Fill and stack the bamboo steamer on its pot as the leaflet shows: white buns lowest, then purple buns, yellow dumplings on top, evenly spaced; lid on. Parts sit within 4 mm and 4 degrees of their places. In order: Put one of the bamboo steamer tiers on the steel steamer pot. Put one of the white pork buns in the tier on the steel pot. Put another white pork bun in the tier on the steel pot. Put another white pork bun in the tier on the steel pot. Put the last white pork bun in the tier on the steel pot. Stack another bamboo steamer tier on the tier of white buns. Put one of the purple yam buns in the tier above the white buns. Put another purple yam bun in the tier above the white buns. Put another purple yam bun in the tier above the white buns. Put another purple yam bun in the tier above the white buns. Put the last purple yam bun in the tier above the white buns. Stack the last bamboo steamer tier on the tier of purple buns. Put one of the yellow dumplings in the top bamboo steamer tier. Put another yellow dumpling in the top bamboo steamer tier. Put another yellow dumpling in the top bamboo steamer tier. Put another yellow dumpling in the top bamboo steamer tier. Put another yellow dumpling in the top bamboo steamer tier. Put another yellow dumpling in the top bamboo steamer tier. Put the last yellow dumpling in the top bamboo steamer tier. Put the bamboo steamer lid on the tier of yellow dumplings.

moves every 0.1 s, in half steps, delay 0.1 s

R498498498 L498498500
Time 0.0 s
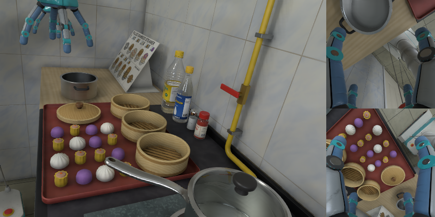C524 R443529393501600500444500583126t500427623i572500623m500572623r428500623e393480341 L394544505500600500555500417126t500573623i573500623m500427623r427500623e340497554

B501500506
B503500521
R500498502 B506500539
B507501551
R503498506 B507502553
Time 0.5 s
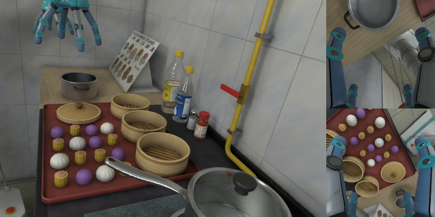C524 R449529404501600500438500579126t500427623i572500623m500572623r428500623e400480346 L391544511500600500561500421126t500573623i573500623m500427623r427500623e336497556

B506504543
R497496496 B504505523
B501507509
R495496493 B496507515
R495496495 B490507533
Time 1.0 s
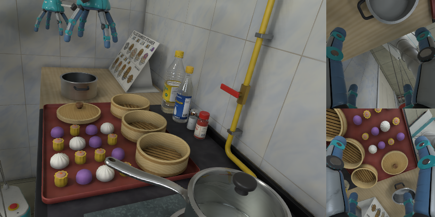C524 R455529420500600500430500571126t500427623i572500623m500572623r428500623e415480360 L386544521499600500569500428126t500573623i573500623m500427623r427500623e324497559

R496496499 B486507555
R498498500 L496496501 B484507572
R501498504 B483508583
B483508590
B485510589
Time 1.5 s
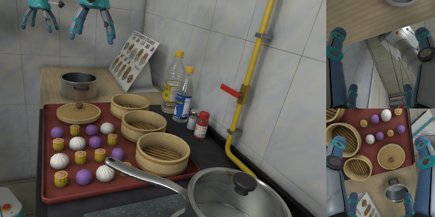C524 R453529435500600500420500560126t500427623i572500623m500572623r428500623e421479367 L369544524500600500579500439126t500573623i573500623m500427623r427500623e306497554

R500498500 B488511580
B491513565
B495514545
R499498496
hold
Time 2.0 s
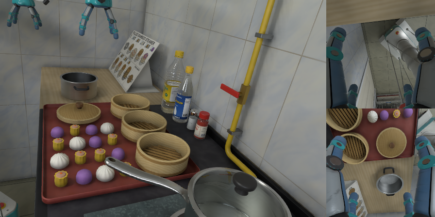C524 R450529456501600500411500545126t500427623i572500623m500572623r428500623e431479385 L352544529500600500589500455126t500573623i573500623m500427623r427500623e282497545

R501500496 L504498497
L499496494
R497496494
hold
hold
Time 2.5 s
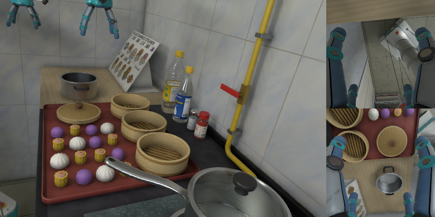C524 R450529457500600500410500544126t500427623i572500623m500572623r428500623e433480387 L351544529500600500590500456126t500573623i573500623m500427623r427500623e280497545

hold
hold
hold
Rt500508500i492500500m500492500r508500500 B500500500
Rt500512500i488500500m500488500r512500500
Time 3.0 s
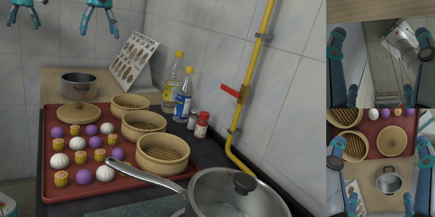C524 R450529457500600500410500544126t500428623i572500623m500572623r428500623e433480387 L351544529500600500590500456126t500573623i573500623m500427623r427500623e280497545

Rt500511500i489500500m500489500r511500500
Rt500504501i498500501m500498501r502500501
Rt500510502i484500502m500484502r516500502
Rt500499499i497500499m500497499r503500499
Rt500499499i500500499m500500499r500500499
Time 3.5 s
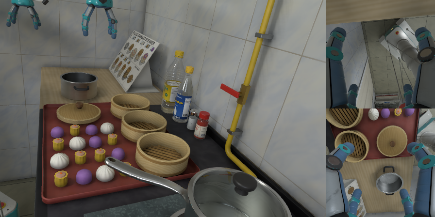C524 R450529457500600500410500544101t500442625i557500625m500557625r443500625e433480387 L351544529500600500590500456126t500573623i573500623m500427623r427500623e280497545

Rt500497499i503500499m500503499r497500499
Rt500512501i484500500m500484500r516500500
Rt500502499i501500499m500501499r499500499
hold
hold
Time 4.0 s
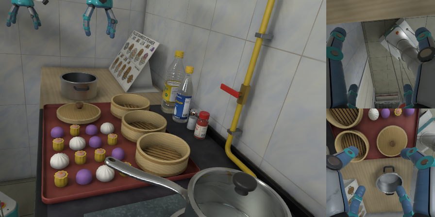C524 R450529457500600500410500544092t500446624i551500624m500551624r449500624e433480387 L351544529500600500590500456126t500573623i573500623m500427623r427500623e280497545

Rt500497500
hold
hold
hold
hold
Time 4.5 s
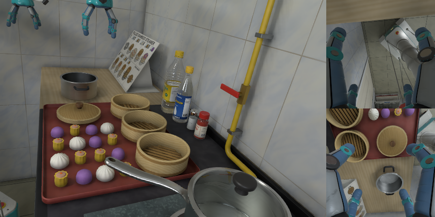C524 R450529457500600500410500544104t500441623i559500623m500559623r441500623e433480387 L351544529500600500590500456126t500573623i573500623m500427623r427500623e280497545

R498496498
hold
R499496496
hold
hold
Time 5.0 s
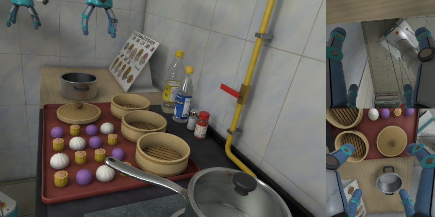C524 R450529457500600500410500544104t500441623i559500623m500559623r441500623e433480387 L351544529500600500590500456126t500573623i573500623m500427623r427500623e280497545

hold
R502498500
R508502499502502502500
R518510498505506503500
R530518498506508503500
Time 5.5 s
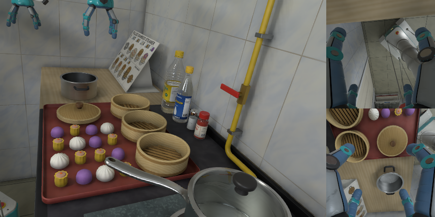C524 R452530457499600502411498546104t500441623i559500623m500559623r441500623e434482386 L351544529500600500590500456126t500573623i573500623m500427623r427500623e280497545

R540526497508508503500
R544534498509508505500e519538493
R549544501509510507500e524548499
R551556503509510507500e525548505
R549566507507508505500e526550513
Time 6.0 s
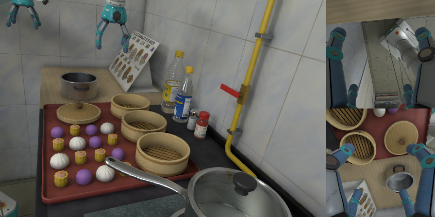C524 R465542458494599510415489552104t500441623i559500623m500559623r441500623e439493386 L351544529500600500590500456126t500573623i573500623m500427623r427500623e280497545

R544570514505506505500e527554519
R539576521503504504500e526550529
R536584525e525550535
R530582530498498500500e522542541
R523578533496496499500e521540550
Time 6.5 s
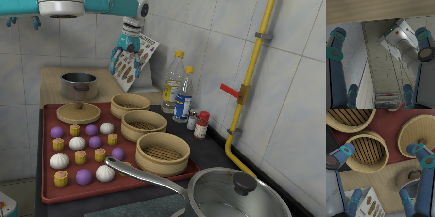C524 R475561463491599512418486555104t500441623i559500623m500559623r441500623e445504392 L351544529500600500590500456126t500573623i573500623m500427623r427500623e280497545

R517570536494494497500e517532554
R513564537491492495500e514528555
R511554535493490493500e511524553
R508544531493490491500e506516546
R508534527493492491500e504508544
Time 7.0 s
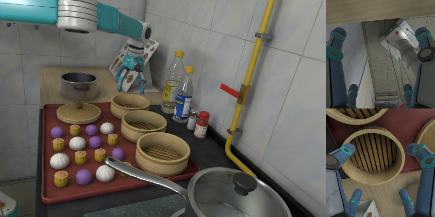C524 R480580474494600504413493549104t500441623i559500623m500559623r441500623e450514409 L351544529500600500590500456126t500573623i573500623m500427623r427500623e280497545

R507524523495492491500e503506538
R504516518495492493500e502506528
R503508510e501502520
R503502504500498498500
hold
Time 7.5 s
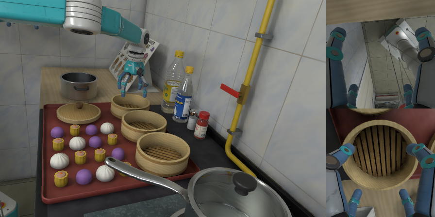C524 R481585478499600500410499544104t500441623i559500623m500559623r441500623e450515415 L351544529500600500590500456126t500573623i573500623m500427623r427500623e280497545

hold
hold
R492498497500502500500
R483498494
R473496492500504498500
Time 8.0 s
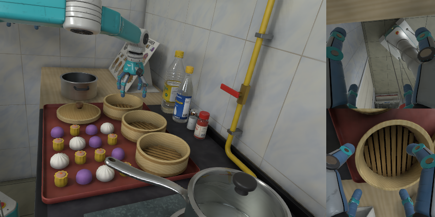C524 R480585478500600500410500544104t500441623i559500623m500559623r441500623e450514414 L351544529500600500590500456126t500573623i573500623m500427623r427500623e280497545

R468496490500506498500
R473496492500504500500
R483496494500502500500
R492498499
R496498499
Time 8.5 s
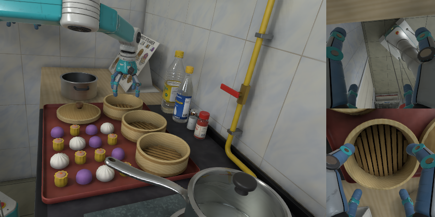C524 R474585477501600500412501547104t500441623i559500623m500559623r441500623e450512411 L351544529500600500590500456126t500573623i573500623m500427623r427500623e280497545

hold
hold
R500504500
R500514500
R500528498
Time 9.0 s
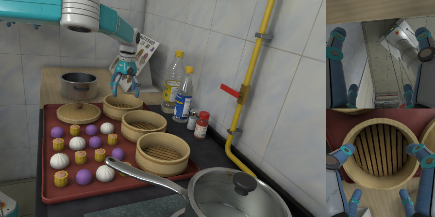C524 R474586477501600500412501547104t500441623i559500623m500559623r441500623e450513411 L351544529500600500590500456126t500573623i573500623m500427623r427500623e280497545

R500540498
R500544498
R500542498
R500536498
R500526498
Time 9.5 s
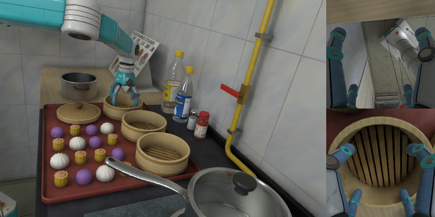C524 R474597477500600500412500547104t500441623i559500623m500559623r441500623e450518413 L351544529500600500590500456126t500573623i573500623m500427623r427500623e280497545

R498518498
R498508498
R500502498
hold
hold
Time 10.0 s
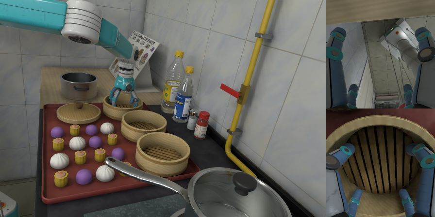C524 R474601477500600500412500547104t500441623i559500623m500559623r441500623e450520414 L351544529500600500590500456126t500573623i573500623m500427623r427500623e280497545

hold
Rt500500501i501500501m500501501r499500501
Rt500497500i506500499m500506499r494500499
Rt500496500i507500499m500507499r493500499
Rt500495499i507500498m500507498r493500498
Ri506500499m500505499r494500499
Rt500497500i508500498m500506499r492500498
Rt500497500m500507498
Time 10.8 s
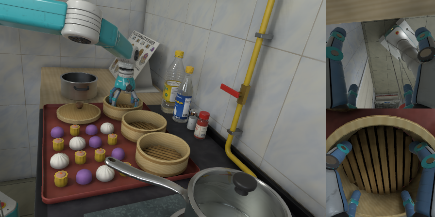C524 R474601477501600500412501547116t500435623i564500623m500565623r436500623e450520414 L351544529500600500590500456126t500573623i573500623m500427623r427500623e280497545

Ri508500497m500508497r492500497
Rt500497499m500508497r492500497
Rt500496499i508500497
Rt500495498
hold
R500494500t500495499i506500498m500505499r494500498
R500486500i508500497m500506498r492500497
R498474500m500508497
R492456501t500493498
R485440506t500491497
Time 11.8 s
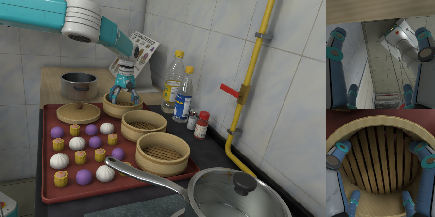C524 R474598477501600500412501547118t500435624i563500623m500566623r436500623e450519414 L351544529500600500590500456126t500573623i573500623m500427623r427500623e280497545

R464432517t500489496
R443428528
R426430536
R419432539
R417438542500500502500
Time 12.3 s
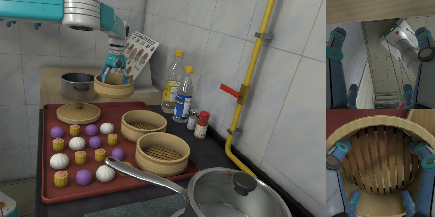C524 R460580484501600500412501547118t500434624i563500623m500565623r436500623e450512413 L351544529500600500590500456126t500573623i573500623m500427623r427500623e280497545

R415440544e497480537
R411446544e496482545
R409448545e496492547
R413456542e495494551
R421468539
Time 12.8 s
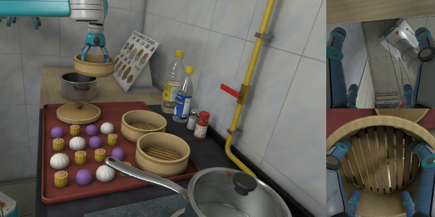C524 R437566496500600500412500547118t500434624i564500623m500565623r436500623e449508423 L351544529500600500590500456126t500573623i573500623m500427623r427500623e280497545

R432482534
R445494526500500502500
R466504515
R485508506
R496506501
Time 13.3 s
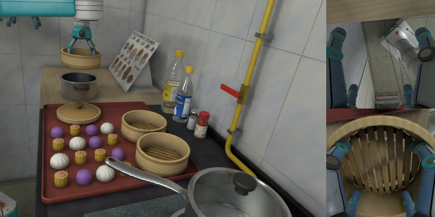C524 R422564503500600500412500547118t500434624i564500623m500565623r436500623e447508435 L351544529500600500590500456126t500573623i573500623m500427623r427500623e280497545

hold
hold
hold
R495502505
R492508513
R487518524
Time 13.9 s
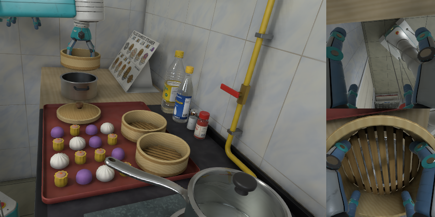C524 R421566504499600500412499547118t500434624i564500623m500565623r436500623e447509436 L351544529500600500590500456126t500573623i573500623m500427623r427500623e280497545

R484526532
R484532532
R487532526
R490532515
R493532509
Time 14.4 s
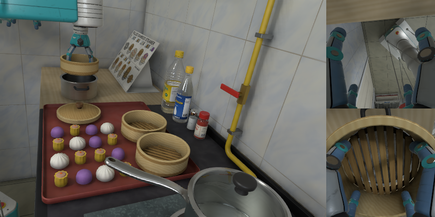C524 R418575512499600500412500547118t500434624i564500623m500565623r436500623e444515445 L351544529500600500590500456126t500573623i573500623m500427623r427500623e280497545

R496528503
R498524498
R500518498
R500514498500502500500
R500508498
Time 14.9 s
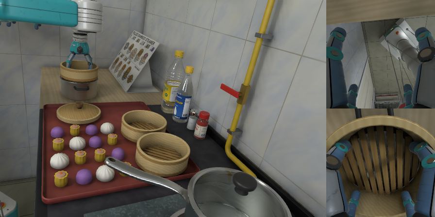C524 R418582513499600500412499548118t500434624i564500623m500565623r436500623e444519446 L351544529500600500590500456126t500573623i573500623m500427623r427500623e280497545

R498504498
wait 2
R500498498
hold
Rt500502499i495500500m500494500r505500500
Rt500505499
Rt500506500
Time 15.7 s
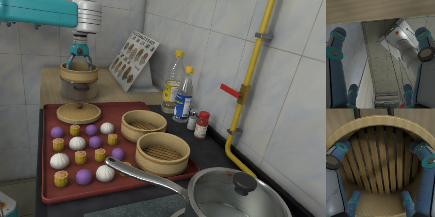C524 R418583513500600500412500548115t500435623i562500623m500563623r438500623e444519446 L351544529500600500590500456126t500573623i573500623m500427623r427500623e280497545

R500498498t500505500
Rt500501501i495500501m500495501r505500501
Rt500506501i487500501m500487501r513500501
Rt500500501i497500501m500497501r503500501
R498494498t500501500i503500500m500503500r497500500
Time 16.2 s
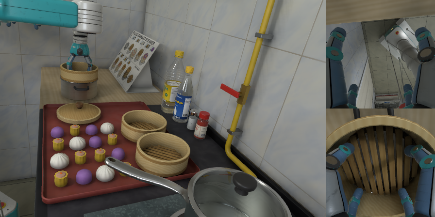C524 R418583513499600500412499548096t500442624i552500624m500552624r448500624e444519446 L351544529500600500590500456126t500573623i573500623m500427623r427500623e280497545

R498488498t500499499
R500476498
R500458500
R500444500
R498440498
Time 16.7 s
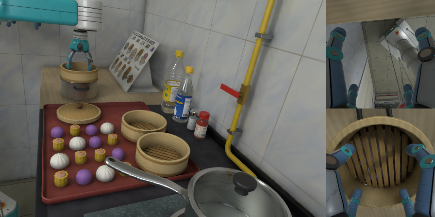C524 R418577513499600500412499548103t500442623i558500623m500558623r442500623e444517446 L351544529500600500590500456126t500573623i573500623m500427623r427500623e280497545

R498446498
R500460498
R500474498
R500486500
hold
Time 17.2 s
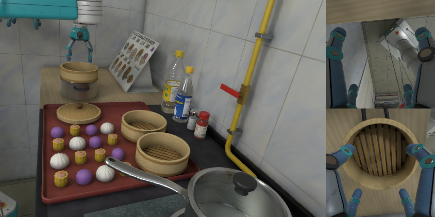C524 R418566513499600500412499548104t500441623i558500623m500558623r442500623e444511445 L351544529500600500590500456126t500573623i573500623m500427623r427500623e280497545

hold
hold
Rt500513501i502500500m500491501r509500501
Ri508500498
Rt500513501i508500498r507500501
Rt500512500i508500498m500492500r508500500
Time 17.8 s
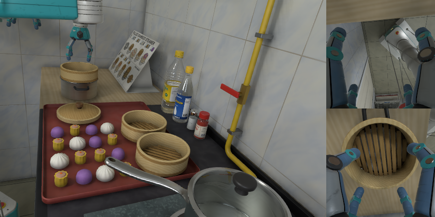C524 R418566513499600500412499548086t500452624i562500623m500552624r448500624e444511445 L351544529500600500590500456126t500573623i573500623m500427623r427500623e280497545

Rt500510499i508500497m500492500r508500500
Ri508500497m500492500r508500500
Rt500504499i508500497m500492500r508500500
Rt500501500i508500497m500492499r508500499
Ri508500497r508500499
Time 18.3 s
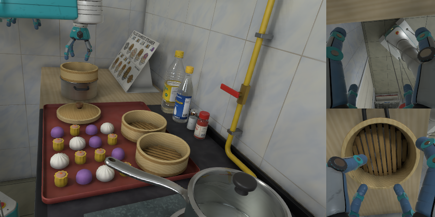C524 R418566513499600500412499548063t500464623i574500619m500540624r459500624e444512445 L351544529500600500590500456126t500573623i573500623m500427623r427500623e280497545

Ri508500496r508500499
Ri507500497r508500499
Ri506500497r508500498
R499498496r507500499
R501498490i503500499r507500498
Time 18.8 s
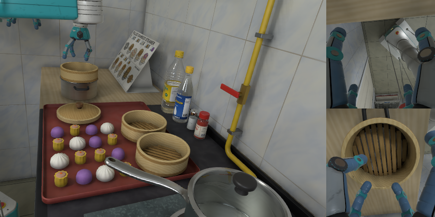C524 R418566513499600500412499548060t500463623i583500615m500537623r469500622e444512445 L351544529500600500590500456126t500573623i573500623m500427623r427500623e280497545

R505498479r507500498
R511502462498498500500i502500499r507500498
R515506446i503500499r507500498
R522510426496498503500r506500498
R526512412494498503500r506500497
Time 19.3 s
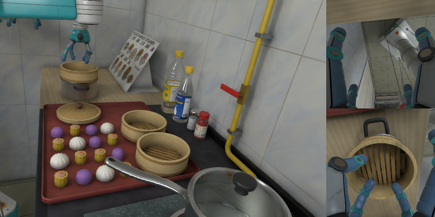C524 R421568503499600499412500547060t500463623i587500613m500537623r479500620e446511438 L351544529500600500590500456126t500573623i573500623m500427623r427500623e280497545

R529514403493496505500i503500499r506500497
R529516401493496505500i503500498r506500497
R529516401492496503500i503500498r506500497
R529516401490496503500i503500498r506500497
R529516403491496505500r506500497
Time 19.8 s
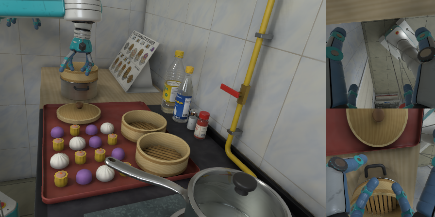C524 R429573477496600492410500544060t500463623i591500611m500537623r487500616e449508415 L351544529500600500590500456126t500573623i573500623m500427623r427500623e280497545

R531518403491496505500i502500499r506500497
R531520401488496504500i502500499r506500497
R531520401488494504500i502500499r505500496
R529520403491494505500i502500498r505500496
R529520403490496503500i503500498r505500496
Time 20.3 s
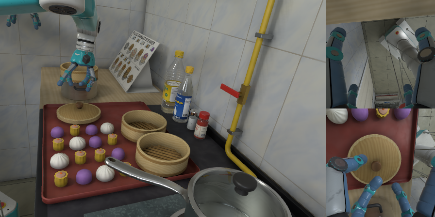C524 R437579451492598482408500540060t500463623i595500609m500537623r495500611e445501394 L351544529500600500590500456126t500573623i573500623m500427623r427500623e280497545

R529522403490496503500i503500498r505500496
R529522403490496503500i502500499r505500496
R529524405492496503500i501500499r505500496
R528526407492496503500r505500496
R527528414492496501500r504500496
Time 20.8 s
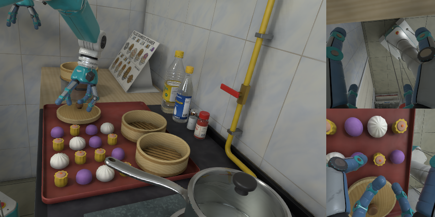C524 R445586424489596474407500537060t500463623i597500607m500537623r502500606e438494381 L351544529500600500590500456126t500573623i573500623m500427623r427500623e280497545

R524528422494498501500r504500495
R516526441496498501500r504500495
R512524456r504500495
R509520475498500500500r504500495
R504514487r504500495
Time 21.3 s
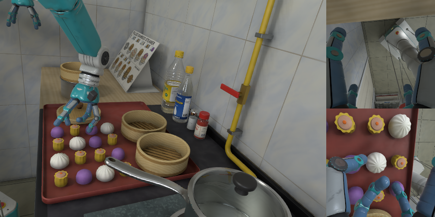C524 R451594408489595470406500535060t500463623i598500606m500537623r507500599e435491378 L351544529500600500590500456126t500573623i573500623m500427623r427500623e280497545

R499508496r504500495
Rr503500495
Rr503500495
Rr503500495
Rr503500495
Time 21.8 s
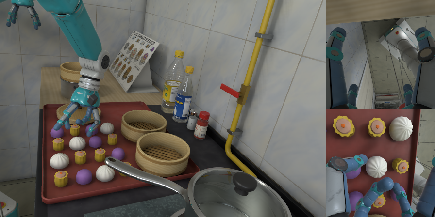C524 R451596407489595469406500535060t500463623i598500606m500537623r512500592e436492379 L351544529500600500590500456126t500573623i573500623m500427623r427500623e280497545

R498506500r503500495
R496516501r503500495
R496530501r502500495
R498536500r502500495
R498534498r502500495
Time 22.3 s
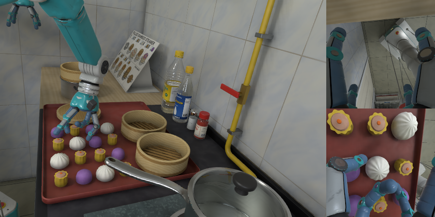C524 R450601407489595470406500535060t500463623i598500606m500537623r516500585e437494380 L351544529500600500590500456126t500573623i573500623m500427623r427500623e280497545

R498528498r501500496
R498518500r501500496
R500510500r500500497
hold
hold
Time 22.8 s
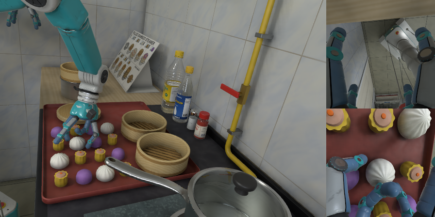C524 R450607407489595469406500535060t500463623i598500606m500537623r517500580e440499383 L351544529500600500590500456126t500573623i573500623m500427623r427500623e280497545

hold
Rt500508500m500496501
hold
Rt500507500m500496500
Rm500495500
Rm500494500
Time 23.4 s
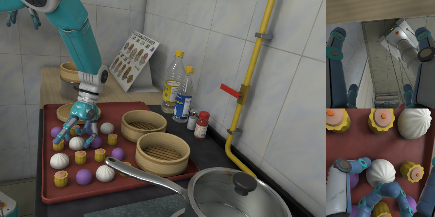C524 R450607407489595469406500535049t500471623i598500606m500533624r517500579e440499383 L351544529500600500590500456126t500573623i573500623m500427623r427500623e280497545

Rm500495500
Rm500495499
Rt500501500m500493499
Rt500502499m500493498
Rt500503499m500493498
Rt500505498m500493498
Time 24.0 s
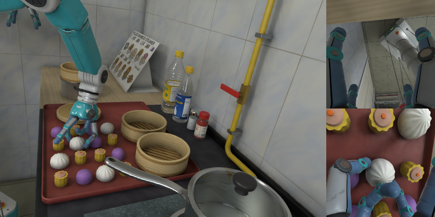C524 R450607407489595469406500535044t500470624i598500606m500528624r517500579e440499383 L351544529500600500590500456126t500573623i573500623m500427623r427500623e280497545

Rt500506498
Rt500507498
R500490498
R498476498
R498460502
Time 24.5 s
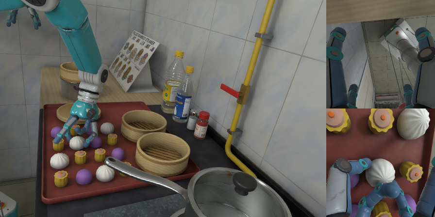C524 R450605407489595469406500535043t500472623i598500606m500528624r517500579e440498382 L351544529500600500590500456126t500573623i573500623m500427623r427500623e280497545

R497448506
R491446523
R482448547
R473452568
R467452585
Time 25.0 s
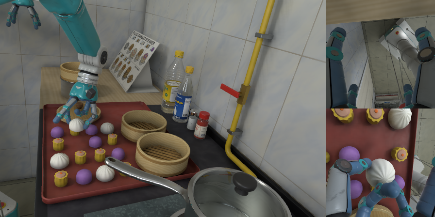C524 R448592415489595470406501535043t500472623i598500606m500528624r517500579e437493380 L351544529500600500590500456126t500573623i573500623m500427623r427500623e280497545

R466454591
R464458594
R463462596
R463464596e531530562
R463466596
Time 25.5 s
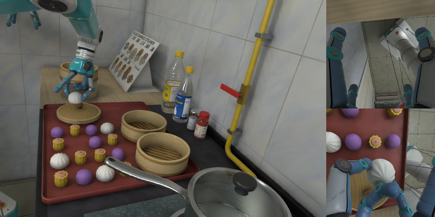C524 R438581440489595469406501535043t500472623i598500606m500528624r517500579e443500389 L351544529500600500590500456126t500573623i573500623m500427623r427500623e280497545

R463466598
R463470596
R463470596
R461470598
R461472598
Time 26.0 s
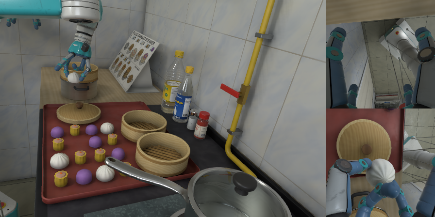C524 R428573467489594469406501535043t500472623i598500606m500528624r517500579e449507411 L351544529500600500590500456126t500573623i573500623m500427623r427500623e280497545

R461476598
R463480596
R464484592
R467490583
R473498566
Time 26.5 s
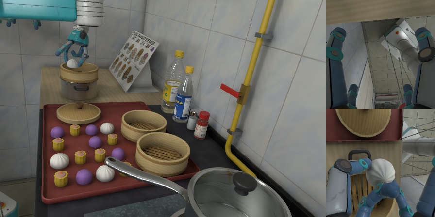C524 R417568493489594469406500535043t500472623i598500606m500528624r517500579e446512439 L351544529500600500590500456126t500573623i573500623m500427623r427500623e280497545

R478504549
R486508530
R494508513
R498506502
R500500500502502502500
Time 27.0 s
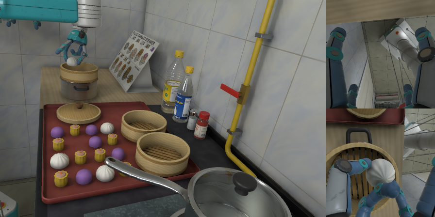C524 R413570503489594469406500535043t500472623i598500606m500528624r517500579e442515451 L351544529500600500590500456126t500573623i573500623m500427623r427500623e280497545

hold
R500496498500500500500
hold
R498500498
R498506498
R498514498
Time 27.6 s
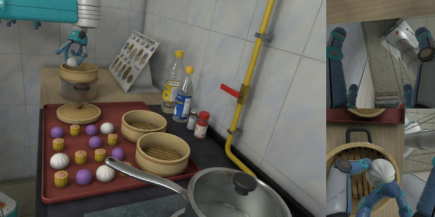C524 R413570503488595470407500536043t500472623i598500606m500528624r517500579e442515451 L351544529500600500590500456126t500573623i573500623m500427623r427500623e280497545

R500528498
R500540498
R500540498
R500536498
R498528498
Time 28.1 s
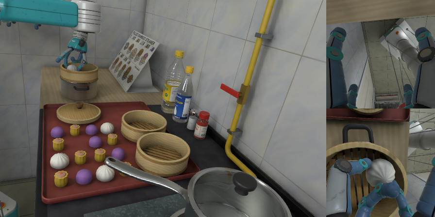C524 R414579504488595470407500536043t500472623i598500606m500528624r517500579e442520451 L351544529500600500590500456126t500573623i573500623m500427623r427500623e280497545

R498520498
R500514498
R500506498
R500500498
hold
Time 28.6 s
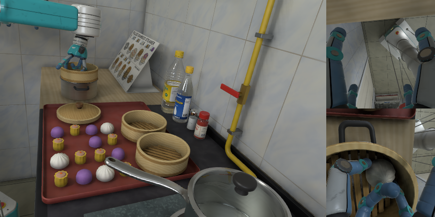C524 R413585503488595469407500536043t500472623i598500606m500528624r517500579e441523451 L351544529500600500590500456126t500573623i573500623m500427623r427500623e280497545

hold
Rt500493500m500504500
hold
hold
Rt500494500m500504500
Rt500498500m500504500
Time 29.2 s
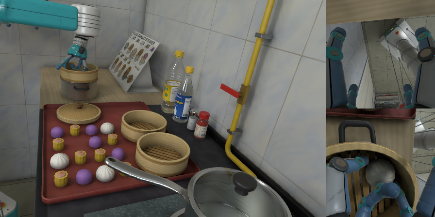C524 R414585503488595470407500535054t500465623i598500606m500532624r517500579e441523451 L351544529500600500590500456126t500573623i573500623m500427623r427500623e280497545

hold
Rm500503499
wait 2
R498488498
R498476498
R500460500
R502448498
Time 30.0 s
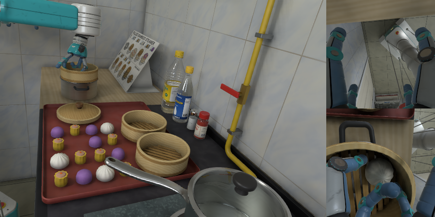C524 R413583503488595470407500536059t500463623i598500606m500536623r517500579e441522451 L351544529500600500590500456126t500573623i573500623m500427623r427500623e280497545

R504450487500498500500e505468491
R511460474500494500500
R522474453500490500500
R531484433500484500500
R539492418500478500500
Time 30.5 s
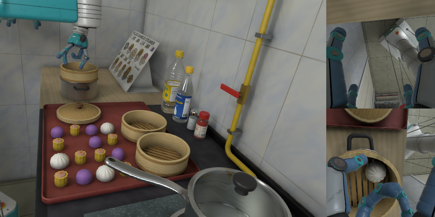C524 R416572498490595469405500531059t500463623i598500606m500536623r517500579e444515446 L351544529500600500590500456126t500573623i573500623m500427623r427500623e280497545

R544498407500474500500
R545500403500472500500
R548504405500468500500
R548506405498466500500
R546506405498464500500
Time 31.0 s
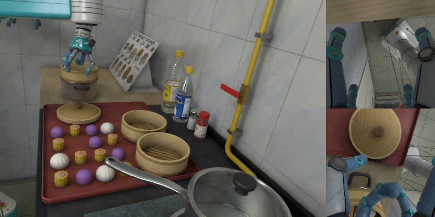C524 R429572474498595468400500507059t500463623i598500606m500536623r517500579e449510422 L351544529500600500590500456126t500573623i573500623m500427623r427500623e280497545

R546508405500462500500
R545510403500462500500
R545510403500460500500
R546510405500460500500
R546512405500460500500
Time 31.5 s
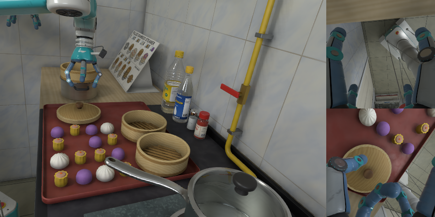C524 R442576448509595469404500471059t500463623i598500606m500536623r517500579e446502396 L351544529500600500590500456126t500573623i573500623m500427623r427500623e280497545

R545514403500458500500
R545514403500458500500
R546514405500460500500e447460439
R546514405500462500500
R546516405500462500500
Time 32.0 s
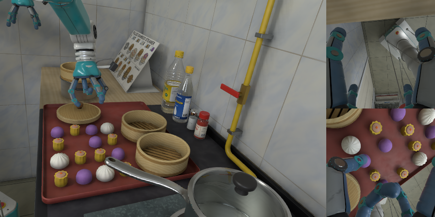C524 R455580422520595475422500437059t500463623i598500606m500536623r517500579e433489376 L351544529500600500590500456126t500573623i573500623m500427623r427500623e280497545

R547518403500462500500
R546520405500464500500
R546522405500468500500
R544524407500470500500
R541524414500474498500
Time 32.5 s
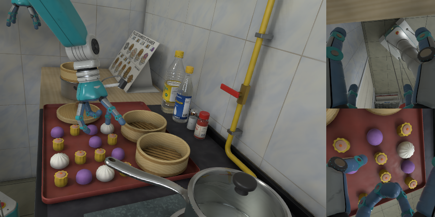C524 R468586397527595483447500415059t500463623i598500606m500536623r517500579e423481369 L351544529500600500590500456126t500573623i573500623m500427623r427500623e280497545

R536524424500480498500e504508497
R530524441500484500500
R522522457500488500500
R512518472500494500500
R506514485500496500500
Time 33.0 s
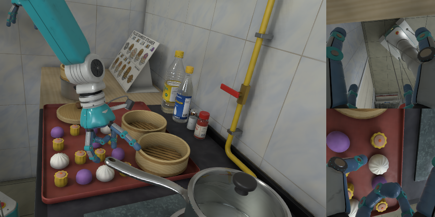C524 R477594378530595488463500407059t500463623i598500606m500536623r517500579e424483369 L351544529500600500590500456126t500573623i573500623m500427623r427500623e280497545

hold
R500500498
hold
hold
R498506502
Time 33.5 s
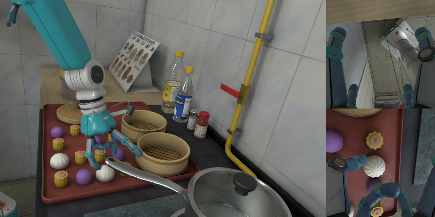C524 R478596377530595489465500406059t500463623i598500606m500536623r517500579e425484370 L351544529500600500590500456126t500573623i573500623m500427623r427500623e280497545

R496516503
R496530501
R498538500
R498536500
R500528500
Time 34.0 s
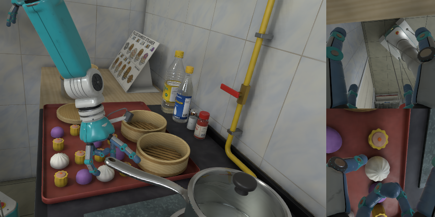C524 R478602377530595489465500406059t500463623i598500606m500536623r517500579e429488372 L351544529500600500590500456126t500573623i573500623m500427623r427500623e280497545

R500516500
R500508500
R500502498
hold
hold
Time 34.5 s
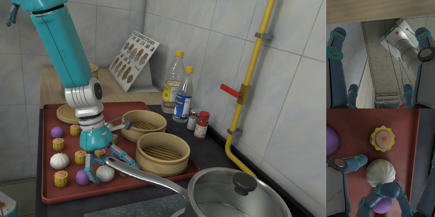C524 R478607377530595488465500406059t500463623i598500606m500536623r517500579e432491374 L351544529500600500590500456126t500573623i573500623m500427623r427500623e280497545

hold
Rt500507500m500496501
R500498500
Rt500507500
Rm500495500
Rm500495500
Rm500495499
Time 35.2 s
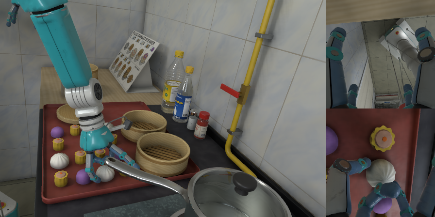C524 R478607377530595489465500406047t500471623i598500606m500532624r517500579e432491374 L351544529500600500590500456126t500573623i573500623m500427623r427500623e280497545

Rm500495499
Rt500501500m500494499
Rt500502500m500494499
Rt500503500m500494499
Rt500505499m500493498
Rt500506498
Rt500507498
R500488498
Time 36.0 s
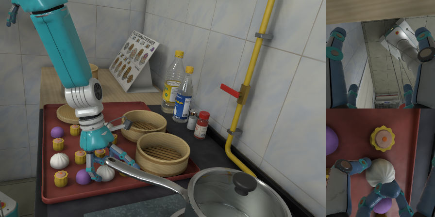C524 R478607377530595489465500406044t500471624i598500606m500528624r517500579e432491374 L351544529500600500590500456126t500573623i573500623m500427623r427500623e280497545

R498476500
R498460500
R497450505
R489450526
R480454549
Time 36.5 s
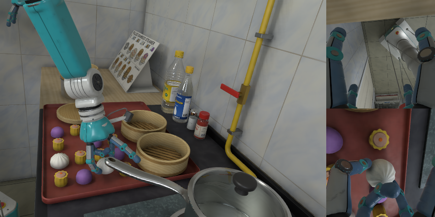C524 R478600378531595489465500406043t500472623i598500606m500529624r517500579e428486371 L351544529500600500590500456126t500573623i573500623m500427623r427500623e280497545

R474458572
R468460587
R465464596
R465466598e506510499
R463468598500502500500
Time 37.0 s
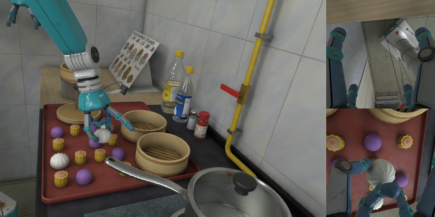C524 R470589398531594488465500406043t500472623i598500606m500529624r517500579e424482369 L351544529500600500590500456126t500573623i573500623m500427623r427500623e280497545

R463470600
R463472600
R463472600
R461472600
R461474600
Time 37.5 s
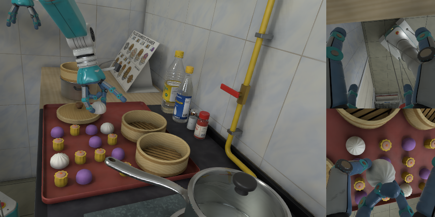C524 R460581425531594488464500407043t500472623i598500606m500529624r517500579e431488374 L351544529500600500590500456126t500573623i573500623m500427623r427500623e280497545

R461476600
R461476600
R461478600
R463478602
R461478602
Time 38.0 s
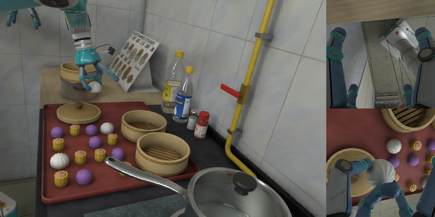C524 R449574452531594488464500407043t500472623i598500606m500529624r517500579e444499392 L351544529500600500590500456126t500573623i573500623m500427623r427500623e280497545

R461480600e523530606
R461482600
R461482600502500500500
R459484600
R461486598
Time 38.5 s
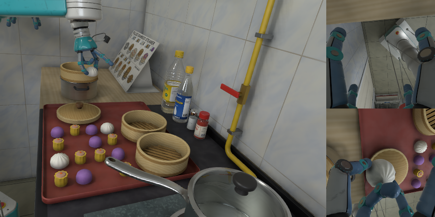C524 R439570480530595488464500407043t500472623i598500606m500529624r517500579e449508420 L351544529500600500590500456126t500573623i573500623m500427623r427500623e280497545

R464490594
R467494583
R473500568
R479504551
R486508530
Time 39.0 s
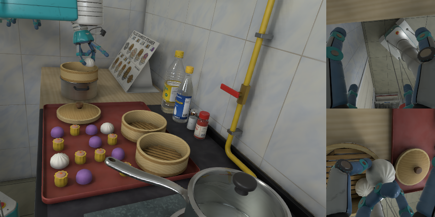C524 R429568505530595488464500407043t500472623i598500606m500529624r517500579e444513446 L351544529500600500590500456126t500573623i573500623m500427623r427500623e280497545

R492510515
hold
hold
hold
R498506498
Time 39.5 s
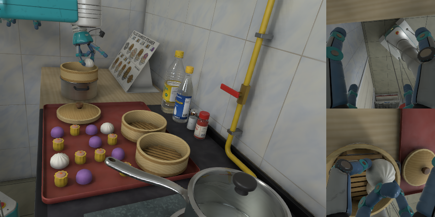C524 R428570509530595488464500407043t500472623i598500606m500529624r517500579e442515450 L351544529500600500590500456126t500573623i573500623m500427623r427500623e280497545

R496516499
R495528497
R497538496
R498540498
R500536498
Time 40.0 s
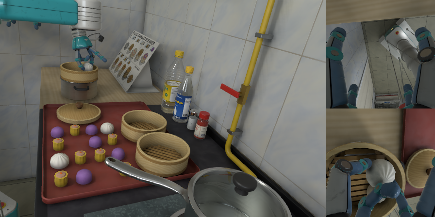C524 R427577509530595489464500407043t500472623i598500606m500529624r517500579e442518451 L351544529500600500590500456126t500573623i573500623m500427623r427500623e280497545

R500528498
R498520498
R498512498
R500506498
hold
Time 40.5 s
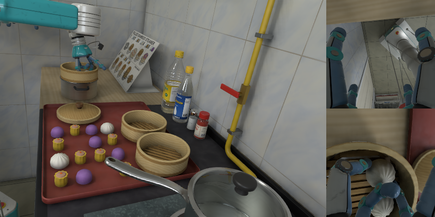C524 R427584509530595488464500407043t500472623i598500606m500529624r517500579e441522451 L351544529500600500590500456126t500573623i573500623m500427623r427500623e280497545

hold
hold
Rt500493500m500504500
Rt500494500
hold
Rt500493500m500504500
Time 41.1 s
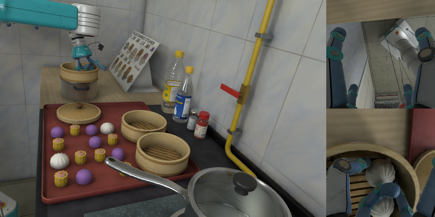C524 R427585509530595489464500407049t500468623i598500606m500531624r517500579e441522451 L351544529500600500590500456126t500573623i573500623m500427623r427500623e280497545

Rt500496500m500504500
Rt500498500
hold
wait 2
R498490498
R498478498
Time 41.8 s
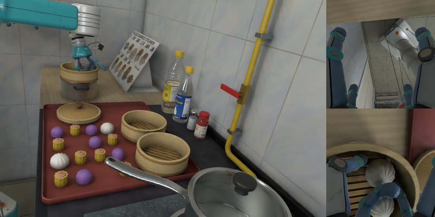C524 R427585509530595489464500407059t500463623i598500606m500536624r517500579e441522451 L351544529500600500590500456126t500573623i573500623m500427623r427500623e280497545

R500460500
R500448498500502500500
R500450488500504500500
R503458475500506500500
R506472453500512500500
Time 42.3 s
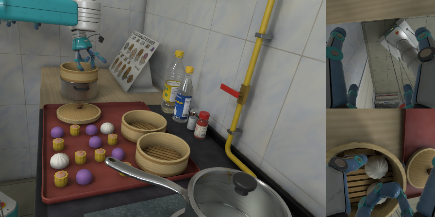C524 R427575509530595488463500407059t500463623i598500606m500536624r517500579e442517450 L351544529500600500590500456126t500573623i573500623m500427623r427500623e280497545

R509484430500520500500
R512494412498528500500e521484433
R515498401498534500500e522480422
R514502397500538500500
R514504397500542500500
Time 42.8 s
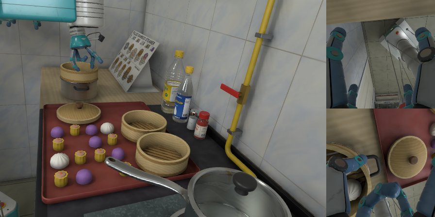C524 R430572489527595482444500417059t500463623i598500606m500536624r517500579e448513434 L351544529499600500590500456126t500573623i573500623m500427623r427500623e280497545

R514508395498544500500
R514508397498546500500
R514510397500548500500
R514512397500550500500
R516512397500552500500
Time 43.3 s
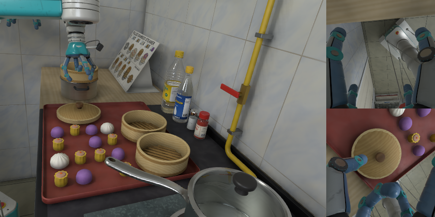C524 R434575461517595473415500447059t500463623i598500606m500536624r517500579e449507409 L351544529500600500590500456126t500573623i573500623m500427623r427500623e280497545

R516512397498552500500
R514514397498552500500
R514516397500552500500
R516518397500550500500
R514518397500548500500
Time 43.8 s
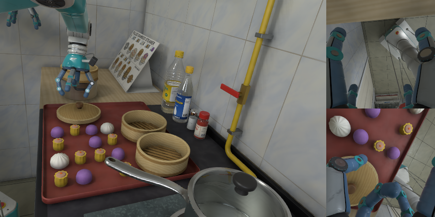C524 R438579433502595468400500494059t500463623i598500606m500536624r517500579e441496385 L351544529500600500590500456126t500573623i573500623m500427623r427500623e280497545

R514520397500546500500
R516522397500544500500
R516524397498542498500e463472467
R514524399498538498500e470480474
R514526409500532500500e480486485
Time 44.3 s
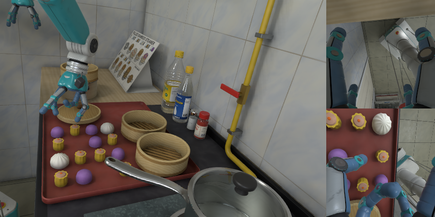C524 R442586405488594470407500537059t500463623i598500606m500536624r517500579e428485373 L351544529500600500590500456126t500573623i573500623m500427623r427500623e280497545

R511526418500526500500e487492492
R507526436500518500500
R506524453500514500500
R504518471500508500500
R502514486500504498500
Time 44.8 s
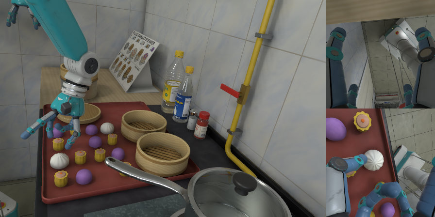C524 R445594386481595473418499557059t500463623i598500606m500536624r517500579e426484371 L351544529500600500590500456126t500573623i573500623m500427623r427500623e280497545

hold
hold
hold
hold
R500506500
R502518502
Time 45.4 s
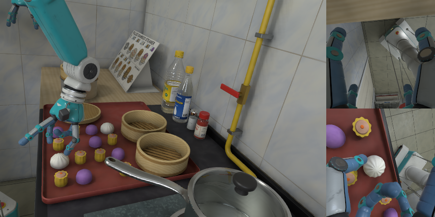C524 R445596384481595474419500558059t500463623i598500606m500536624r517500579e426484371 L351544529500600500590500456126t500573623i573500623m500427623r427500623e280497545

R504530501
R504538499
R500536498
R498528498
R500518500500500500500
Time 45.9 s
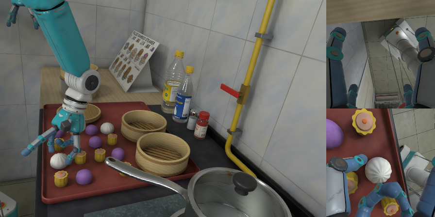C524 R446604384481595474419500558059t500463623i598500606m500536624r517500579e432489374 L351544529500600500590500456126t500573623i573500623m500427623r427500623e280497545

R500510500
hold
hold
hold
Rt500508500m500495500
hold
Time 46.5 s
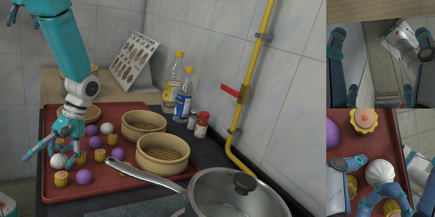C524 R446607384481595474419500558059t500463623i598500606m500536624r517500579e434491376 L351544529500600500590500456126t500573623i573500623m500427623r427500623e280497545

Rm500495500
Rm500495500
Rm500495500
hold
Rt500502500m500494499
Rt500503499m500493498
Rt500505498
Rt500506497m500493498
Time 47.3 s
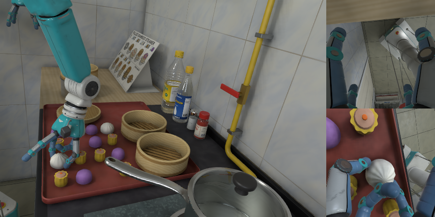C524 R446607384481595474419500558045t500470624i598500606m500528624r517500579e434491376 L351544529500600500590500456126t500573623i573500623m500427623r427500623e280497545

Rt500507497
Rt500507497
hold
R500488500
R500478500
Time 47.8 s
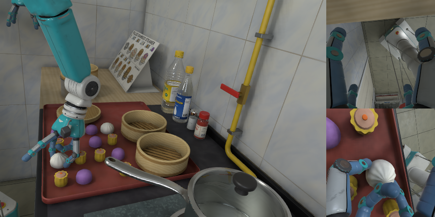C524 R446607384481595474419500558043t500472622i598500606m500529624r517500579e434491376 L351544529500600500590500456126t500573623i573500623m500427623r427500623e280497545

R498462500
R497450505500496500500
R497450523500488500500
R492456545500476500500
R489462570500464502500
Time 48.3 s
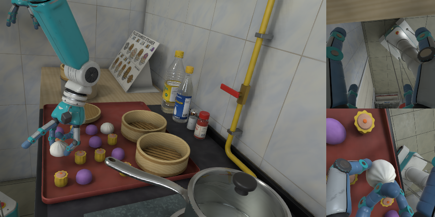C524 R445597386482595473416500555043t500472622i598500606m500529624r517500579e428486373 L351544529500600500590500456126t500573623i573500623m500427623r427500623e280497545

R488462588500454502500
R489464596500446500500
R489468596500440500500
R490472592500438500500
R492476586500438502500
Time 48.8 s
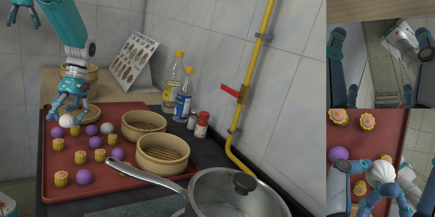C524 R443588409496594467401500512043t500472622i598500606m500529624r517500579e432488376 L351544529500600500590500456126t500573623i573500623m500427623r427500623e280497545

R491478584500438502500
R491478580502438500500
R490478576502438500500
R490480574500438500500
R490482574500438502500
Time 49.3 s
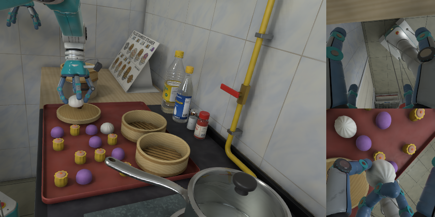C524 R441582432515595471411500455043t500472622i598500606m500529624r517500579e440496385 L351544529500600500590500456126t500573623i573500623m500427623r427500623e280497545

R492482572500440502500e522522545
R489482570500438500500e520516544
R487482570502438500500
R485484571502438500500
R487482570500438500500
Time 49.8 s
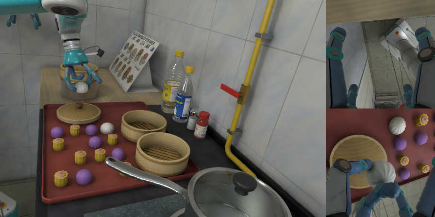C524 R438577453528595484451500413043t500472622i598500606m500529624r517500579e446502397 L351544529500600500590500456126t500573623i573500623m500427623r427500623e280497545

R485482571500438500500
R483482571502438500500
R481484571502438502500
R481484571500438502500
R480484573500438500500e504506544
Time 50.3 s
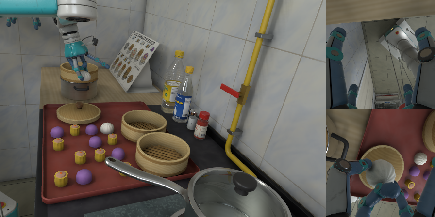C524 R434573473532595503508500400043t500472622i598500606m500529624r517500579e449507408 L351544529500600500590500456126t500573623i573500623m500427623r427500623e280497545

R476484576502438500500e501504548
R475484580502438500500
R477484584500438500500
R476484590500438500500
R474488592500440500500
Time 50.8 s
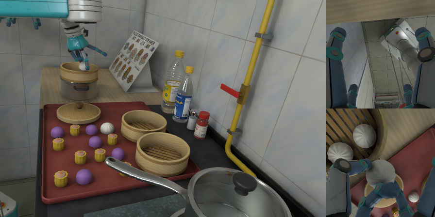C524 R428569498524595521567500425043t500473622i598500606m500529624r517500579e449510425 L351544529500600500590500456126t500573623i573500623m500427623r427500623e280497545

R476492590502448500500
R481494581502456502500
R485498565502466502500
R489504550500476500500
R494508531500486498500
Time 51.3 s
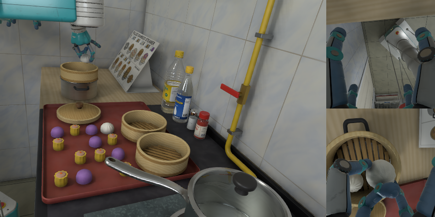C524 R422568518513595529590500457043t500473622i598500606m500529624r517500579e447513438 L351544529500600500590500456126t500573623i573500623m500427623r427500623e280497545

R498508514502492500500
R498504502
hold
hold
hold
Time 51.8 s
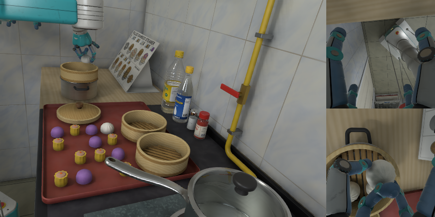C524 R421570523511595531593500464043t500473622i598500606m500529624r517500579e446515441 L351544529500600500590500456126t500573623i573500623m500427623r427500623e280497545

R500506498
R498516498
R497530496
R499540496
R500540498
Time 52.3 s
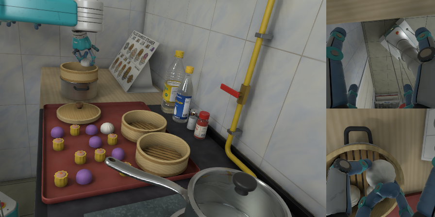C524 R421576523512595530593500464043t500473622i598500606m500529624r517500579e446517441 L351544529500600500590500456126t500573623i573500623m500427623r427500623e280497545

R498534498
R498528498
R500522498
R500514498
R498506498
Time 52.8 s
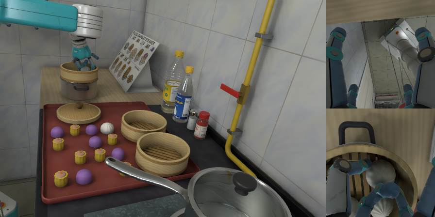C524 R421585523511595531593500464043t500473622i598500606m500529624r517500579e445522442 L351544529500600500590500456126t500573623i573500623m500427623r427500623e280497545

Re499494504
R500500498
hold
R500498498
Rt500493500m500504500
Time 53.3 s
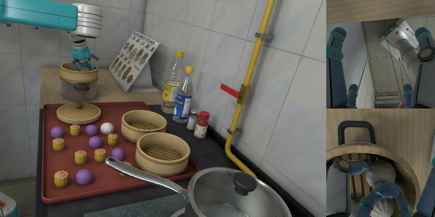C524 R421585523511595531593500464043t500473622i598500606m500529624r517500579e445522442 L351544529500600500590500456126t500573623i573500623m500427623r427500623e280497545

hold
Rt500493500
Rt500494500m500504500
Rt500497501m500504500
Rt500499501
Rm500502499
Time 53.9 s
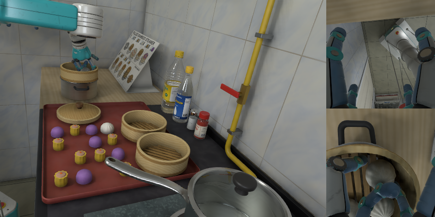C524 R421585523511595531593500464058t500463623i598500606m500535624r517500579e445522442 L351544529500600500590500456126t500573623i573500623m500427623r427500623e280497545

hold
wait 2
R500488498
R500478498
R498460498
R500446498
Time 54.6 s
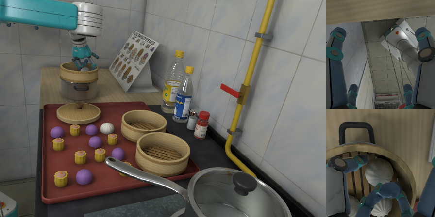C524 R421582523511595531593500464059t500464623i598500606m500536623r517500579e445521442 L351544529500600500590500456126t500573623i573500623m500427623r427500623e280497545

R503446492
R508454483
R519466461
R528476442
R538488422
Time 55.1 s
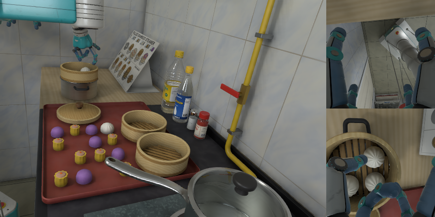C524 R424571517512594531593500464059t500464623i598500606m500536623r517500579e447514437 L351544530500600500590500456126t500573623i573500623m500427623r427500623e280497545

R544494409
R548498407
R548502407
R546508407
R546510405
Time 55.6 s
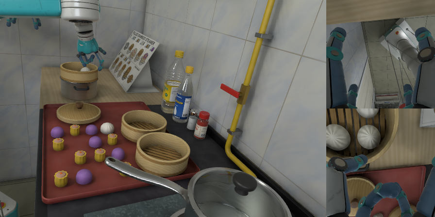C524 R437571493512594531593500464059t500464623i598500606m500536623r517500579e449507411 L351544529500600500590500456126t500573623i573500623m500427623r427500623e280497545

R546512405498498498500
R546514407
R546516409500500500500
R546518409
R546522409
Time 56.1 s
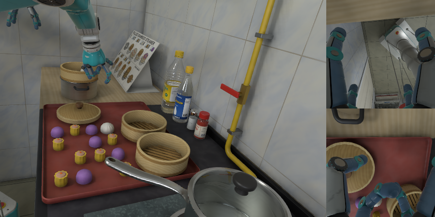C524 R450576468512595530593500465059t500464623i598500606m500536623r517500579e442497387 L351544529500600500590500456126t500573623i573500623m500427623r427500623e280497545

R544526411
R544530411
R543534413e478488475
R538540422
R532542435
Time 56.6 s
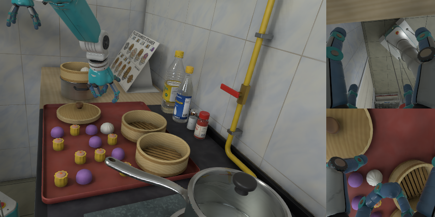C524 R462585444512594531593500464059t500464623i598500606m500536623r517500579e433489377 L351544529500600500590500456126t500573623i573500623m500427623r427500623e280497545

R522540453
R514536470
R508528485
R503518494
R499508496
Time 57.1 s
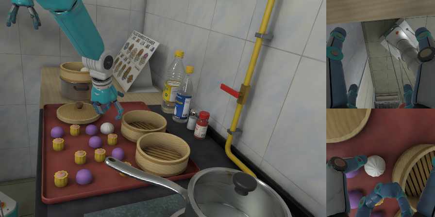C524 R467595435512595530593500464059t500464623i598500606m500536623r517500579e435491377 L351544529500600500590500456126t500573623i573500623m500427623r427500623e280497545

R498500498500498500500
hold
hold
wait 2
R500506500
R500518500
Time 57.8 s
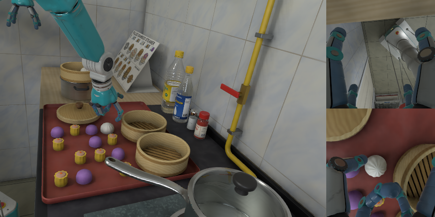C524 R467595435511595531594500465059t500464623i598500606m500536623r517500579e435491377 L351544529500600500590500456126t500573623i573500623m500427623r427500623e280497545

R500530498
R500538498
R500536498
R500528498
R500518498
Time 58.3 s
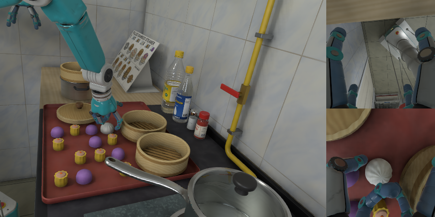C524 R467604435511595531594500465059t500464623i598500606m500536623r517500579e438496381 L351544529500600500590500456126t500573623i573500623m500427623r427500623e280497545

R500510498
hold
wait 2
Rt500507501m500496501
Rt500507501
Rt500507500m500496500
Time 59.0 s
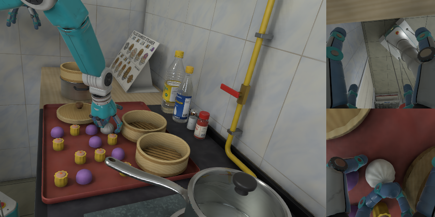C524 R467607435511595531594500465057t500465623i598500606m500536623r517500579e439498382 L351544529500600500590500456126t500573623i573500623m500427623r427500623e280497545

Rm500495500
Rm500495500
Rm500495500
Rm500494499
Rt500501499m500493498
Rt500502499m500493498
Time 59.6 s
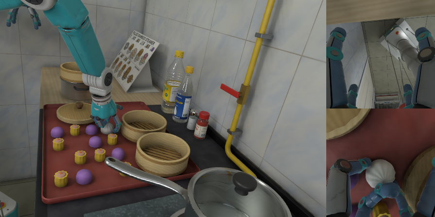C524 R467607435511595531594500465045t500471624i598500606m500529624r517500579e439498382 L351544529500600500590500456126t500573623i573500623m500427623r427500623e280497545

Rt500504499m500493498
Rt500506499m500493498
Rt500507498
Rt500508498
R500488500
R500476500
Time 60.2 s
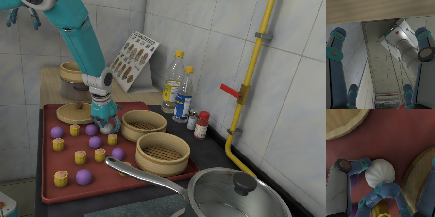C524 R467607435511595530594500465043t500471623i598500606m500528624r517500579e439498382 L351544529500600500590500456126t500573623i573500623m500427623r427500623e280497545

R498458500
R494442503500496500500
R484434518500488500500
R473434538500480500500
R461438558500470500500
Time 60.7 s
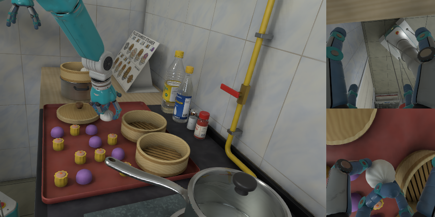C524 R464593438510595531596500471043t500472623i598500606m500529624r517500579e435492378 L351544529500600500590500456126t500573623i573500623m500427623r427500623e280497545

R451444571500464500500
R446450578500458500500
R442456581500454500500
R443460583500452502500
R441464583500450502500
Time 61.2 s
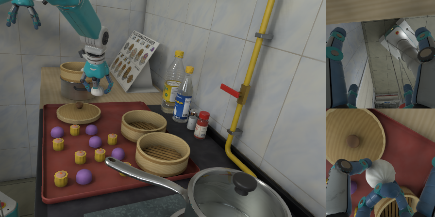C524 R450580458498595532600499509043t500472623i598500606m500529624r517500579e436492380 L351544529500600500590500456126t500573623i573500623m500427623r427500623e280497545

R441468585500448502500
R441470585500446500500
R439472585500446500500e534534574
R439474585500448502500e530532587
R439476585500450502500e525532593
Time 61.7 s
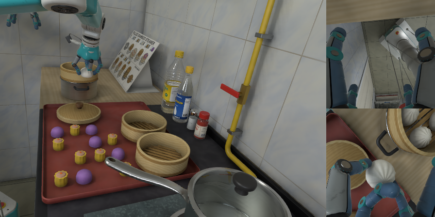C524 R433572481482595527583500556043t500472623i598500606m500529624r517500579e445501395 L351544529500600500590500456126t500573623i573500623m500427623r427500623e280497545

R439480587500450500500e518532604
R439484587502454500500
R437486585502458500500
R442490579500464500500
R449494572500470500500
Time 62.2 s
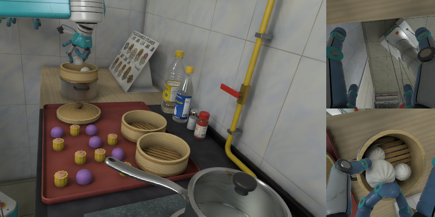C524 R416568505472595516551500586043t500472623i598500606m500529624r517500579e449509423 L351544529500600500590500456126t500573623i573500623m500427623r427500623e280497545

R457502558502478500500
R467510543502484500500
R479512525500490500500
R489510512
R496504503
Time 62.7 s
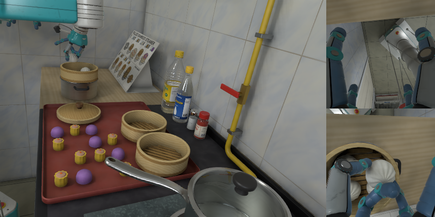C524 R408570517470595511536500593043t500472623i598500606m500529624r517500579e445515442 L351544529500600500590500456126t500573623i573500623m500427623r427500623e280497545

hold
hold
R499506496
R499516494
R499528494
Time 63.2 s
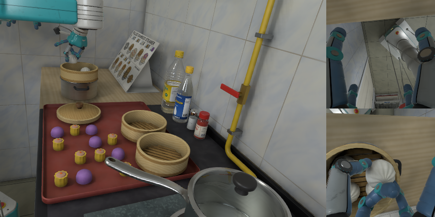C524 R407572517470595512537500593043t500472623i598500606m500529624r517500579e445515442 L351544529500600500590500456126t500573623i573500623m500427623r427500623e280497545

R499536494500498500500
R497538496
R500534498e499510504
R500528498
R500520498
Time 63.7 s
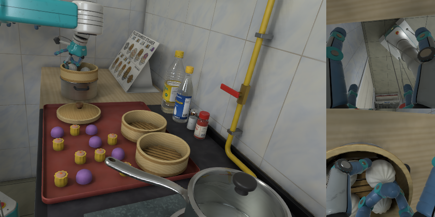C524 R407582517470595511536500593043t500472623i598500606m500529624r517500579e445519443 L351544529499600500590500456126t500573623i573500623m500427623r427500623e280497545

R500514498
R498506500
R498500498
hold
R500498498
hold
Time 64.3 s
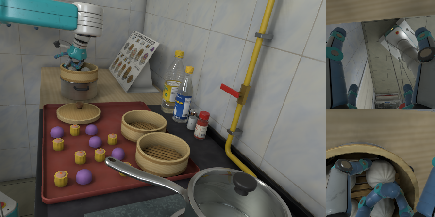C524 R407585517470595511536500593043t500472623i598500606m500529624r517500579e445521443 L351544529500600500590500456126t500573623i573500623m500427623r427500623e280497545

Rt500493500m500504500
hold
hold
Rt500494500m500504500
Rt500497500m500504500
Rt500499500m500504500
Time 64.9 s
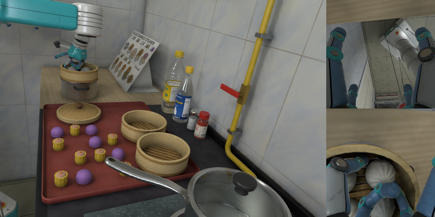C524 R408585517470595511536500593056t500464623i598500606m500533624r517500579e445521443 L351544529500600500590500456126t500573623i573500623m500427623r427500623e280497545

hold
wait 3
R500488498
R500478498
R498462498
R498450498
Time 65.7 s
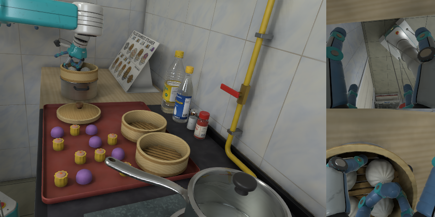C524 R408583517470595511536500593059t500464623i598500606m500536624r517500579e445520443 L351544529500600500590500456126t500573623i573500623m500427623r427500623e280497545

R500448498
R500452500
R500464498
R500476498
hold
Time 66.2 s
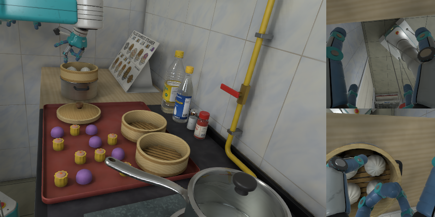C524 R407572517470595511536500593059t500464623i598500606m500536624r517500579e445515442 L351544529500600500590500456126t500573623i573500623m500427623r427500623e280497545

hold
hold
R503490495500502500500t500489500i453500517m500511499r476500532
R511482488t500480500i460500517m500519499r431500544
R527480474500504498500t500479500i467500512m500521500
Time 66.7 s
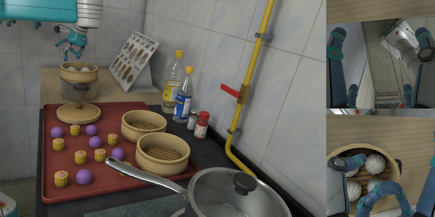C524 R408569516470595511537500593068t500459624i580500618m500540624r511500594e446514442 L351544529500600500590500456126t500573623i573500623m500427623r427500623e280497545

R543482460499508496500i489500502m500515500
R561486443497514494500r468500501
R574492433497516494500r484500499
R579496429497518494500e509478418
R581500428495522493500e503474421
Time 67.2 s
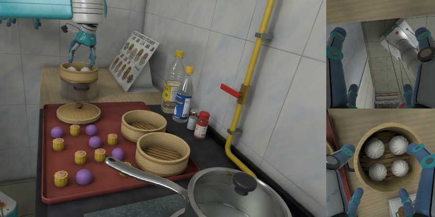C524 R424567503475596513547500588103t500442623i559500623m500558624r444500623e449510427 L351544529500600500590500456126t500573623i573500623m500427623r427500623e280497545

R581502426495524493500
R581506428495524493500
R581506428493526491500
R581508428493528491500
R581510428493528493500
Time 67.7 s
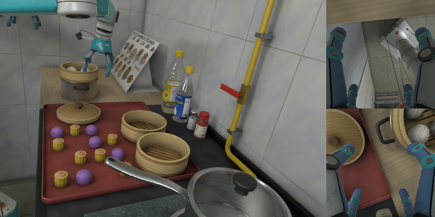C524 R447568484486598513566500575103t500441623i559500623m500558623r442500623e448504407 L351544529500600500590500456126t500573623i573500623m500427623r427500623e280497545

R581512428493526493500
R581512428491526493500
R579514429491526493500
R579516429491526493500
R581518428491526493500
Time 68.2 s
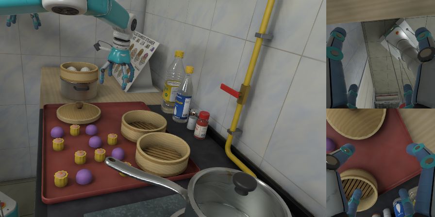C524 R469573464494599508583500556103t500441623i559500623m500558623r442500623e446502396 L351544529500600500590500456126t500573623i573500623m500427623r427500623e280497545

R581520428493524495500
R577522431493520495500
R572524436494518497500
R565524443494516497500
R552524453495512497500
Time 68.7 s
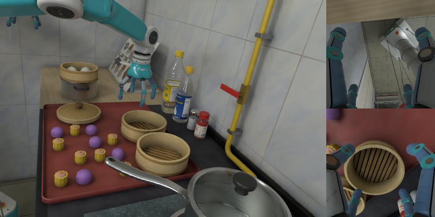C524 R491579446499600502592500538103t500441623i559500623m500558623r442500623e445503393 L351544529500600500590500456126t500573623i573500623m500427623r427500623e280497545

R538524465498506498500e506510511
R521520479498504498500
R511514490
hold
hold
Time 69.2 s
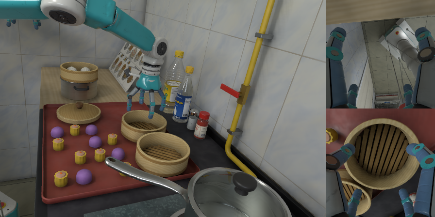C524 R498585440500600500594500533103t500441623i559500623m500558623r442500623e447506396 L351544529500600500590500456126t500573623i573500623m500427623r427500623e280497545

hold
hold
R500504500
R500514502
R498530502
R498540500
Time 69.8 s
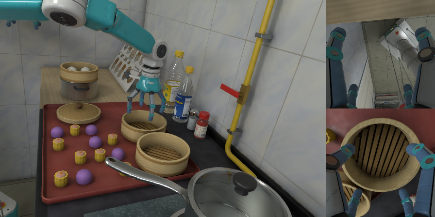C524 R498588440500600500594500533103t500441623i559500623m500558623r442500623e447507396 L351544529500600500590500456126t500573623i573500623m500427623r427500623e280497545

R500544500
R500542498
R500534498
R500526498
R500518498
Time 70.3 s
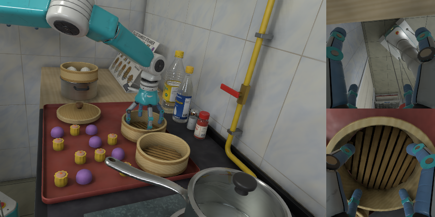C524 R498599440500600500594500533103t500441623i559500623m500558623r442500623e448512399 L351544529500600500590500456126t500573623i573500623m500427623r427500623e280497545

R498510500
hold
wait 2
R500498498t500500501i502500500m500503500r498500500
Rt500496500i507500499m500508498r493500499
hold
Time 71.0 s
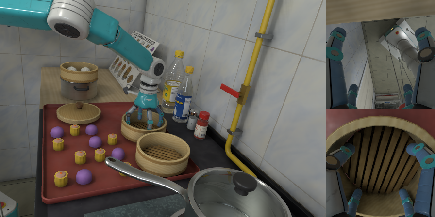C524 R498602440500600500594500533105t500441624i560500623m500560624r441500623e449514400 L351544529500600500590500456126t500573623i573500623m500427623r427500623e280497545

Rt500495499i507500498m500507498r494500499
Rt500496499i508500497m500506498r493500498
Rm500508498r492500498
Rt500497500r492500498
Rm500508497
Rt500499500m500508497r492500497
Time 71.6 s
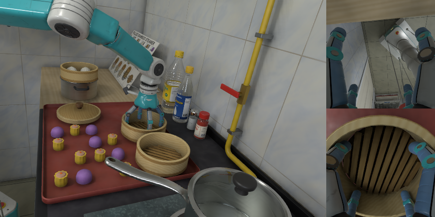C524 R498602440500600500594500533116t500435623i562500623m500564623r437500623e449514400 L351544529500600500590500456126t500573623i573500623m500427623r427500623e280497545

Rt500498500
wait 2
R500488498
R498476498
R496462503
R491452509500502500500
R475446522500504500500
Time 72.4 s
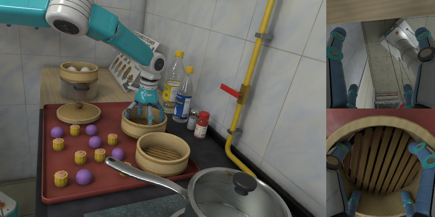C524 R498596441500600500594500533116t500435624i562500623m500564622r437500623e448512399 L351544529500600500590500456126t500573623i573500623m500427623r427500623e280497545

R457446536500506500500
R442446550500508500500
R433448560500508500500
R432452562500510500500
R430454564500512502500
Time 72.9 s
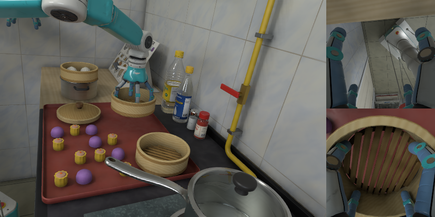C524 R484583453501600500596500527116t500435624i562500623m500564622r437500623e446505396 L351544529499600500590500456126t500573623i573500623m500427623r427500623e280497545

R428456564502512502500
R426458565502512500500
R426460565500512500500e504490532
R428460566500512500500e505492540
R426462567500514502500e508504543
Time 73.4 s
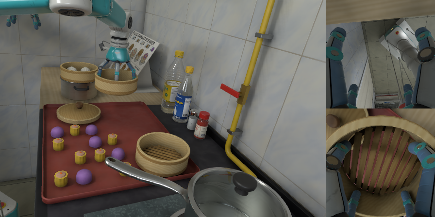C524 R464572471500600500599500515116t500435624i562500623m500564622r437500623e447503401 L351544529499600500590500456126t500573623i573500623m500427623r427500623e280497545

R424466565500514502500e507504552
R424468565500514500500e506504556
R424468567500512500500e504506560
R425470569500512500500e501504568
R424474567500512500500e498504571
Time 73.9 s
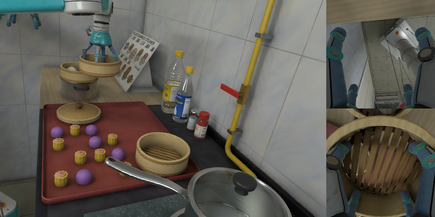C524 R444563489500600500600500503116t500435624i562500623m500564622r437500623e449503415 L351544529500600500590500456126t500573623i573500623m500427623r427500623e280497545

R422478567500512500500e492504578
R424484567502510500500e488502576
R430492562502508500500
R437500555500506502500
R451512541500504502500
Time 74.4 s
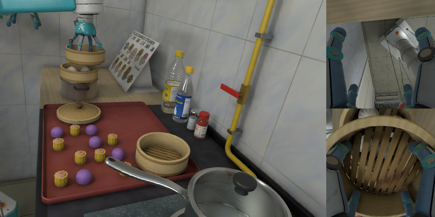C524 R424560507500600500600500493116t500435624i562500623m500564622r437500623e446504436 L351544529500600500590500456126t500573623i573500623m500427623r427500623e280497545

R465520527502504500500
R482520513
R492514503
hold
R498500498500500500500
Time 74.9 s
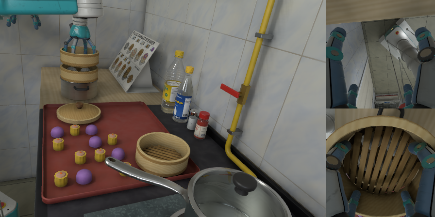C524 R417565513500600501600500491116t500435624i562500623m500564622r437500623e444507445 L351544529500600500590500456126t500573623i573500623m500427623r427500623e280497545

hold
hold
R500502498500502500500
R498510500
R498514500
R500514498
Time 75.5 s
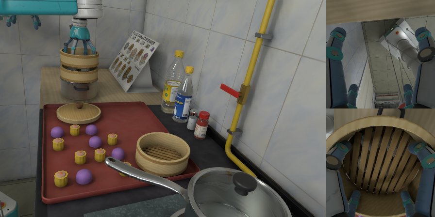C524 R417567513500600500599500490116t500435624i562500623m500564622r437500623e444508445 L351544529500600500590500456126t500573623i573500623m500427623r427500623e280497545

R500510498
R498506498
R498504498
R498502498
hold
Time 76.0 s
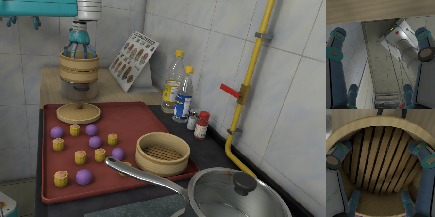C524 R417570513500600500600500490116t500435624i562500623m500564622r437500623e444510446 L351544529500600500590500456126t500573623i573500623m500427623r427500623e280497545

hold
Rt500505500i497500501m500495501r505500501
hold
Rt500505499i497500500
Rt500503499i498500500
Rt500503500i492500501m500491501r508500501
Rt500501500i499500500m500499500r501500500
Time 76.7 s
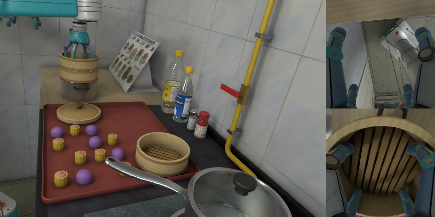C524 R417570513500600500600500490105t500441623i559500623m500560623r441500623e444510446 L351544529500600500590500456126t500573623i573500623m500427623r427500623e280497545

Rt500503501i493500501m500494501r506500501
R500488498t500500499i503500499m500503499r497500499
R500476500t500499499
R500458500
R500444498t500499500
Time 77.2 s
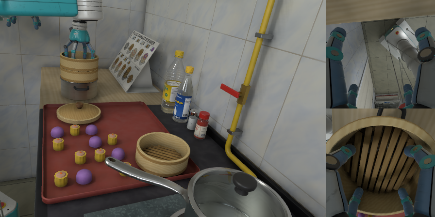C524 R417568513500600501600500490101t500442623i556500623m500557623r444500624e444509446 L351544529500600500590500456126t500573623i573500623m500427623r427500623e280497545

R500440498i501500500m500501500
R500448498
R500462500
R498476500
R498486498
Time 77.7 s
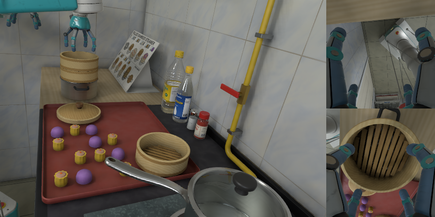C524 R417555513500600501599500490104t500441623i559500623m500559623r442500623e443504445 L351544529500600500590500456126t500573623i573500623m500427623r427500623e280497545

hold
hold
hold
Rt500501502i492500501m500492501r508500501
Rt500492498
Rt500487496i492500501m500494501r508500501
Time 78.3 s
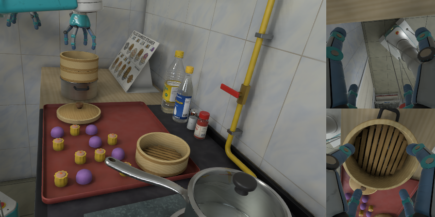C524 R417554513500600500600500490103t500441623i558500623m500558623r443500623e443503445 L351544529500600500590500456126t500573623i573500623m500427623r427500623e280497545

Rt500487496i492500500m500492500r508500500
Rt500488495i492500500m500492500r508500500
Rt500490496i492500500m500492500r508500500
Rt500491496i492500500m500492500r508500500
Ri492500500m500492500r508500500
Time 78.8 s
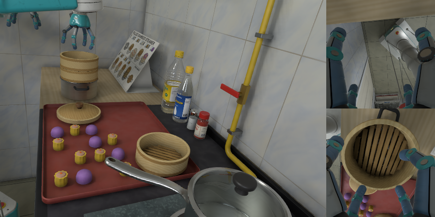C524 R417554513500600500600500490108t500424618i546500624m500546624r455500624e443503445 L351544529500600500590500456126t500573623i573500623m500427623r427500623e280497545

Rt500495498i492500499m500492499r508500499
Rt500496499i493500500m500492499r507500500
Ri493500500m500492499r507500500
Rt500496499m500492499r505500500
R500496498t500496498m500493498
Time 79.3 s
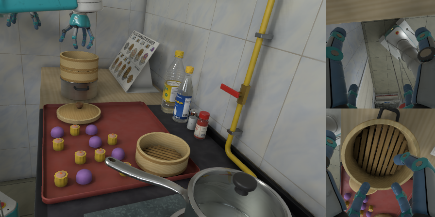C524 R417554513500600500600500490106t500416615i535500624m500535623r465500624e443503445 L351544529500600500590500456126t500573623i573500623m500427623r427500623e280497545

R501490494t500496498m500493499
R504486485t500496497m500493498
R512490468500498502500t500496498m500493498
R521496449501496504500m500493498
R531508429501492506500t500497499m500494498
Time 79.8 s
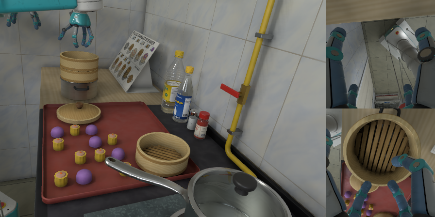C524 R419553509499600501600501491101t500410612i532500624m500524620r468500623e445502438 L351544530500600500590500456126t500573623i573500623m500427623r427500623e280497545

R537518418501490506500t500497498m500494498e518496413
R538526410499490506500t500496497m500494498e513494405
R538532408499490508500t500495496m500494497
R540536410499488510500m500494497
R540536410499486510500t500497498m500494497
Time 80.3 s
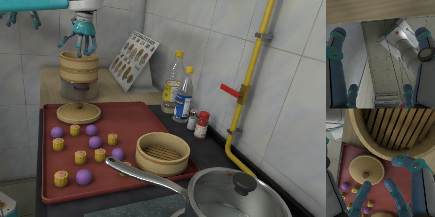C524 R428559489493600500600507499098t500405609i532500624m500517618r468500623e448502418 L351544529500600500590500456126t500573623i573500623m500427623r427500623e280497545

R538538412499486508500t500497498m500494497
R536540412499486510500t500497497m500494497
R539540414499486510500t500495495m500494497
R539542414499486510500m500494497
R537544414497486508500m500495496
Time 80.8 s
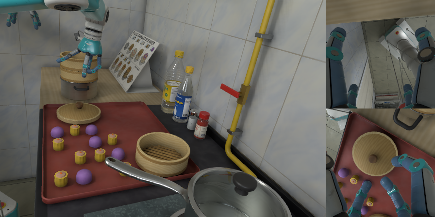C524 R439570465484599499598516512096t500400604i532500624m500509614r468500623e445500395 L351544529500600500590500456126t500573623i573500623m500427623r427500623e280497545

R537546416497488508500m500495496
R537548416497488508500m500495496
R535550418499488508500m500495496
R532548427499490506500m500495496
R528546438499492504500m500495496
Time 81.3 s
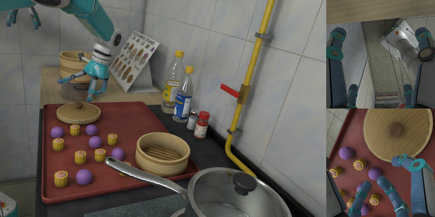C524 R449584442476597494594525523091t500397601i532500624m500501609r468500623e441497385 L351544529500600500590500456126t500573623i573500623m500427623r427500623e280497545

R522540451498494502500m500495496
R513534464498496502500m500496496
R507526479m500496496
R503516490m500496496
R500506498m500496495
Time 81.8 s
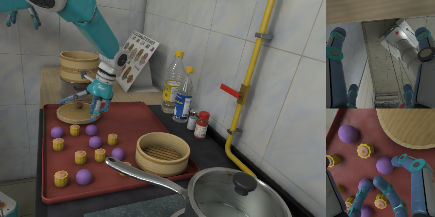C524 R454594430473596492592528528085t500397601i532500624m500495603r468500623e441498385 L351544529500600500590500456126t500573623i573500623m500427623r427500623e280497545

Rm500496495
Rm500496495
Rm500496495
R500500498m500497495
R500506498m500497495
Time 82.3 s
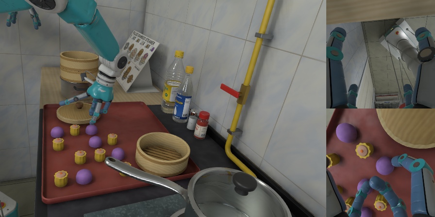C524 R455596430474596492592528528079t500397601i532500624m500490596r468500623e441499385 L351544529500600500590500456126t500573623i573500623m500427623r427500623e280497545

R502516498m500497495
R502528498m500497495
R500536498m500497495
R498536498m500497495
R500528498m500497495
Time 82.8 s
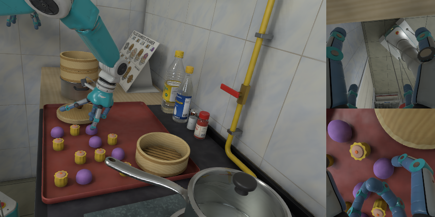C524 R455602430473596492592528528075t500397601i532500624m500485589r468500623e443502387 L351544529500600500590500456126t500573623i573500623m500427623r427500623e280497545

R500518498m500498495
R500510500m500498495
Rm500499496
Rm500500497
Rm500500498
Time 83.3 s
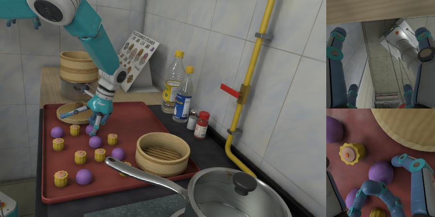C524 R455607430474596492592528528072t500397601i532500624m500482583r468500623e444505389 L351544529500600500590500456126t500573623i573500623m500427623r427500623e280497545

Rm500500498
Ri496500500m500500498r504500500
hold
Rr503500501
Ri496500500r504500500
Rt500499499i496500500r504500500
Ri496500500r505500499
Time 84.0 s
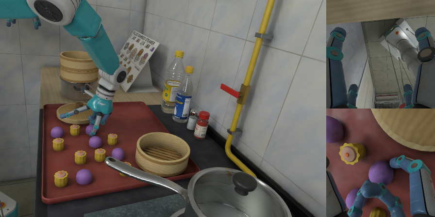C524 R455607430474596492592528528072t500397601i528500624m500483580r472500624e444505389 L351544529500600500590500456126t500573623i573500623m500427623r427500623e280497545

Ri496500500r505500500
Rt500500501i495500500r505500500
hold
Ri494500499r506500499
Ri493500498r507500498
Rt500499499
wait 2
R498490498
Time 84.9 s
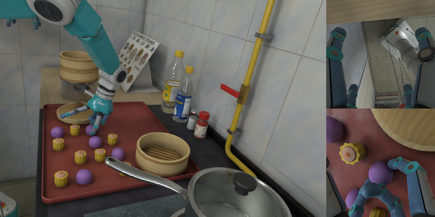C524 R455607430474596492592528528072t500397601i525500624m500483579r476500624e444505389 L351544529500600500590500456126t500573623i573500623m500427623r427500623e280497545

R498478498500498500500
R500458500
R499440504500496500500
R490428517500488500500
R479424537500480500500
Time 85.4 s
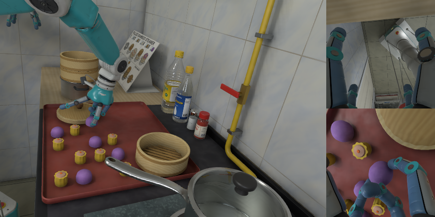C524 R454597431474596491591527530073t500397601i525500624m500483579r476500624e442501386 L351544529500600500590500456126t500573623i573500623m500427623r427500623e280497545

R471426554500474500500
R465430565500466502500
R460436574500462502500
R458440578500458500500
R457444581500456500500e522512560
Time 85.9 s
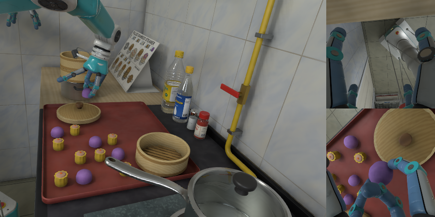C524 R445578448478596484578527556073t500397601i525500624m500483579r476500624e443499389 L351544529500600500590500456126t500573623i573500623m500427623r427500623e280497545

R455446581500454500500
R453450583500454500500
R453454583500454502500
R453456585500454502500
R451458585500454500500
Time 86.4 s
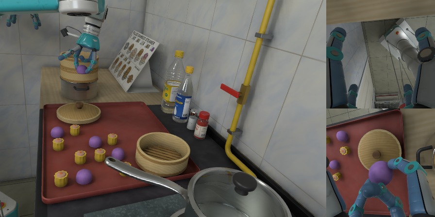C524 R433565470486596476547528584073t500397601i525500624m500483579r476500624e448503409 L351544529500600500590500456126t500573623i573500623m500427623r427500623e280497545

R451462587500458500500
R451466587500462500500e486500605
R454472579500468500500
R459480570500474500500
R465492557502480500500
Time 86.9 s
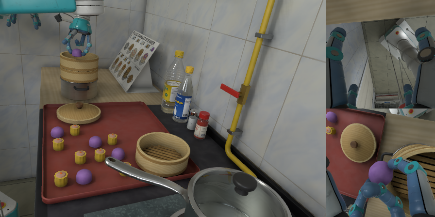C524 R420556495497596472512528595073t500397601i525500624m500483579r476500624e445505441 L351544529500600500590500456126t500573623i573500623m500427623r427500623e280497545

R474500544502486500500
R485506526500492500500
R493508511500496500500
R496506503
hold
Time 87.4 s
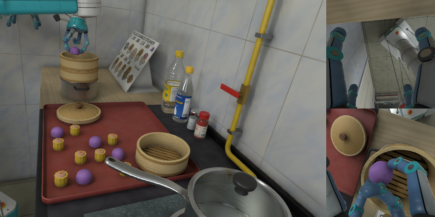C524 R416557502499596472505528596073t500397601i525500624m500483579r476500624e442507449 L351544529500600500590500456126t500573623i573500623m500427623r427500623e280497545

hold
hold
R502504498
R504514499
R504528499
R502540500
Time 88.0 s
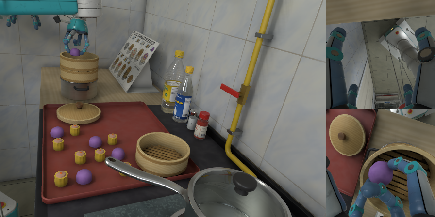C524 R417559502499596472505528596073t500397601i525500624m500483579r476500624e442508449 L351544529500600500590500456126t500573623i573500623m500427623r427500623e280497545

R500542498
R498536498
R498528498
R500520498
R500512498
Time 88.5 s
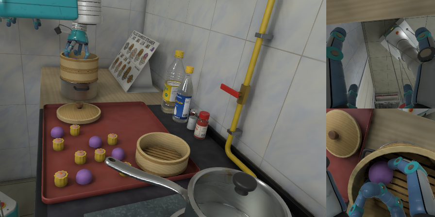C524 R417570502499596472505528596073t500397601i525500624m500483579r476500624e442513449 L351544529500600500590500456126t500573623i573500623m500427623r427500623e280497545

R500506498
R500502498
hold
hold
Ri504500500r496500500
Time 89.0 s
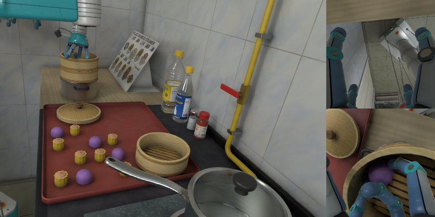C524 R417572502499596472505528596073t500397601i525500624m500483579r476500624e442514449 L351544529500600500590500456126t500573623i573500623m500427623r427500623e280497545

Ri503500500r497500500
Ri503500499r497500499
Ri503500500r496500500
Ri503500500
Ri503500500r496500500
hold
Ri502500499r498500499
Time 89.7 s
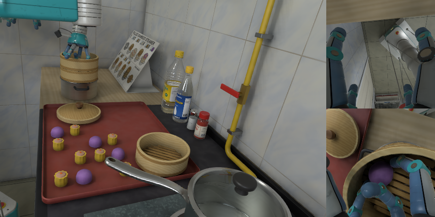C524 R417572502499596472505528596073t500397601i530500624m500483579r470500624e442514449 L351544529500600500590500456126t500573623i573500623m500427623r427500623e280497545

hold
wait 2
R498488498
R498476498
R500460498
R499448496
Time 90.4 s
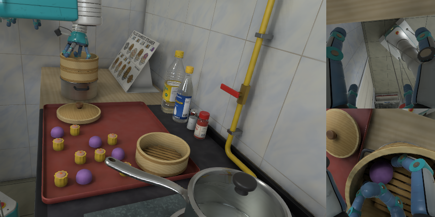C524 R417570502499596472505528596073t500397601i531500623m500483579r468500623e442513449 L351544529500600500590500456126t500573623i573500623m500427623r427500623e280497545

R501448490
R501456480500502500500
R506474457500506500500
R509488434500510500500e520482439
R513502416500514500500
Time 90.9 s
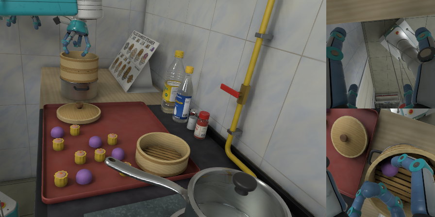C524 R418559497498596472507528596073t500397601i531500623m500483579r468500623e444508444 L351544530500600500590500456126t500573623i573500623m500427623r427500623e280497545

R513512403500516500500
R514518399500520502500
R516522397500522502500
R514526399500522500500
R514528399498524500500
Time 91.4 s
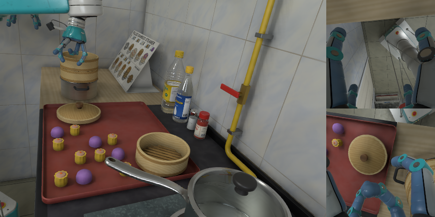C524 R422564472493596474523527594073t500397601i531500623m500483579r468500623e449505418 L351544529500600500590500456126t500573623i573500623m500427623r427500623e280497545

R515532401498526500500
R515536403500524500500
R515538403500524500500
R513542403500522500500
R514546407500522500500
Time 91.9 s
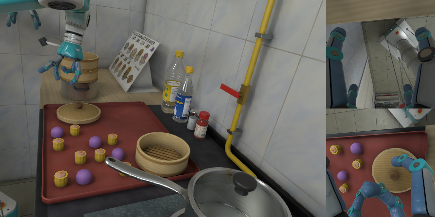C524 R426574445487596476543527586073t500397601i531500623m500483579r468500623e443498391 L351544529500600500590500456126t500573623i573500623m500427623r427500623e280497545

R514550411500520500500
R512552424500516500500
R509552436500514500500
R508548453500510500500
R504542469500506498500
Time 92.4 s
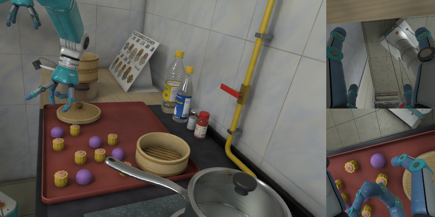C524 R429589422483596479558528576073t500397601i531500623m500483579r468500623e435492378 L351544529500600500590500456126t500573623i573500623m500427623r427500623e280497545

R502530484500504498500
R499518494500502500500
hold
R500500500
hold
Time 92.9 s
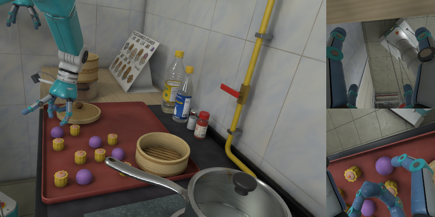C524 R430596419482596479560527575073t500397601i531500623m500483579r468500623e437493379 L351544529500600500590500456126t500573623i573500623m500427623r427500623e280497545

hold
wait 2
R500506500
R500518498
R500530498
R500536498
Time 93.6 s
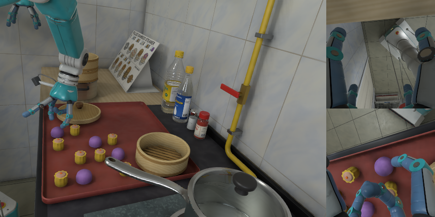C524 R430599419483596479560527575073t500397601i531500623m500483579r468500623e437494380 L351544529500600500590500456126t500573623i573500623m500427623r427500623e280497545

R500534498
R500526498
R498518498
R500510498
hold
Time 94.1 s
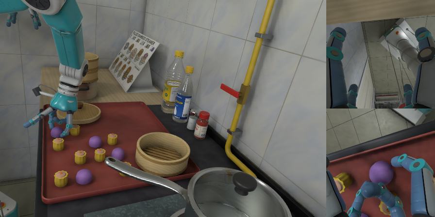C524 R430607419482596479560527575073t500397601i531500623m500483579r468500623e441500384 L351544529500600500590500456126t500573623i573500623m500427623r427500623e280497545

hold
hold
Ri497500501r503500501
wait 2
Ri496500500r504500500
Ri495500500r505500500
Ri495500499r505500499
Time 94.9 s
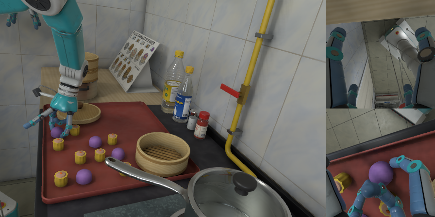C524 R430607419483596479560527575073t500397601i528500624m500483579r472500624e441500384 L351544529500600500590500456126t500573623i573500623m500427623r427500623e280497545

Ri495500499r505500499
Ri495500499r505500499
Ri494500499r506500499
hold
Ri493500498r507500498
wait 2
R500488500
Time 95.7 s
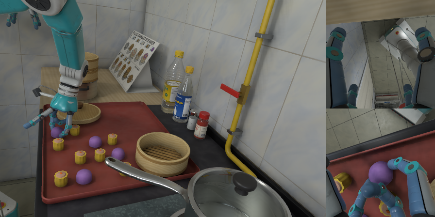C524 R430607419483596479560527575073t500397601i525500624m500483579r475500624e441500384 L351544529500600500590500456126t500573623i573500623m500427623r427500623e280497545

R498476500
R498460500500502500500
R499446504
R493440523500504500500
R488438546500508500500
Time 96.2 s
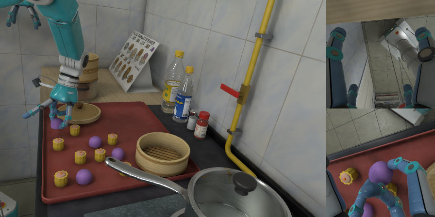C524 R430598420482596479561527574073t500397601i525500624m500483579r475500624e438495381 L351544529500600500590500456126t500573623i573500623m500427623r427500623e280497545

R485436567500512500500
R481436579500514500500
R477438584500516500500
R478442588500518500500
R478444590500520500500
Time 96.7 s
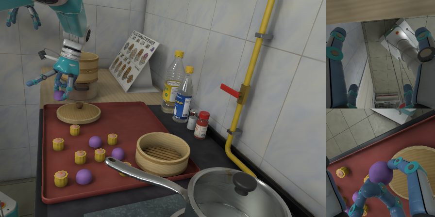C524 R425581440480596481570527566073t500397601i525500624m500483579r475500624e440496385 L351544529500600500590500456126t500573623i573500623m500427623r427500623e280497545

R478446590500522502500e526518559
R476446590500522502500e523512567
R476448590500522500500e520510574
R476452592500522500500
R477454594500522500500
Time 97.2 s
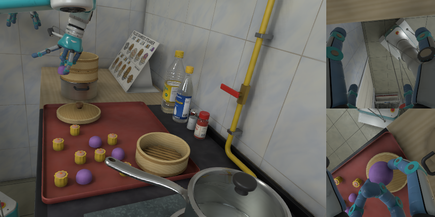C524 R418567465476596486582528550073t500397601i525500624m500483579r475500624e447501402 L351544529500600500590500456126t500573623i573500623m500427623r427500623e280497545

R477456594500520500500
R475456596500520500500
R475460596500520500500
R475466594502518498500
R476478590502514498500e483498583
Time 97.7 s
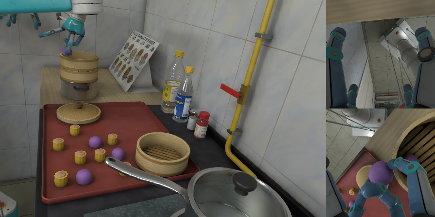C524 R412556492474596490590528533073t500397601i525500624m500483579r475500624e448504426 L351544529500600500590500456126t500573623i573500623m500427623r427500623e280497545

R479488582500512500500
R483502565500510500500
R488516544502506500500
R493518523502504500500
R497514506
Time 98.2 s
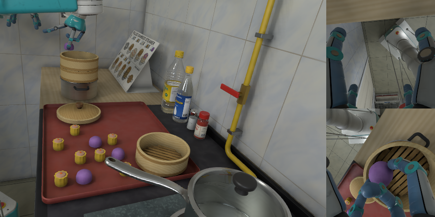C524 R407556510473596492593528525073t500397601i525500624m500483579r475500624e443505445 L351544530500600500590500456126t500573623i573500623m500427623r427500623e280497545

R498508500
R500502498502500500500
hold
hold
R497504496
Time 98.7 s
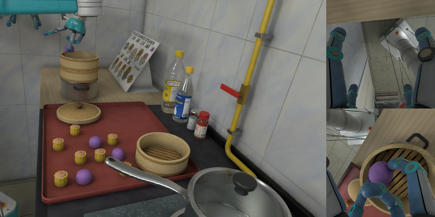C524 R407558511473596493593528524073t500397601i525500624m500483579r475500624e443506445 L351544529500600500590500456126t500573623i573500623m500427623r427500623e280497545

R495514495
R495526495
R497538496
R498540498
R500534498
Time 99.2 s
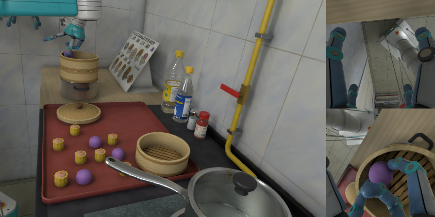C524 R407565510473596493593528524073t500397601i525500624m500483579r475500624e444509445 L351544529500600500590500456126t500573623i573500623m500427623r427500623e280497545

R500526498
R500520498
R498512498
R498506498
hold
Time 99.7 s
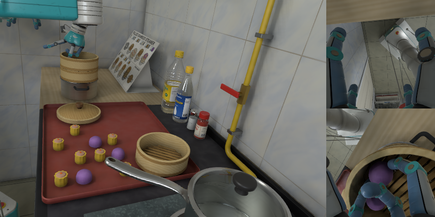C524 R407572510473596493593528524073t500397601i525500624m500483579r475500624e444513446 L351544529500600500590500456126t500573623i573500623m500427623r427500623e280497545

R500498498
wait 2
Ri504500500r496500500
Ri503500500r497500500
Ri503500499r497500499
Ri503500500r497500500
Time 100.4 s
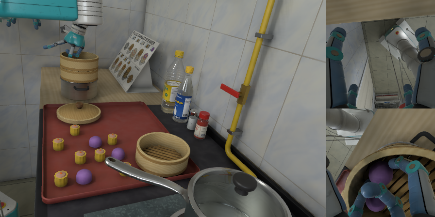C524 R407572510473596493593528524073t500397601i527500624m500483579r473500624e444513446 L351544529500600500590500456126t500573623i573500623m500427623r427500623e280497545

Ri503500500r496500500
Ri504500500
Rr497500499
hold
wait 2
R500488498
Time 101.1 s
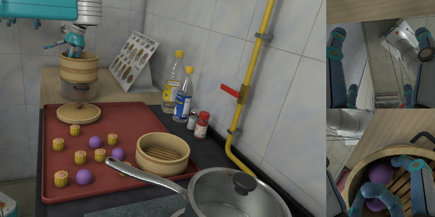C524 R407572510473596493593528524073t500397601i531500624m500483579r469500623e444513446 L351544529500600500590500456126t500573623i573500623m500427623r427500623e280497545

R500476498
R498458498
R500444498
R505442489e501468490
R511450478500504500500
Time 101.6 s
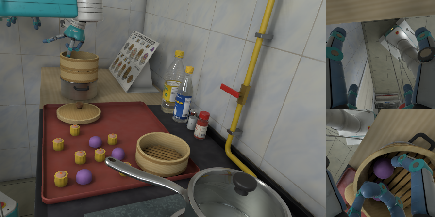C524 R407564510473596493593527525073t500397601i531500624m500483579r468500623e444510445 L351544529500600500590500456126t500573623i573500623m500427623r427500623e280497545

R523466459500506500500
R534480437500508500500
R543494419500510500500
R548504411498512500500
R552514406498514500500
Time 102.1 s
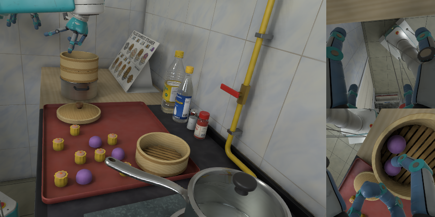C524 R414557497473596495594527519073t500397601i531500624m500483579r468500623e447504430 L351544529500600500590500456126t500573623i573500623m500427623r427500623e280497545

R550518406500516500500
R550522406500518500500
R550524408500518500500
R550528408500518500500
R550530408498518500500
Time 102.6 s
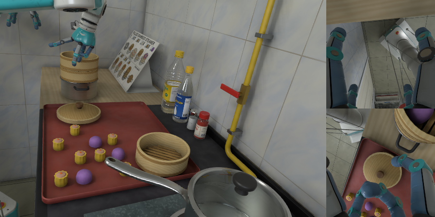C524 R428563472472596499596528504073t500397601i531500624m500483579r468500623e447500401 L351544529500600500590500456126t500573623i573500623m500427623r427500623e280497545

R548530411498518500500
R549532413500518500500
R548534411500518498500
R548536411500518498500
R549538413500516500500e473486463
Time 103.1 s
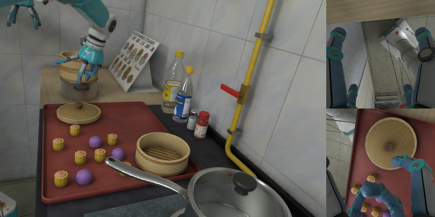C524 R442572448473596504595528487073t500397601i531500624m500483579r468500623e438493382 L351544529500600500590500456126t500573623i573500623m500427623r427500623e280497545

R549540413500516500500e478492471
R547540415500516500500
R545542415498514500500
R540542424498512498500
R537542432500510498500
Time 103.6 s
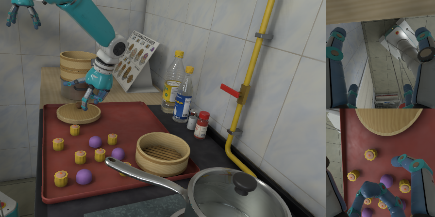C524 R455584425473596508592528473073t500397601i531500624m500483579r468500623e433490375 L351544529500600500590500456126t500573623i573500623m500427623r427500623e280497545

R529538446500508500500
R519534461
R511524478500502498500
R505516489500502498500
hold
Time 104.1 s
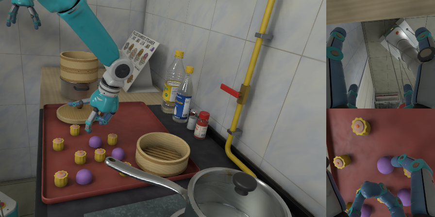C524 R462594413474596509590528467073t500397601i531500624m500483579r468500623e434493376 L351544529500600500590500456126t500573623i573500623m500427623r427500623e280497545

R500500498
hold
hold
R500506500
R498518500
R498530498
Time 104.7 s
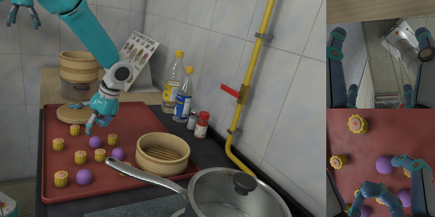C524 R463596412475596509590527466073t500397601i531500624m500483579r468500623e435493377 L351544529500600500590500456126t500573623i573500623m500427623r427500623e280497545

R498538498
R500536500
R500528500
R498518498
R498510498
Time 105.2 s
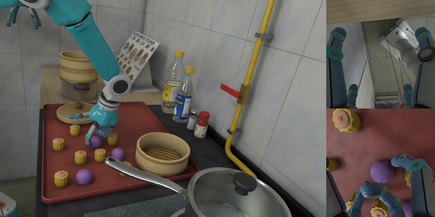C524 R463605412474596509590527466073t500397601i531500624m500483579r468500623e439498381 L351544529500600500590500456126t500573623i573500623m500427623r427500623e280497545

hold
R500500500
hold
hold
Ri496500500r503500501
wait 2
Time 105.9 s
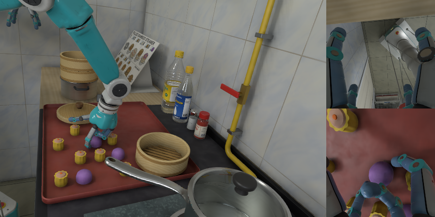C524 R463607412474596509590527466073t500397601i531500624m500483579r469500623e440499381 L351544529500600500590500456126t500573623i573500623m500427623r427500623e280497545

Ri496500500r504500500
Ri496500500r504500500
Ri496500500r504500500
Ri495500500r505500500
Ri495500499r505500499
Ri494500499r506500499
Ri493500498r506500498
Rr507500498
hold
R500496498
R500488498
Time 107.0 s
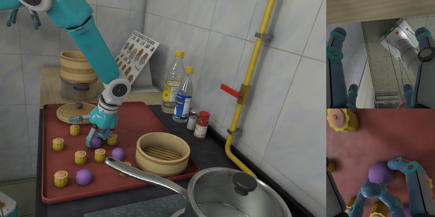C524 R463607412474596509590527466073t500397601i524500624m500483579r475500624e440499381 L351544529500600500590500456126t500573623i573500623m500427623r427500623e280497545

R500476500
R500456500
R497438505500502500500
R491426519500506502500
R483420539500508502500
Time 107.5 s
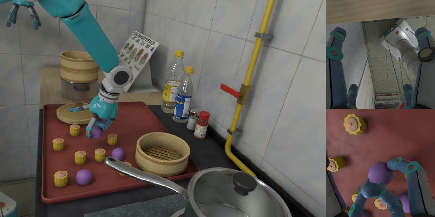C524 R462596413475596509590527465073t500397601i524500624m500483579r475500624e436494378 L351544529500600500590500456126t500573623i573500623m500427623r427500623e280497545

R473422556500510500500
R465430571500512500500e484488484
R462438580500514500500
R461444586500514500500
R460450588500516502500
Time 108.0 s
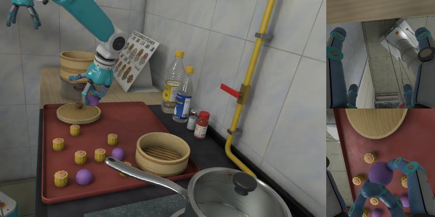C524 R454578431476596512586527456073t500397601i524500624m500483579r475500624e431489374 L351544529500600500590500456126t500573623i573500623m500427623r427500623e280497545

R458456591502516502500
R458460591502516500500
R458460593500518500500
R458464591500518500500
R456466593502518502500
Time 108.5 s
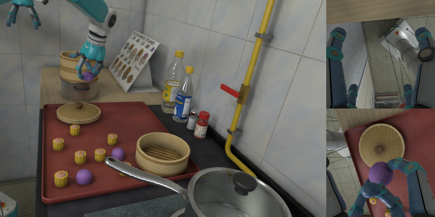C524 R443566456478596516578527443073t500397601i524500624m500483579r475500624e436492380 L351544529500600500590500456126t500573623i573500623m500427623r427500623e280497545

R454468593500518502500
R456472593500518500500
R456474595502518500500
R456474595502518500500e526520585
R454476595500518500500e521516592
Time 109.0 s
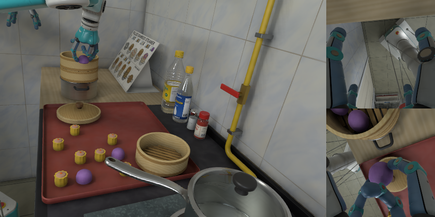C524 R431559482480596520567528431073t500397601i524500624m500483579r475500624e445499397 L351544529500600500590500456126t500573623i573500623m500427623r427500623e280497545

R454478595500516500500e513514597
R454482595500516500500
R454486593500514500500
R458490589502512500500
R462494580502510500500
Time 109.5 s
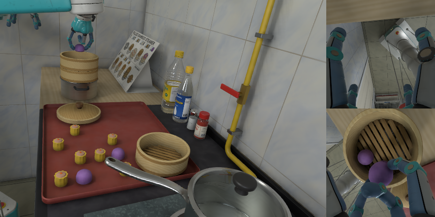C524 R418555508483596522557528422073t500397601i524500624m500483579r475500624e448503425 L351544529500600500590500456126t500573623i573500623m500427623r427500623e280497545

R468500563502506500500
R474506548500504500500
R486510528500504500500
R492510513
R496506503
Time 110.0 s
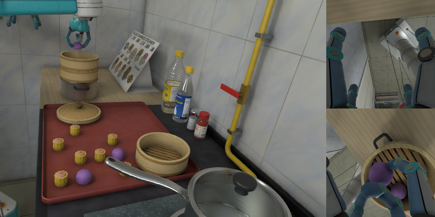C524 R412557523484596523552528419073t500397601i524500624m500483579r475500624e445507442 L351544530500600500590500456126t500573623i573500623m500427623r427500623e280497545

R498500498502500500500
R500496498
hold
hold
hold
R498506498
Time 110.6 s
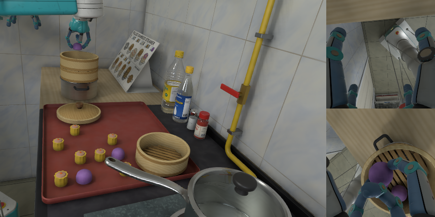C524 R412557523484596523552528419073t500397601i524500624m500483579r475500624e445507442 L351544529500600500590500456126t500573623i573500623m500427623r427500623e280497545

R495516497
R495530497
R497540496
R498542498
R498538498
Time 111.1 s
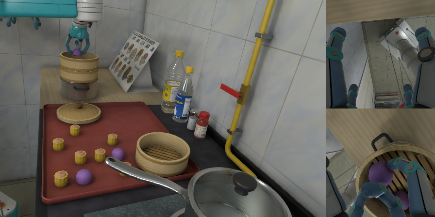C524 R411565522484596523552528419073t500397601i524500624m500483579r475500624e445510442 L351544529500600500590500456126t500573623i573500623m500427623r427500623e280497545

R500530498
R500522498
R500514498
R500506498
R500502498
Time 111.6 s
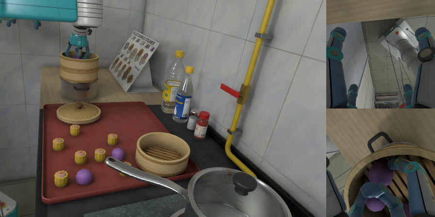C524 R411572523484596523552528419073t500397601i524500624m500483579r475500624e445514443 L351544529500600500590500456126t500573623i573500623m500427623r427500623e280497545

hold
hold
Ri503500500r496500500
Ri503500499r497500499
hold
Ri503500500r496500500
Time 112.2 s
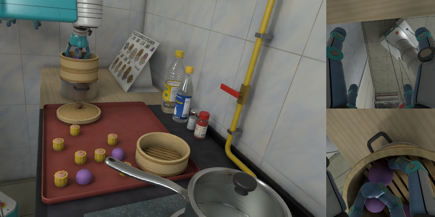C524 R411573522484596523552528419073t500397601i526500624m500483579r473500624e445514443 L351544529500600500590500456126t500573623i573500623m500427623r427500623e280497545

Ri504500500
Ri504500500r497500500
hold
Ri502500500
hold
Rr499500500
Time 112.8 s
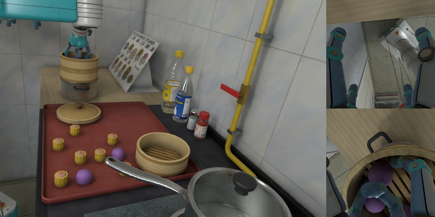C524 R411573522484596523552528419073t500397601i531500623m500483579r469500623e445514443 L351544529500600500590500456126t500573623i573500623m500427623r427500623e280497545

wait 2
R498488498
R498476498
R500456498e498474500
R500442498
R503442490500502500500
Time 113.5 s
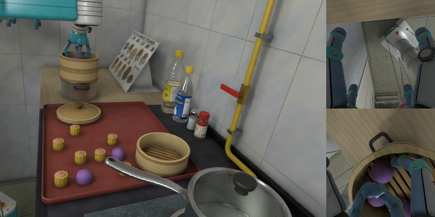C524 R411568522484596523552528419073t500397601i531500623m500483579r469500623e445511442 L351544529500600500590500456126t500573623i573500623m500427623r427500623e280497545

R505452477498504500500
R514464456500506500500
R523476432500510500500
R531486413500512500500
R533496403500514500500
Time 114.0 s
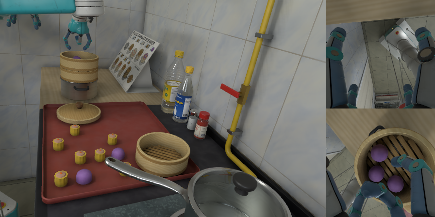C524 R415557513486596524548528417073t500397601i531500623m500483579r468500623e447505432 L351544530500600500590500456126t500573623i573500623m500427623r427500623e280497545

R533502399500518500500
R533506399500520500500
R535510398498520500500
R535512398498520500500
R533514399500522500500
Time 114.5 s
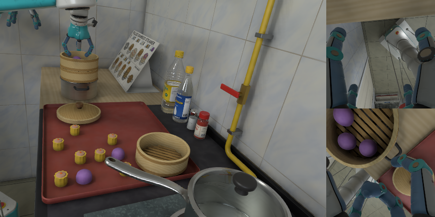C524 R424558487490596526533528410073t500397601i531500623m500483579r468500623e447499403 L351544529500600500590500456126t500573623i573500623m500427623r427500623e280497545

R533516401500522500500
R533516401498524500500
R533518401498524500500e440468417
R535520400500524498500e435470424
R535520400500526498500e434472432
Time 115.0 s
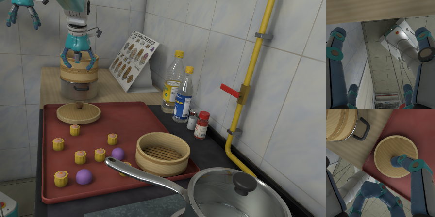C524 R434564460496596527513528405073t500397601i531500623m500483579r468500623e433490376 L351544529500600500590500456126t500573623i573500623m500427623r427500623e280497545

R533520401498524500500
R533522403498524500500
R533524403500526500500
R533524403500526500500
R533524401498524498500
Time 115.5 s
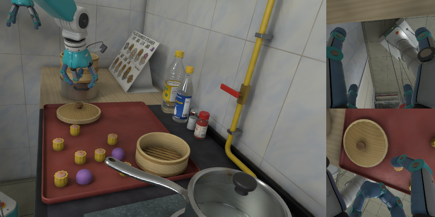C524 R443570433503596528490528405073t500397601i531500623m500483579r468500623e416482361 L351544529500600500590500456126t500573623i573500623m500427623r427500623e280497545

R533524403498522498500e460498475
R533526403500522500500
R533528403500522500500
R533528403500522500500e487498494
R531530405500520500500e496498499
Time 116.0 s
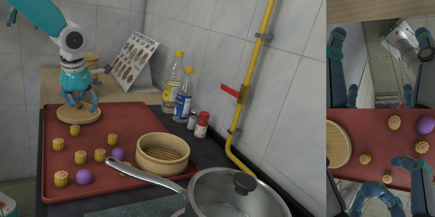C524 R453578407509596526469528409073t500397601i531500623m500483579r468500623e406482355 L351544529500600500590500456126t500573623i573500623m500427623r427500623e280497545

R531532405498518500500e506500503
R532534407498518498500e515504506
R529534415498516498500e521508507
R526532424500512500500e523512507
R520528439500508500500e523518505
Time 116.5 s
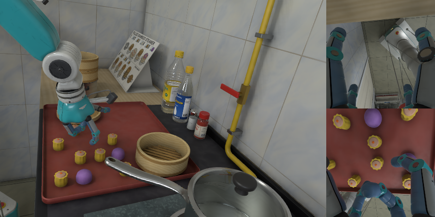C524 R462588382513596524454527416073t500397601i531500623m500483579r468500623e407483355 L351544529500600500590500456126t500573623i573500623m500427623r427500623e280497545

R516526453500506500500e521518503
R509520475
R504514487498502498500
hold
R500500498
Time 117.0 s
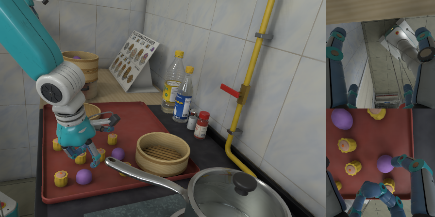C524 R466595371515596523450528418073t500397601i531500623m500483579r468500623e412487356 L351544529500600500590500456126t500573623i573500623m500427623r427500623e280497545

hold
hold
R500506500e509502505
R498518502e517508508
R500532502e523516509
R500540502e525526507
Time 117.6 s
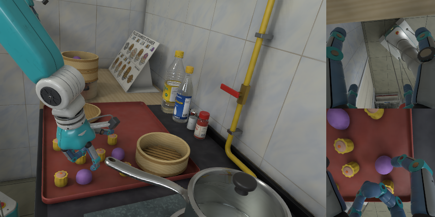C524 R466597371515596523450527418073t500397601i531500623m500483579r468500623e414488357 L351544529500600500590500456126t500573623i573500623m500427623r427500623e280497545

R500538500e521526503
R500528498e517522504
R498518500e520508513
R498510498e525500521
R500504498e518498516
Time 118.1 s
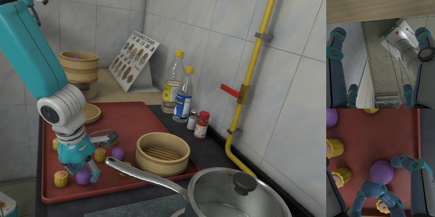C524 R466606372515596523450527418073t500397601i531500623m500483579r468500623e421493360 L351544529500600500590500456126t500573623i573500623m500427623r427500623e280497545

R500500498e507498507
hold
hold
hold
R500498500
R500498500
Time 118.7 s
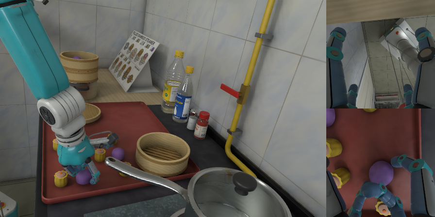C524 R466607371515596523450527418073t500397601i531500623m500483579r468500623e422492361 L351544529500600500590500456126t500573623i573500623m500427623r427500623e280497545

hold
R500498500
hold
R500498500
hold
Ri496500501r503500501
hold
Ri496500500r504500500
Ri495500499r505500499
Ri494500499r505500500
Rr505500499
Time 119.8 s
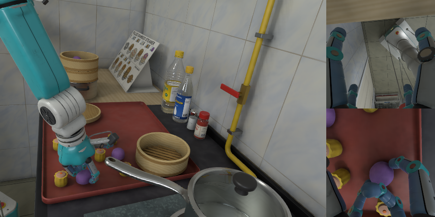C524 R466607371515596523450527418073t500397601i526500624m500483579r473500624e422492361 L351544529500600500590500456126t500573623i573500623m500427623r427500623e280497545

Ri495500500r504500500
Ri495500499r505500499
Ri494500498r505500499
Ri493500498r506500499
Rr507500498
Ri493500498
hold
R500492500
R500482500
R500464498
R500442498
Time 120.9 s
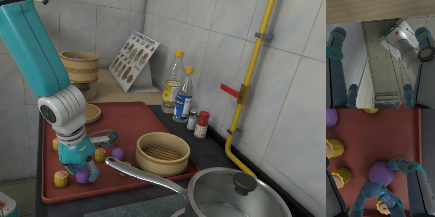C524 R466606372515596523450527418073t500397601i524500624m500483579r475500624e422491361 L351544529500600500590500456126t500573623i573500623m500427623r427500623e280497545

R498432500
R498432500
R500444500
R500462500
R500480500
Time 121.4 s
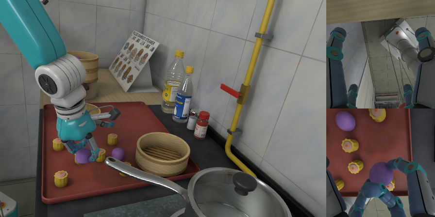C524 R466590371515596523450527418073t500397601i524500624m500483579r475500624e414480362 L351544529500600500590500456126t500573623i573500623m500427623r427500623e280497545

R500492500
hold
hold
R500498500
R499500506
R498502516
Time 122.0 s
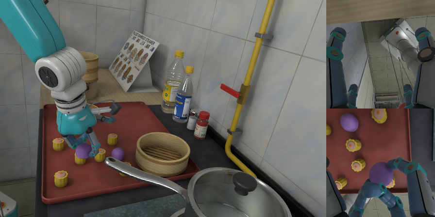C524 R466587372515596523450527418073t500397601i524500624m500483579r475500624e413479362 L351544529500600500590500456126t500573623i573500623m500427623r427500623e280497545

R496504531e506502503
R496506543500498500500e507502505
R493506551500496500500e511502509
R490508558e514500512
R488506562500496500500e516500514
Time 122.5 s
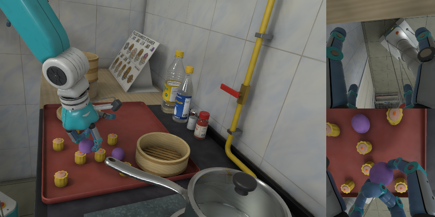C524 R465589381515596523451527417073t500397601i524500624m500483579r475500624e415479364 L351544529500600500590500456126t500573623i573500623m500427623r427500623e280497545

R487506564e516500516
R485506565502496500500e519500518
R484504563502496500500e519498520
R482502561500496500500e519498522
R482500557500496500500e517498520
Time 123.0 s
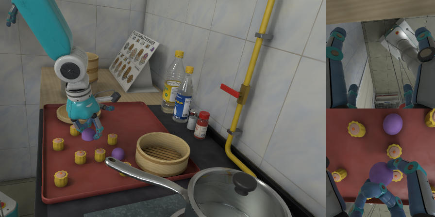C524 R461591398514596524454527416073t500397601i524500624m500483579r475500624e420478369 L351544529500600500590500456126t500573623i573500623m500427623r427500623e280497545

R481500555e515500518
R481500553500496502500e517502520
R480498549e514504514
R480496547502498500500e509506505
R479496551502496500500e510514499
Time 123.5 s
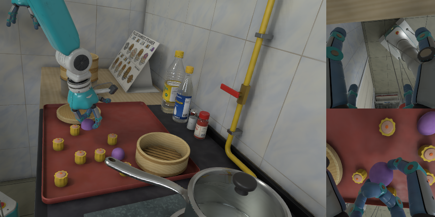C524 R456592413512596524457527414073t500397601i524500624m500483579r475500624e424478374 L351544529500600500590500456126t500573623i573500623m500427623r427500623e280497545

R476494560e511522492
R473492568500496500500e515530492
R468490575500496500500e520536495
R467484581e527538502
R465476598e537542519
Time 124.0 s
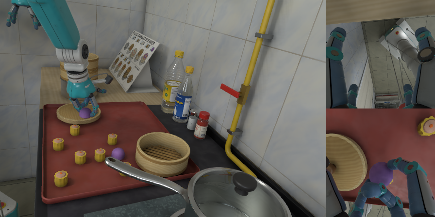C524 R449590431511596525460527412073t500397601i524500624m500483579r475500624e427484372 L351544529500600500590500456126t500573623i573500623m500427623r427500623e280497545

R461466616e550546540
R464458622500506500500
R475452612500512500500
R481450597502514500500
R483448585502516500500
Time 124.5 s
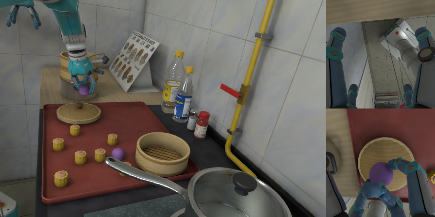C524 R439580463513596524455527415073t500397601i524500624m500483579r475500624e442497388 L351544529500600500590500456126t500573623i573500623m500427623r427500623e280497545

R486452573500516500500
R488456560500514500500
R489460550500512500500e516518544
R489466540500510500500
R494474527500508500500
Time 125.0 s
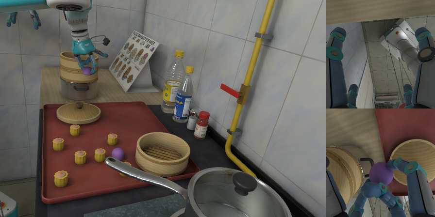C524 R436569480516596523445527421073t500397601i524500624m500483579r475500624e446500400 L351544529500600500590500456126t500573623i573500623m500427623r427500623e280497545

R495480519502504500500
R495488509
hold
hold
hold
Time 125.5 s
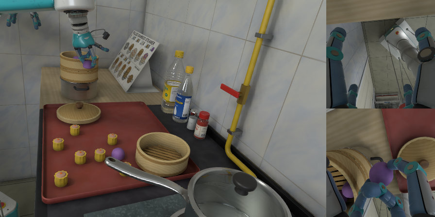C524 R435565484517596522442528423073t500397601i524500624m500483579r475500624e447502404 L351544529500600500590500456126t500573623i573500623m500427623r427500623e280497545

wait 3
R499498496500502500500
hold
hold
R498496500
R498488500
R497478505
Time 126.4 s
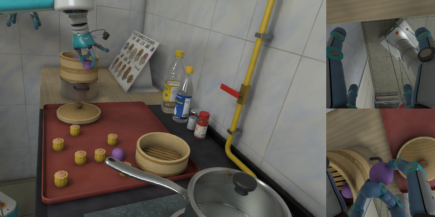C524 R435565484517596522442528424073t500397601i524500624m500483579r475500624e447502404 L351544529500600500590500456126t500573623i573500623m500427623r427500623e280497545

R495468519
R489460536
R484456559
R478458578500502500500
R474468590
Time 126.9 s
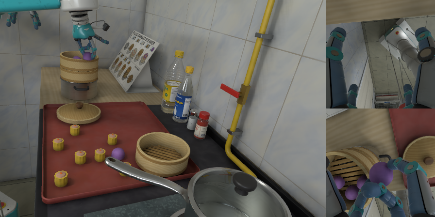C524 R433557492517596522442528424073t500397601i524500624m500483579r475500624e448502412 L351544529500600500590500456126t500573623i573500623m500427623r427500623e280497545

R472480593500502500500
R475490586500502498500
R478500576500502498500
R482512559
R487522540
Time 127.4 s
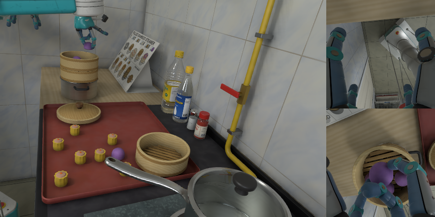C524 R426553516517596521440527425073t500397601i524500624m500483579r475500624e446505438 L351544529500600500590500456126t500573623i573500623m500427623r427500623e280497545

R493520521
R497514506
R500506498
hold
hold
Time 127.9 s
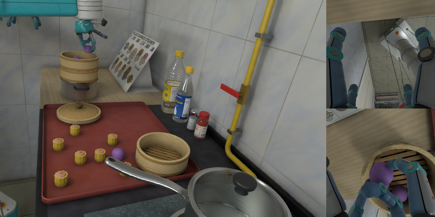C524 R424558522517596521440527425073t500397601i524500624m500483579r475500624e444508444 L351544529500600500590500456126t500573623i573500623m500427623r427500623e280497545

hold
R498504500500502500500
R498514500
R500528500
R500538498
R498540498
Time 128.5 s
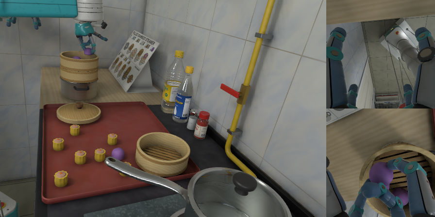C524 R425561522518596521439527425073t500397601i524500624m500483579r475500624e444510445 L351544529500600500590500456126t500573623i573500623m500427623r427500623e280497545

R498534498
R500526498e500508500
R500520498e500506502
R500512498e500504500
R498508498
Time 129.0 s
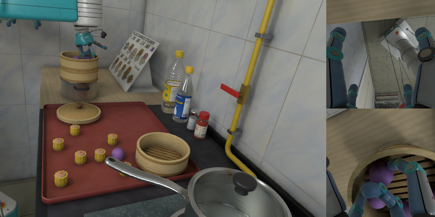C524 R425571522518596521439527425073t500397601i524500624m500483579r475500624e444514445 L351544529500600500590500456126t500573623i573500623m500427623r427500623e280497545

hold
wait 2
Ri503500500r496500500
Ri503500499r497500499
hold
Ri503500500r496500500
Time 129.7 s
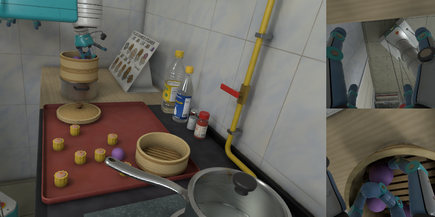C524 R424572522518596521439527425073t500397601i527500623m500483579r472500623e444514445 L351544529500600500590500456126t500573623i573500623m500427623r427500623e280497545

Ri504500500
Ri504500500r497500500
Ri504500500
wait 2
R500488498
R500476498
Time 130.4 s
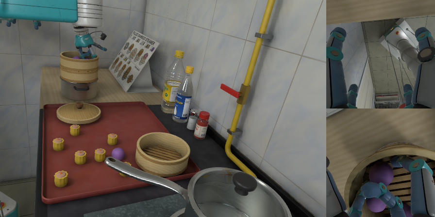C524 R424572522518596521439527425073t500397601i531500624m500483579r469500623e444514445 L351544529500600500590500456126t500573623i573500623m500427623r427500623e280497545

R500458498
R499444496
R503444490500502500500
R509450479500504500500
R520464457500508500500
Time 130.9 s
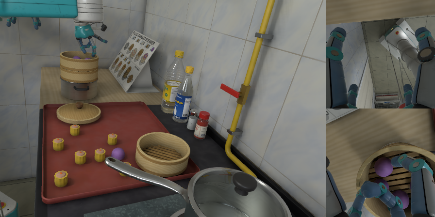C524 R425561521518596521439528426073t500397601i531500624m500483579r469500623e444509444 L351544529500600500590500456126t500573623i573500623m500427623r427500623e280497545

R530478435500510500500
R537492418500514500500
R540500408500518500500
R542506406500520500500
R544512405500520500500
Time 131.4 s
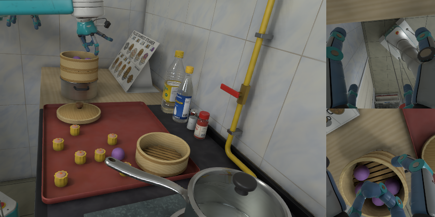C524 R434557501521596519430528434073t500397601i531500624m500483579r469500623e449504420 L351544529500600500590500456126t500573623i573500623m500427623r427500623e280497545

R544516405498522500500
R544518405498524500500
R544520405500526500500
R542522406500526500500
R542522406500526500500
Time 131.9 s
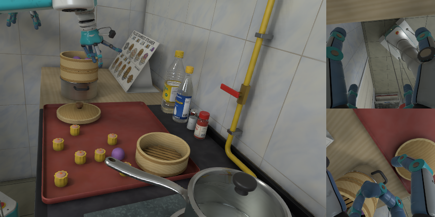C524 R446562478524596514418528450073t500397601i531500624m500483579r469500623e446500400 L351544529500600500590500456126t500573623i573500623m500427623r427500623e280497545

R542524407500526500500
R542526407500528500500
R542526407500528500500
R542528409500526500500
R542528409500526500500e468482460
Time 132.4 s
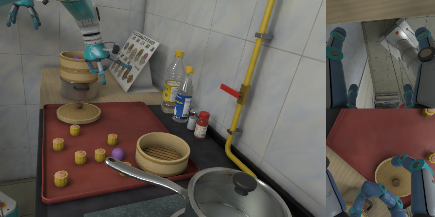C524 R457570453526596508408528472073t500397601i531500624m500483579r469500623e437492381 L351544529500600500590500456126t500573623i573500623m500427623r427500623e280497545

R542530409500526500500
R542532409500526500500
R542534409498524500500
R540534412498522498500
R540536412500522498500
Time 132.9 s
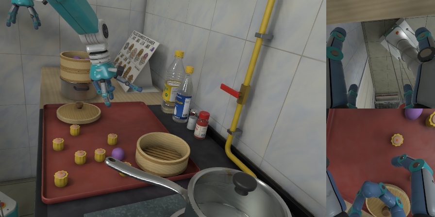C524 R469579428527596502404527495073t500397601i531500624m500483579r469500623e430487373 L351544529500600500590500456126t500573623i573500623m500427623r427500623e280497545

R538536412500520500500
R536536420500516500500
R531536431500512500500
R525534446500510500500
R519528459500508498500
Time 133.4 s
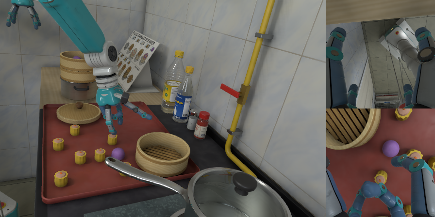C524 R480590406527596497404527511073t500397601i531500624m500483579r469500623e429487372 L351544529500600500590500456126t500573623i573500623m500427623r427500623e280497545

R511522476
R504514487500502500500
R501506496
hold
hold
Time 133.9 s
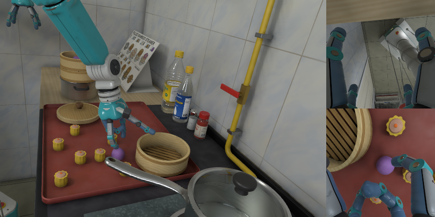C524 R483596400527596496405527515073t500397601i531500624m500483579r469500623e431489374 L351544529500600500590500456126t500573623i573500623m500427623r427500623e280497545

hold
hold
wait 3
R498506500
R496516501
R498530498
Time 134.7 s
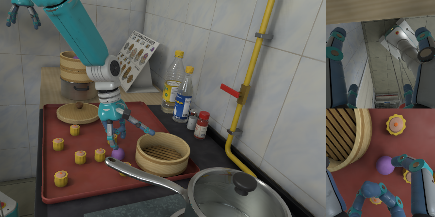C524 R482597401527596496405527515073t500397601i531500624m500483579r469500623e432489374 L351544529500600500590500456126t500573623i573500623m500427623r427500623e280497545

R500536498
R498534500
R498528500
R500518498
R500510498
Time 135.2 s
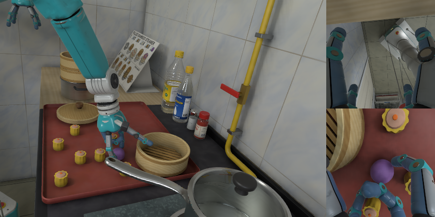C524 R482606401527596496405527515073t500397601i531500624m500483579r469500623e436494378 L351544529500600500590500456126t500573623i573500623m500427623r427500623e280497545

hold
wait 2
Ri496500501r503500501
hold
Ri496500500r504500500
Ri495500499r505500499
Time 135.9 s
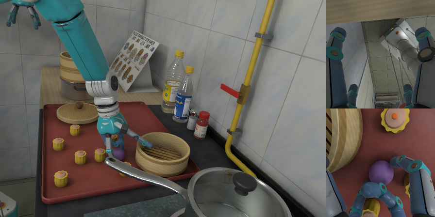C524 R482607400527596496405527515073t500397601i528500624m500483579r472500624e437495378 L351544529500600500590500456126t500573623i573500623m500427623r427500623e280497545

Ri494500499r505500499
Rr505500499
Ri495500500r504500500
Ri495500499
Ri494500498r504500500
Ri493500498
Rr506500499
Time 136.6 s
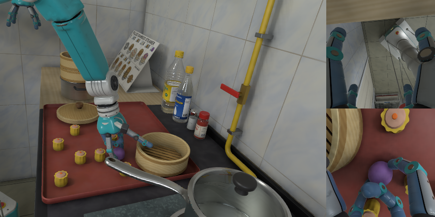C524 R482607400527596496405527515073t500397601i524500624m500483579r474500624e437495378 L351544529500600500590500456126t500573623i573500623m500427623r427500623e280497545

Ri493500498r507500498
hold
R500490500
R500478500
R498460500
R497448505
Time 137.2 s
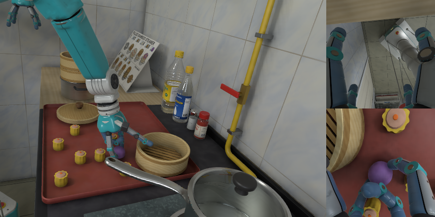C524 R482605401527596496405527515073t500397601i524500624m500483579r475500624e436494378 L351544529500600500590500456126t500573623i573500623m500427623r427500623e280497545

R489444522500502500500e477480479
R479448541
R468450563500504500500
R462450578
R459452584500504500500
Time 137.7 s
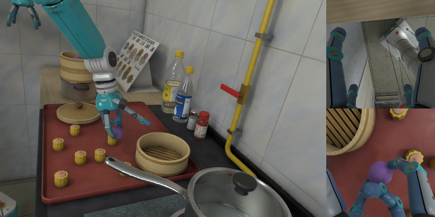C524 R478591409527596495405527517073t500397601i524500624m500483579r475500624e431488373 L351544529500600500590500456126t500573623i573500623m500427623r427500623e280497545

R457454587500506500500
R456456589500506500500
R456458589500504500500
R456460589500506502500
R456462589500506502500
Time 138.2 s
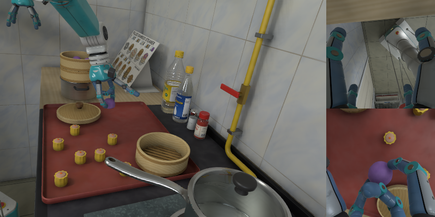C524 R466579433527596494406528521073t500397601i524500624m500483579r475500624e434490377 L351544529500600500590500456126t500573623i573500623m500427623r427500623e280497545

R454462591500506500500
R454462591500506500500
R454462591500506500500
R454464591500506500500
R454466591500506500500
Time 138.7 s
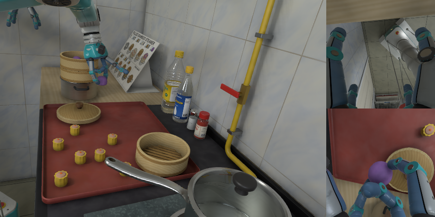C524 R453569458527596492408528526073t500397601i524500624m500483579r475500624e444498392 L351544529500600500590500456126t500573623i573500623m500427623r427500623e280497545

R454466591500506500500e521520596
R454468591e512512601
R454470591502504500500
R452472591500506500500
R454474591500504500500
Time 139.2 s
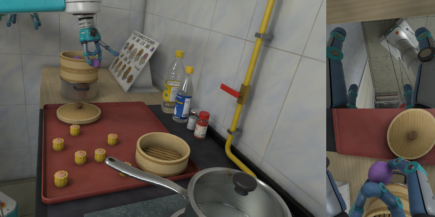C524 R441561483526596491409528531073t500397601i524500624m500483579r475500624e449504419 L351544529500600500590500456126t500573623i573500623m500427623r427500623e280497545

R455478585500504500500
R460484576
R466492561502502500500
R474498546
R484504528
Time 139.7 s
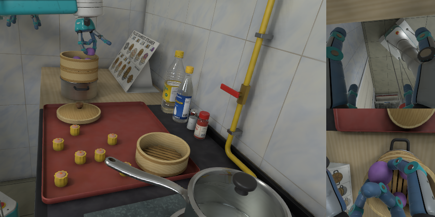C524 R429556506526596490410528534073t500397601i524500624m500483579r475500624e443507446 L351544530500600500590500456126t500573623i573500623m500427623r427500623e280497545

R492508515
hold
R500500498
hold
hold
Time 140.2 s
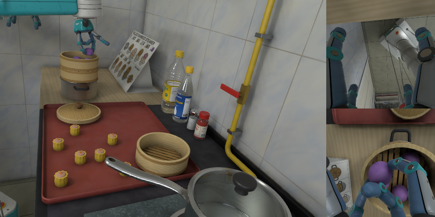C524 R428558510526596490410528534073t500397601i524500624m500483579r475500624e442508448 L351544529500600500590500456126t500573623i573500623m500427623r427500623e280497545

hold
hold
hold
hold
R499496496500502500500
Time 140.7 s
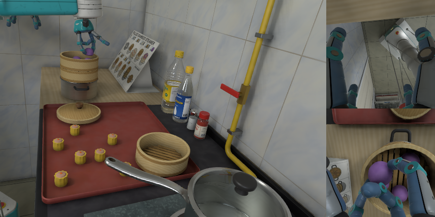C524 R428558509526596490410527534073t500397601i524500624m500483579r475500624e442508448 L351544529500600500590500456126t500573623i573500623m500427623r427500623e280497545

hold
hold
hold
R498506500
R496516501
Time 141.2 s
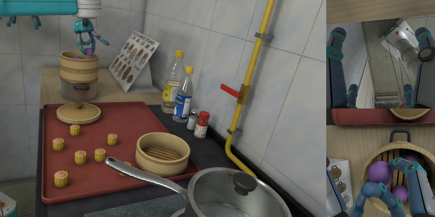C524 R428558509526596490410527535073t500397601i524500624m500483579r475500624e442508448 L351544529500600500590500456126t500573623i573500623m500427623r427500623e280497545

R496528499
R497538496
R500540498
R500534498
R498526498
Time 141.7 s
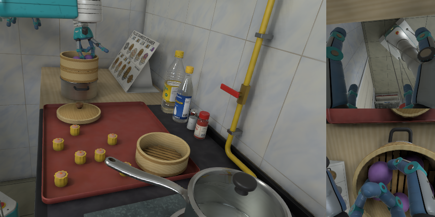C524 R427567509526596490410528535073t500397601i524500624m500483579r475500624e443512448 L351544529500600500590500456126t500573623i573500623m500427623r427500623e280497545

R498520498
R500514498
R500506498
hold
hold
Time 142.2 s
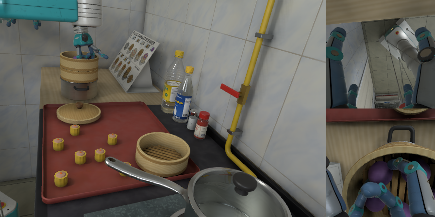C524 R427572509526596490410527535073t500397601i524500624m500483579r475500624e443514449 L351544529500600500590500456126t500573623i573500623m500427623r427500623e280497545

R500498498i504500500r496500500
Ri503500499r497500499
hold
Ri503500500r496500500
Ri504500500r496500500
Ri504500500r497500500
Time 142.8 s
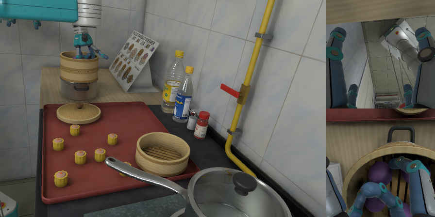C524 R427572509526596490410527535073t500397601i527500623m500483579r471500624e443515449 L351544529500600500590500456126t500573623i573500623m500427623r427500623e280497545

Ri504500500
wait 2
R498490498
R498480498
R500462498
R500448500
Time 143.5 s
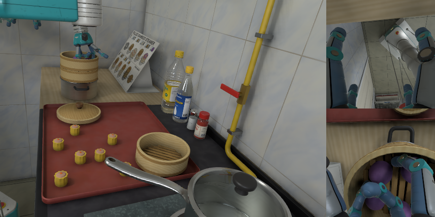C524 R427571509526596490410528535073t500397601i532500623m500483579r469500624e443514448 L351544529500600500590500456126t500573623i573500623m500427623r427500623e280497545

R498446500
R498452498
R500466498
R500478498
R500488498
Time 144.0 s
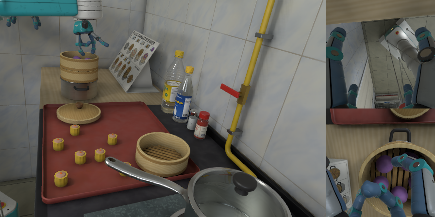C524 R427559509526596490410527535073t500397601i532500623m500483579r469500624e442508448 L351544529500600500590500456126t500573623i573500623m500427623r427500623e280497545

hold
hold
R503492494500498500500t500510510i521500500m500509517r479500500
R508484487t500538521i527500499m500546542r473500499
R522482469500496502500t500543520i525500499m500575541r475500499
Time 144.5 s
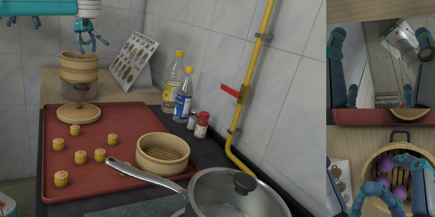C524 R428556508526596490410527534069t500407611i545500624m500490595r456500625e443507447 L351544529500600500590500456126t500573623i573500623m500427623r427500623e280497545

R538484450500494502500t500533512i514500499m500569528
R553488432501492504500t500515503e523484418
R562494421503488504500t500505501e521480400
R567498416503486504500
R569502414501486506500
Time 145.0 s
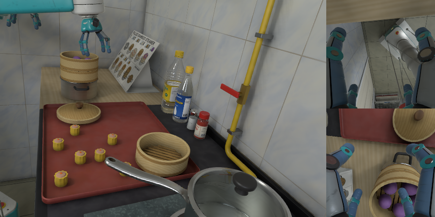C524 R443555490523597494407524526103t500441623i558500623m500558623r442500623e448503424 L351544529500600500590500456126t500573623i573500623m500427623r427500623e280497545

R569504414501484506500
R567506414501482506500
R567508414501482506500
R569510414501482506500
R569512412501482508500
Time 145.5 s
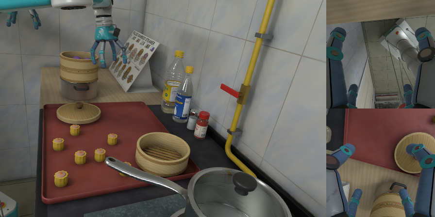C524 R460557470519598497403519512104t500441623i558500623m500558623r442500623e447500401 L351544529500600500590500456126t500573623i573500623m500427623r427500623e280497545

R569512414501480508500
R569514414499480506500
R569514414499480506500
R567516416501480508500
R567518416501480508500
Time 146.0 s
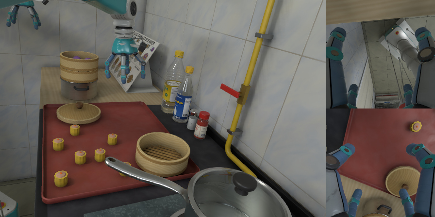C524 R479562447512599500401512494104t500441623i558500623m500558623r442500623e440494385 L351544529500600500590500456126t500573623i573500623m500427623r427500623e280497545

R567520414499480506500
R567522416499480504500
R567524416499482504500
R565526416497482506500
R565530416497482506500
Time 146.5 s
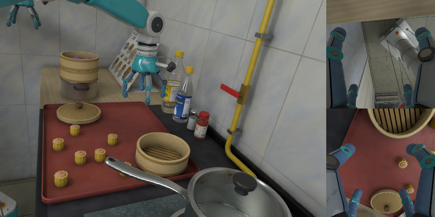C524 R498568424505600501403506477104t500441623i558500623m500558623r442500623e438494382 L351544529500600500590500456126t500573623i573500623m500427623r427500623e280497545

R564536421499484504500
R559538427498488502500
R552538436498490502500
R538538450498492502500
R525536464498494500500e518540530
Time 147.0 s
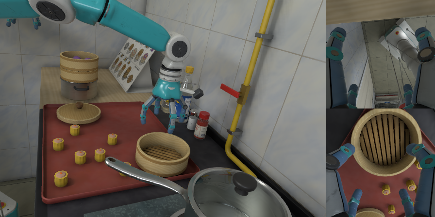C524 R514579405501600500406501465104t500441623i558500623m500558623r442500623e444504390 L351544529500600500590500456126t500573623i573500623m500427623r427500623e280497545

R515526480500496500500
R507516493500498500500
R499508496
R500502498
hold
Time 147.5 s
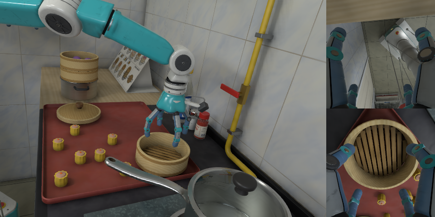C524 R516585401500600500407500463104t500441623i558500623m500558623r442500623e447512395 L351544529500600500590500456126t500573623i573500623m500427623r427500623e280497545

hold
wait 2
R498504498
R498514498
R496530501
R498540500
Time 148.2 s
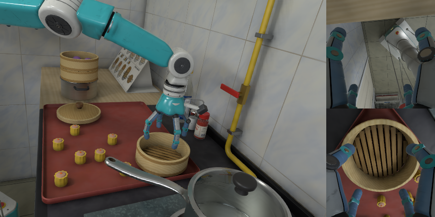C524 R516588401500600500407500463104t500441623i558500623m500558623r442500623e447513395 L351544529500600500590500456126t500573623i573500623m500427623r427500623e280497545

R498546500
R498544498
R500536498
R500528498
R500520498
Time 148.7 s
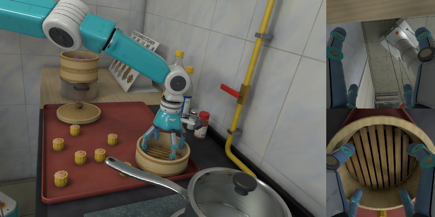C524 R516599402500600500407500463104t500441623i558500623m500558623r442500623e448520397 L351544529500600500590500456126t500573623i573500623m500427623r427500623e280497545

R500510498
R500502500
hold
hold
R498498498
hold
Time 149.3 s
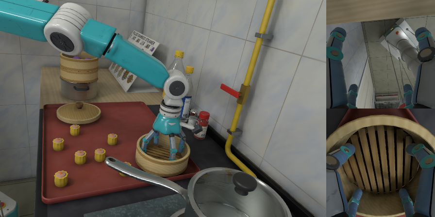C524 R516602402500600500407500463104t500441623i558500623m500558623r442500623e448523398 L351544529500600500590500456126t500573623i573500623m500427623r427500623e280497545

hold
Rt500500501i502500500m500502500r499500500
Rt500497501i507500499m500507499r493500499
Rt500497500
Rt500495500i507500499m500507499r494500499
Rt500495499i506500498m500505499r494500498
Ri508500498m500508498r492500498
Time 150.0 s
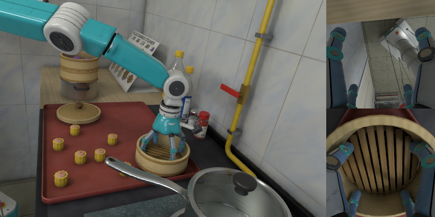C524 R516602402500600500407500463112t500438624i563500623m500564623r437500623e448523398 L351544529500600500590500456126t500573623i573500623m500427623r427500623e280497545

Rt500496499i508500497m500508497
Rt500497499m500508497r492500497
Ri508500497m500508497r492500497
Rt500497499
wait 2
R500486498
R500476500
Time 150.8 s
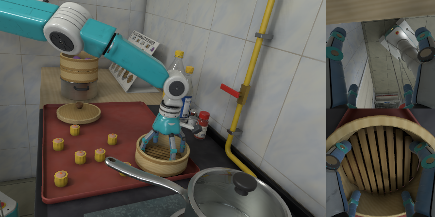C524 R516602402500600500407500463117t500435623i564500623m500566623r436500623e448523398 L351544529500600500590500456126t500573623i573500623m500427623r427500623e280497545

R497460505
R490450514500502500500
R478446533500506500500
R465448553500508500500
R455448569500510500500
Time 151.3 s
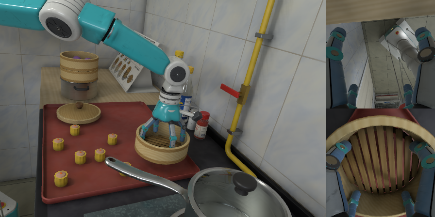C524 R514592405500600499406500465117t500435623i564500623m500566623r436500623e447512394 L351544529499600500590500456126t500573623i573500623m500427623r427500623e280497545

R448448578502512500500
R447450582502514500500
R445452582500516500500
R443454583500518502500
R441456583500520502500
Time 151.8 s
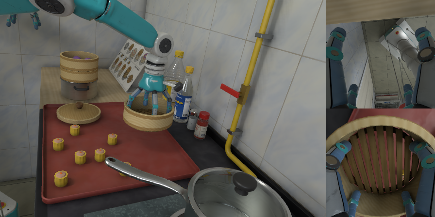C524 R500579426501600500403501476117t500435623i564500623m500566623r436500623e443500389 L351544529499600500590500456126t500573623i573500623m500427623r427500623e280497545

R440458581500520500500
R438458581502520500500
R438460579502520502500
R436462579500520502500
R434462580500520500500
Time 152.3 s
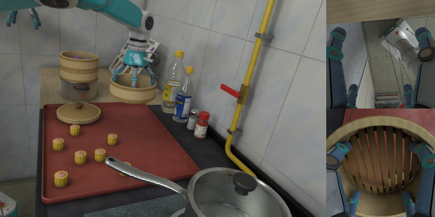C524 R483568448500600500400500494117t500435623i564500623m500566623r436500623e443498390 L351544529500600500590500456126t500573623i573500623m500427623r427500623e280497545

R432462578500522500500
R430464576500522500500e509496539
R427466575500522502500e510498547
R426466577502520502500e511502551
R425470573500520500500e510502555
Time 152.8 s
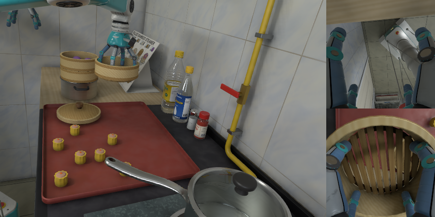C524 R462558472500600500401500516117t500435623i564500623m500566623r436500623e446498403 L351544529500600500590500456126t500573623i573500623m500427623r427500623e280497545

R425470571500520500500
R423472573500520500500
R421474573500518500500
R421476569500516500500
R421478569502516500500
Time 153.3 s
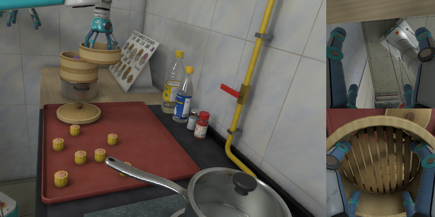C524 R444552490500600499405501532117t500435623i564500623m500566623r436500623e448499418 L351544529500600500590500456126t500573623i573500623m500427623r427500623e280497545

R420482567502516502500
R424488563500512502500
R431496558500510500500
R444508546500508500500
R458514532502506500500
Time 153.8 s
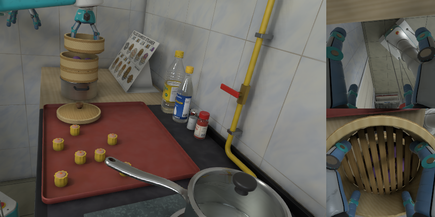C524 R423549508500600500410500544117t500435623i564500623m500566623r436500623e444499439 L351544529500600500590500456126t500573623i573500623m500427623r427500623e280497545

R476516515
R491514505500502500500
R496506501
hold
hold
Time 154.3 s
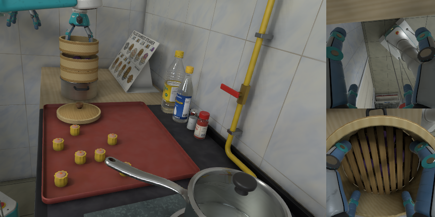C524 R417553513500600500412500547117t500435623i564500623m500566623r436500623e442501445 L351544529500600500590500456126t500573623i573500623m500427623r427500623e280497545

hold
R502502498
R504508497
R504512497
R501512496
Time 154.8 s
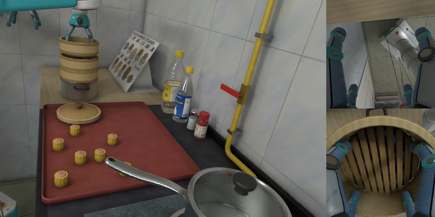C524 R418554513500600500412500547117t500435623i564500623m500566623r436500623e443502445 L351544529500600500590500456126t500573623i573500623m500427623r427500623e280497545

R497510496
R498508498e500498500
hold
R500500498
hold
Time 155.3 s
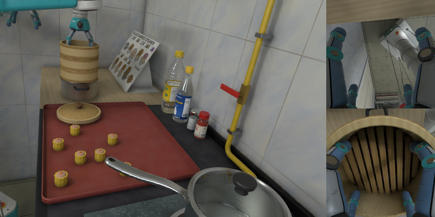C524 R418557513500600500412500547117t500435623i564500623m500566623r436500623e443502445 L351544530500600500590500456126t500573623i573500623m500427623r427500623e280497545

hold
Rt500503500i495500501m500494501r505500501
Rt500505500m500493501
hold
Rt500503500i497500500m500496500r503500500
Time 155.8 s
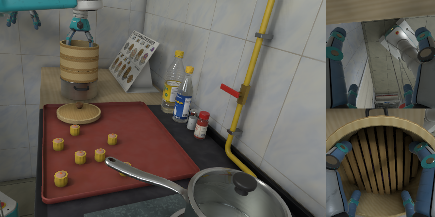C524 R418557513500600500412500547112t500437623i562500623m500563623r439500623e443502445 L351544529500600500590500456126t500573623i573500623m500427623r427500623e280497545

Rt500500501i497500500m500496500r504500500
Rt500506501i488500501m500488501r513500501
R498496498t500499500i498500500m500498500r502500500
R498488498t500507500i490500501m500491501r509500501
R498476498t500499499i506500499m500506499r493500499
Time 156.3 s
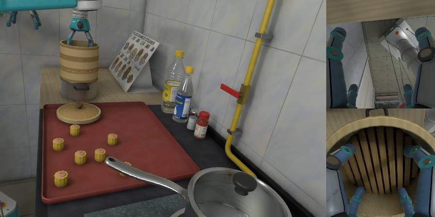C524 R418557513500600500412500547097t500443624i553500624m500553624r448500624e443502445 L351544529500600500590500456126t500573623i573500623m500427623r427500623e280497545

R500458500t500499499
R500446500i507500499
R498442498
R498446498
R500460498
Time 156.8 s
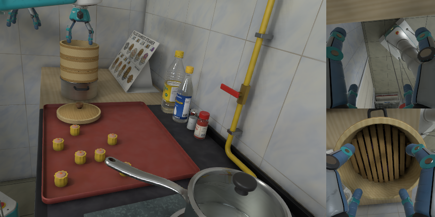C524 R417547513500600500412500547104t500441623i558500623m500558623r442500623e442498445 L351544529500600500590500456126t500573623i573500623m500427623r427500623e280497545

R500476498
R500488498
hold
hold
Rt500513501i502500500m500492501r508500501
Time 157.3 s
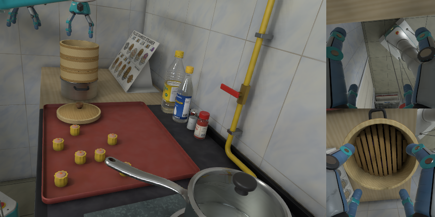C524 R417541513500600500412500547104t500441623i558500623m500559623r441500623e441496445 L351544529500600500590500456126t500573623i573500623m500427623r427500623e280497545

Ri508500498
Rt500513501i508500498m500492501r506500501
Rt500513500i508500498m500492500r508500500
Rt500513499i508500497m500492500r508500500
Rt500513499i508500497m500492500r508500500
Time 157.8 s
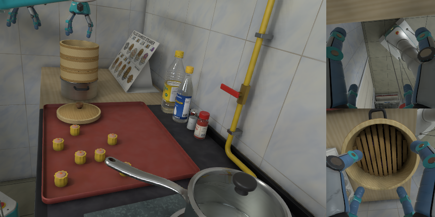C524 R417541513500600500412500547081t500456624i566500622m500550624r449500624e441496445 L351544529500600500590500456126t500573623i573500623m500427623r427500623e280497545

Rt500510499i508500497m500492500r508500500
Rt500509500i508500497m500493500r508500500
Ri508500497m500493500r508500499
Ri508500496m500494500r508500499
Rt500501500i507500497m500494500r508500499
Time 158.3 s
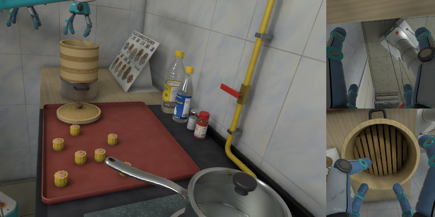C524 R417541513500600500412500547054t500472623i577500618m500540624r461500624e441496445 L351544529500600500590500456126t500573623i573500623m500427623r427500623e280497545

Ri506500498m500494500r508500499
R500496498i504500499m500495500r507500499
R501490494i504500499m500495500r507500499
R504486483i504500498m500495499r507500498
R509490464i504500497m500495499r507500498
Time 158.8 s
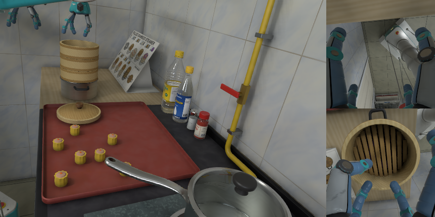C524 R418541513500600500412500547045t500474623i585500615m500532624r471500622e441495445 L351544529500600500590500456126t500573623i573500623m500427623r427500623e280497545

R516498443i504500497r507500498
R524508422498500502500m500497500r506500498
R528516409496500503500i502500499r506500497
R529524403496500503500i502500499r506500497
R529528401i502500499r506500497
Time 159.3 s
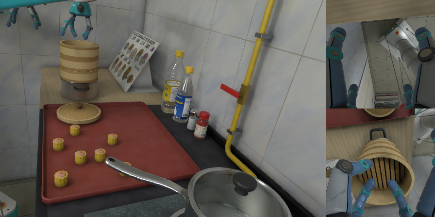C524 R423542496499600499412500547040t500474623i589500612m500527623r480500619e446495428 L351544529500600500590500456126t500573623i573500623m500427623r427500623e280497545

R531528401496500503500i502500499r506500497
R531530403494500503500i502500499r506500497
R529532403i502500499r506500497
R529534403496500501500i502500499r506500497
R529534405496500503500i502500499r506500497
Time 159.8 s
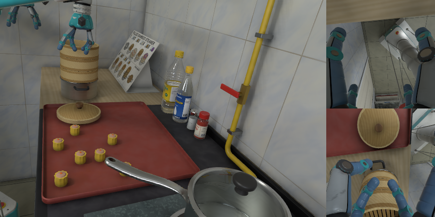C524 R432551470497600496412500547039t500474623i592500611m500526623r488500615e445495401 L351544529500600500590500456126t500573623i573500623m500427623r427500623e280497545

R531534405494500503500i502500498r506500496
R531536405494500503500i503500498r505500496
R529538405496500503500r505500496
R529538405496500501500r505500496e457488435
R529538403496500501500i502500498r505500496
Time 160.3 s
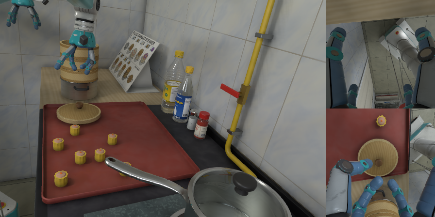C524 R440562444495600492412499547039t500474623i596500608m500526623r496500610e435491378 L351544529500600500590500456126t500573623i573500623m500427623r427500623e280497545

R528538407496500503500r505500496
R530540407494500503500r505500496
R530542407r505500496
R530544407496500501500r504500496
R528544407496500501500r504500495
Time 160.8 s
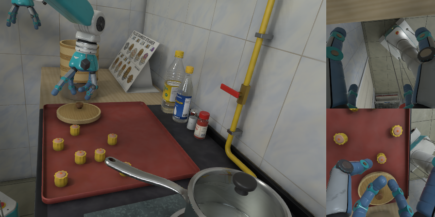C524 R448574418493599488412499547039t500474623i596500608m500526623r503500605e425488366 L351544529500600500590500456126t500573623i573500623m500427623r427500623e280497545

R528546409496500501500r504500495e486500488
R525544418496500501500r504500495
R523542428r504500495
R516538443498500500500r504500495
R512534458r503500495
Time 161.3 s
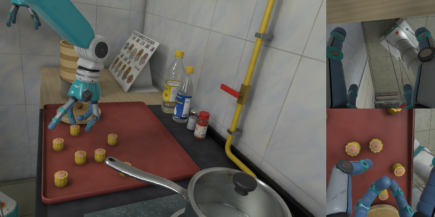C524 R456587396492599486412500547039t500474623i596500608m500526623r509500598e421487364 L351544529500600500590500456126t500573623i573500623m500427623r427500623e280497545

R509524475r503500495
R505514489r503500495
R499506496r503500495
Rr503500495
Rr503500495
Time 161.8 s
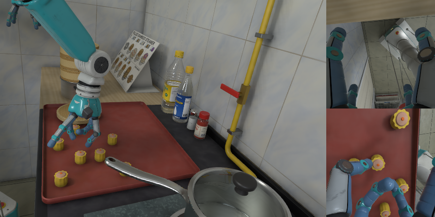C524 R458593389492599485412500547039t500474623i596500608m500526623r513500591e424488365 L351544529500600500590500456126t500573623i573500623m500427623r427500623e280497545

Rr503500495
Rr502500495
Rr502500495
R500498500r502500495
Rr501500496
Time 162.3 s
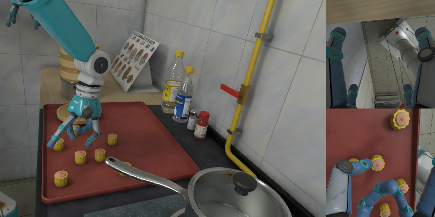C524 R458593389492599485412500547039t500474623i596500608m500526623r516500584e424488365 L351544529500600500590500456126t500573623i573500623m500427623r427500623e280497545

Rr500500497
R500498500r500500498
hold
Rr500500499
R500502500
R502510498
R501522496
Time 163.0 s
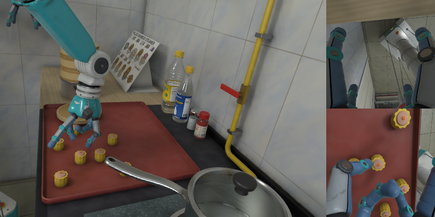C524 R458594390492599485412500547039t500474623i596500608m500526623r517500579e424488366 L351544529500600500590500456126t500573623i573500623m500427623r427500623e280497545

R501534496
R500538498
R500532500
R500522500
R498514498
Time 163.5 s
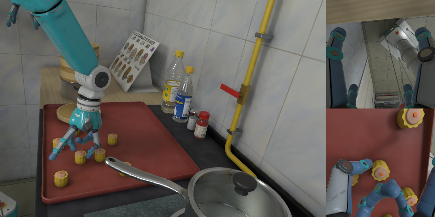C524 R458603389492599485412500547039t500474623i596500608m500526623r517500579e429491370 L351544529500600500590500456126t500573623i573500623m500427623r427500623e280497545

R500506498
hold
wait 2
Rt500506500m500497501
hold
Rt500506500
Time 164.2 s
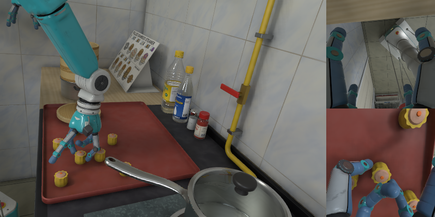C524 R458604389492599485412500547036t500476623i596500608m500526624r517500579e431492371 L351544529500600500590500456126t500573623i573500623m500427623r427500623e280497545

Rm500496501
Rm500496500
Rm500495500
Rm500494499
Rm500493498
Rt500501499
Rm500493498
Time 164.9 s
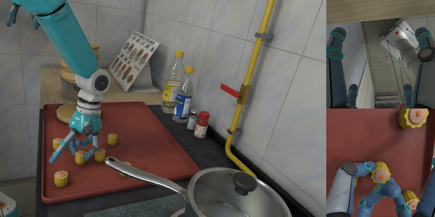C524 R458604389492599485412500547027t500479624i596500608m500520625r517500579e431492371 L351544529500600500590500456126t500573623i573500623m500427623r427500623e280497545

Rt500503498m500493498
Rt500504498
Rt500506498
R498488500
R498476500
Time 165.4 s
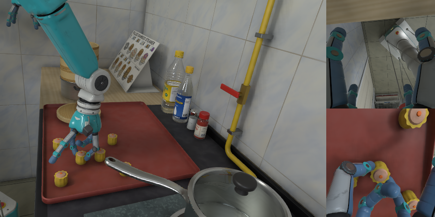C524 R458604389492599485412500547026t500479623i596500608m500519625r517500579e430492371 L351544529500600500590500456126t500573623i573500623m500427623r427500623e280497545

R498460500e477490477
R497446506e470488472
R491442525
R484442547
R479442567
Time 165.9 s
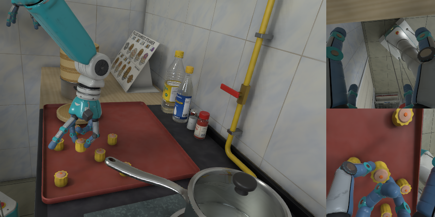C524 R457594392492599485412500547026t500480623i596500608m500519625r517500579e425489366 L351544529500600500590500456126t500573623i573500623m500427623r427500623e280497545

R475440582
R472442589
R470444591500502502500
R470446591
R470446591
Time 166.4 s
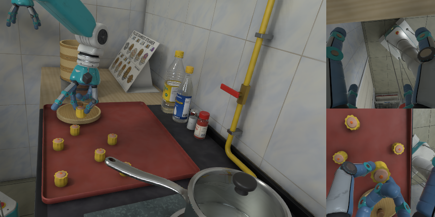C524 R449577416492598485412500548026t500480623i596500608m500519625r517500579e427488368 L351544529500600500590500456126t500573623i573500623m500427623r427500623e280497545

R468448591
R468450593
R468450593
R469450595500502500500
R470454593
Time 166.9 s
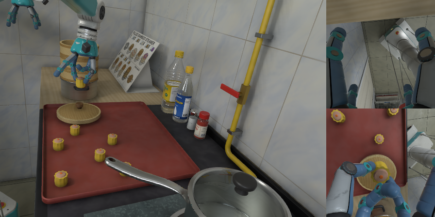C524 R442564439492598485412500548026t500480623i596500608m500519625r517500579e435492378 L351544529500600500590500456126t500573623i573500623m500427623r427500623e280497545

R470454593
R469454595
R467456595e527506595
R468458593e517498599
R468458593500502500500
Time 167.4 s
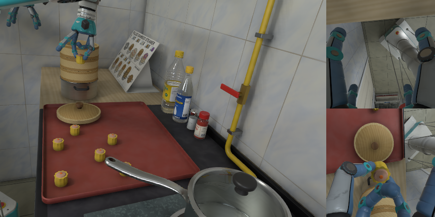C524 R433552465492598484413500549026t500480623i596500608m500519625r517500579e446496401 L351544529500600500590500456126t500573623i573500623m500427623r427500623e280497545

R467460595
R467462597
R467466597
R467470597
R468478593
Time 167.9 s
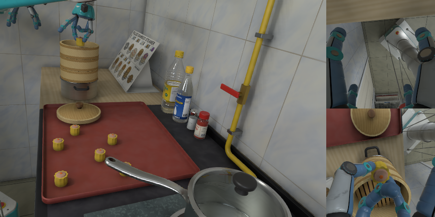C524 R425542492491598484413500549026t500480623i596500608m500519625r517500579e446495430 L351544529500600500590500456126t500573623i573500623m500427623r427500623e280497545

R471486583
R477498566
R482510547
R489516526
R495514511
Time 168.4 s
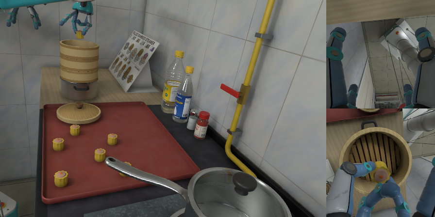C524 R417540512491598484413500549026t500480623i596500608m500519625r517500579e439496451 L351544530500600500590500456126t500573623i573500623m500427623r427500623e280497545

R498508500
hold
hold
R500496498
R500498498
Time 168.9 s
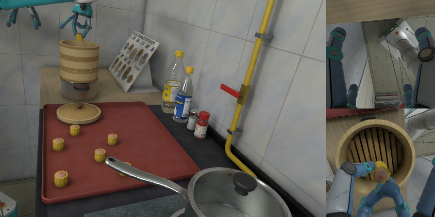C524 R417543514491598484413500549026t500480623i596500608m500519625r517500579e438497452 L351544529500600500590500456126t500573623i573500623m500427623r427500623e280497545

R500504498
R500514498
R500528498
R498538498
R498540498
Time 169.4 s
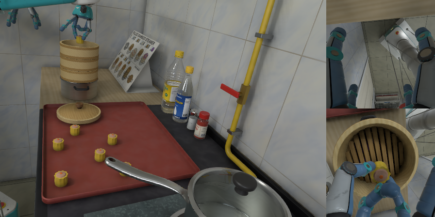C524 R417546514491598484413500549026t500480623i596500608m500519625r517500579e439499452 L351544529500600500590500456126t500573623i573500623m500427623r427500623e280497545

R500534498
R500526498
R498522498
R498514498
R500506498
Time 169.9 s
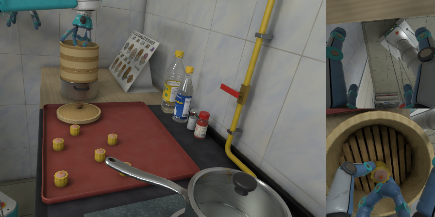C524 R417556514491598484413500549026t500480623i596500608m500519625r517500579e440504452 L351544529500600500590500456126t500573623i573500623m500427623r427500623e280497545

hold
hold
hold
hold
Rt500496499m500503500
hold
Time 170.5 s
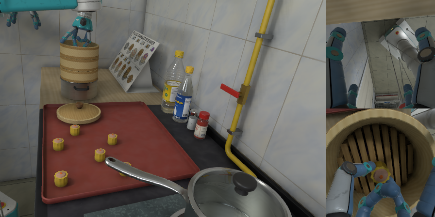C524 R417557514491598485413500549026t500480623i596500608m500519625r517500579e440504452 L351544529500600500590500456126t500573623i573500623m500427623r427500623e280497545

hold
Rt500494500m500503500
Rt500496501m500503500
Rt500498501
Rm500503500
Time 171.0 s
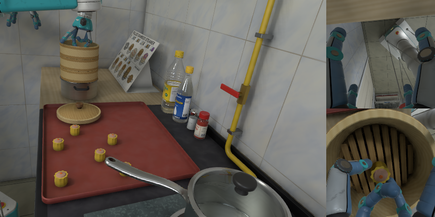C524 R417557514491598484413500549038t500472623i596500608m500523625r517500579e440504452 L351544529500600500590500456126t500573623i573500623m500427623r427500623e280497545

Rt500501500m500503499
hold
Rm500503500
Rm500501499
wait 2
R498488498
R498476498
R500458498
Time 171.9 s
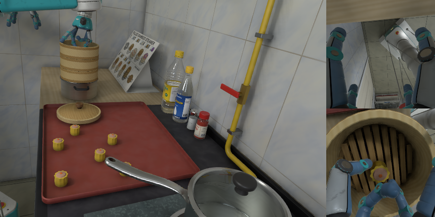C524 R417556514491598484413500549040t500473623i596500608m500526623r517500579e440503452 L351544529500600500590500456126t500573623i573500623m500427623r427500623e280497545

R501446494500502500500
R503448477
R506462459500502500500
R511480432500504500500
R514494411500506500500
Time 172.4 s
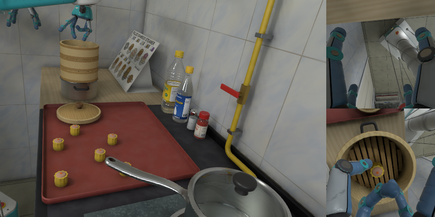C524 R419545505491598485414500551040t500473623i596500608m500526623r517500579e442498444 L351544530500600500590500456126t500573623i573500623m500427623r427500623e280497545

R517504401500508500500
R518512397500508500500
R518520395500508502500
R518524395500508502500
R516528397500510500500
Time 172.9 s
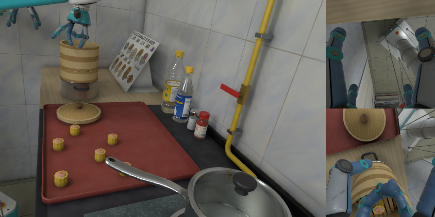C524 R423549480490599486418499557040t500473623i596500608m500526623r517500579e447497421 L351544529500600500590500456126t500573623i573500623m500427623r427500623e280497545

R516530397498510500500
R516532399498510500500
R518536399500510500500
R518538399500512500500
R516538399500512500500
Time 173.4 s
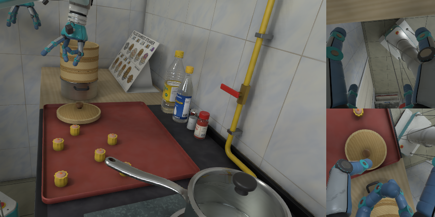C524 R428559453488598487424500565040t500473623i596500608m500526623r517500579e442495391 L351544529500600500590500456126t500573623i573500623m500427623r427500623e280497545

R517540401500510500500
R517544401500510500500e446484427
R515546403498510500500e449490436
R516548407500508500500e449484448
R516552407500508498500e452482460
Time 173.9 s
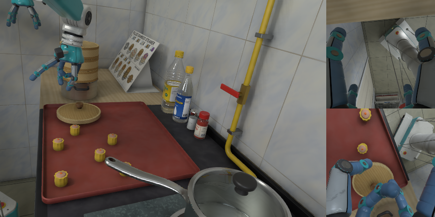C524 R433571426487598488431499572040t500473623i596500608m500526623r517500579e428490369 L351544529500600500590500456126t500573623i573500623m500427623r427500623e280497545

R516554409498508498500
R515556417500508500500
R513556430500506500500
R509550448500504498500
R506542467
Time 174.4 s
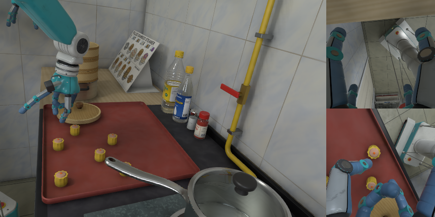C524 R437587405486598489436499577040t500473623i596500608m500526623r517500579e420486363 L351544529500600500590500456126t500573623i573500623m500427623r427500623e280497545

R502530482500502500500
R501518492
R499508496
hold
hold
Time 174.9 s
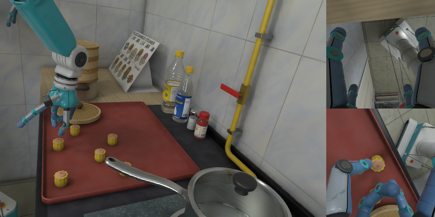C524 R438593401486599490437499577040t500473623i596500608m500526623r517500579e422487364 L351544529500600500590500456126t500573623i573500623m500427623r427500623e280497545

hold
R502506500
R502516500
R502528500
R502536500
R500534498
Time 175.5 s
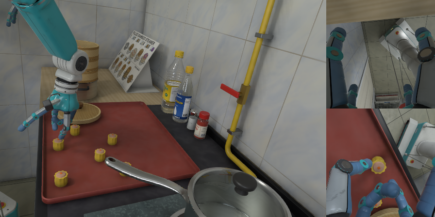C524 R438597402486598490437499577040t500473623i596500608m500526623r517500579e425488367 L351544529500600500590500456126t500573623i573500623m500427623r427500623e280497545

R500526498
R500518500
R500510500
hold
hold
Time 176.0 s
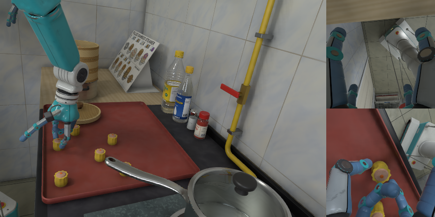C524 R438604402486598490437499577040t500473623i596500608m500526623r517500579e430491371 L351544529500600500590500456126t500573623i573500623m500427623r427500623e280497545

hold
Rt500505501m500497501
hold
Rt500506500
Rm500497500
Rm500496500
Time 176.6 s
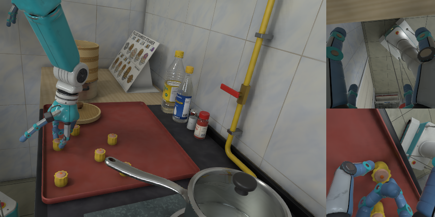C524 R438604402486598490437499577031t500479624i596500608m500523624r517500579e430491371 L351544529500600500590500456126t500573623i573500623m500427623r427500623e280497545

Rm500496500
Rm500496500
Rm500495499
Rt500501500m500494499
Rm500494498
Rt500503499m500493498
Rt500505498m500493497
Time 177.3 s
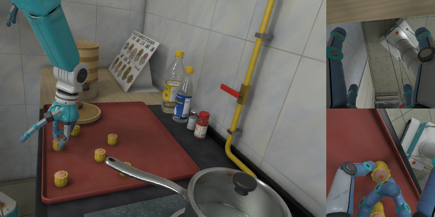C524 R438604402486598490437499577027t500479624i596500608m500519624r517500579e430491371 L351544529500600500590500456126t500573623i573500623m500427623r427500623e280497545

hold
R500490498t500506497
R498478498e483496482
R498462502
R499448506
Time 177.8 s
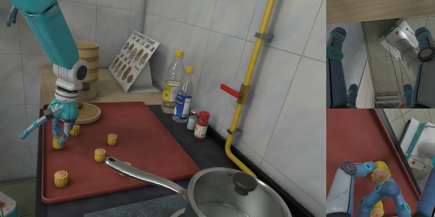C524 R438601402486598490437499577026t500480623i596500608m500519624r517500579e428490369 L351544529500600500590500456126t500573623i573500623m500427623r427500623e280497545

R493442521
R487440540
R484438561
R480436573
R477438580
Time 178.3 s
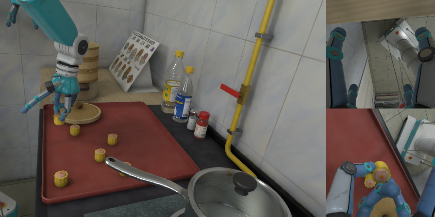C524 R435585412487599489437500577026t500480623i596500608m500519624r517500579e423487365 L351544529500600500590500456126t500573623i573500623m500427623r427500623e280497545

R477440582
R477442584
R477444584
R475444586
R475444586
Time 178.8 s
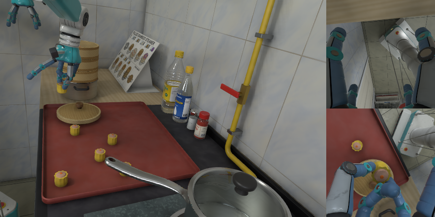C524 R428568437487599489437500577026t500480623i596500608m500519624r517500579e433491375 L351544529500600500590500456126t500573623i573500623m500427623r427500623e280497545

R475446586
R474448588
R474450588500500500500
R476450588e533506592
R474452588e525502595
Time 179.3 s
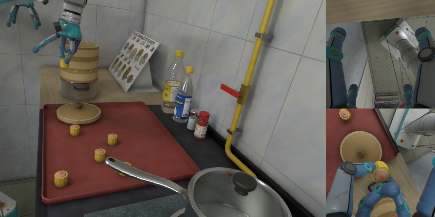C524 R422556459487598489437500577026t500480623i596500608m500519624r517500579e443495392 L351544529500600500590500456126t500573623i573500623m500427623r427500623e280497545

R474454588e516498601
R474456588500502500500
R474458590
R472460593
R472466591
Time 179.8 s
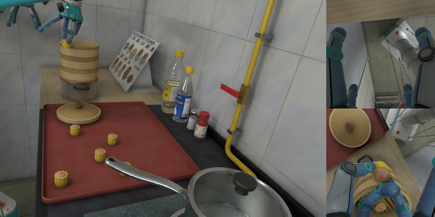C524 R415544484487598488437501578026t500480623i596500608m500519624r517500579e446494419 L351544529500600500590500456126t500573623i573500623m500427623r427500623e280497545

R473474584
R478484576
R482498561
R486510544
R493516521
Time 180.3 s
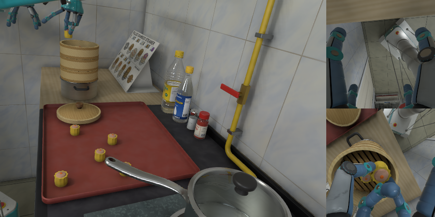C524 R409540505487598488437501578026t500480623i596500608m500519624r517500579e442494442 L351544530500600500590500456126t500573623i573500623m500427623r427500623e280497545

R497514506
hold
R500500498
hold
hold
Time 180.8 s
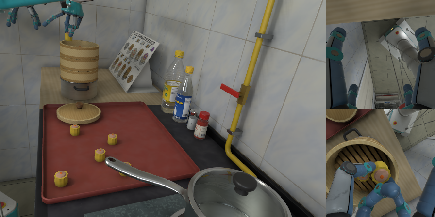C524 R408543507487598489437500578026t500480623i596500608m500519624r517500579e441496445 L351544529500600500590500456126t500573623i573500623m500427623r427500623e280497545

hold
hold
R497496496
hold
hold
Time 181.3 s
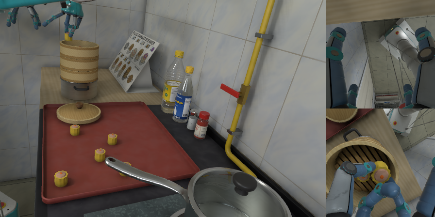C524 R408543507487598489437500578026t500480623i596500608m500519624r517500579e441496445 L351544529500600500590500456126t500573623i573500623m500427623r427500623e280497545

hold
R500506498
R501516496
R501528496
R500536498
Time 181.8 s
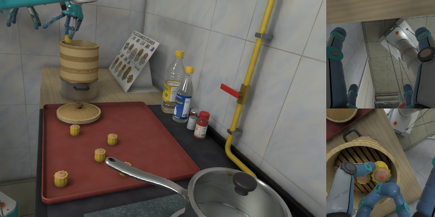C524 R408545506487598489437500578026t500480623i596500608m500519624r517500579e441496445 L351544529500600500590500456126t500573623i573500623m500427623r427500623e280497545

R498538498
R498534498
R500526498
R499520496
R497514496
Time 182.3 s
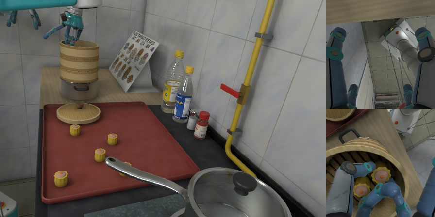C524 R408555506487598489437500578026t500480623i596500608m500519624r517500579e442501445 L351544529500600500590500456126t500573623i573500623m500427623r427500623e280497545

R498506498
hold
R500498498
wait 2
Rt500494500m500503500
Rt500496499
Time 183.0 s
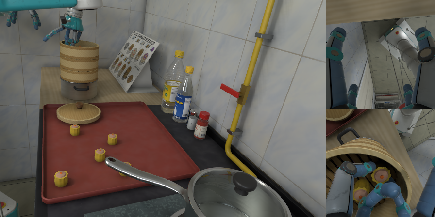C524 R408557506487598489437500578026t500480623i596500608m500519624r517500579e443502445 L351544529500600500590500456126t500573623i573500623m500427623r427500623e280497545

Rt500496499
Rt500497500m500503500
Rm500503500
hold
Rt500499501m500503500
Rm500503500
hold
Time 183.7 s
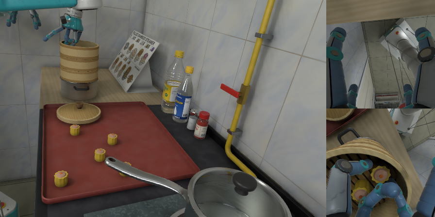C524 R408557506487598489437500578038t500474623i596500608m500525624r517500579e443502445 L351544529500600500590500456126t500573623i573500623m500427623r427500623e280497545

Rm500501499
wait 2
R500488498
R500476498
R500460498
R499448496
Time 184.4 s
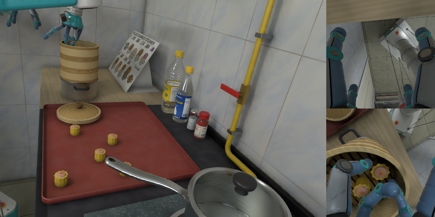C524 R408554506487598489437500578039t500473623i596500608m500526623r517500579e442501445 L351544529500600500590500456126t500573623i573500623m500427623r427500623e280497545

R508452483500498500500
R517464463500496500500
R532480441500494500500
R542494424500494500500
R547508413500492500500
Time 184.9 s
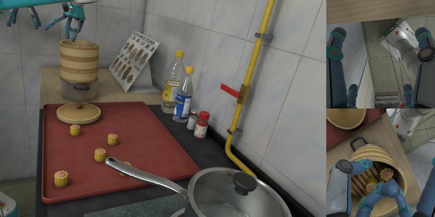C524 R414545497487599489435500576039t500473623i596500608m500526623r517500579e444496437 L351544529500600500590500456126t500573623i573500623m500427623r427500623e280497545

R550514406500490500500
R550520406498490500500
R548524407498490500500
R548528409500488500500
R550530408500488500500
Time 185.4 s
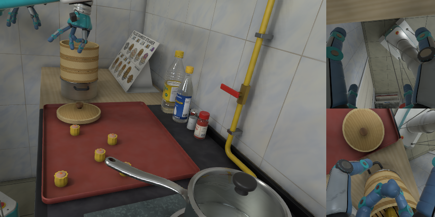C524 R427551472488598487428500570039t500473623i596500608m500526623r517500579e447497410 L351544529500600500590500456126t500573623i573500623m500427623r427500623e280497545

R550530408498488500500
R548532411500488500500
R548534411500488500500
R548536411500488500500
R549536413500486498500
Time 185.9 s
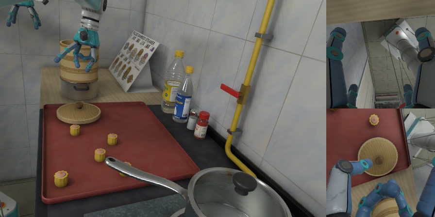C524 R441561448489598486421500561039t500473623i596500608m500526623r517500579e440494386 L351544529500600500590500456126t500573623i573500623m500427623r427500623e280497545

R547536413500486498500
R546538411500488500500e470494458
R548540411500488500500
R547540415500488500500
R547544413498490498500
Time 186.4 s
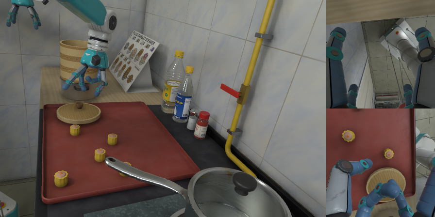C524 R455572424491598485414500551039t500473623i596500608m500526623r517500579e431491373 L351544529500600500590500456126t500573623i573500623m500427623r427500623e280497545

R545544415500490498500
R545546415500490500500
R542546422500492500500
R535544433500494500500
R527538448500494498500
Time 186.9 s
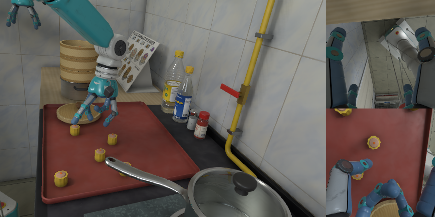C524 R467585402492598484410500543039t500473623i596500608m500526623r517500579e429490370 L351544529500600500590500456126t500573623i573500623m500427623r427500623e280497545

R521532461
R511524476
R505516489500498500500
R501506496
R500500498
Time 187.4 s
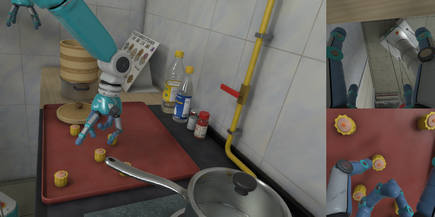C524 R471593395493598484409500541039t500473623i596500608m500526623r517500579e431491372 L351544529500600500590500456126t500573623i573500623m500427623r427500623e280497545

hold
hold
hold
R500498500
R500498502
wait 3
R498508498
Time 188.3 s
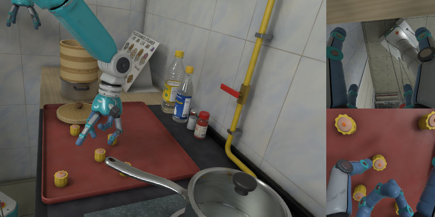C524 R471593395493598484409500541039t500473623i596500608m500526623r517500579e431491372 L351544529500600500590500456126t500573623i573500623m500427623r427500623e280497545

R497518496
R497530494
R497538496
R498536498
R500528500
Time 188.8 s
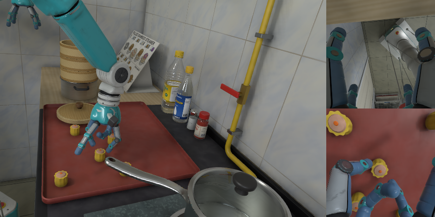C524 R470600395493598484409500541039t500473623i596500608m500526623r517500579e434493375 L351544529500600500590500456126t500573623i573500623m500427623r427500623e280497545

R500518500
R498510498
hold
hold
R500498500
hold
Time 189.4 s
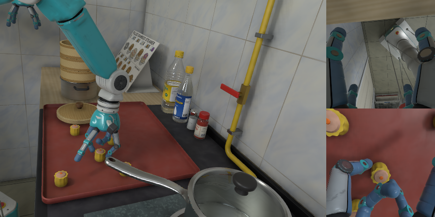C524 R471604395493598484409500541039t500473623i596500608m500526623r517500579e436496378 L351544529500600500590500456126t500573623i573500623m500427623r427500623e280497545

Rt500506500m500497501
hold
Rt500506500
Rm500497500
Rm500496500
Rm500496500
Rm500496500
Rm500495499
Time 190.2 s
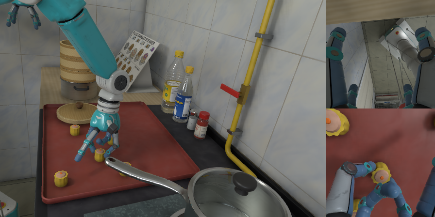C524 R471604395493598484409500541028t500480623i596500608m500521624r517500579e436496378 L351544529500600500590500456126t500573623i573500623m500427623r427500623e280497545

Rm500494498
Rt500501499m500493497
Rt500502499
Rm500493498
Rt500505499m500494498
Rt500506498
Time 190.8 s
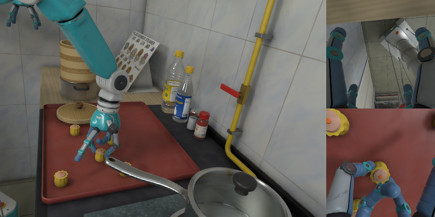C524 R471604395493598484409500541026t500478623i596500608m500518623r517500579e436496378 L351544529500600500590500456126t500573623i573500623m500427623r427500623e280497545

R500488500
R500476500
R498458500
R497442505e474484469
R489432522500496500500
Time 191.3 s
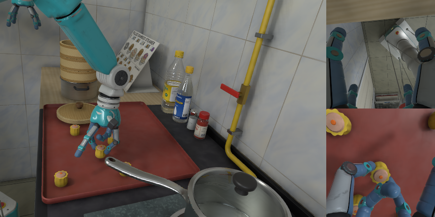C524 R471600395493598484409500541026t500479623i596500608m500519624r517500579e434493375 L351544529500600500590500456126t500573623i573500623m500427623r427500623e280497545

R479430541500494500500
R470430559500492500500
R466434573500488500500
R462438580500486500500
R461442582500486502500
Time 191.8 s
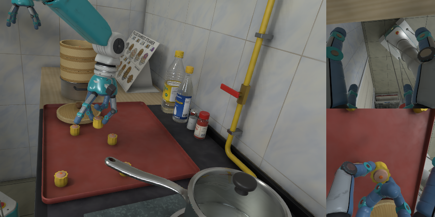C524 R464582407495598484406501534026t500479623i596500608m500519624r517500579e428490369 L351544529500600500590500456126t500573623i573500623m500427623r427500623e280497545

R459444584500486502500
R459448584500486500500
R458450589500484500500
R458452589500484502500
R458454589500482502500
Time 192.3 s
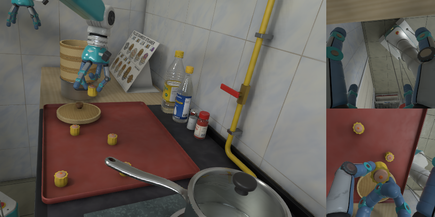C524 R453567430497598483402501521026t500479623i596500608m500519624r517500579e433491375 L351544529500600500590500456126t500573623i573500623m500427623r427500623e280497545

R458454589500482502500
R456456589500484502500
R456458589500484500500
R456458589502484500500
R456460591502484500500e523502592
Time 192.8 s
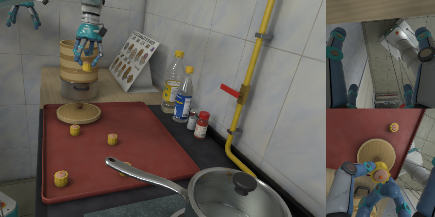C524 R442555455499598482400500505026t500479623i596500608m500519624r517500579e443495393 L351544529500600500590500456126t500573623i573500623m500427623r427500623e280497545

R456462591500484500500
R454462591500484500500
R454466591500486502500
R456468589500488500500
R457474585502488500500
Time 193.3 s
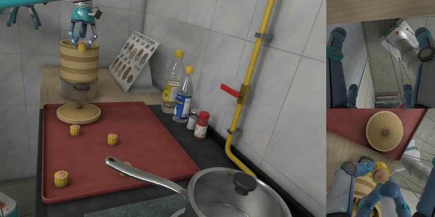C524 R429545480502598482401500490026t500479623i596500608m500519624r517500579e447495420 L351544529500600500590500456126t500573623i573500623m500427623r427500623e280497545

R462480576502490500500
R468488563500494500500
R475496550500496500500
R484504530502496500500
R494508513
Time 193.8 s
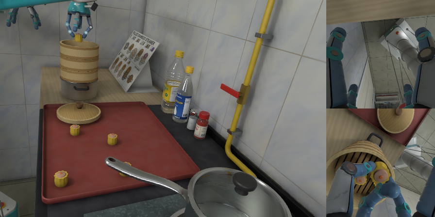C524 R420541500503598482402500482026t500479623i596500608m500519624r517500579e443496442 L351544529500600500590500456126t500573623i573500623m500427623r427500623e280497545

hold
R498500498
hold
hold
hold
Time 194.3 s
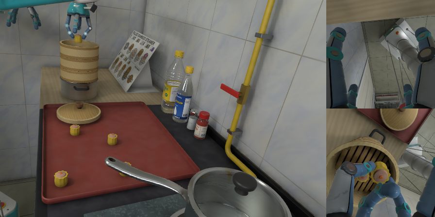C524 R419543502504598483402500481026t500479623i596500608m500519624r517500579e442496443 L351544529500600500590500456126t500573623i573500623m500427623r427500623e280497545

hold
hold
R499496496
hold
hold
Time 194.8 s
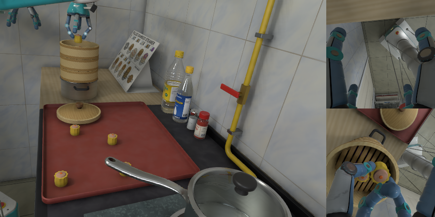C524 R419543502503598483402500481026t500479623i596500608m500519624r517500579e442496443 L351544529500600500590500456126t500573623i573500623m500427623r427500623e280497545

hold
R498504498
R496514499
R496528499
R498540498
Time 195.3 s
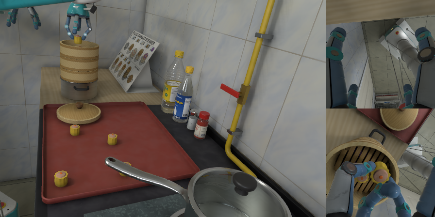C524 R419545502503599483402500481026t500479623i596500608m500519624r517500579e442498443 L351544529500600500590500456126t500573623i573500623m500427623r427500623e280497545

R500540498
R500534498
R500526498
R498520498
R498514498
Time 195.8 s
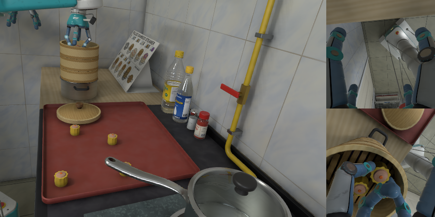C524 R419554502503598483402500481026t500479623i596500608m500519624r517500579e443502443 L351544529500600500590500456126t500573623i573500623m500427623r427500623e280497545

R500508498
hold
hold
hold
Rt500496499m500503500
hold
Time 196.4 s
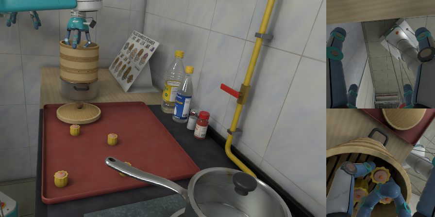C524 R419557502503598483402500481026t500479623i596500608m500519624r517500579e443503443 L351544529500600500590500456126t500573623i573500623m500427623r427500623e280497545

hold
Rt500494500m500503500
Rt500496501m500503500
Rt500498501
Rm500503500
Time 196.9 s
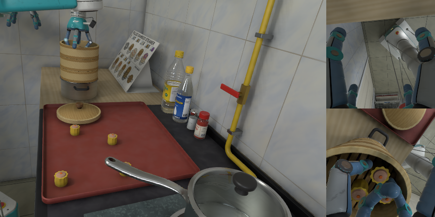C524 R419557502503598483402500481036t500473623i596500608m500522624r517500579e443503443 L351544529500600500590500456126t500573623i573500623m500427623r427500623e280497545

Rt500501500m500503500
hold
hold
R498488498
R498478498
R500460498
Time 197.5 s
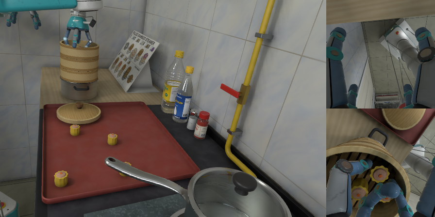C524 R419556502503598483402500481039t500473623i596500608m500526624r517500579e443502443 L351544529500600500590500456126t500573623i573500623m500427623r427500623e280497545

R501448496e495474497
R502450486500498500500e498474488
R506460471500496500500e503478475
R513480450500494500500
R521500431500494500500
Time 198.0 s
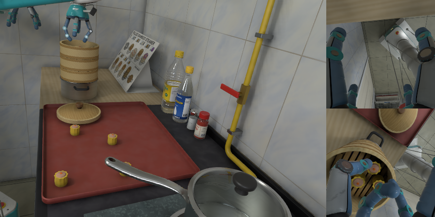C524 R420545497504599483402500479040t500473623i596500608m500526624r517500579e443497440 L351544530500600500590500456126t500573623i573500623m500427623r427500623e280497545

R523518416500490500500
R524528410500488500500
R526538408498486500500
R528544407498486500500
R526546410500486500500
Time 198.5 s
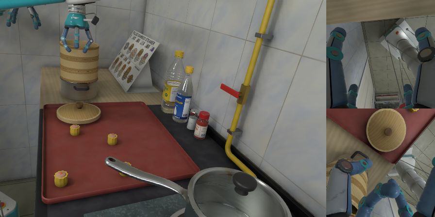C524 R427553474506598483405500469040t500473623i596500608m500526624r517500579e447497417 L351544529500600500590500456126t500573623i573500623m500427623r427500623e280497545

R524548412500484500500
R523550414500484500500
R523552416500484500500
R525554416500484500500
R525556416500484500500
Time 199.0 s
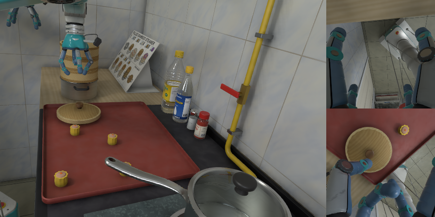C524 R435569449508598485411500454040t500473623i596500608m500526624r517500579e442496389 L351544529500600500590500456126t500573623i573500623m500427623r427500623e280497545

R523558416500486500500
R521560420500488500500
R519558431500488500500
R516554441500490500500
R512548452500494500500
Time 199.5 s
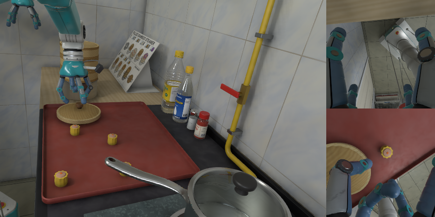C524 R440584431509598486417500444040t500473623i596500608m500526624r517500579e435492378 L351544529500600500590500456126t500573623i573500623m500427623r427500623e280497545

R510538466500496500500
R505526481
R503516492
R499508496
hold
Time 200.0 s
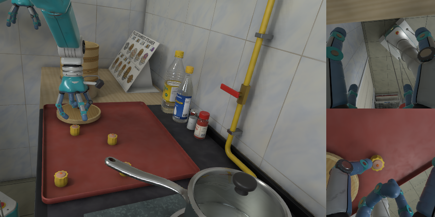C524 R442593424510598486419500442040t500473623i596500608m500526624r517500579e435492377 L351544529500600500590500456126t500573623i573500623m500427623r427500623e280497545

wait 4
R500498502
hold
hold
hold
R500506500
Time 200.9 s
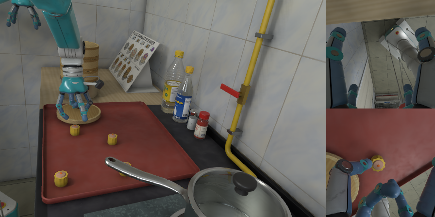C524 R442593425510598486419500442040t500473623i596500608m500526624r517500579e435493378 L351544529500600500590500456126t500573623i573500623m500427623r427500623e280497545

R500516500
R500530498
R500538498
R498536498
R498528498
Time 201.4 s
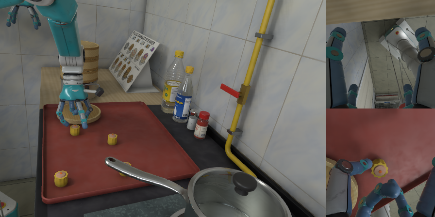C524 R442600425510598486419500442040t500473623i596500608m500526624r517500579e438496381 L351544529500600500590500456126t500573623i573500623m500427623r427500623e280497545

R500518498
R500510500
hold
R500498498
hold
hold
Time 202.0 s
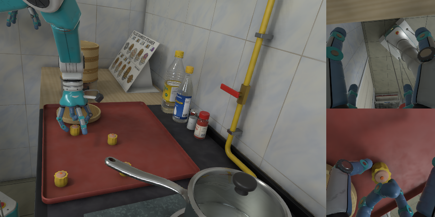C524 R442604425510598486419500442040t500473623i596500608m500526624r517500579e440499383 L351544529500600500590500456126t500573623i573500623m500427623r427500623e280497545

Rt500506500m500497501
hold
Rt500506500
Rm500495499
Rm500494499
hold
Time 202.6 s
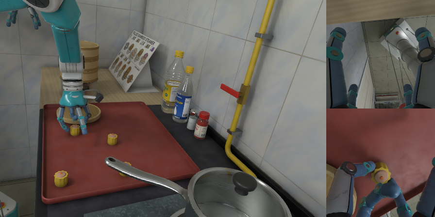C524 R442604425510598486419500442029t500480623i596500608m500522624r517500579e440499383 L351544529500600500590500456126t500573623i573500623m500427623r427500623e280497545

Rm500495499
Rm500494498
Rt500502499m500493497
Rt500503499
Rt500504498m500493497
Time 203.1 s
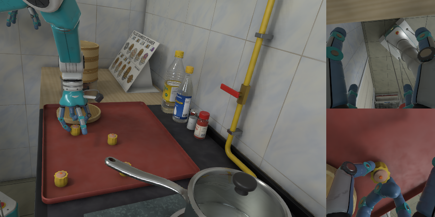C524 R442604425510598486419500442027t500479624i596500608m500519624r517500579e440499383 L351544529500600500590500456126t500573623i573500623m500427623r427500623e280497545

Rt500505498
Rt500506498
R500488500
R498478500
R498460500500498500500
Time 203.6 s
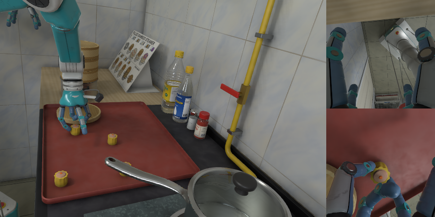C524 R442604425510598486419500442026t500479623i596500608m500519624r517500579e440498383 L351544529500600500590500456126t500573623i573500623m500427623r427500623e280497545

R499444506
R497434523500496500500
R492430542500492500500
R490428560500488500500
R488426572500486500500
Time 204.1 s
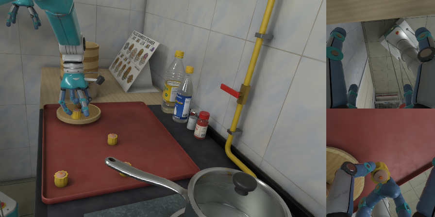C524 R441589430511598486421500439026t500480623i596500608m500519624r517500579e436493379 L351544529500600500590500456126t500573623i573500623m500427623r427500623e280497545

R486428577500484500500
R487430579500482500500
R487432583500480500500
R485434583500478500500e527508565
R485436583500478500500
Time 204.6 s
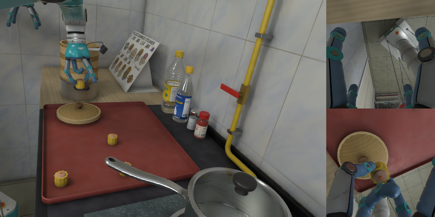C524 R438570451513598488432500427026t500480623i596500608m500519624r517500579e442496389 L351544529500600500590500456126t500573623i573500623m500427623r427500623e280497545

R485434585500478500500
R485438585500480500500
R486440587500480500500
R484442587500480500500
R484444589500480500500
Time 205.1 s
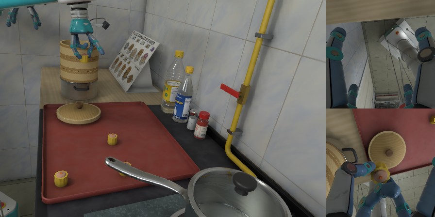C524 R434553474515598490448500415026t500480623i596500608m500519624r517500579e447497410 L351544529500600500590500456126t500573623i573500623m500427623r427500623e280497545

R484446589500480500500
R484452589502482500500e486488587
R485462583502486500500
R486474573500490500500
R490494558500492500500
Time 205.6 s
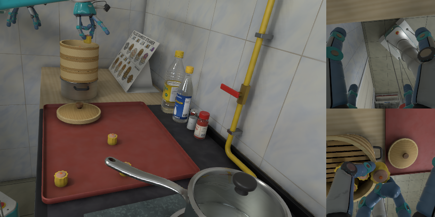C524 R430540499516598493463499407026t500480623i596500608m500519624r517500579e445495434 L351544529500600500590500456126t500573623i573500623m500427623r427500623e280497545

R494510541502494500500
R495516523502496500500
R497514506
hold
R500500498
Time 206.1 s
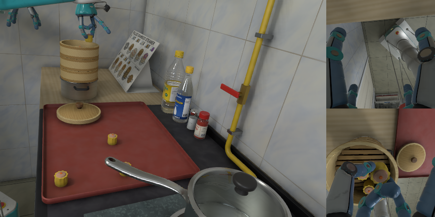C524 R428542509516598494468499405026t500480623i596500608m500519624r517500579e442497444 L351544529500600500590500456126t500573623i573500623m500427623r427500623e280497545

hold
hold
hold
hold
hold
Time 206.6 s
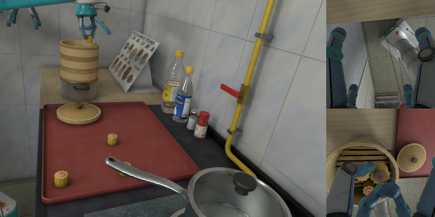C524 R428542509517598494468500405026t500480623i596500608m500519624r517500579e442497444 L351544529500600500590500456126t500573623i573500623m500427623r427500623e280497545

R497498496
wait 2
R500496498
hold
R500500498
R500508498
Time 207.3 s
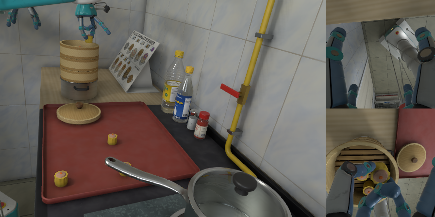C524 R428543509516598494468500405026t500480623i596500608m500519624r517500579e442497444 L351544529500600500590500456126t500573623i573500623m500427623r427500623e280497545

R502520498
R502534498
R500540498
R500538498
R500530500
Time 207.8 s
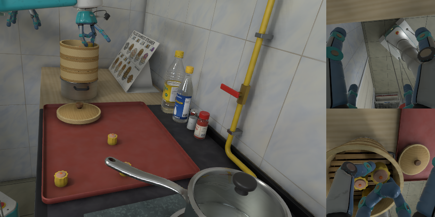C524 R428551509516598494468499405026t500480623i596500608m500519624r517500579e443500443 L351544529500600500590500456126t500573623i573500623m500427623r427500623e280497545

R498524498
R498516498
R498510498
hold
hold
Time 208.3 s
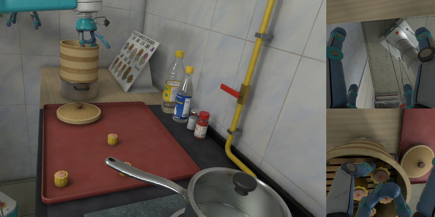C524 R428557509516598494467500405026t500480623i596500608m500519624r517500579e443503444 L351544529500600500590500456126t500573623i573500623m500427623r427500623e280497545

R500498498
hold
hold
Rt500496499m500503500
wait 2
Rt500494500m500503500
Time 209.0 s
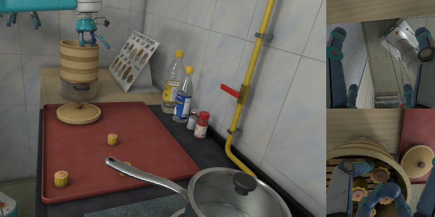C524 R428557509516598494468500405031t500476622i596500608m500521624r517500579e443503444 L351544529500600500590500456126t500573623i573500623m500427623r427500623e280497545

Rt500496501m500503500
Rt500498501
Rm500503500
Rm500503500
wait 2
R498488498
R498476498
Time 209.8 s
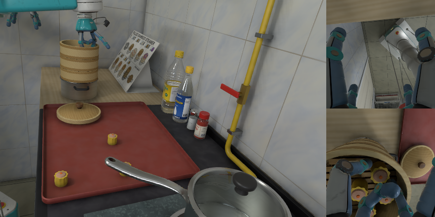C524 R428557509516598494468500405039t500473623i596500608m500526624r517500579e444503444 L351544529500600500590500456126t500573623i573500623m500427623r427500623e280497545

R500458498
R501446496
R507450481500498500500
R517464461
R528480440500496500500
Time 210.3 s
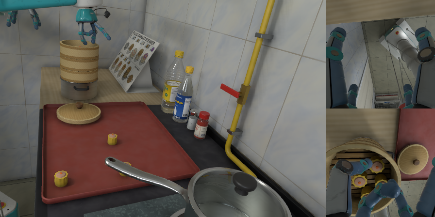C524 R429547507517598494468500405040t500473623i596500608m500526624r517500579e443499442 L351544530500600500590500456126t500573623i573500623m500427623r427500623e280497545

R538492422500494500500
R542504409500494500500
R545512403500492500500
R545518401500492500500
R545520403500492500500
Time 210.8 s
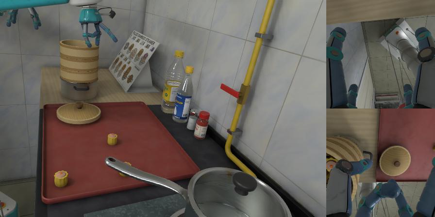C524 R439546486517598495473500404040t500473623i596500608m500526624r517500579e447497419 L351544529500600500590500456126t500573623i573500623m500427623r427500623e280497545

R544522405500490500500
R546526405500490500500
R546528405500490500500
R544528405500490500500
R544530405500490500500
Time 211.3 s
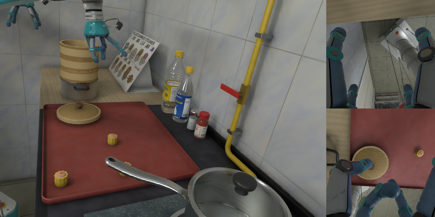C524 R452554461517598497482500402040t500473623i596500608m500526624r517500579e442494390 L351544529500600500590500456126t500573623i573500623m500427623r427500623e280497545

R544530407500490500500
R544532407500488500500e457488439
R544534407500488500500
R544534409500490500500
R544534407498490500500
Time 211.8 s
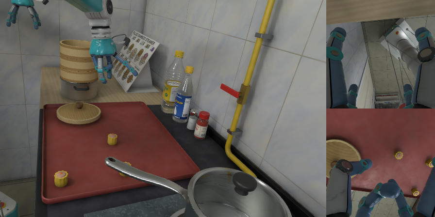C524 R464563435517598499493501400040t500473623i596500608m500526624r517500579e430490371 L351544529500600500590500456126t500573623i573500623m500427623r427500623e280497545

R542536409500490500500
R542538407500490500500
R542538409500490498500
R544540409500490498500e490506487
R542542411500492500500e499512492
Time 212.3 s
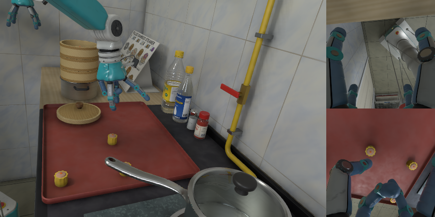C524 R477574411517598500502500400040t500473623i596500608m500526624r517500579e423487365 L351544529500600500590500456126t500573623i573500623m500427623r427500623e280497545

R541542414500492500500e506512499
R538542420500492500500e511512505
R533542429e515518506
R527536444500496498500
R521532459
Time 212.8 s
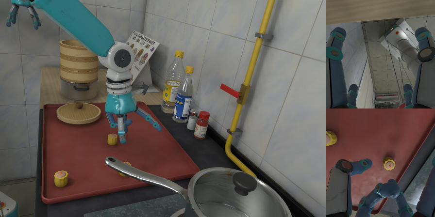C524 R487587389517599502508500400040t500473623i596500608m500526624r517500579e425491365 L351544529500600500590500456126t500573623i573500623m500427623r427500623e280497545

R511524474500498500500
R504516487
hold
hold
hold
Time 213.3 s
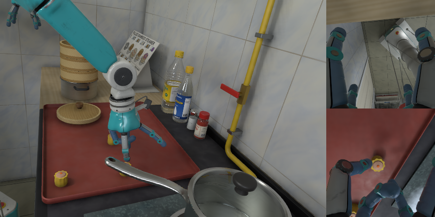C524 R491593383517598502510501401040t500473623i596500608m500526624r517500579e428494367 L351544529500600500590500456126t500573623i573500623m500427623r427500623e280497545

hold
hold
R500500500
hold
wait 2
R498506500
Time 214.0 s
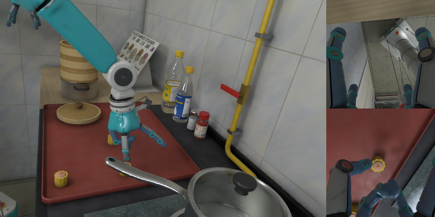C524 R491593383517598502510500401040t500473623i596500608m500526624r517500579e428494367 L351544529500600500590500456126t500573623i573500623m500427623r427500623e280497545

R496516499
R498528498
R498536498
R498536500e526508531
R500528500
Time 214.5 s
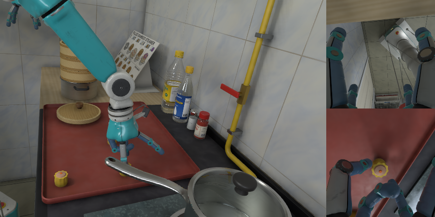C524 R490600383517598502510501401040t500473623i596500608m500526624r517500579e431495370 L351544529500600500590500456126t500573623i573500623m500427623r427500623e280497545

R500518498
R500510500
R498504498
hold
hold
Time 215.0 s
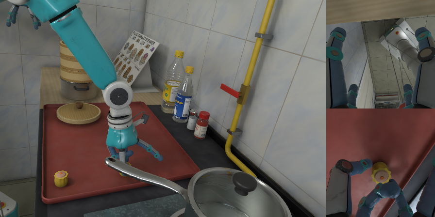C524 R490604383517598502510500401040t500473623i596500608m500526624r517500579e435497374 L351544529500600500590500456126t500573623i573500623m500427623r427500623e280497545

Rt500506500m500497501
hold
Rt500506500
Rm500496500
Rm500495499
Rm500495499
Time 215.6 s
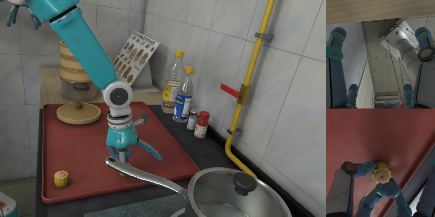C524 R490604383517598502510500401030t500480623i596500608m500523625r517500579e435496374 L351544529500600500590500456126t500573623i573500623m500427623r427500623e280497545

Rm500495499
Rt500501499m500494498
Rt500502499m500494498
Rt500503498m500493497
Rt500504498
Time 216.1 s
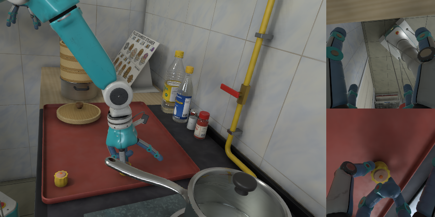C524 R490604383517598502510500400027t500479623i596500608m500519624r517500579e435496374 L351544529500600500590500456126t500573623i573500623m500427623r427500623e280497545

Rt500505498
R500496500t500506498
R500488500
R498478498
R498462498e484480488
R497448505
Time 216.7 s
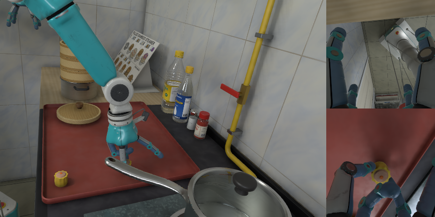C524 R490601383517598502510501401026t500480623i596500608m500519624r517500579e433496373 L351544529500600500590500456126t500573623i573500623m500427623r427500623e280497545

R489446522498498500500
R480448543500494500500
R470448563500494500500
R464446578500492500500
R461446584500490500500
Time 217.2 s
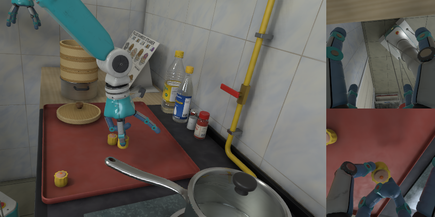C524 R485587394518598502514500401026t500480623i596500608m500519624r517500579e427488369 L351544529499600500590500456126t500573623i573500623m500427623r427500623e280497545

R461448586500490502500
R461452586500490502500
R460454588500490500500
R460454588502488500500e504504501
R460454588502486502500
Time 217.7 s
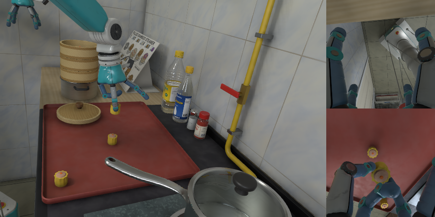C524 R474574417517598504524499403026t500480623i596500608m500519624r517500579e424484368 L351544529500600500590500456126t500573623i573500623m500427623r427500623e280497545

R460456588500486502500
R458456589500488500500
R458456591500486500500
R460458588500486500500
R458460591500486502500
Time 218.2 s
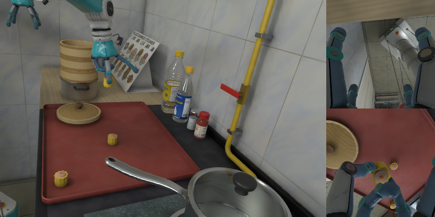C524 R463562442517598506536499407026t500480623i596500608m500519624r517500579e429487373 L351544529500600500590500456126t500573623i573500623m500427623r427500623e280497545

R458460591500486502500
R458460591500486500500
R458460591502486500500
R458462591502486500500
R458464591500486500500
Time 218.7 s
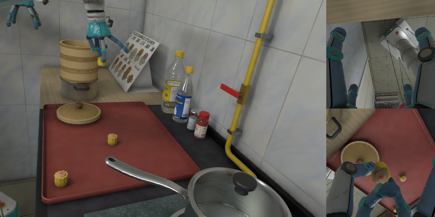C524 R451552467515598508548500412026t500480623i596500608m500519624r517500579e441494388 L351544529500600500590500456126t500573623i573500623m500427623r427500623e280497545

R456464591500488500500e529520593
R456466593500488500500e519510598
R456468591500488500500e510504604
R456470591500488500500e504506602
R456472593502490500500e496504602
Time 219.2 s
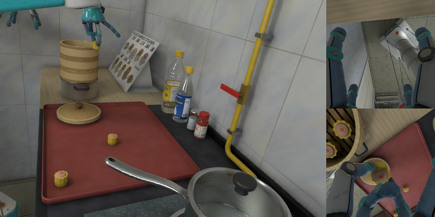C524 R439543492514599509558499419026t500480623i596500608m500519624r517500579e448499414 L351544529500600500590500456126t500573623i573500623m500427623r427500623e280497545

R456476593502490500500e488502601
R457482587500490500500
R462492576500492500500
R470504561
R478510543502498500500
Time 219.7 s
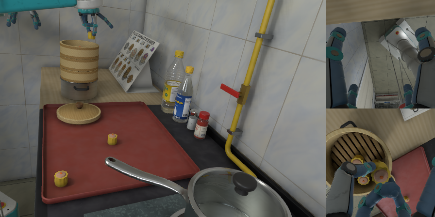C524 R428539516513599511565499424026t500480623i596500608m500519624r517500579e444500441 L351544530500600500590500456126t500573623i573500623m500427623r427500623e280497545

R487514524502498500500
R495512509
R498506500500498500500
R500500498
hold
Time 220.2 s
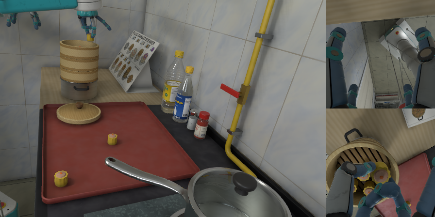C524 R426543521513599511566500425026t500480623i596500608m500519624r517500579e442502447 L351544529500600500590500456126t500573623i573500623m500427623r427500623e280497545

hold
hold
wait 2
R499496496
hold
hold
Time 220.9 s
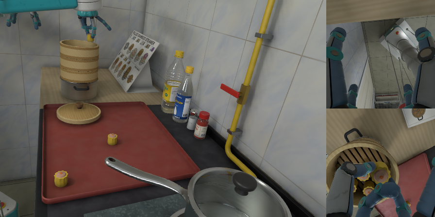C524 R426543521513599511566500425026t500480623i596500608m500519624r517500579e442502447 L351544529500600500590500456126t500573623i573500623m500427623r427500623e280497545

hold
R498504498
R500514498
R500530498
R500540498
R500540498
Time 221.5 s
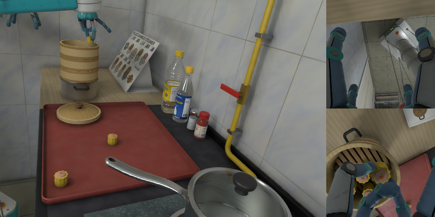C524 R426546520513599511566500425026t500480623i596500608m500519624r517500579e442503447 L351544529500600500590500456126t500573623i573500623m500427623r427500623e280497545

R499534496
R498528498
R500520498
R500512498
R500506498
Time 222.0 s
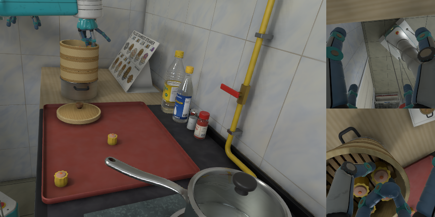C524 R426556520513599511566500425026t500480623i596500608m500519624r517500579e443508446 L351544529500600500590500456126t500573623i573500623m500427623r427500623e280497545

R498502498
hold
hold
R500498498
Rt500495500m500503500
Rt500496499
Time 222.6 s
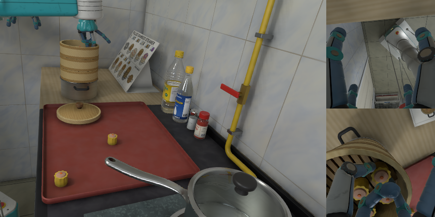C524 R426557520513599511566500425026t500480623i596500608m500520624r517500579e443508446 L351544529500600500590500456126t500573623i573500623m500427623r427500623e280497545

hold
Rt500495500m500503500
Rm500503500
Rt500497501m500503500
Rm500503500
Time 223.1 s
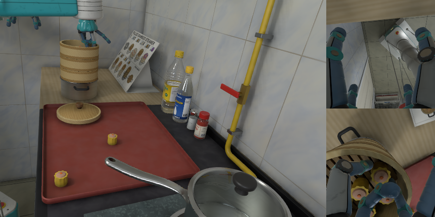C524 R426557520513599511566500425036t500474622i596500608m500523624r517500579e443508446 L351544529500600500590500456126t500573623i573500623m500427623r427500623e280497545

Rt500500501
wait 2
R498488498
R498474498
R500456498
R501446494500502500500
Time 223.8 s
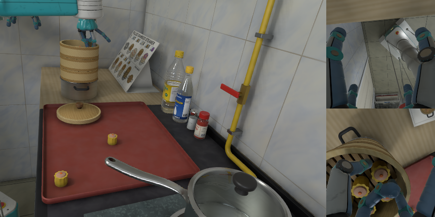C524 R426555520513599511566500425040t500473624i596500608m500526624r517500579e443507446 L351544529500600500590500456126t500573623i573500623m500427623r427500623e280497545

R507452477500504500500
R512464458500504500500
R521480433500506500500
R527492414500510500500
R529504401500512500500
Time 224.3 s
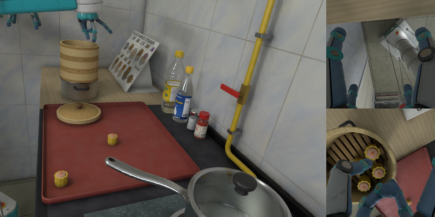C524 R429545512514598511563500423040t500473624i596500608m500526624r517500579e445502438 L351544530500600500590500456126t500573623i573500623m500427623r427500623e280497545

R530510397500512500500
R530516395500514500500
R530518395500516500500
R528520395498516500500
R526522396498516500500
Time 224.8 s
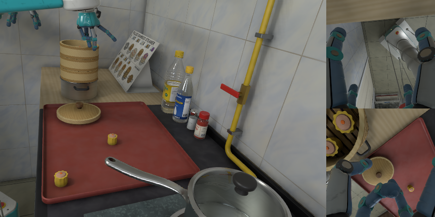C524 R438549484515598509553500415040t500473624i596500608m500526624r517500579e448499409 L351544529500600500590500456126t500573623i573500623m500427623r427500623e280497545

R524524396500516500500
R522526396500518500500
R522528394500518500500
R520528396500518500500e440468415
R518528397500520500500e437472424
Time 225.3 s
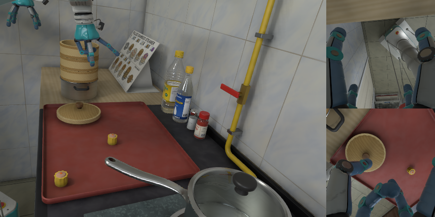C524 R445557456517598507539500408040t500473624i596500608m500526624r517500579e437491381 L351544529500600500590500456126t500573623i573500623m500427623r427500623e280497545

R516528397500520500500
R514530395498518500500
R512532395500518500500
R510532396500518500500
R510532394500518500500e441482466
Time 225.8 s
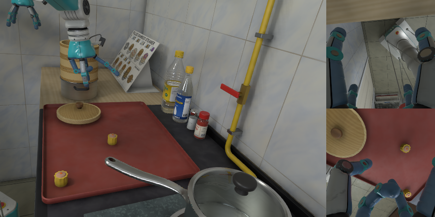C524 R449566428517598504521500402040t500473624i596500608m500526624r517500579e418483364 L351544529500600500590500456126t500573623i573500623m500427623r427500623e280497545

R508534396500518500500e448488471
R507534400500518500500e455484484
R504530413498514500500e474460516
R504524427498510500500e496440545
R503522435500510500500e506452546
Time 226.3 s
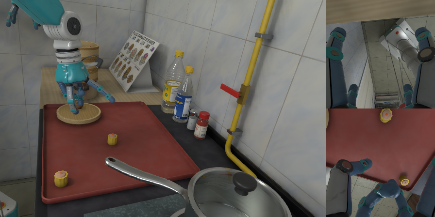C524 R452575401517599501506500400040t500473624i596500608m500526624r517500579e405476359 L351544529500600500590500456126t500573623i573500623m500427623r427500623e280497545

R504528425500512500500
R503536407500512500500
R501540405500510500500
R500538413500510500500e523510507
R500534429500508500500
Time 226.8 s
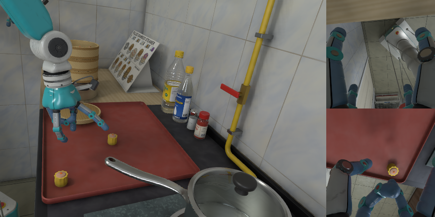C524 R453586377517599500494501400040t500473624i596500608m500526624r517500579e408472364 L351544529500600500590500456126t500573623i573500623m500427623r427500623e280497545

R501530445498506498500
R501524466
R500518482
R501508494
hold
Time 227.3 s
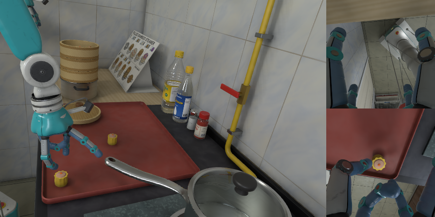C524 R453593366518598498491500400040t500473624i596500608m500526624r517500579e412475364 L351544529500600500590500456126t500573623i573500623m500427623r427500623e280497545

hold
hold
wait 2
R500500502
hold
hold
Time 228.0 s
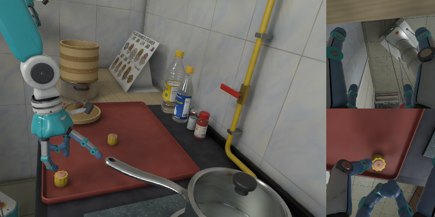C524 R453593366518598498491500400040t500473624i596500608m500526624r517500579e412475364 L351544529500600500590500456126t500573623i573500623m500427623r427500623e280497545

hold
R498506498
R500516498
R500528498
R500536498
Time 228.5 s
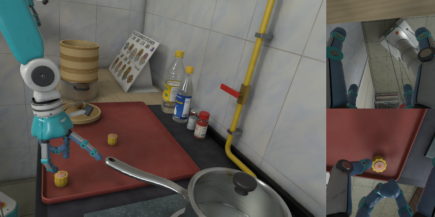C524 R453595366518598498491500400040t500473624i596500608m500526624r517500579e415476365 L351544529500600500590500456126t500573623i573500623m500427623r427500623e280497545

R502534498
R500528498
R498518498
R500508498
R500502500500502500500
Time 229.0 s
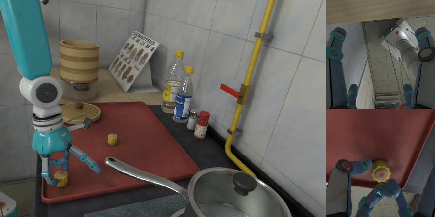C524 R453604366517598498491500400040t500473624i596500608m500526624r517500579e425481372 L351544529500600500590500456126t500573623i573500623m500427623r427500623e280497545

hold
R500498498500500500500
hold
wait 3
R500498500t500506500m500497501
hold
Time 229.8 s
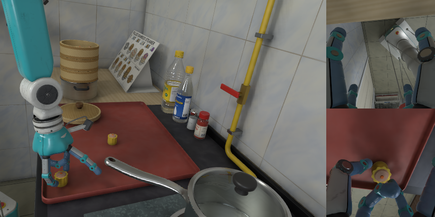C524 R453604366517598498490500401040t500473624i596500608m500526624r517500579e426482373 L351544529500600500590500456126t500573623i573500623m500427623r427500623e280497545

Rt500506500
Rm500495500
Rm500495499
Rm500495499
Rm500494499
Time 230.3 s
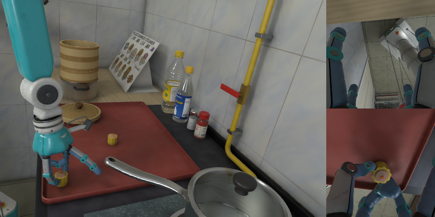C524 R453604366517598498490500401028t500480624i596500608m500521624r517500579e426482373 L351544529500600500590500456126t500573623i573500623m500427623r427500623e280497545

Rt500501499m500494498
Rm500493498
Rt500503498
Rt500505498m500493498
Rt500506497m500493497
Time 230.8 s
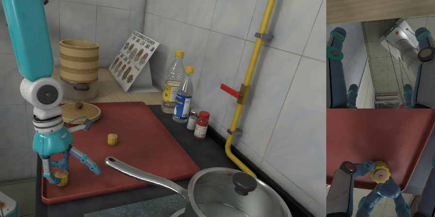C524 R453604366517598498490500401026t500479623i596500608m500518624r517500579e426482373 L351544529500600500590500456126t500573623i573500623m500427623r427500623e280497545

R500496498t500507498
R502486500e481494482
R500476500e463488467
R498460500e446480459
R499446504500498500500e441470468
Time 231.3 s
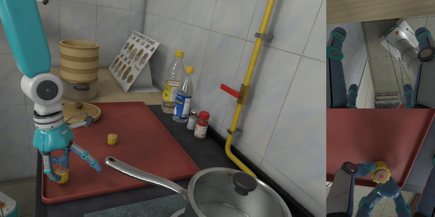C524 R453601366517598498490500400026t500480623i596500608m500519624r517500579e422480369 L351544529500600500590500456126t500573623i573500623m500427623r427500623e280497545

R497438525500492500500e452462490
R498438547500486500500e462462505
R499440569500482500500
R499444583500478500500
R499450583500478502500
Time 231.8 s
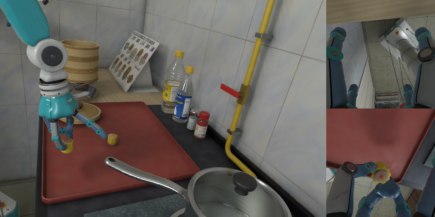C524 R453584381518598500504499400026t500480623i596500608m500519624r517500579e409469368 L351544529500600500590500456126t500573623i573500623m500427623r427500623e280497545

R499456579502478502500e489482512
R501464579502476500500
R498470577500476500500e496508488
R496466577500476500500e492538453
R495458583502470500500e498538456
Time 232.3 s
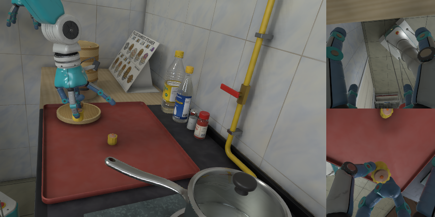C524 R452575400517599503524499403026t500480623i596500608m500519624r517500579e407467368 L351544530499600500590500456126t500573623i573500623m500427623r427500623e280497545

R494456590502466500500e516524488
R491458596500464502500e531518506
R489460600500464502500
R489460600502462500500
R487460599502462500500
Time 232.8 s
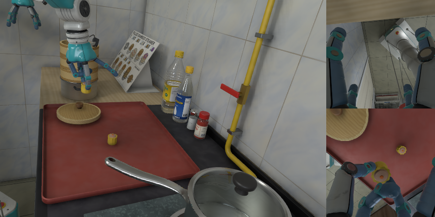C524 R450563429514598510557500418026t500480623i596500608m500519624r517500579e415476366 L351544529500600500590500456126t500573623i573500623m500427623r427500623e280497545

R483462597500462500500
R481464599500460502500
R479464600502460502500
R477464598502460500500
R475466596500462500500
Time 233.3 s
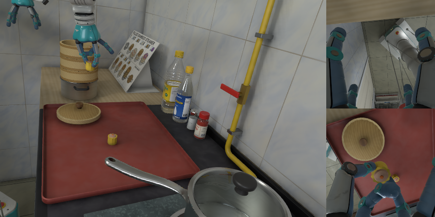C524 R445554453510598514581500441026t500480623i596500608m500519624r517500579e428483374 L351544529500600500590500456126t500573623i573500623m500427623r427500623e280497545

R471466599500462500500
R469468599502462500500
R467468595502464500500
R463468596500464500500e539546608
R461472596500466500500e525532612
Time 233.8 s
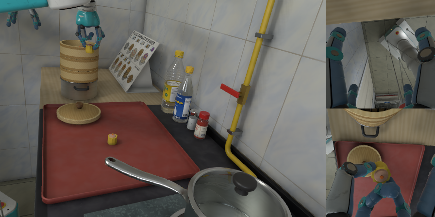C524 R437545480504598517596500474026t500480623i596500608m500519624r517500579e445499397 L351544529500600500590500456126t500573623i573500623m500427623r427500623e280497545

R460474594500468500500e513522609
R456476595500468500500e503516611
R454478593502470500500
R454480593502474500500
R457488587500478500500
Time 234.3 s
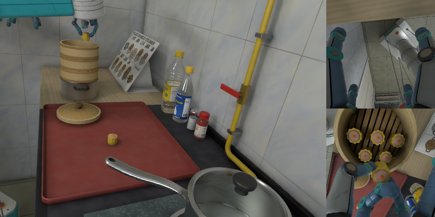C524 R425539506499598517600500503026t500480623i596500608m500519624r517500579e448505428 L351544529500600500590500456126t500573623i573500623m500427623r427500623e280497545

R460496578500480500500
R466506561502486500500
R474512546502490500500
R485516526502492500500
R493514511
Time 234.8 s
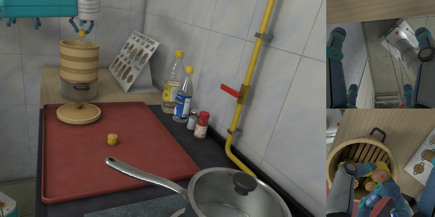C524 R416540524497599517598500518026t500480623i596500608m500519624r517500579e442508449 L351544529500600500590500456126t500573623i573500623m500427623r427500623e280497545

hold
R497500496
hold
hold
hold
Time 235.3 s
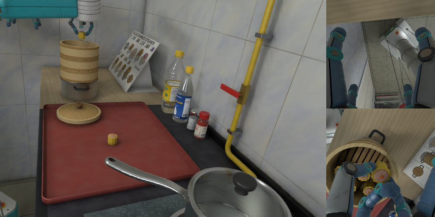C524 R416542525497598517598500519026t500480623i596500608m500519624r517500579e442509450 L351544529500600500590500456126t500573623i573500623m500427623r427500623e280497545

hold
hold
R499496496
hold
hold
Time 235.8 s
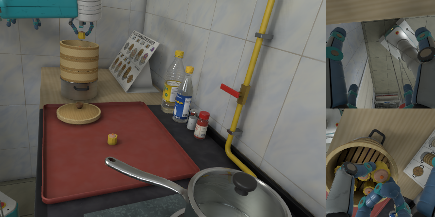C524 R416542525497598517598500519026t500480623i596500608m500519624r517500579e442509450 L351544529500600500590500456126t500573623i573500623m500427623r427500623e280497545

hold
R500504498
R500516498
R500530498
R500538500
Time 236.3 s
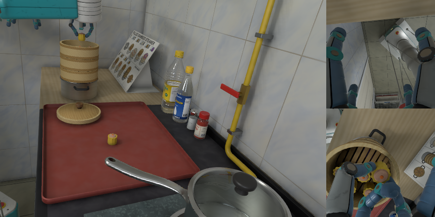C524 R416545525497598517598500519026t500480623i596500608m500519624r517500579e442510450 L351544529500600500590500456126t500573623i573500623m500427623r427500623e280497545

R500540498
R498534498
R498528498
R498522498
R500514498
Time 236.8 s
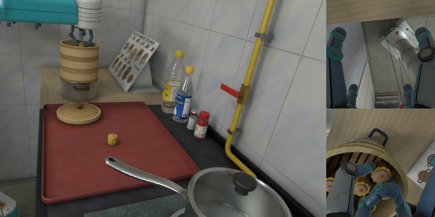C524 R416555525497598517598500519026t500480623i596500608m500519624r517500579e443515449 L351544529500600500590500456126t500573623i573500623m500427623r427500623e280497545

R500506498
R500500498
hold
hold
Rt500496499m500503500
hold
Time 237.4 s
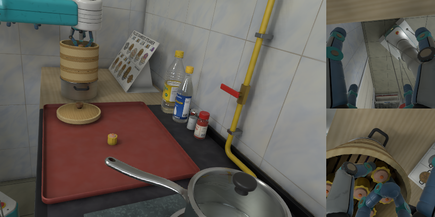C524 R416557525497598517598500519025t500480623i596500608m500519624r517500579e443516448 L351544529500600500590500456126t500573623i573500623m500427623r427500623e280497545

hold
Rt500494500m500503500
Rt500496501m500503500
hold
Rt500500501m500503500
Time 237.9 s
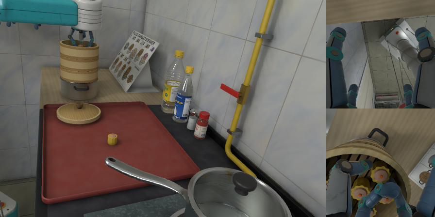C524 R416557525497598517598500519036t500474623i596500608m500523624r517500579e443516448 L351544529500600500590500456126t500573623i573500623m500427623r427500623e280497545

Rm500503499
hold
hold
R498488498
R498476498
R500458498
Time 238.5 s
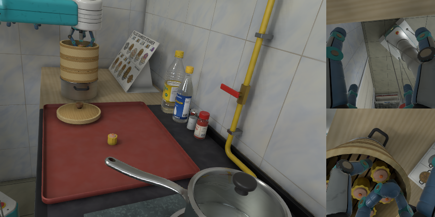C524 R416556525497598517598500519039t500473624i596500608m500526623r517500579e443516449 L351544529500600500590500456126t500573623i573500623m500427623r427500623e280497545

R501444496
R506440485
R514446470
R527462448500502500500
R539480428500504500500
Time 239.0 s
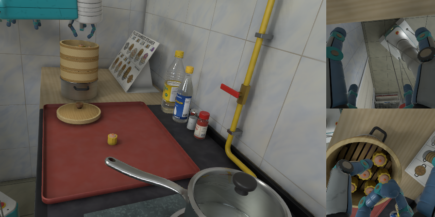C524 R418543522497598517598500519040t500473624i596500608m500527623r517500579e443510447 L351544530500600500590500456126t500573623i573500623m500427623r427500623e280497545

R545498413498504500500
R548510409500504500500
R548520409500504500500
R550524406500506500500
R548528409500506500500
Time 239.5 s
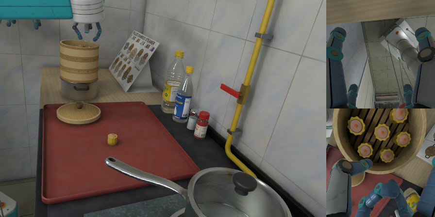C524 R430544500498598518599500515040t500474624i596500608m500527623r517500579e449507422 L351544529500600500590500456126t500573623i573500623m500427623r427500623e280497545

R548532409498506500500
R546534411498506500500
R547536413500506500500
R545538413500506500500
R544540411500506500500
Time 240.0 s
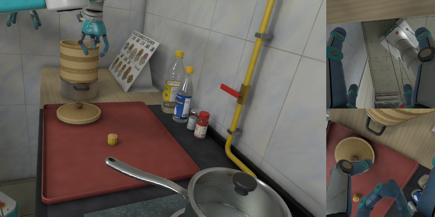C524 R445555473499598517600500509040t500473624i596500608m500527623r517500579e442497389 L351544529500600500590500456126t500573623i573500623m500427623r427500623e280497545

R545542413500506500500
R547542413500506500500
R545544415500506500500e467472466
R545546415500506498500
R545546417500504498500
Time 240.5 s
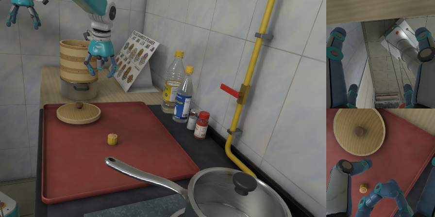C524 R456566452499598518600500504040t500473624i596500608m500527623r517500579e434487379 L351544529500600500590500456126t500573623i573500623m500427623r427500623e280497545

R545550415498504500500
R543552417498506500500
R542552420500506500500
R537552428
R534550437500502500500
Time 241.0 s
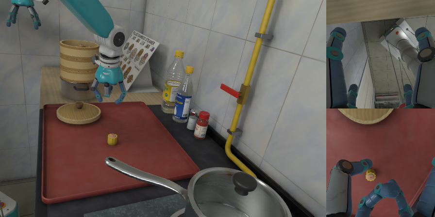C524 R468580430500598517600500499040t500474624i596500608m500527623r517500579e430485376 L351544529500600500590500456126t500573623i573500623m500427623r427500623e280497545

R525542450
R517536463500502498500
R509526479
R505516489
R501506496
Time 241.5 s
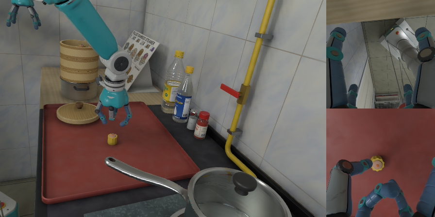C524 R475592418501598517600500497040t500474624i596500608m500527623r517500579e433489377 L351544529500600500590500456126t500573623i573500623m500427623r427500623e280497545

hold
hold
R498506498
R496518499
R496530499
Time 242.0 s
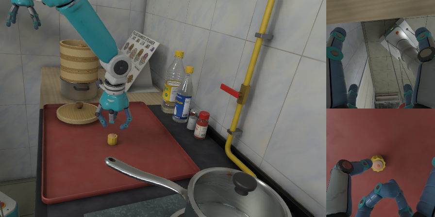C524 R475595418501598517600500497040t500474624i596500608m500527623r517500579e434490378 L351544529500600500590500456126t500573623i573500623m500427623r427500623e280497545

R498536498
R500534498
R500528498
R498518498
R498510500
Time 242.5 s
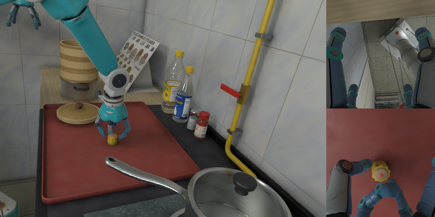C524 R475603417501598517600500497040t500474624i596500608m500527623r517500579e437495380 L351544529500600500590500456126t500573623i573500623m500427623r427500623e280497545

hold
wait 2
R500498498
Rt500507500m500497501
hold
hold
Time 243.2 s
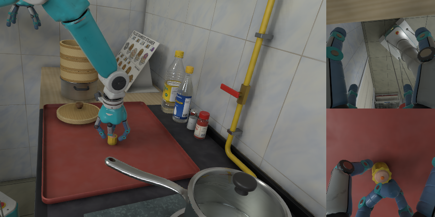C524 R475604417501598517600500497036t500476624i596500608m500526624r517500579e438496380 L351544529500600500590500456126t500573623i573500623m500427623r427500623e280497545

Rm500497501
Rm500496500
Rm500495500
Rm500495499
Rm500494498
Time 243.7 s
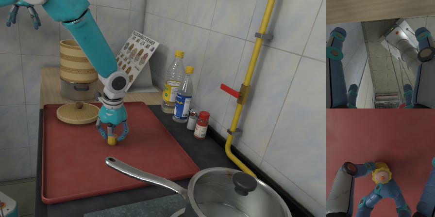C524 R475604417501598517600500497028t500480624i596500608m500522625r517500579e438496380 L351544529500600500590500456126t500573623i573500623m500427623r427500623e280497545

Rt500500499m500493498
Rt500500498m500493497
Rt500502498
Rt500504497m500493497
Rt500506498
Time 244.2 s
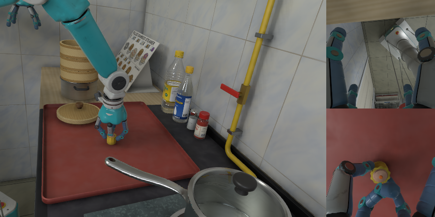C524 R475604417501598517600500497026t500478623i596500608m500518623r517500579e438496380 L351544529500600500590500456126t500573623i573500623m500427623r427500623e280497545

R500496500
R500488500
R500476500
R498460500
R495446505500498500500
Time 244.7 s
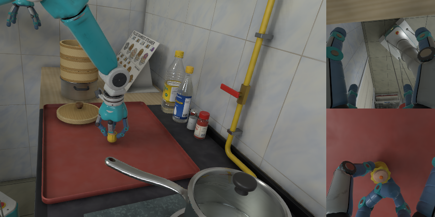C524 R475601418501598517600499497026t500479623i596500608m500518623r517500579e437494380 L351544529500600500590500456126t500573623i573500623m500427623r427500623e280497545

R485440520500494500500
R475438538500490502500
R465434555500484502500
R457434566500480500500
R451434571500478500500
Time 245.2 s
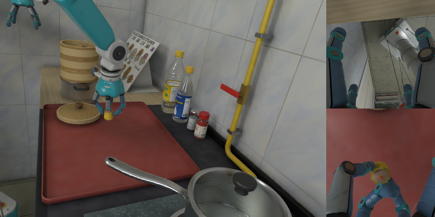C524 R468585427499598517600500507026t500479623i596500608m500518623r517500579e432487377 L351544529499600500590500456126t500573623i573500623m500427623r427500623e280497545

R451436571500476500500
R451438573500472502500
R452440575500472502500
R450442575500470500500
R448444576502468500500
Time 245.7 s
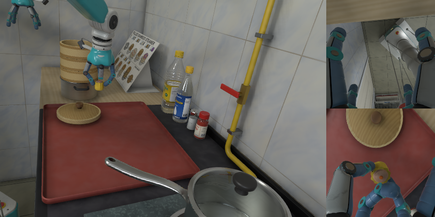C524 R455568447495599516595500531026t500479623i596500608m500518623r517500579e431485377 L351544529500600500590500456126t500573623i573500623m500427623r427500623e280497545

R450444575502468502500
R450446577500468502500
R450448577500468502500
R448448580500468502500
R446450580500468500500e539538581
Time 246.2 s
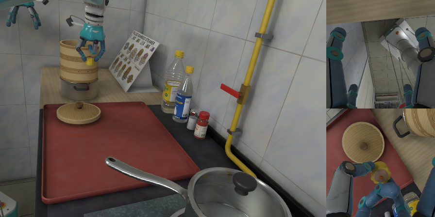C524 R440554468490598514581500559026t500479623i596500608m500518623r517500579e441495387 L351544529500600500590500456126t500573623i573500623m500427623r427500623e280497545

R446450580500468500500e533532594
R444452580500468500500
R446456580500470500500
R447458582502472500500
R443462583502472502500
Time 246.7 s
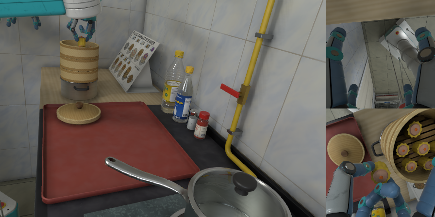C524 R426541491486599510560500580026t500479623i596500608m500518623r517500579e449504413 L351544529500600500590500456126t500573623i573500623m500427623r427500623e280497545

R441468583500474500500
R443474583500478500500
R448488576500482500500
R456502565502484500500
R468518545502488500500
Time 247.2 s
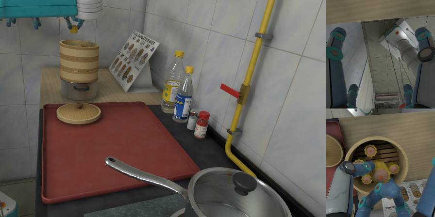C524 R410536514484598507540500592026t500479623i596500608m500518623r517500579e443507447 L351544530500600500590500456126t500573623i573500623m500427623r427500623e280497545

R479530527500492500500
R487526512500496500500
R494516503502498500500
R498508498
hold
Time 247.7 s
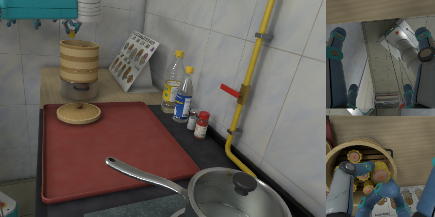C524 R407542518484598506536500593026t500479623i596500608m500518623r517500579e441510451 L351544529500600500590500456126t500573623i573500623m500427623r427500623e280497545

hold
hold
R499504496
R499514496
R499530496
R497542496
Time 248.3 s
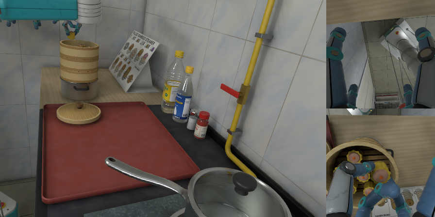C524 R407544518484598506536500593026t500479623i596500608m500518623r517500579e442511450 L351544529500600500590500456126t500573623i573500623m500427623r427500623e280497545

R497542496
R498536498
R500528498
R500522498
R500514498e500500500
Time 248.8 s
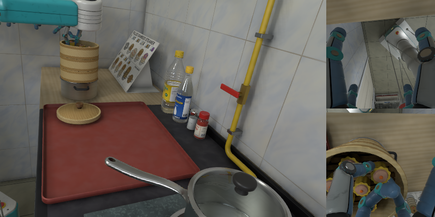C524 R407555518484598506536500593026t500479623i596500608m500518623r517500579e443516449 L351544529500600500590500456126t500573623i573500623m500427623r427500623e280497545

R498508498
hold
hold
hold
Rt500494500m500503500
Rt500496499
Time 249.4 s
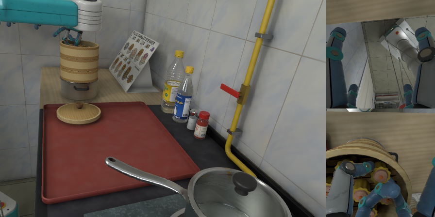C524 R407557518484598506536500593026t500479623i596500608m500518623r517500579e443517449 L351544529500600500590500456126t500573623i573500623m500427623r427500623e280497545

hold
R500498498t500496500m500503500
Rt500498501m500503500
hold
Rm500503500
Rm500504500
hold
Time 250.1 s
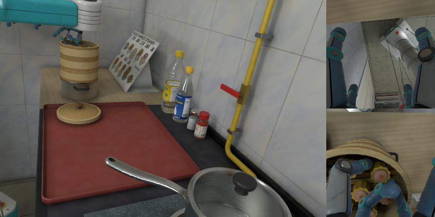C524 R407557518484598506536500593038t500473623i596500608m500524623r517500579e443517448 L351544529500600500590500456126t500573623i573500623m500427623r427500623e280497545

hold
R500490498
R500480498
R500468498
R498456500
R498454500
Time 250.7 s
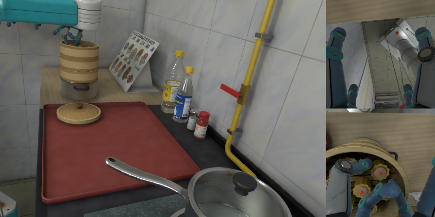C524 R407554518484598506536500593040t500473623i596500608m500526623r517500579e443515449 L351544529500600500590500456126t500573623i573500623m500427623r427500623e280497545

R498460498
R500470498
R500480498
R500488498
hold
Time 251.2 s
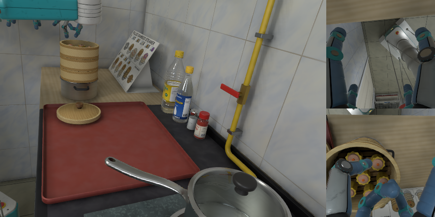C524 R407545518484598506536500593040t500473623i596500608m500526623r517500579e442511450 L351544529500600500590500456126t500573623i573500623m500427623r427500623e280497545

hold
hold
R501492492t500498500i468500515m500502499r474500535
R506486483i464500516m500502500r454500544
R514482466i467500513m500502500
R521482449498498498500i479500504
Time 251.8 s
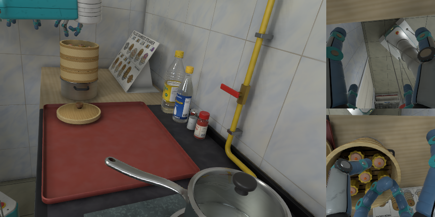C524 R408544517484598506536500593042t500472623i577500619m500527623r503500605e443510448 L351544530500600500590500456126t500573623i573500623m500427623r427500623e280497545

R530484427497498496500i485500501
R538490412499500496500i487500500
R542500406499500496500i488500500
R542506406497500494500i488500500
R542516406497500494500i488500500
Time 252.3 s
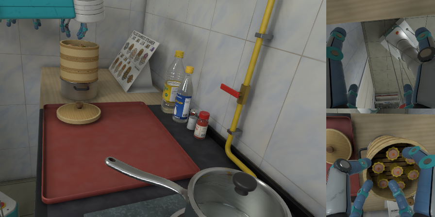C524 R418542494487599505536499593044t500471623i549500623m500528623r472500623e449507423 L351544529500600500590500456126t500573623i573500623m500427623r427500623e280497545

R540526406495500495500i488500500
R538538410497498494500i488500500
R537550416497498492500
R532562425497500492500t500504499i497500499m500495498r506500498
R527572434497500494500t500501500i497500500m500501500r499500500
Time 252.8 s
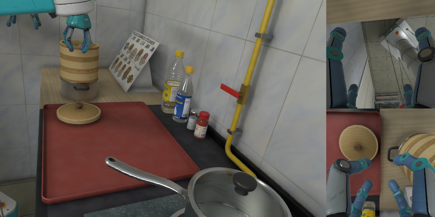C524 R428551473493600503535500594044t500471623i534500623m500528623r472500623e447502400 L351544529500600500590500456126t500573623i573500623m500427623r427500623e280497545

R523582444497500494500t500499500i496500500m500501500r499500500
R518588457497500494500t500498501
R512588470497500494500
R507580479
R502566488500500498500
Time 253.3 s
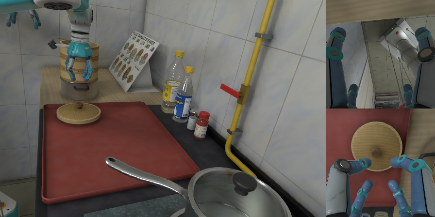C524 R434574459498600500535500594044t500471623i529500623m500528623r472500623e444500390 L351544529500600500590500456126t500573623i573500623m500427623r427500623e280497545

R501552494500500498500
R500534498
R500520498500500498500
R500508498
hold
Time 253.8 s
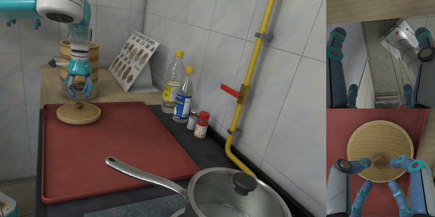C524 R435587458500600500535500594044t500471624i529500623m500528623r471500623e445506392 L351544529500600500590500456126t500573623i573500623m500427623r427500623e280497545

hold
hold
hold
R500496500
R500496502
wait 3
R500506498
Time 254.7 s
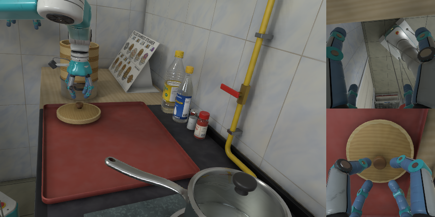C524 R435588458500600500535500594044t500471624i529500623m500528623r471500623e446506392 L351544529500600500590500456126t500573623i573500623m500427623r427500623e280497545

R501516496
R501526496e503508506
R501534496
R500532498
R500526498
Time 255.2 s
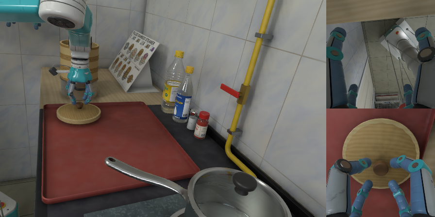C524 R435594458500600500535500594044t500471624i529500623m500528623r471500623e446508393 L351544529500600500590500456126t500573623i573500623m500427623r427500623e280497545

R500516498
R498508498
R498502500
hold
hold
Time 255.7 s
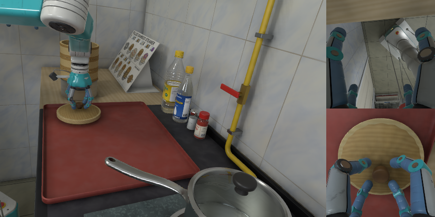C524 R435598458500600500535500594044t500471624i529500623m500528623r471500623e447511394 L351544529500600500590500456126t500573623i573500623m500427623r427500623e280497545

Rt500505499i496500500m500496500r504500500
Rt500513499i488500500m500489500r511500500
R500498498t500512500m500489500r512500500
Rt500502499i497500499m500497499r503500499
Rt500506497i490500496m500490496r510500496
Rt500511494i484500491m500483491r516500491
Rt500515493i478500489m500478489r521500489
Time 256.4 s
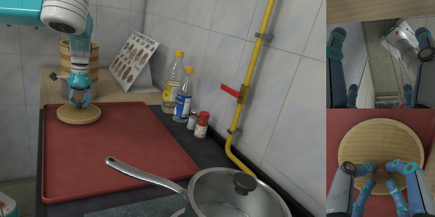C524 R435598458500600500535500594024t500482622i519500622m500519622r482500622e447511394 L351544529500600500590500456126t500573623i573500623m500427623r427500623e280497545

Ri480500490
Rt500511495i484500492m500484492r516500492
Rt500508496i488500494m500487494r512500494
hold
R500496500
R500488500i487500494
R500474498
R498454498
R498434500
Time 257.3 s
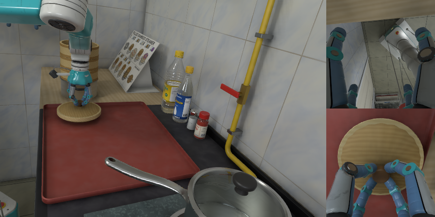C524 R435595457500600500535500594021t500483622i518500622m500518622r483500621e447510394 L351544529500600500590500456126t500573623i573500623m500427623r427500623e280497545

R501412504t500510495i485500492m500485492r515500493
R501398506t500512494i483500491m500482491r517500492
R499390510t500513493i481500489m500480489r519500490
R498390516
R499390524i481500490
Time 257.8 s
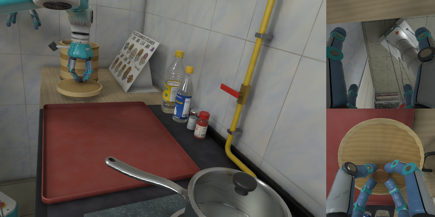C524 R435569459500600500535500594021t500483622i517500622m500517622r483500622e443499390 L351544529500600500590500456126t500573623i573500623m500427623r427500623e280497545

R498394533
R497400541
R497402551
R495410563e521512582
R492420574e519514596
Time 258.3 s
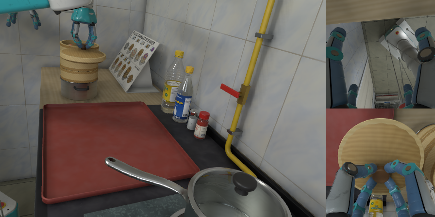C524 R434542471500600500535500594021t500483622i517500622m500517622r483500622e446500398 L351544529500600500590500456126t500573623i573500623m500427623r427500623e280497545

R486434587e513510607
R480452594e501494609
R471472597e488478607
R461490596e481476595
R455508587e479484584
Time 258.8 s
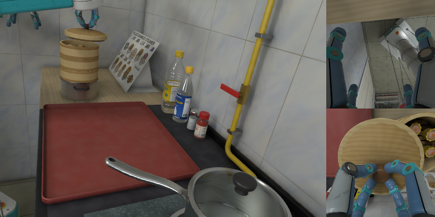C524 R429529495500600499535501594021t500483622i517500622m500517622r483500622e447499426 L351544529500600500590500456126t500573623i573500623m500427623r427500623e280497545

R453520573e480500575
R459526554e485510554
R467524539
R477516523
R486510512
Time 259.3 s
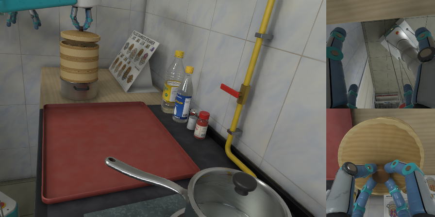C524 R418535512500600500535500594021t500483622i517500622m500517622r483500622e442499445 L351544529500600500590500456126t500573623i573500623m500427623r427500623e280497545

R492504503
hold
hold
hold
hold
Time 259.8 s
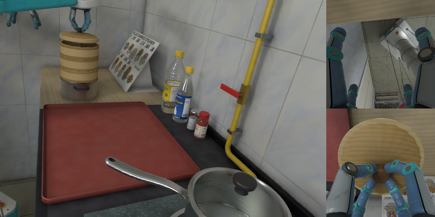C524 R417537513500600500535500594021t500483622i517500622m500517622r483500622e441499447 L351544529500600500590500456126t500573623i573500623m500427623r427500623e280497545

hold
hold
hold
R500502498
R500508498
R500512498
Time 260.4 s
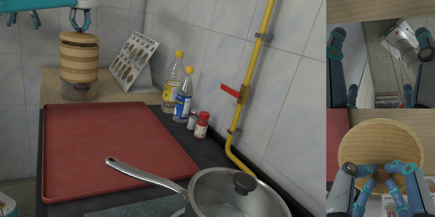C524 R417537513500600500535500594021t500483622i517500622m500517622r483500622e441500447 L351544529500600500590500456126t500573623i573500623m500427623r427500623e280497545

R500512498
R498510498
R498506498
R498504498
hold
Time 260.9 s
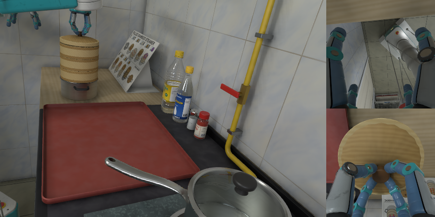C524 R417541513500600500535500594021t500483622i517500622m500517622r483500622e442501447 L351544529500600500590500456126t500573623i573500623m500427623r427500623e280497545

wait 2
Rt500507497i490500496m500490496r510500496
Rt500500499i499500500m500499500r501500500
Rt500498500i501500500m500501500r499500500
R500498498t500497500i503500500m500503500r497500500
Rt500497500i503500499m500503499r497500499
Rt500493500i508500500m500508500r492500500
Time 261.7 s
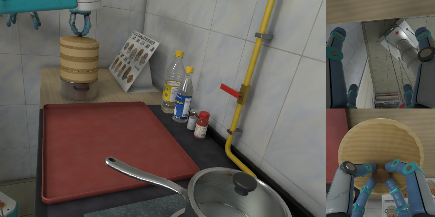C524 R417541513500600500535500594026t500480622i520500622m500520622r481500622e442502446 L351544529500600500590500456126t500573623i573500623m500427623r427500623e280497545

Rt500493501r492500501
Rt500494501i507500501m500507501r493500501
Rt500496501r496500501
Ri502500501
hold
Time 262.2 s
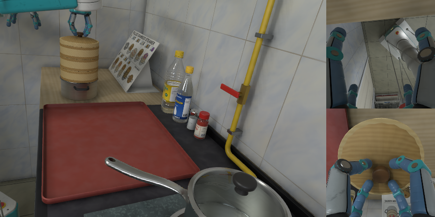C524 R417541513500600500535500594043t500472623i528500623m500528623r472500623e442502446 L351544529500600500590500456126t500573623i573500623m500427623r427500623e280497545

hold
R498486498t500491500i509500500m500509500r491500500
R500474498t500483500i517500500m500517500r482500500
R501460490t500476500i525500500m500525500r475500500
R503450477t500479500i522500500m500522500r477500500
R509448450m500515500
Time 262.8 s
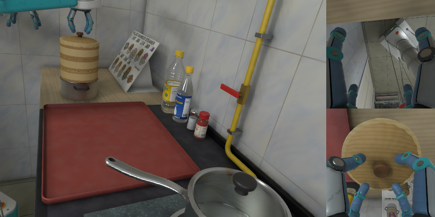C524 R418537512500600500535500594071t500457623i542500624m500542623r458500623e442500446 L351544530500600500590500456126t500573623i573500623m500427623r427500623e280497545

R516456425
R519468405
R520480396
R520486398
R519490405
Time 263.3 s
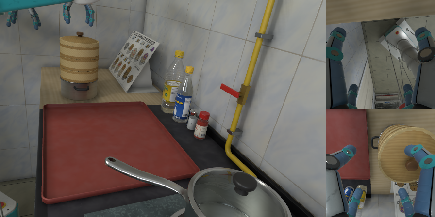C524 R423527489500600500535500594099t500444623i556500623m500556623r443500623e446495422 L351544529500600500590500456126t500573623i573500623m500427623r427500623e280497545

R515494421
R512496438
R509496460
R505498475
hold
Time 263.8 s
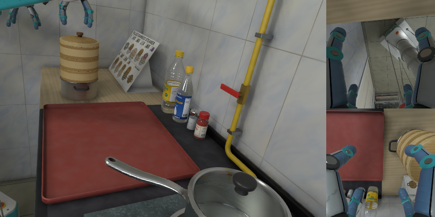C524 R426526473500600500535500594099t500444623i556500623m500556623r443500623e446493407 L351544529500600500590500456126t500573623i573500623m500427623r427500623e280497545

R499496496
hold
hold
hold
R500498498
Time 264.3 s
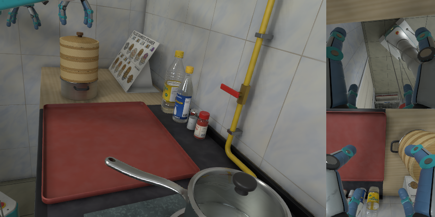C524 R426526472500600500535500594099t500444623i556500623m500556623r443500623e445493405 L351544529500600500590500456126t500573623i573500623m500427623r427500623e280497545

hold
hold
hold
hold
hold
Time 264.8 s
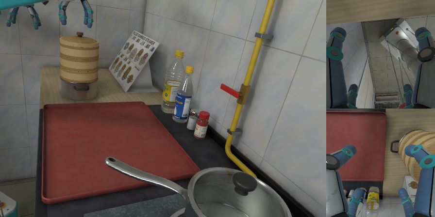C524 R426526472500600500535500594099t500444623i556500623m500556623r443500623e445493405 L351544529500600500590500456126t500573623i573500623m500427623r427500623e280497545

done
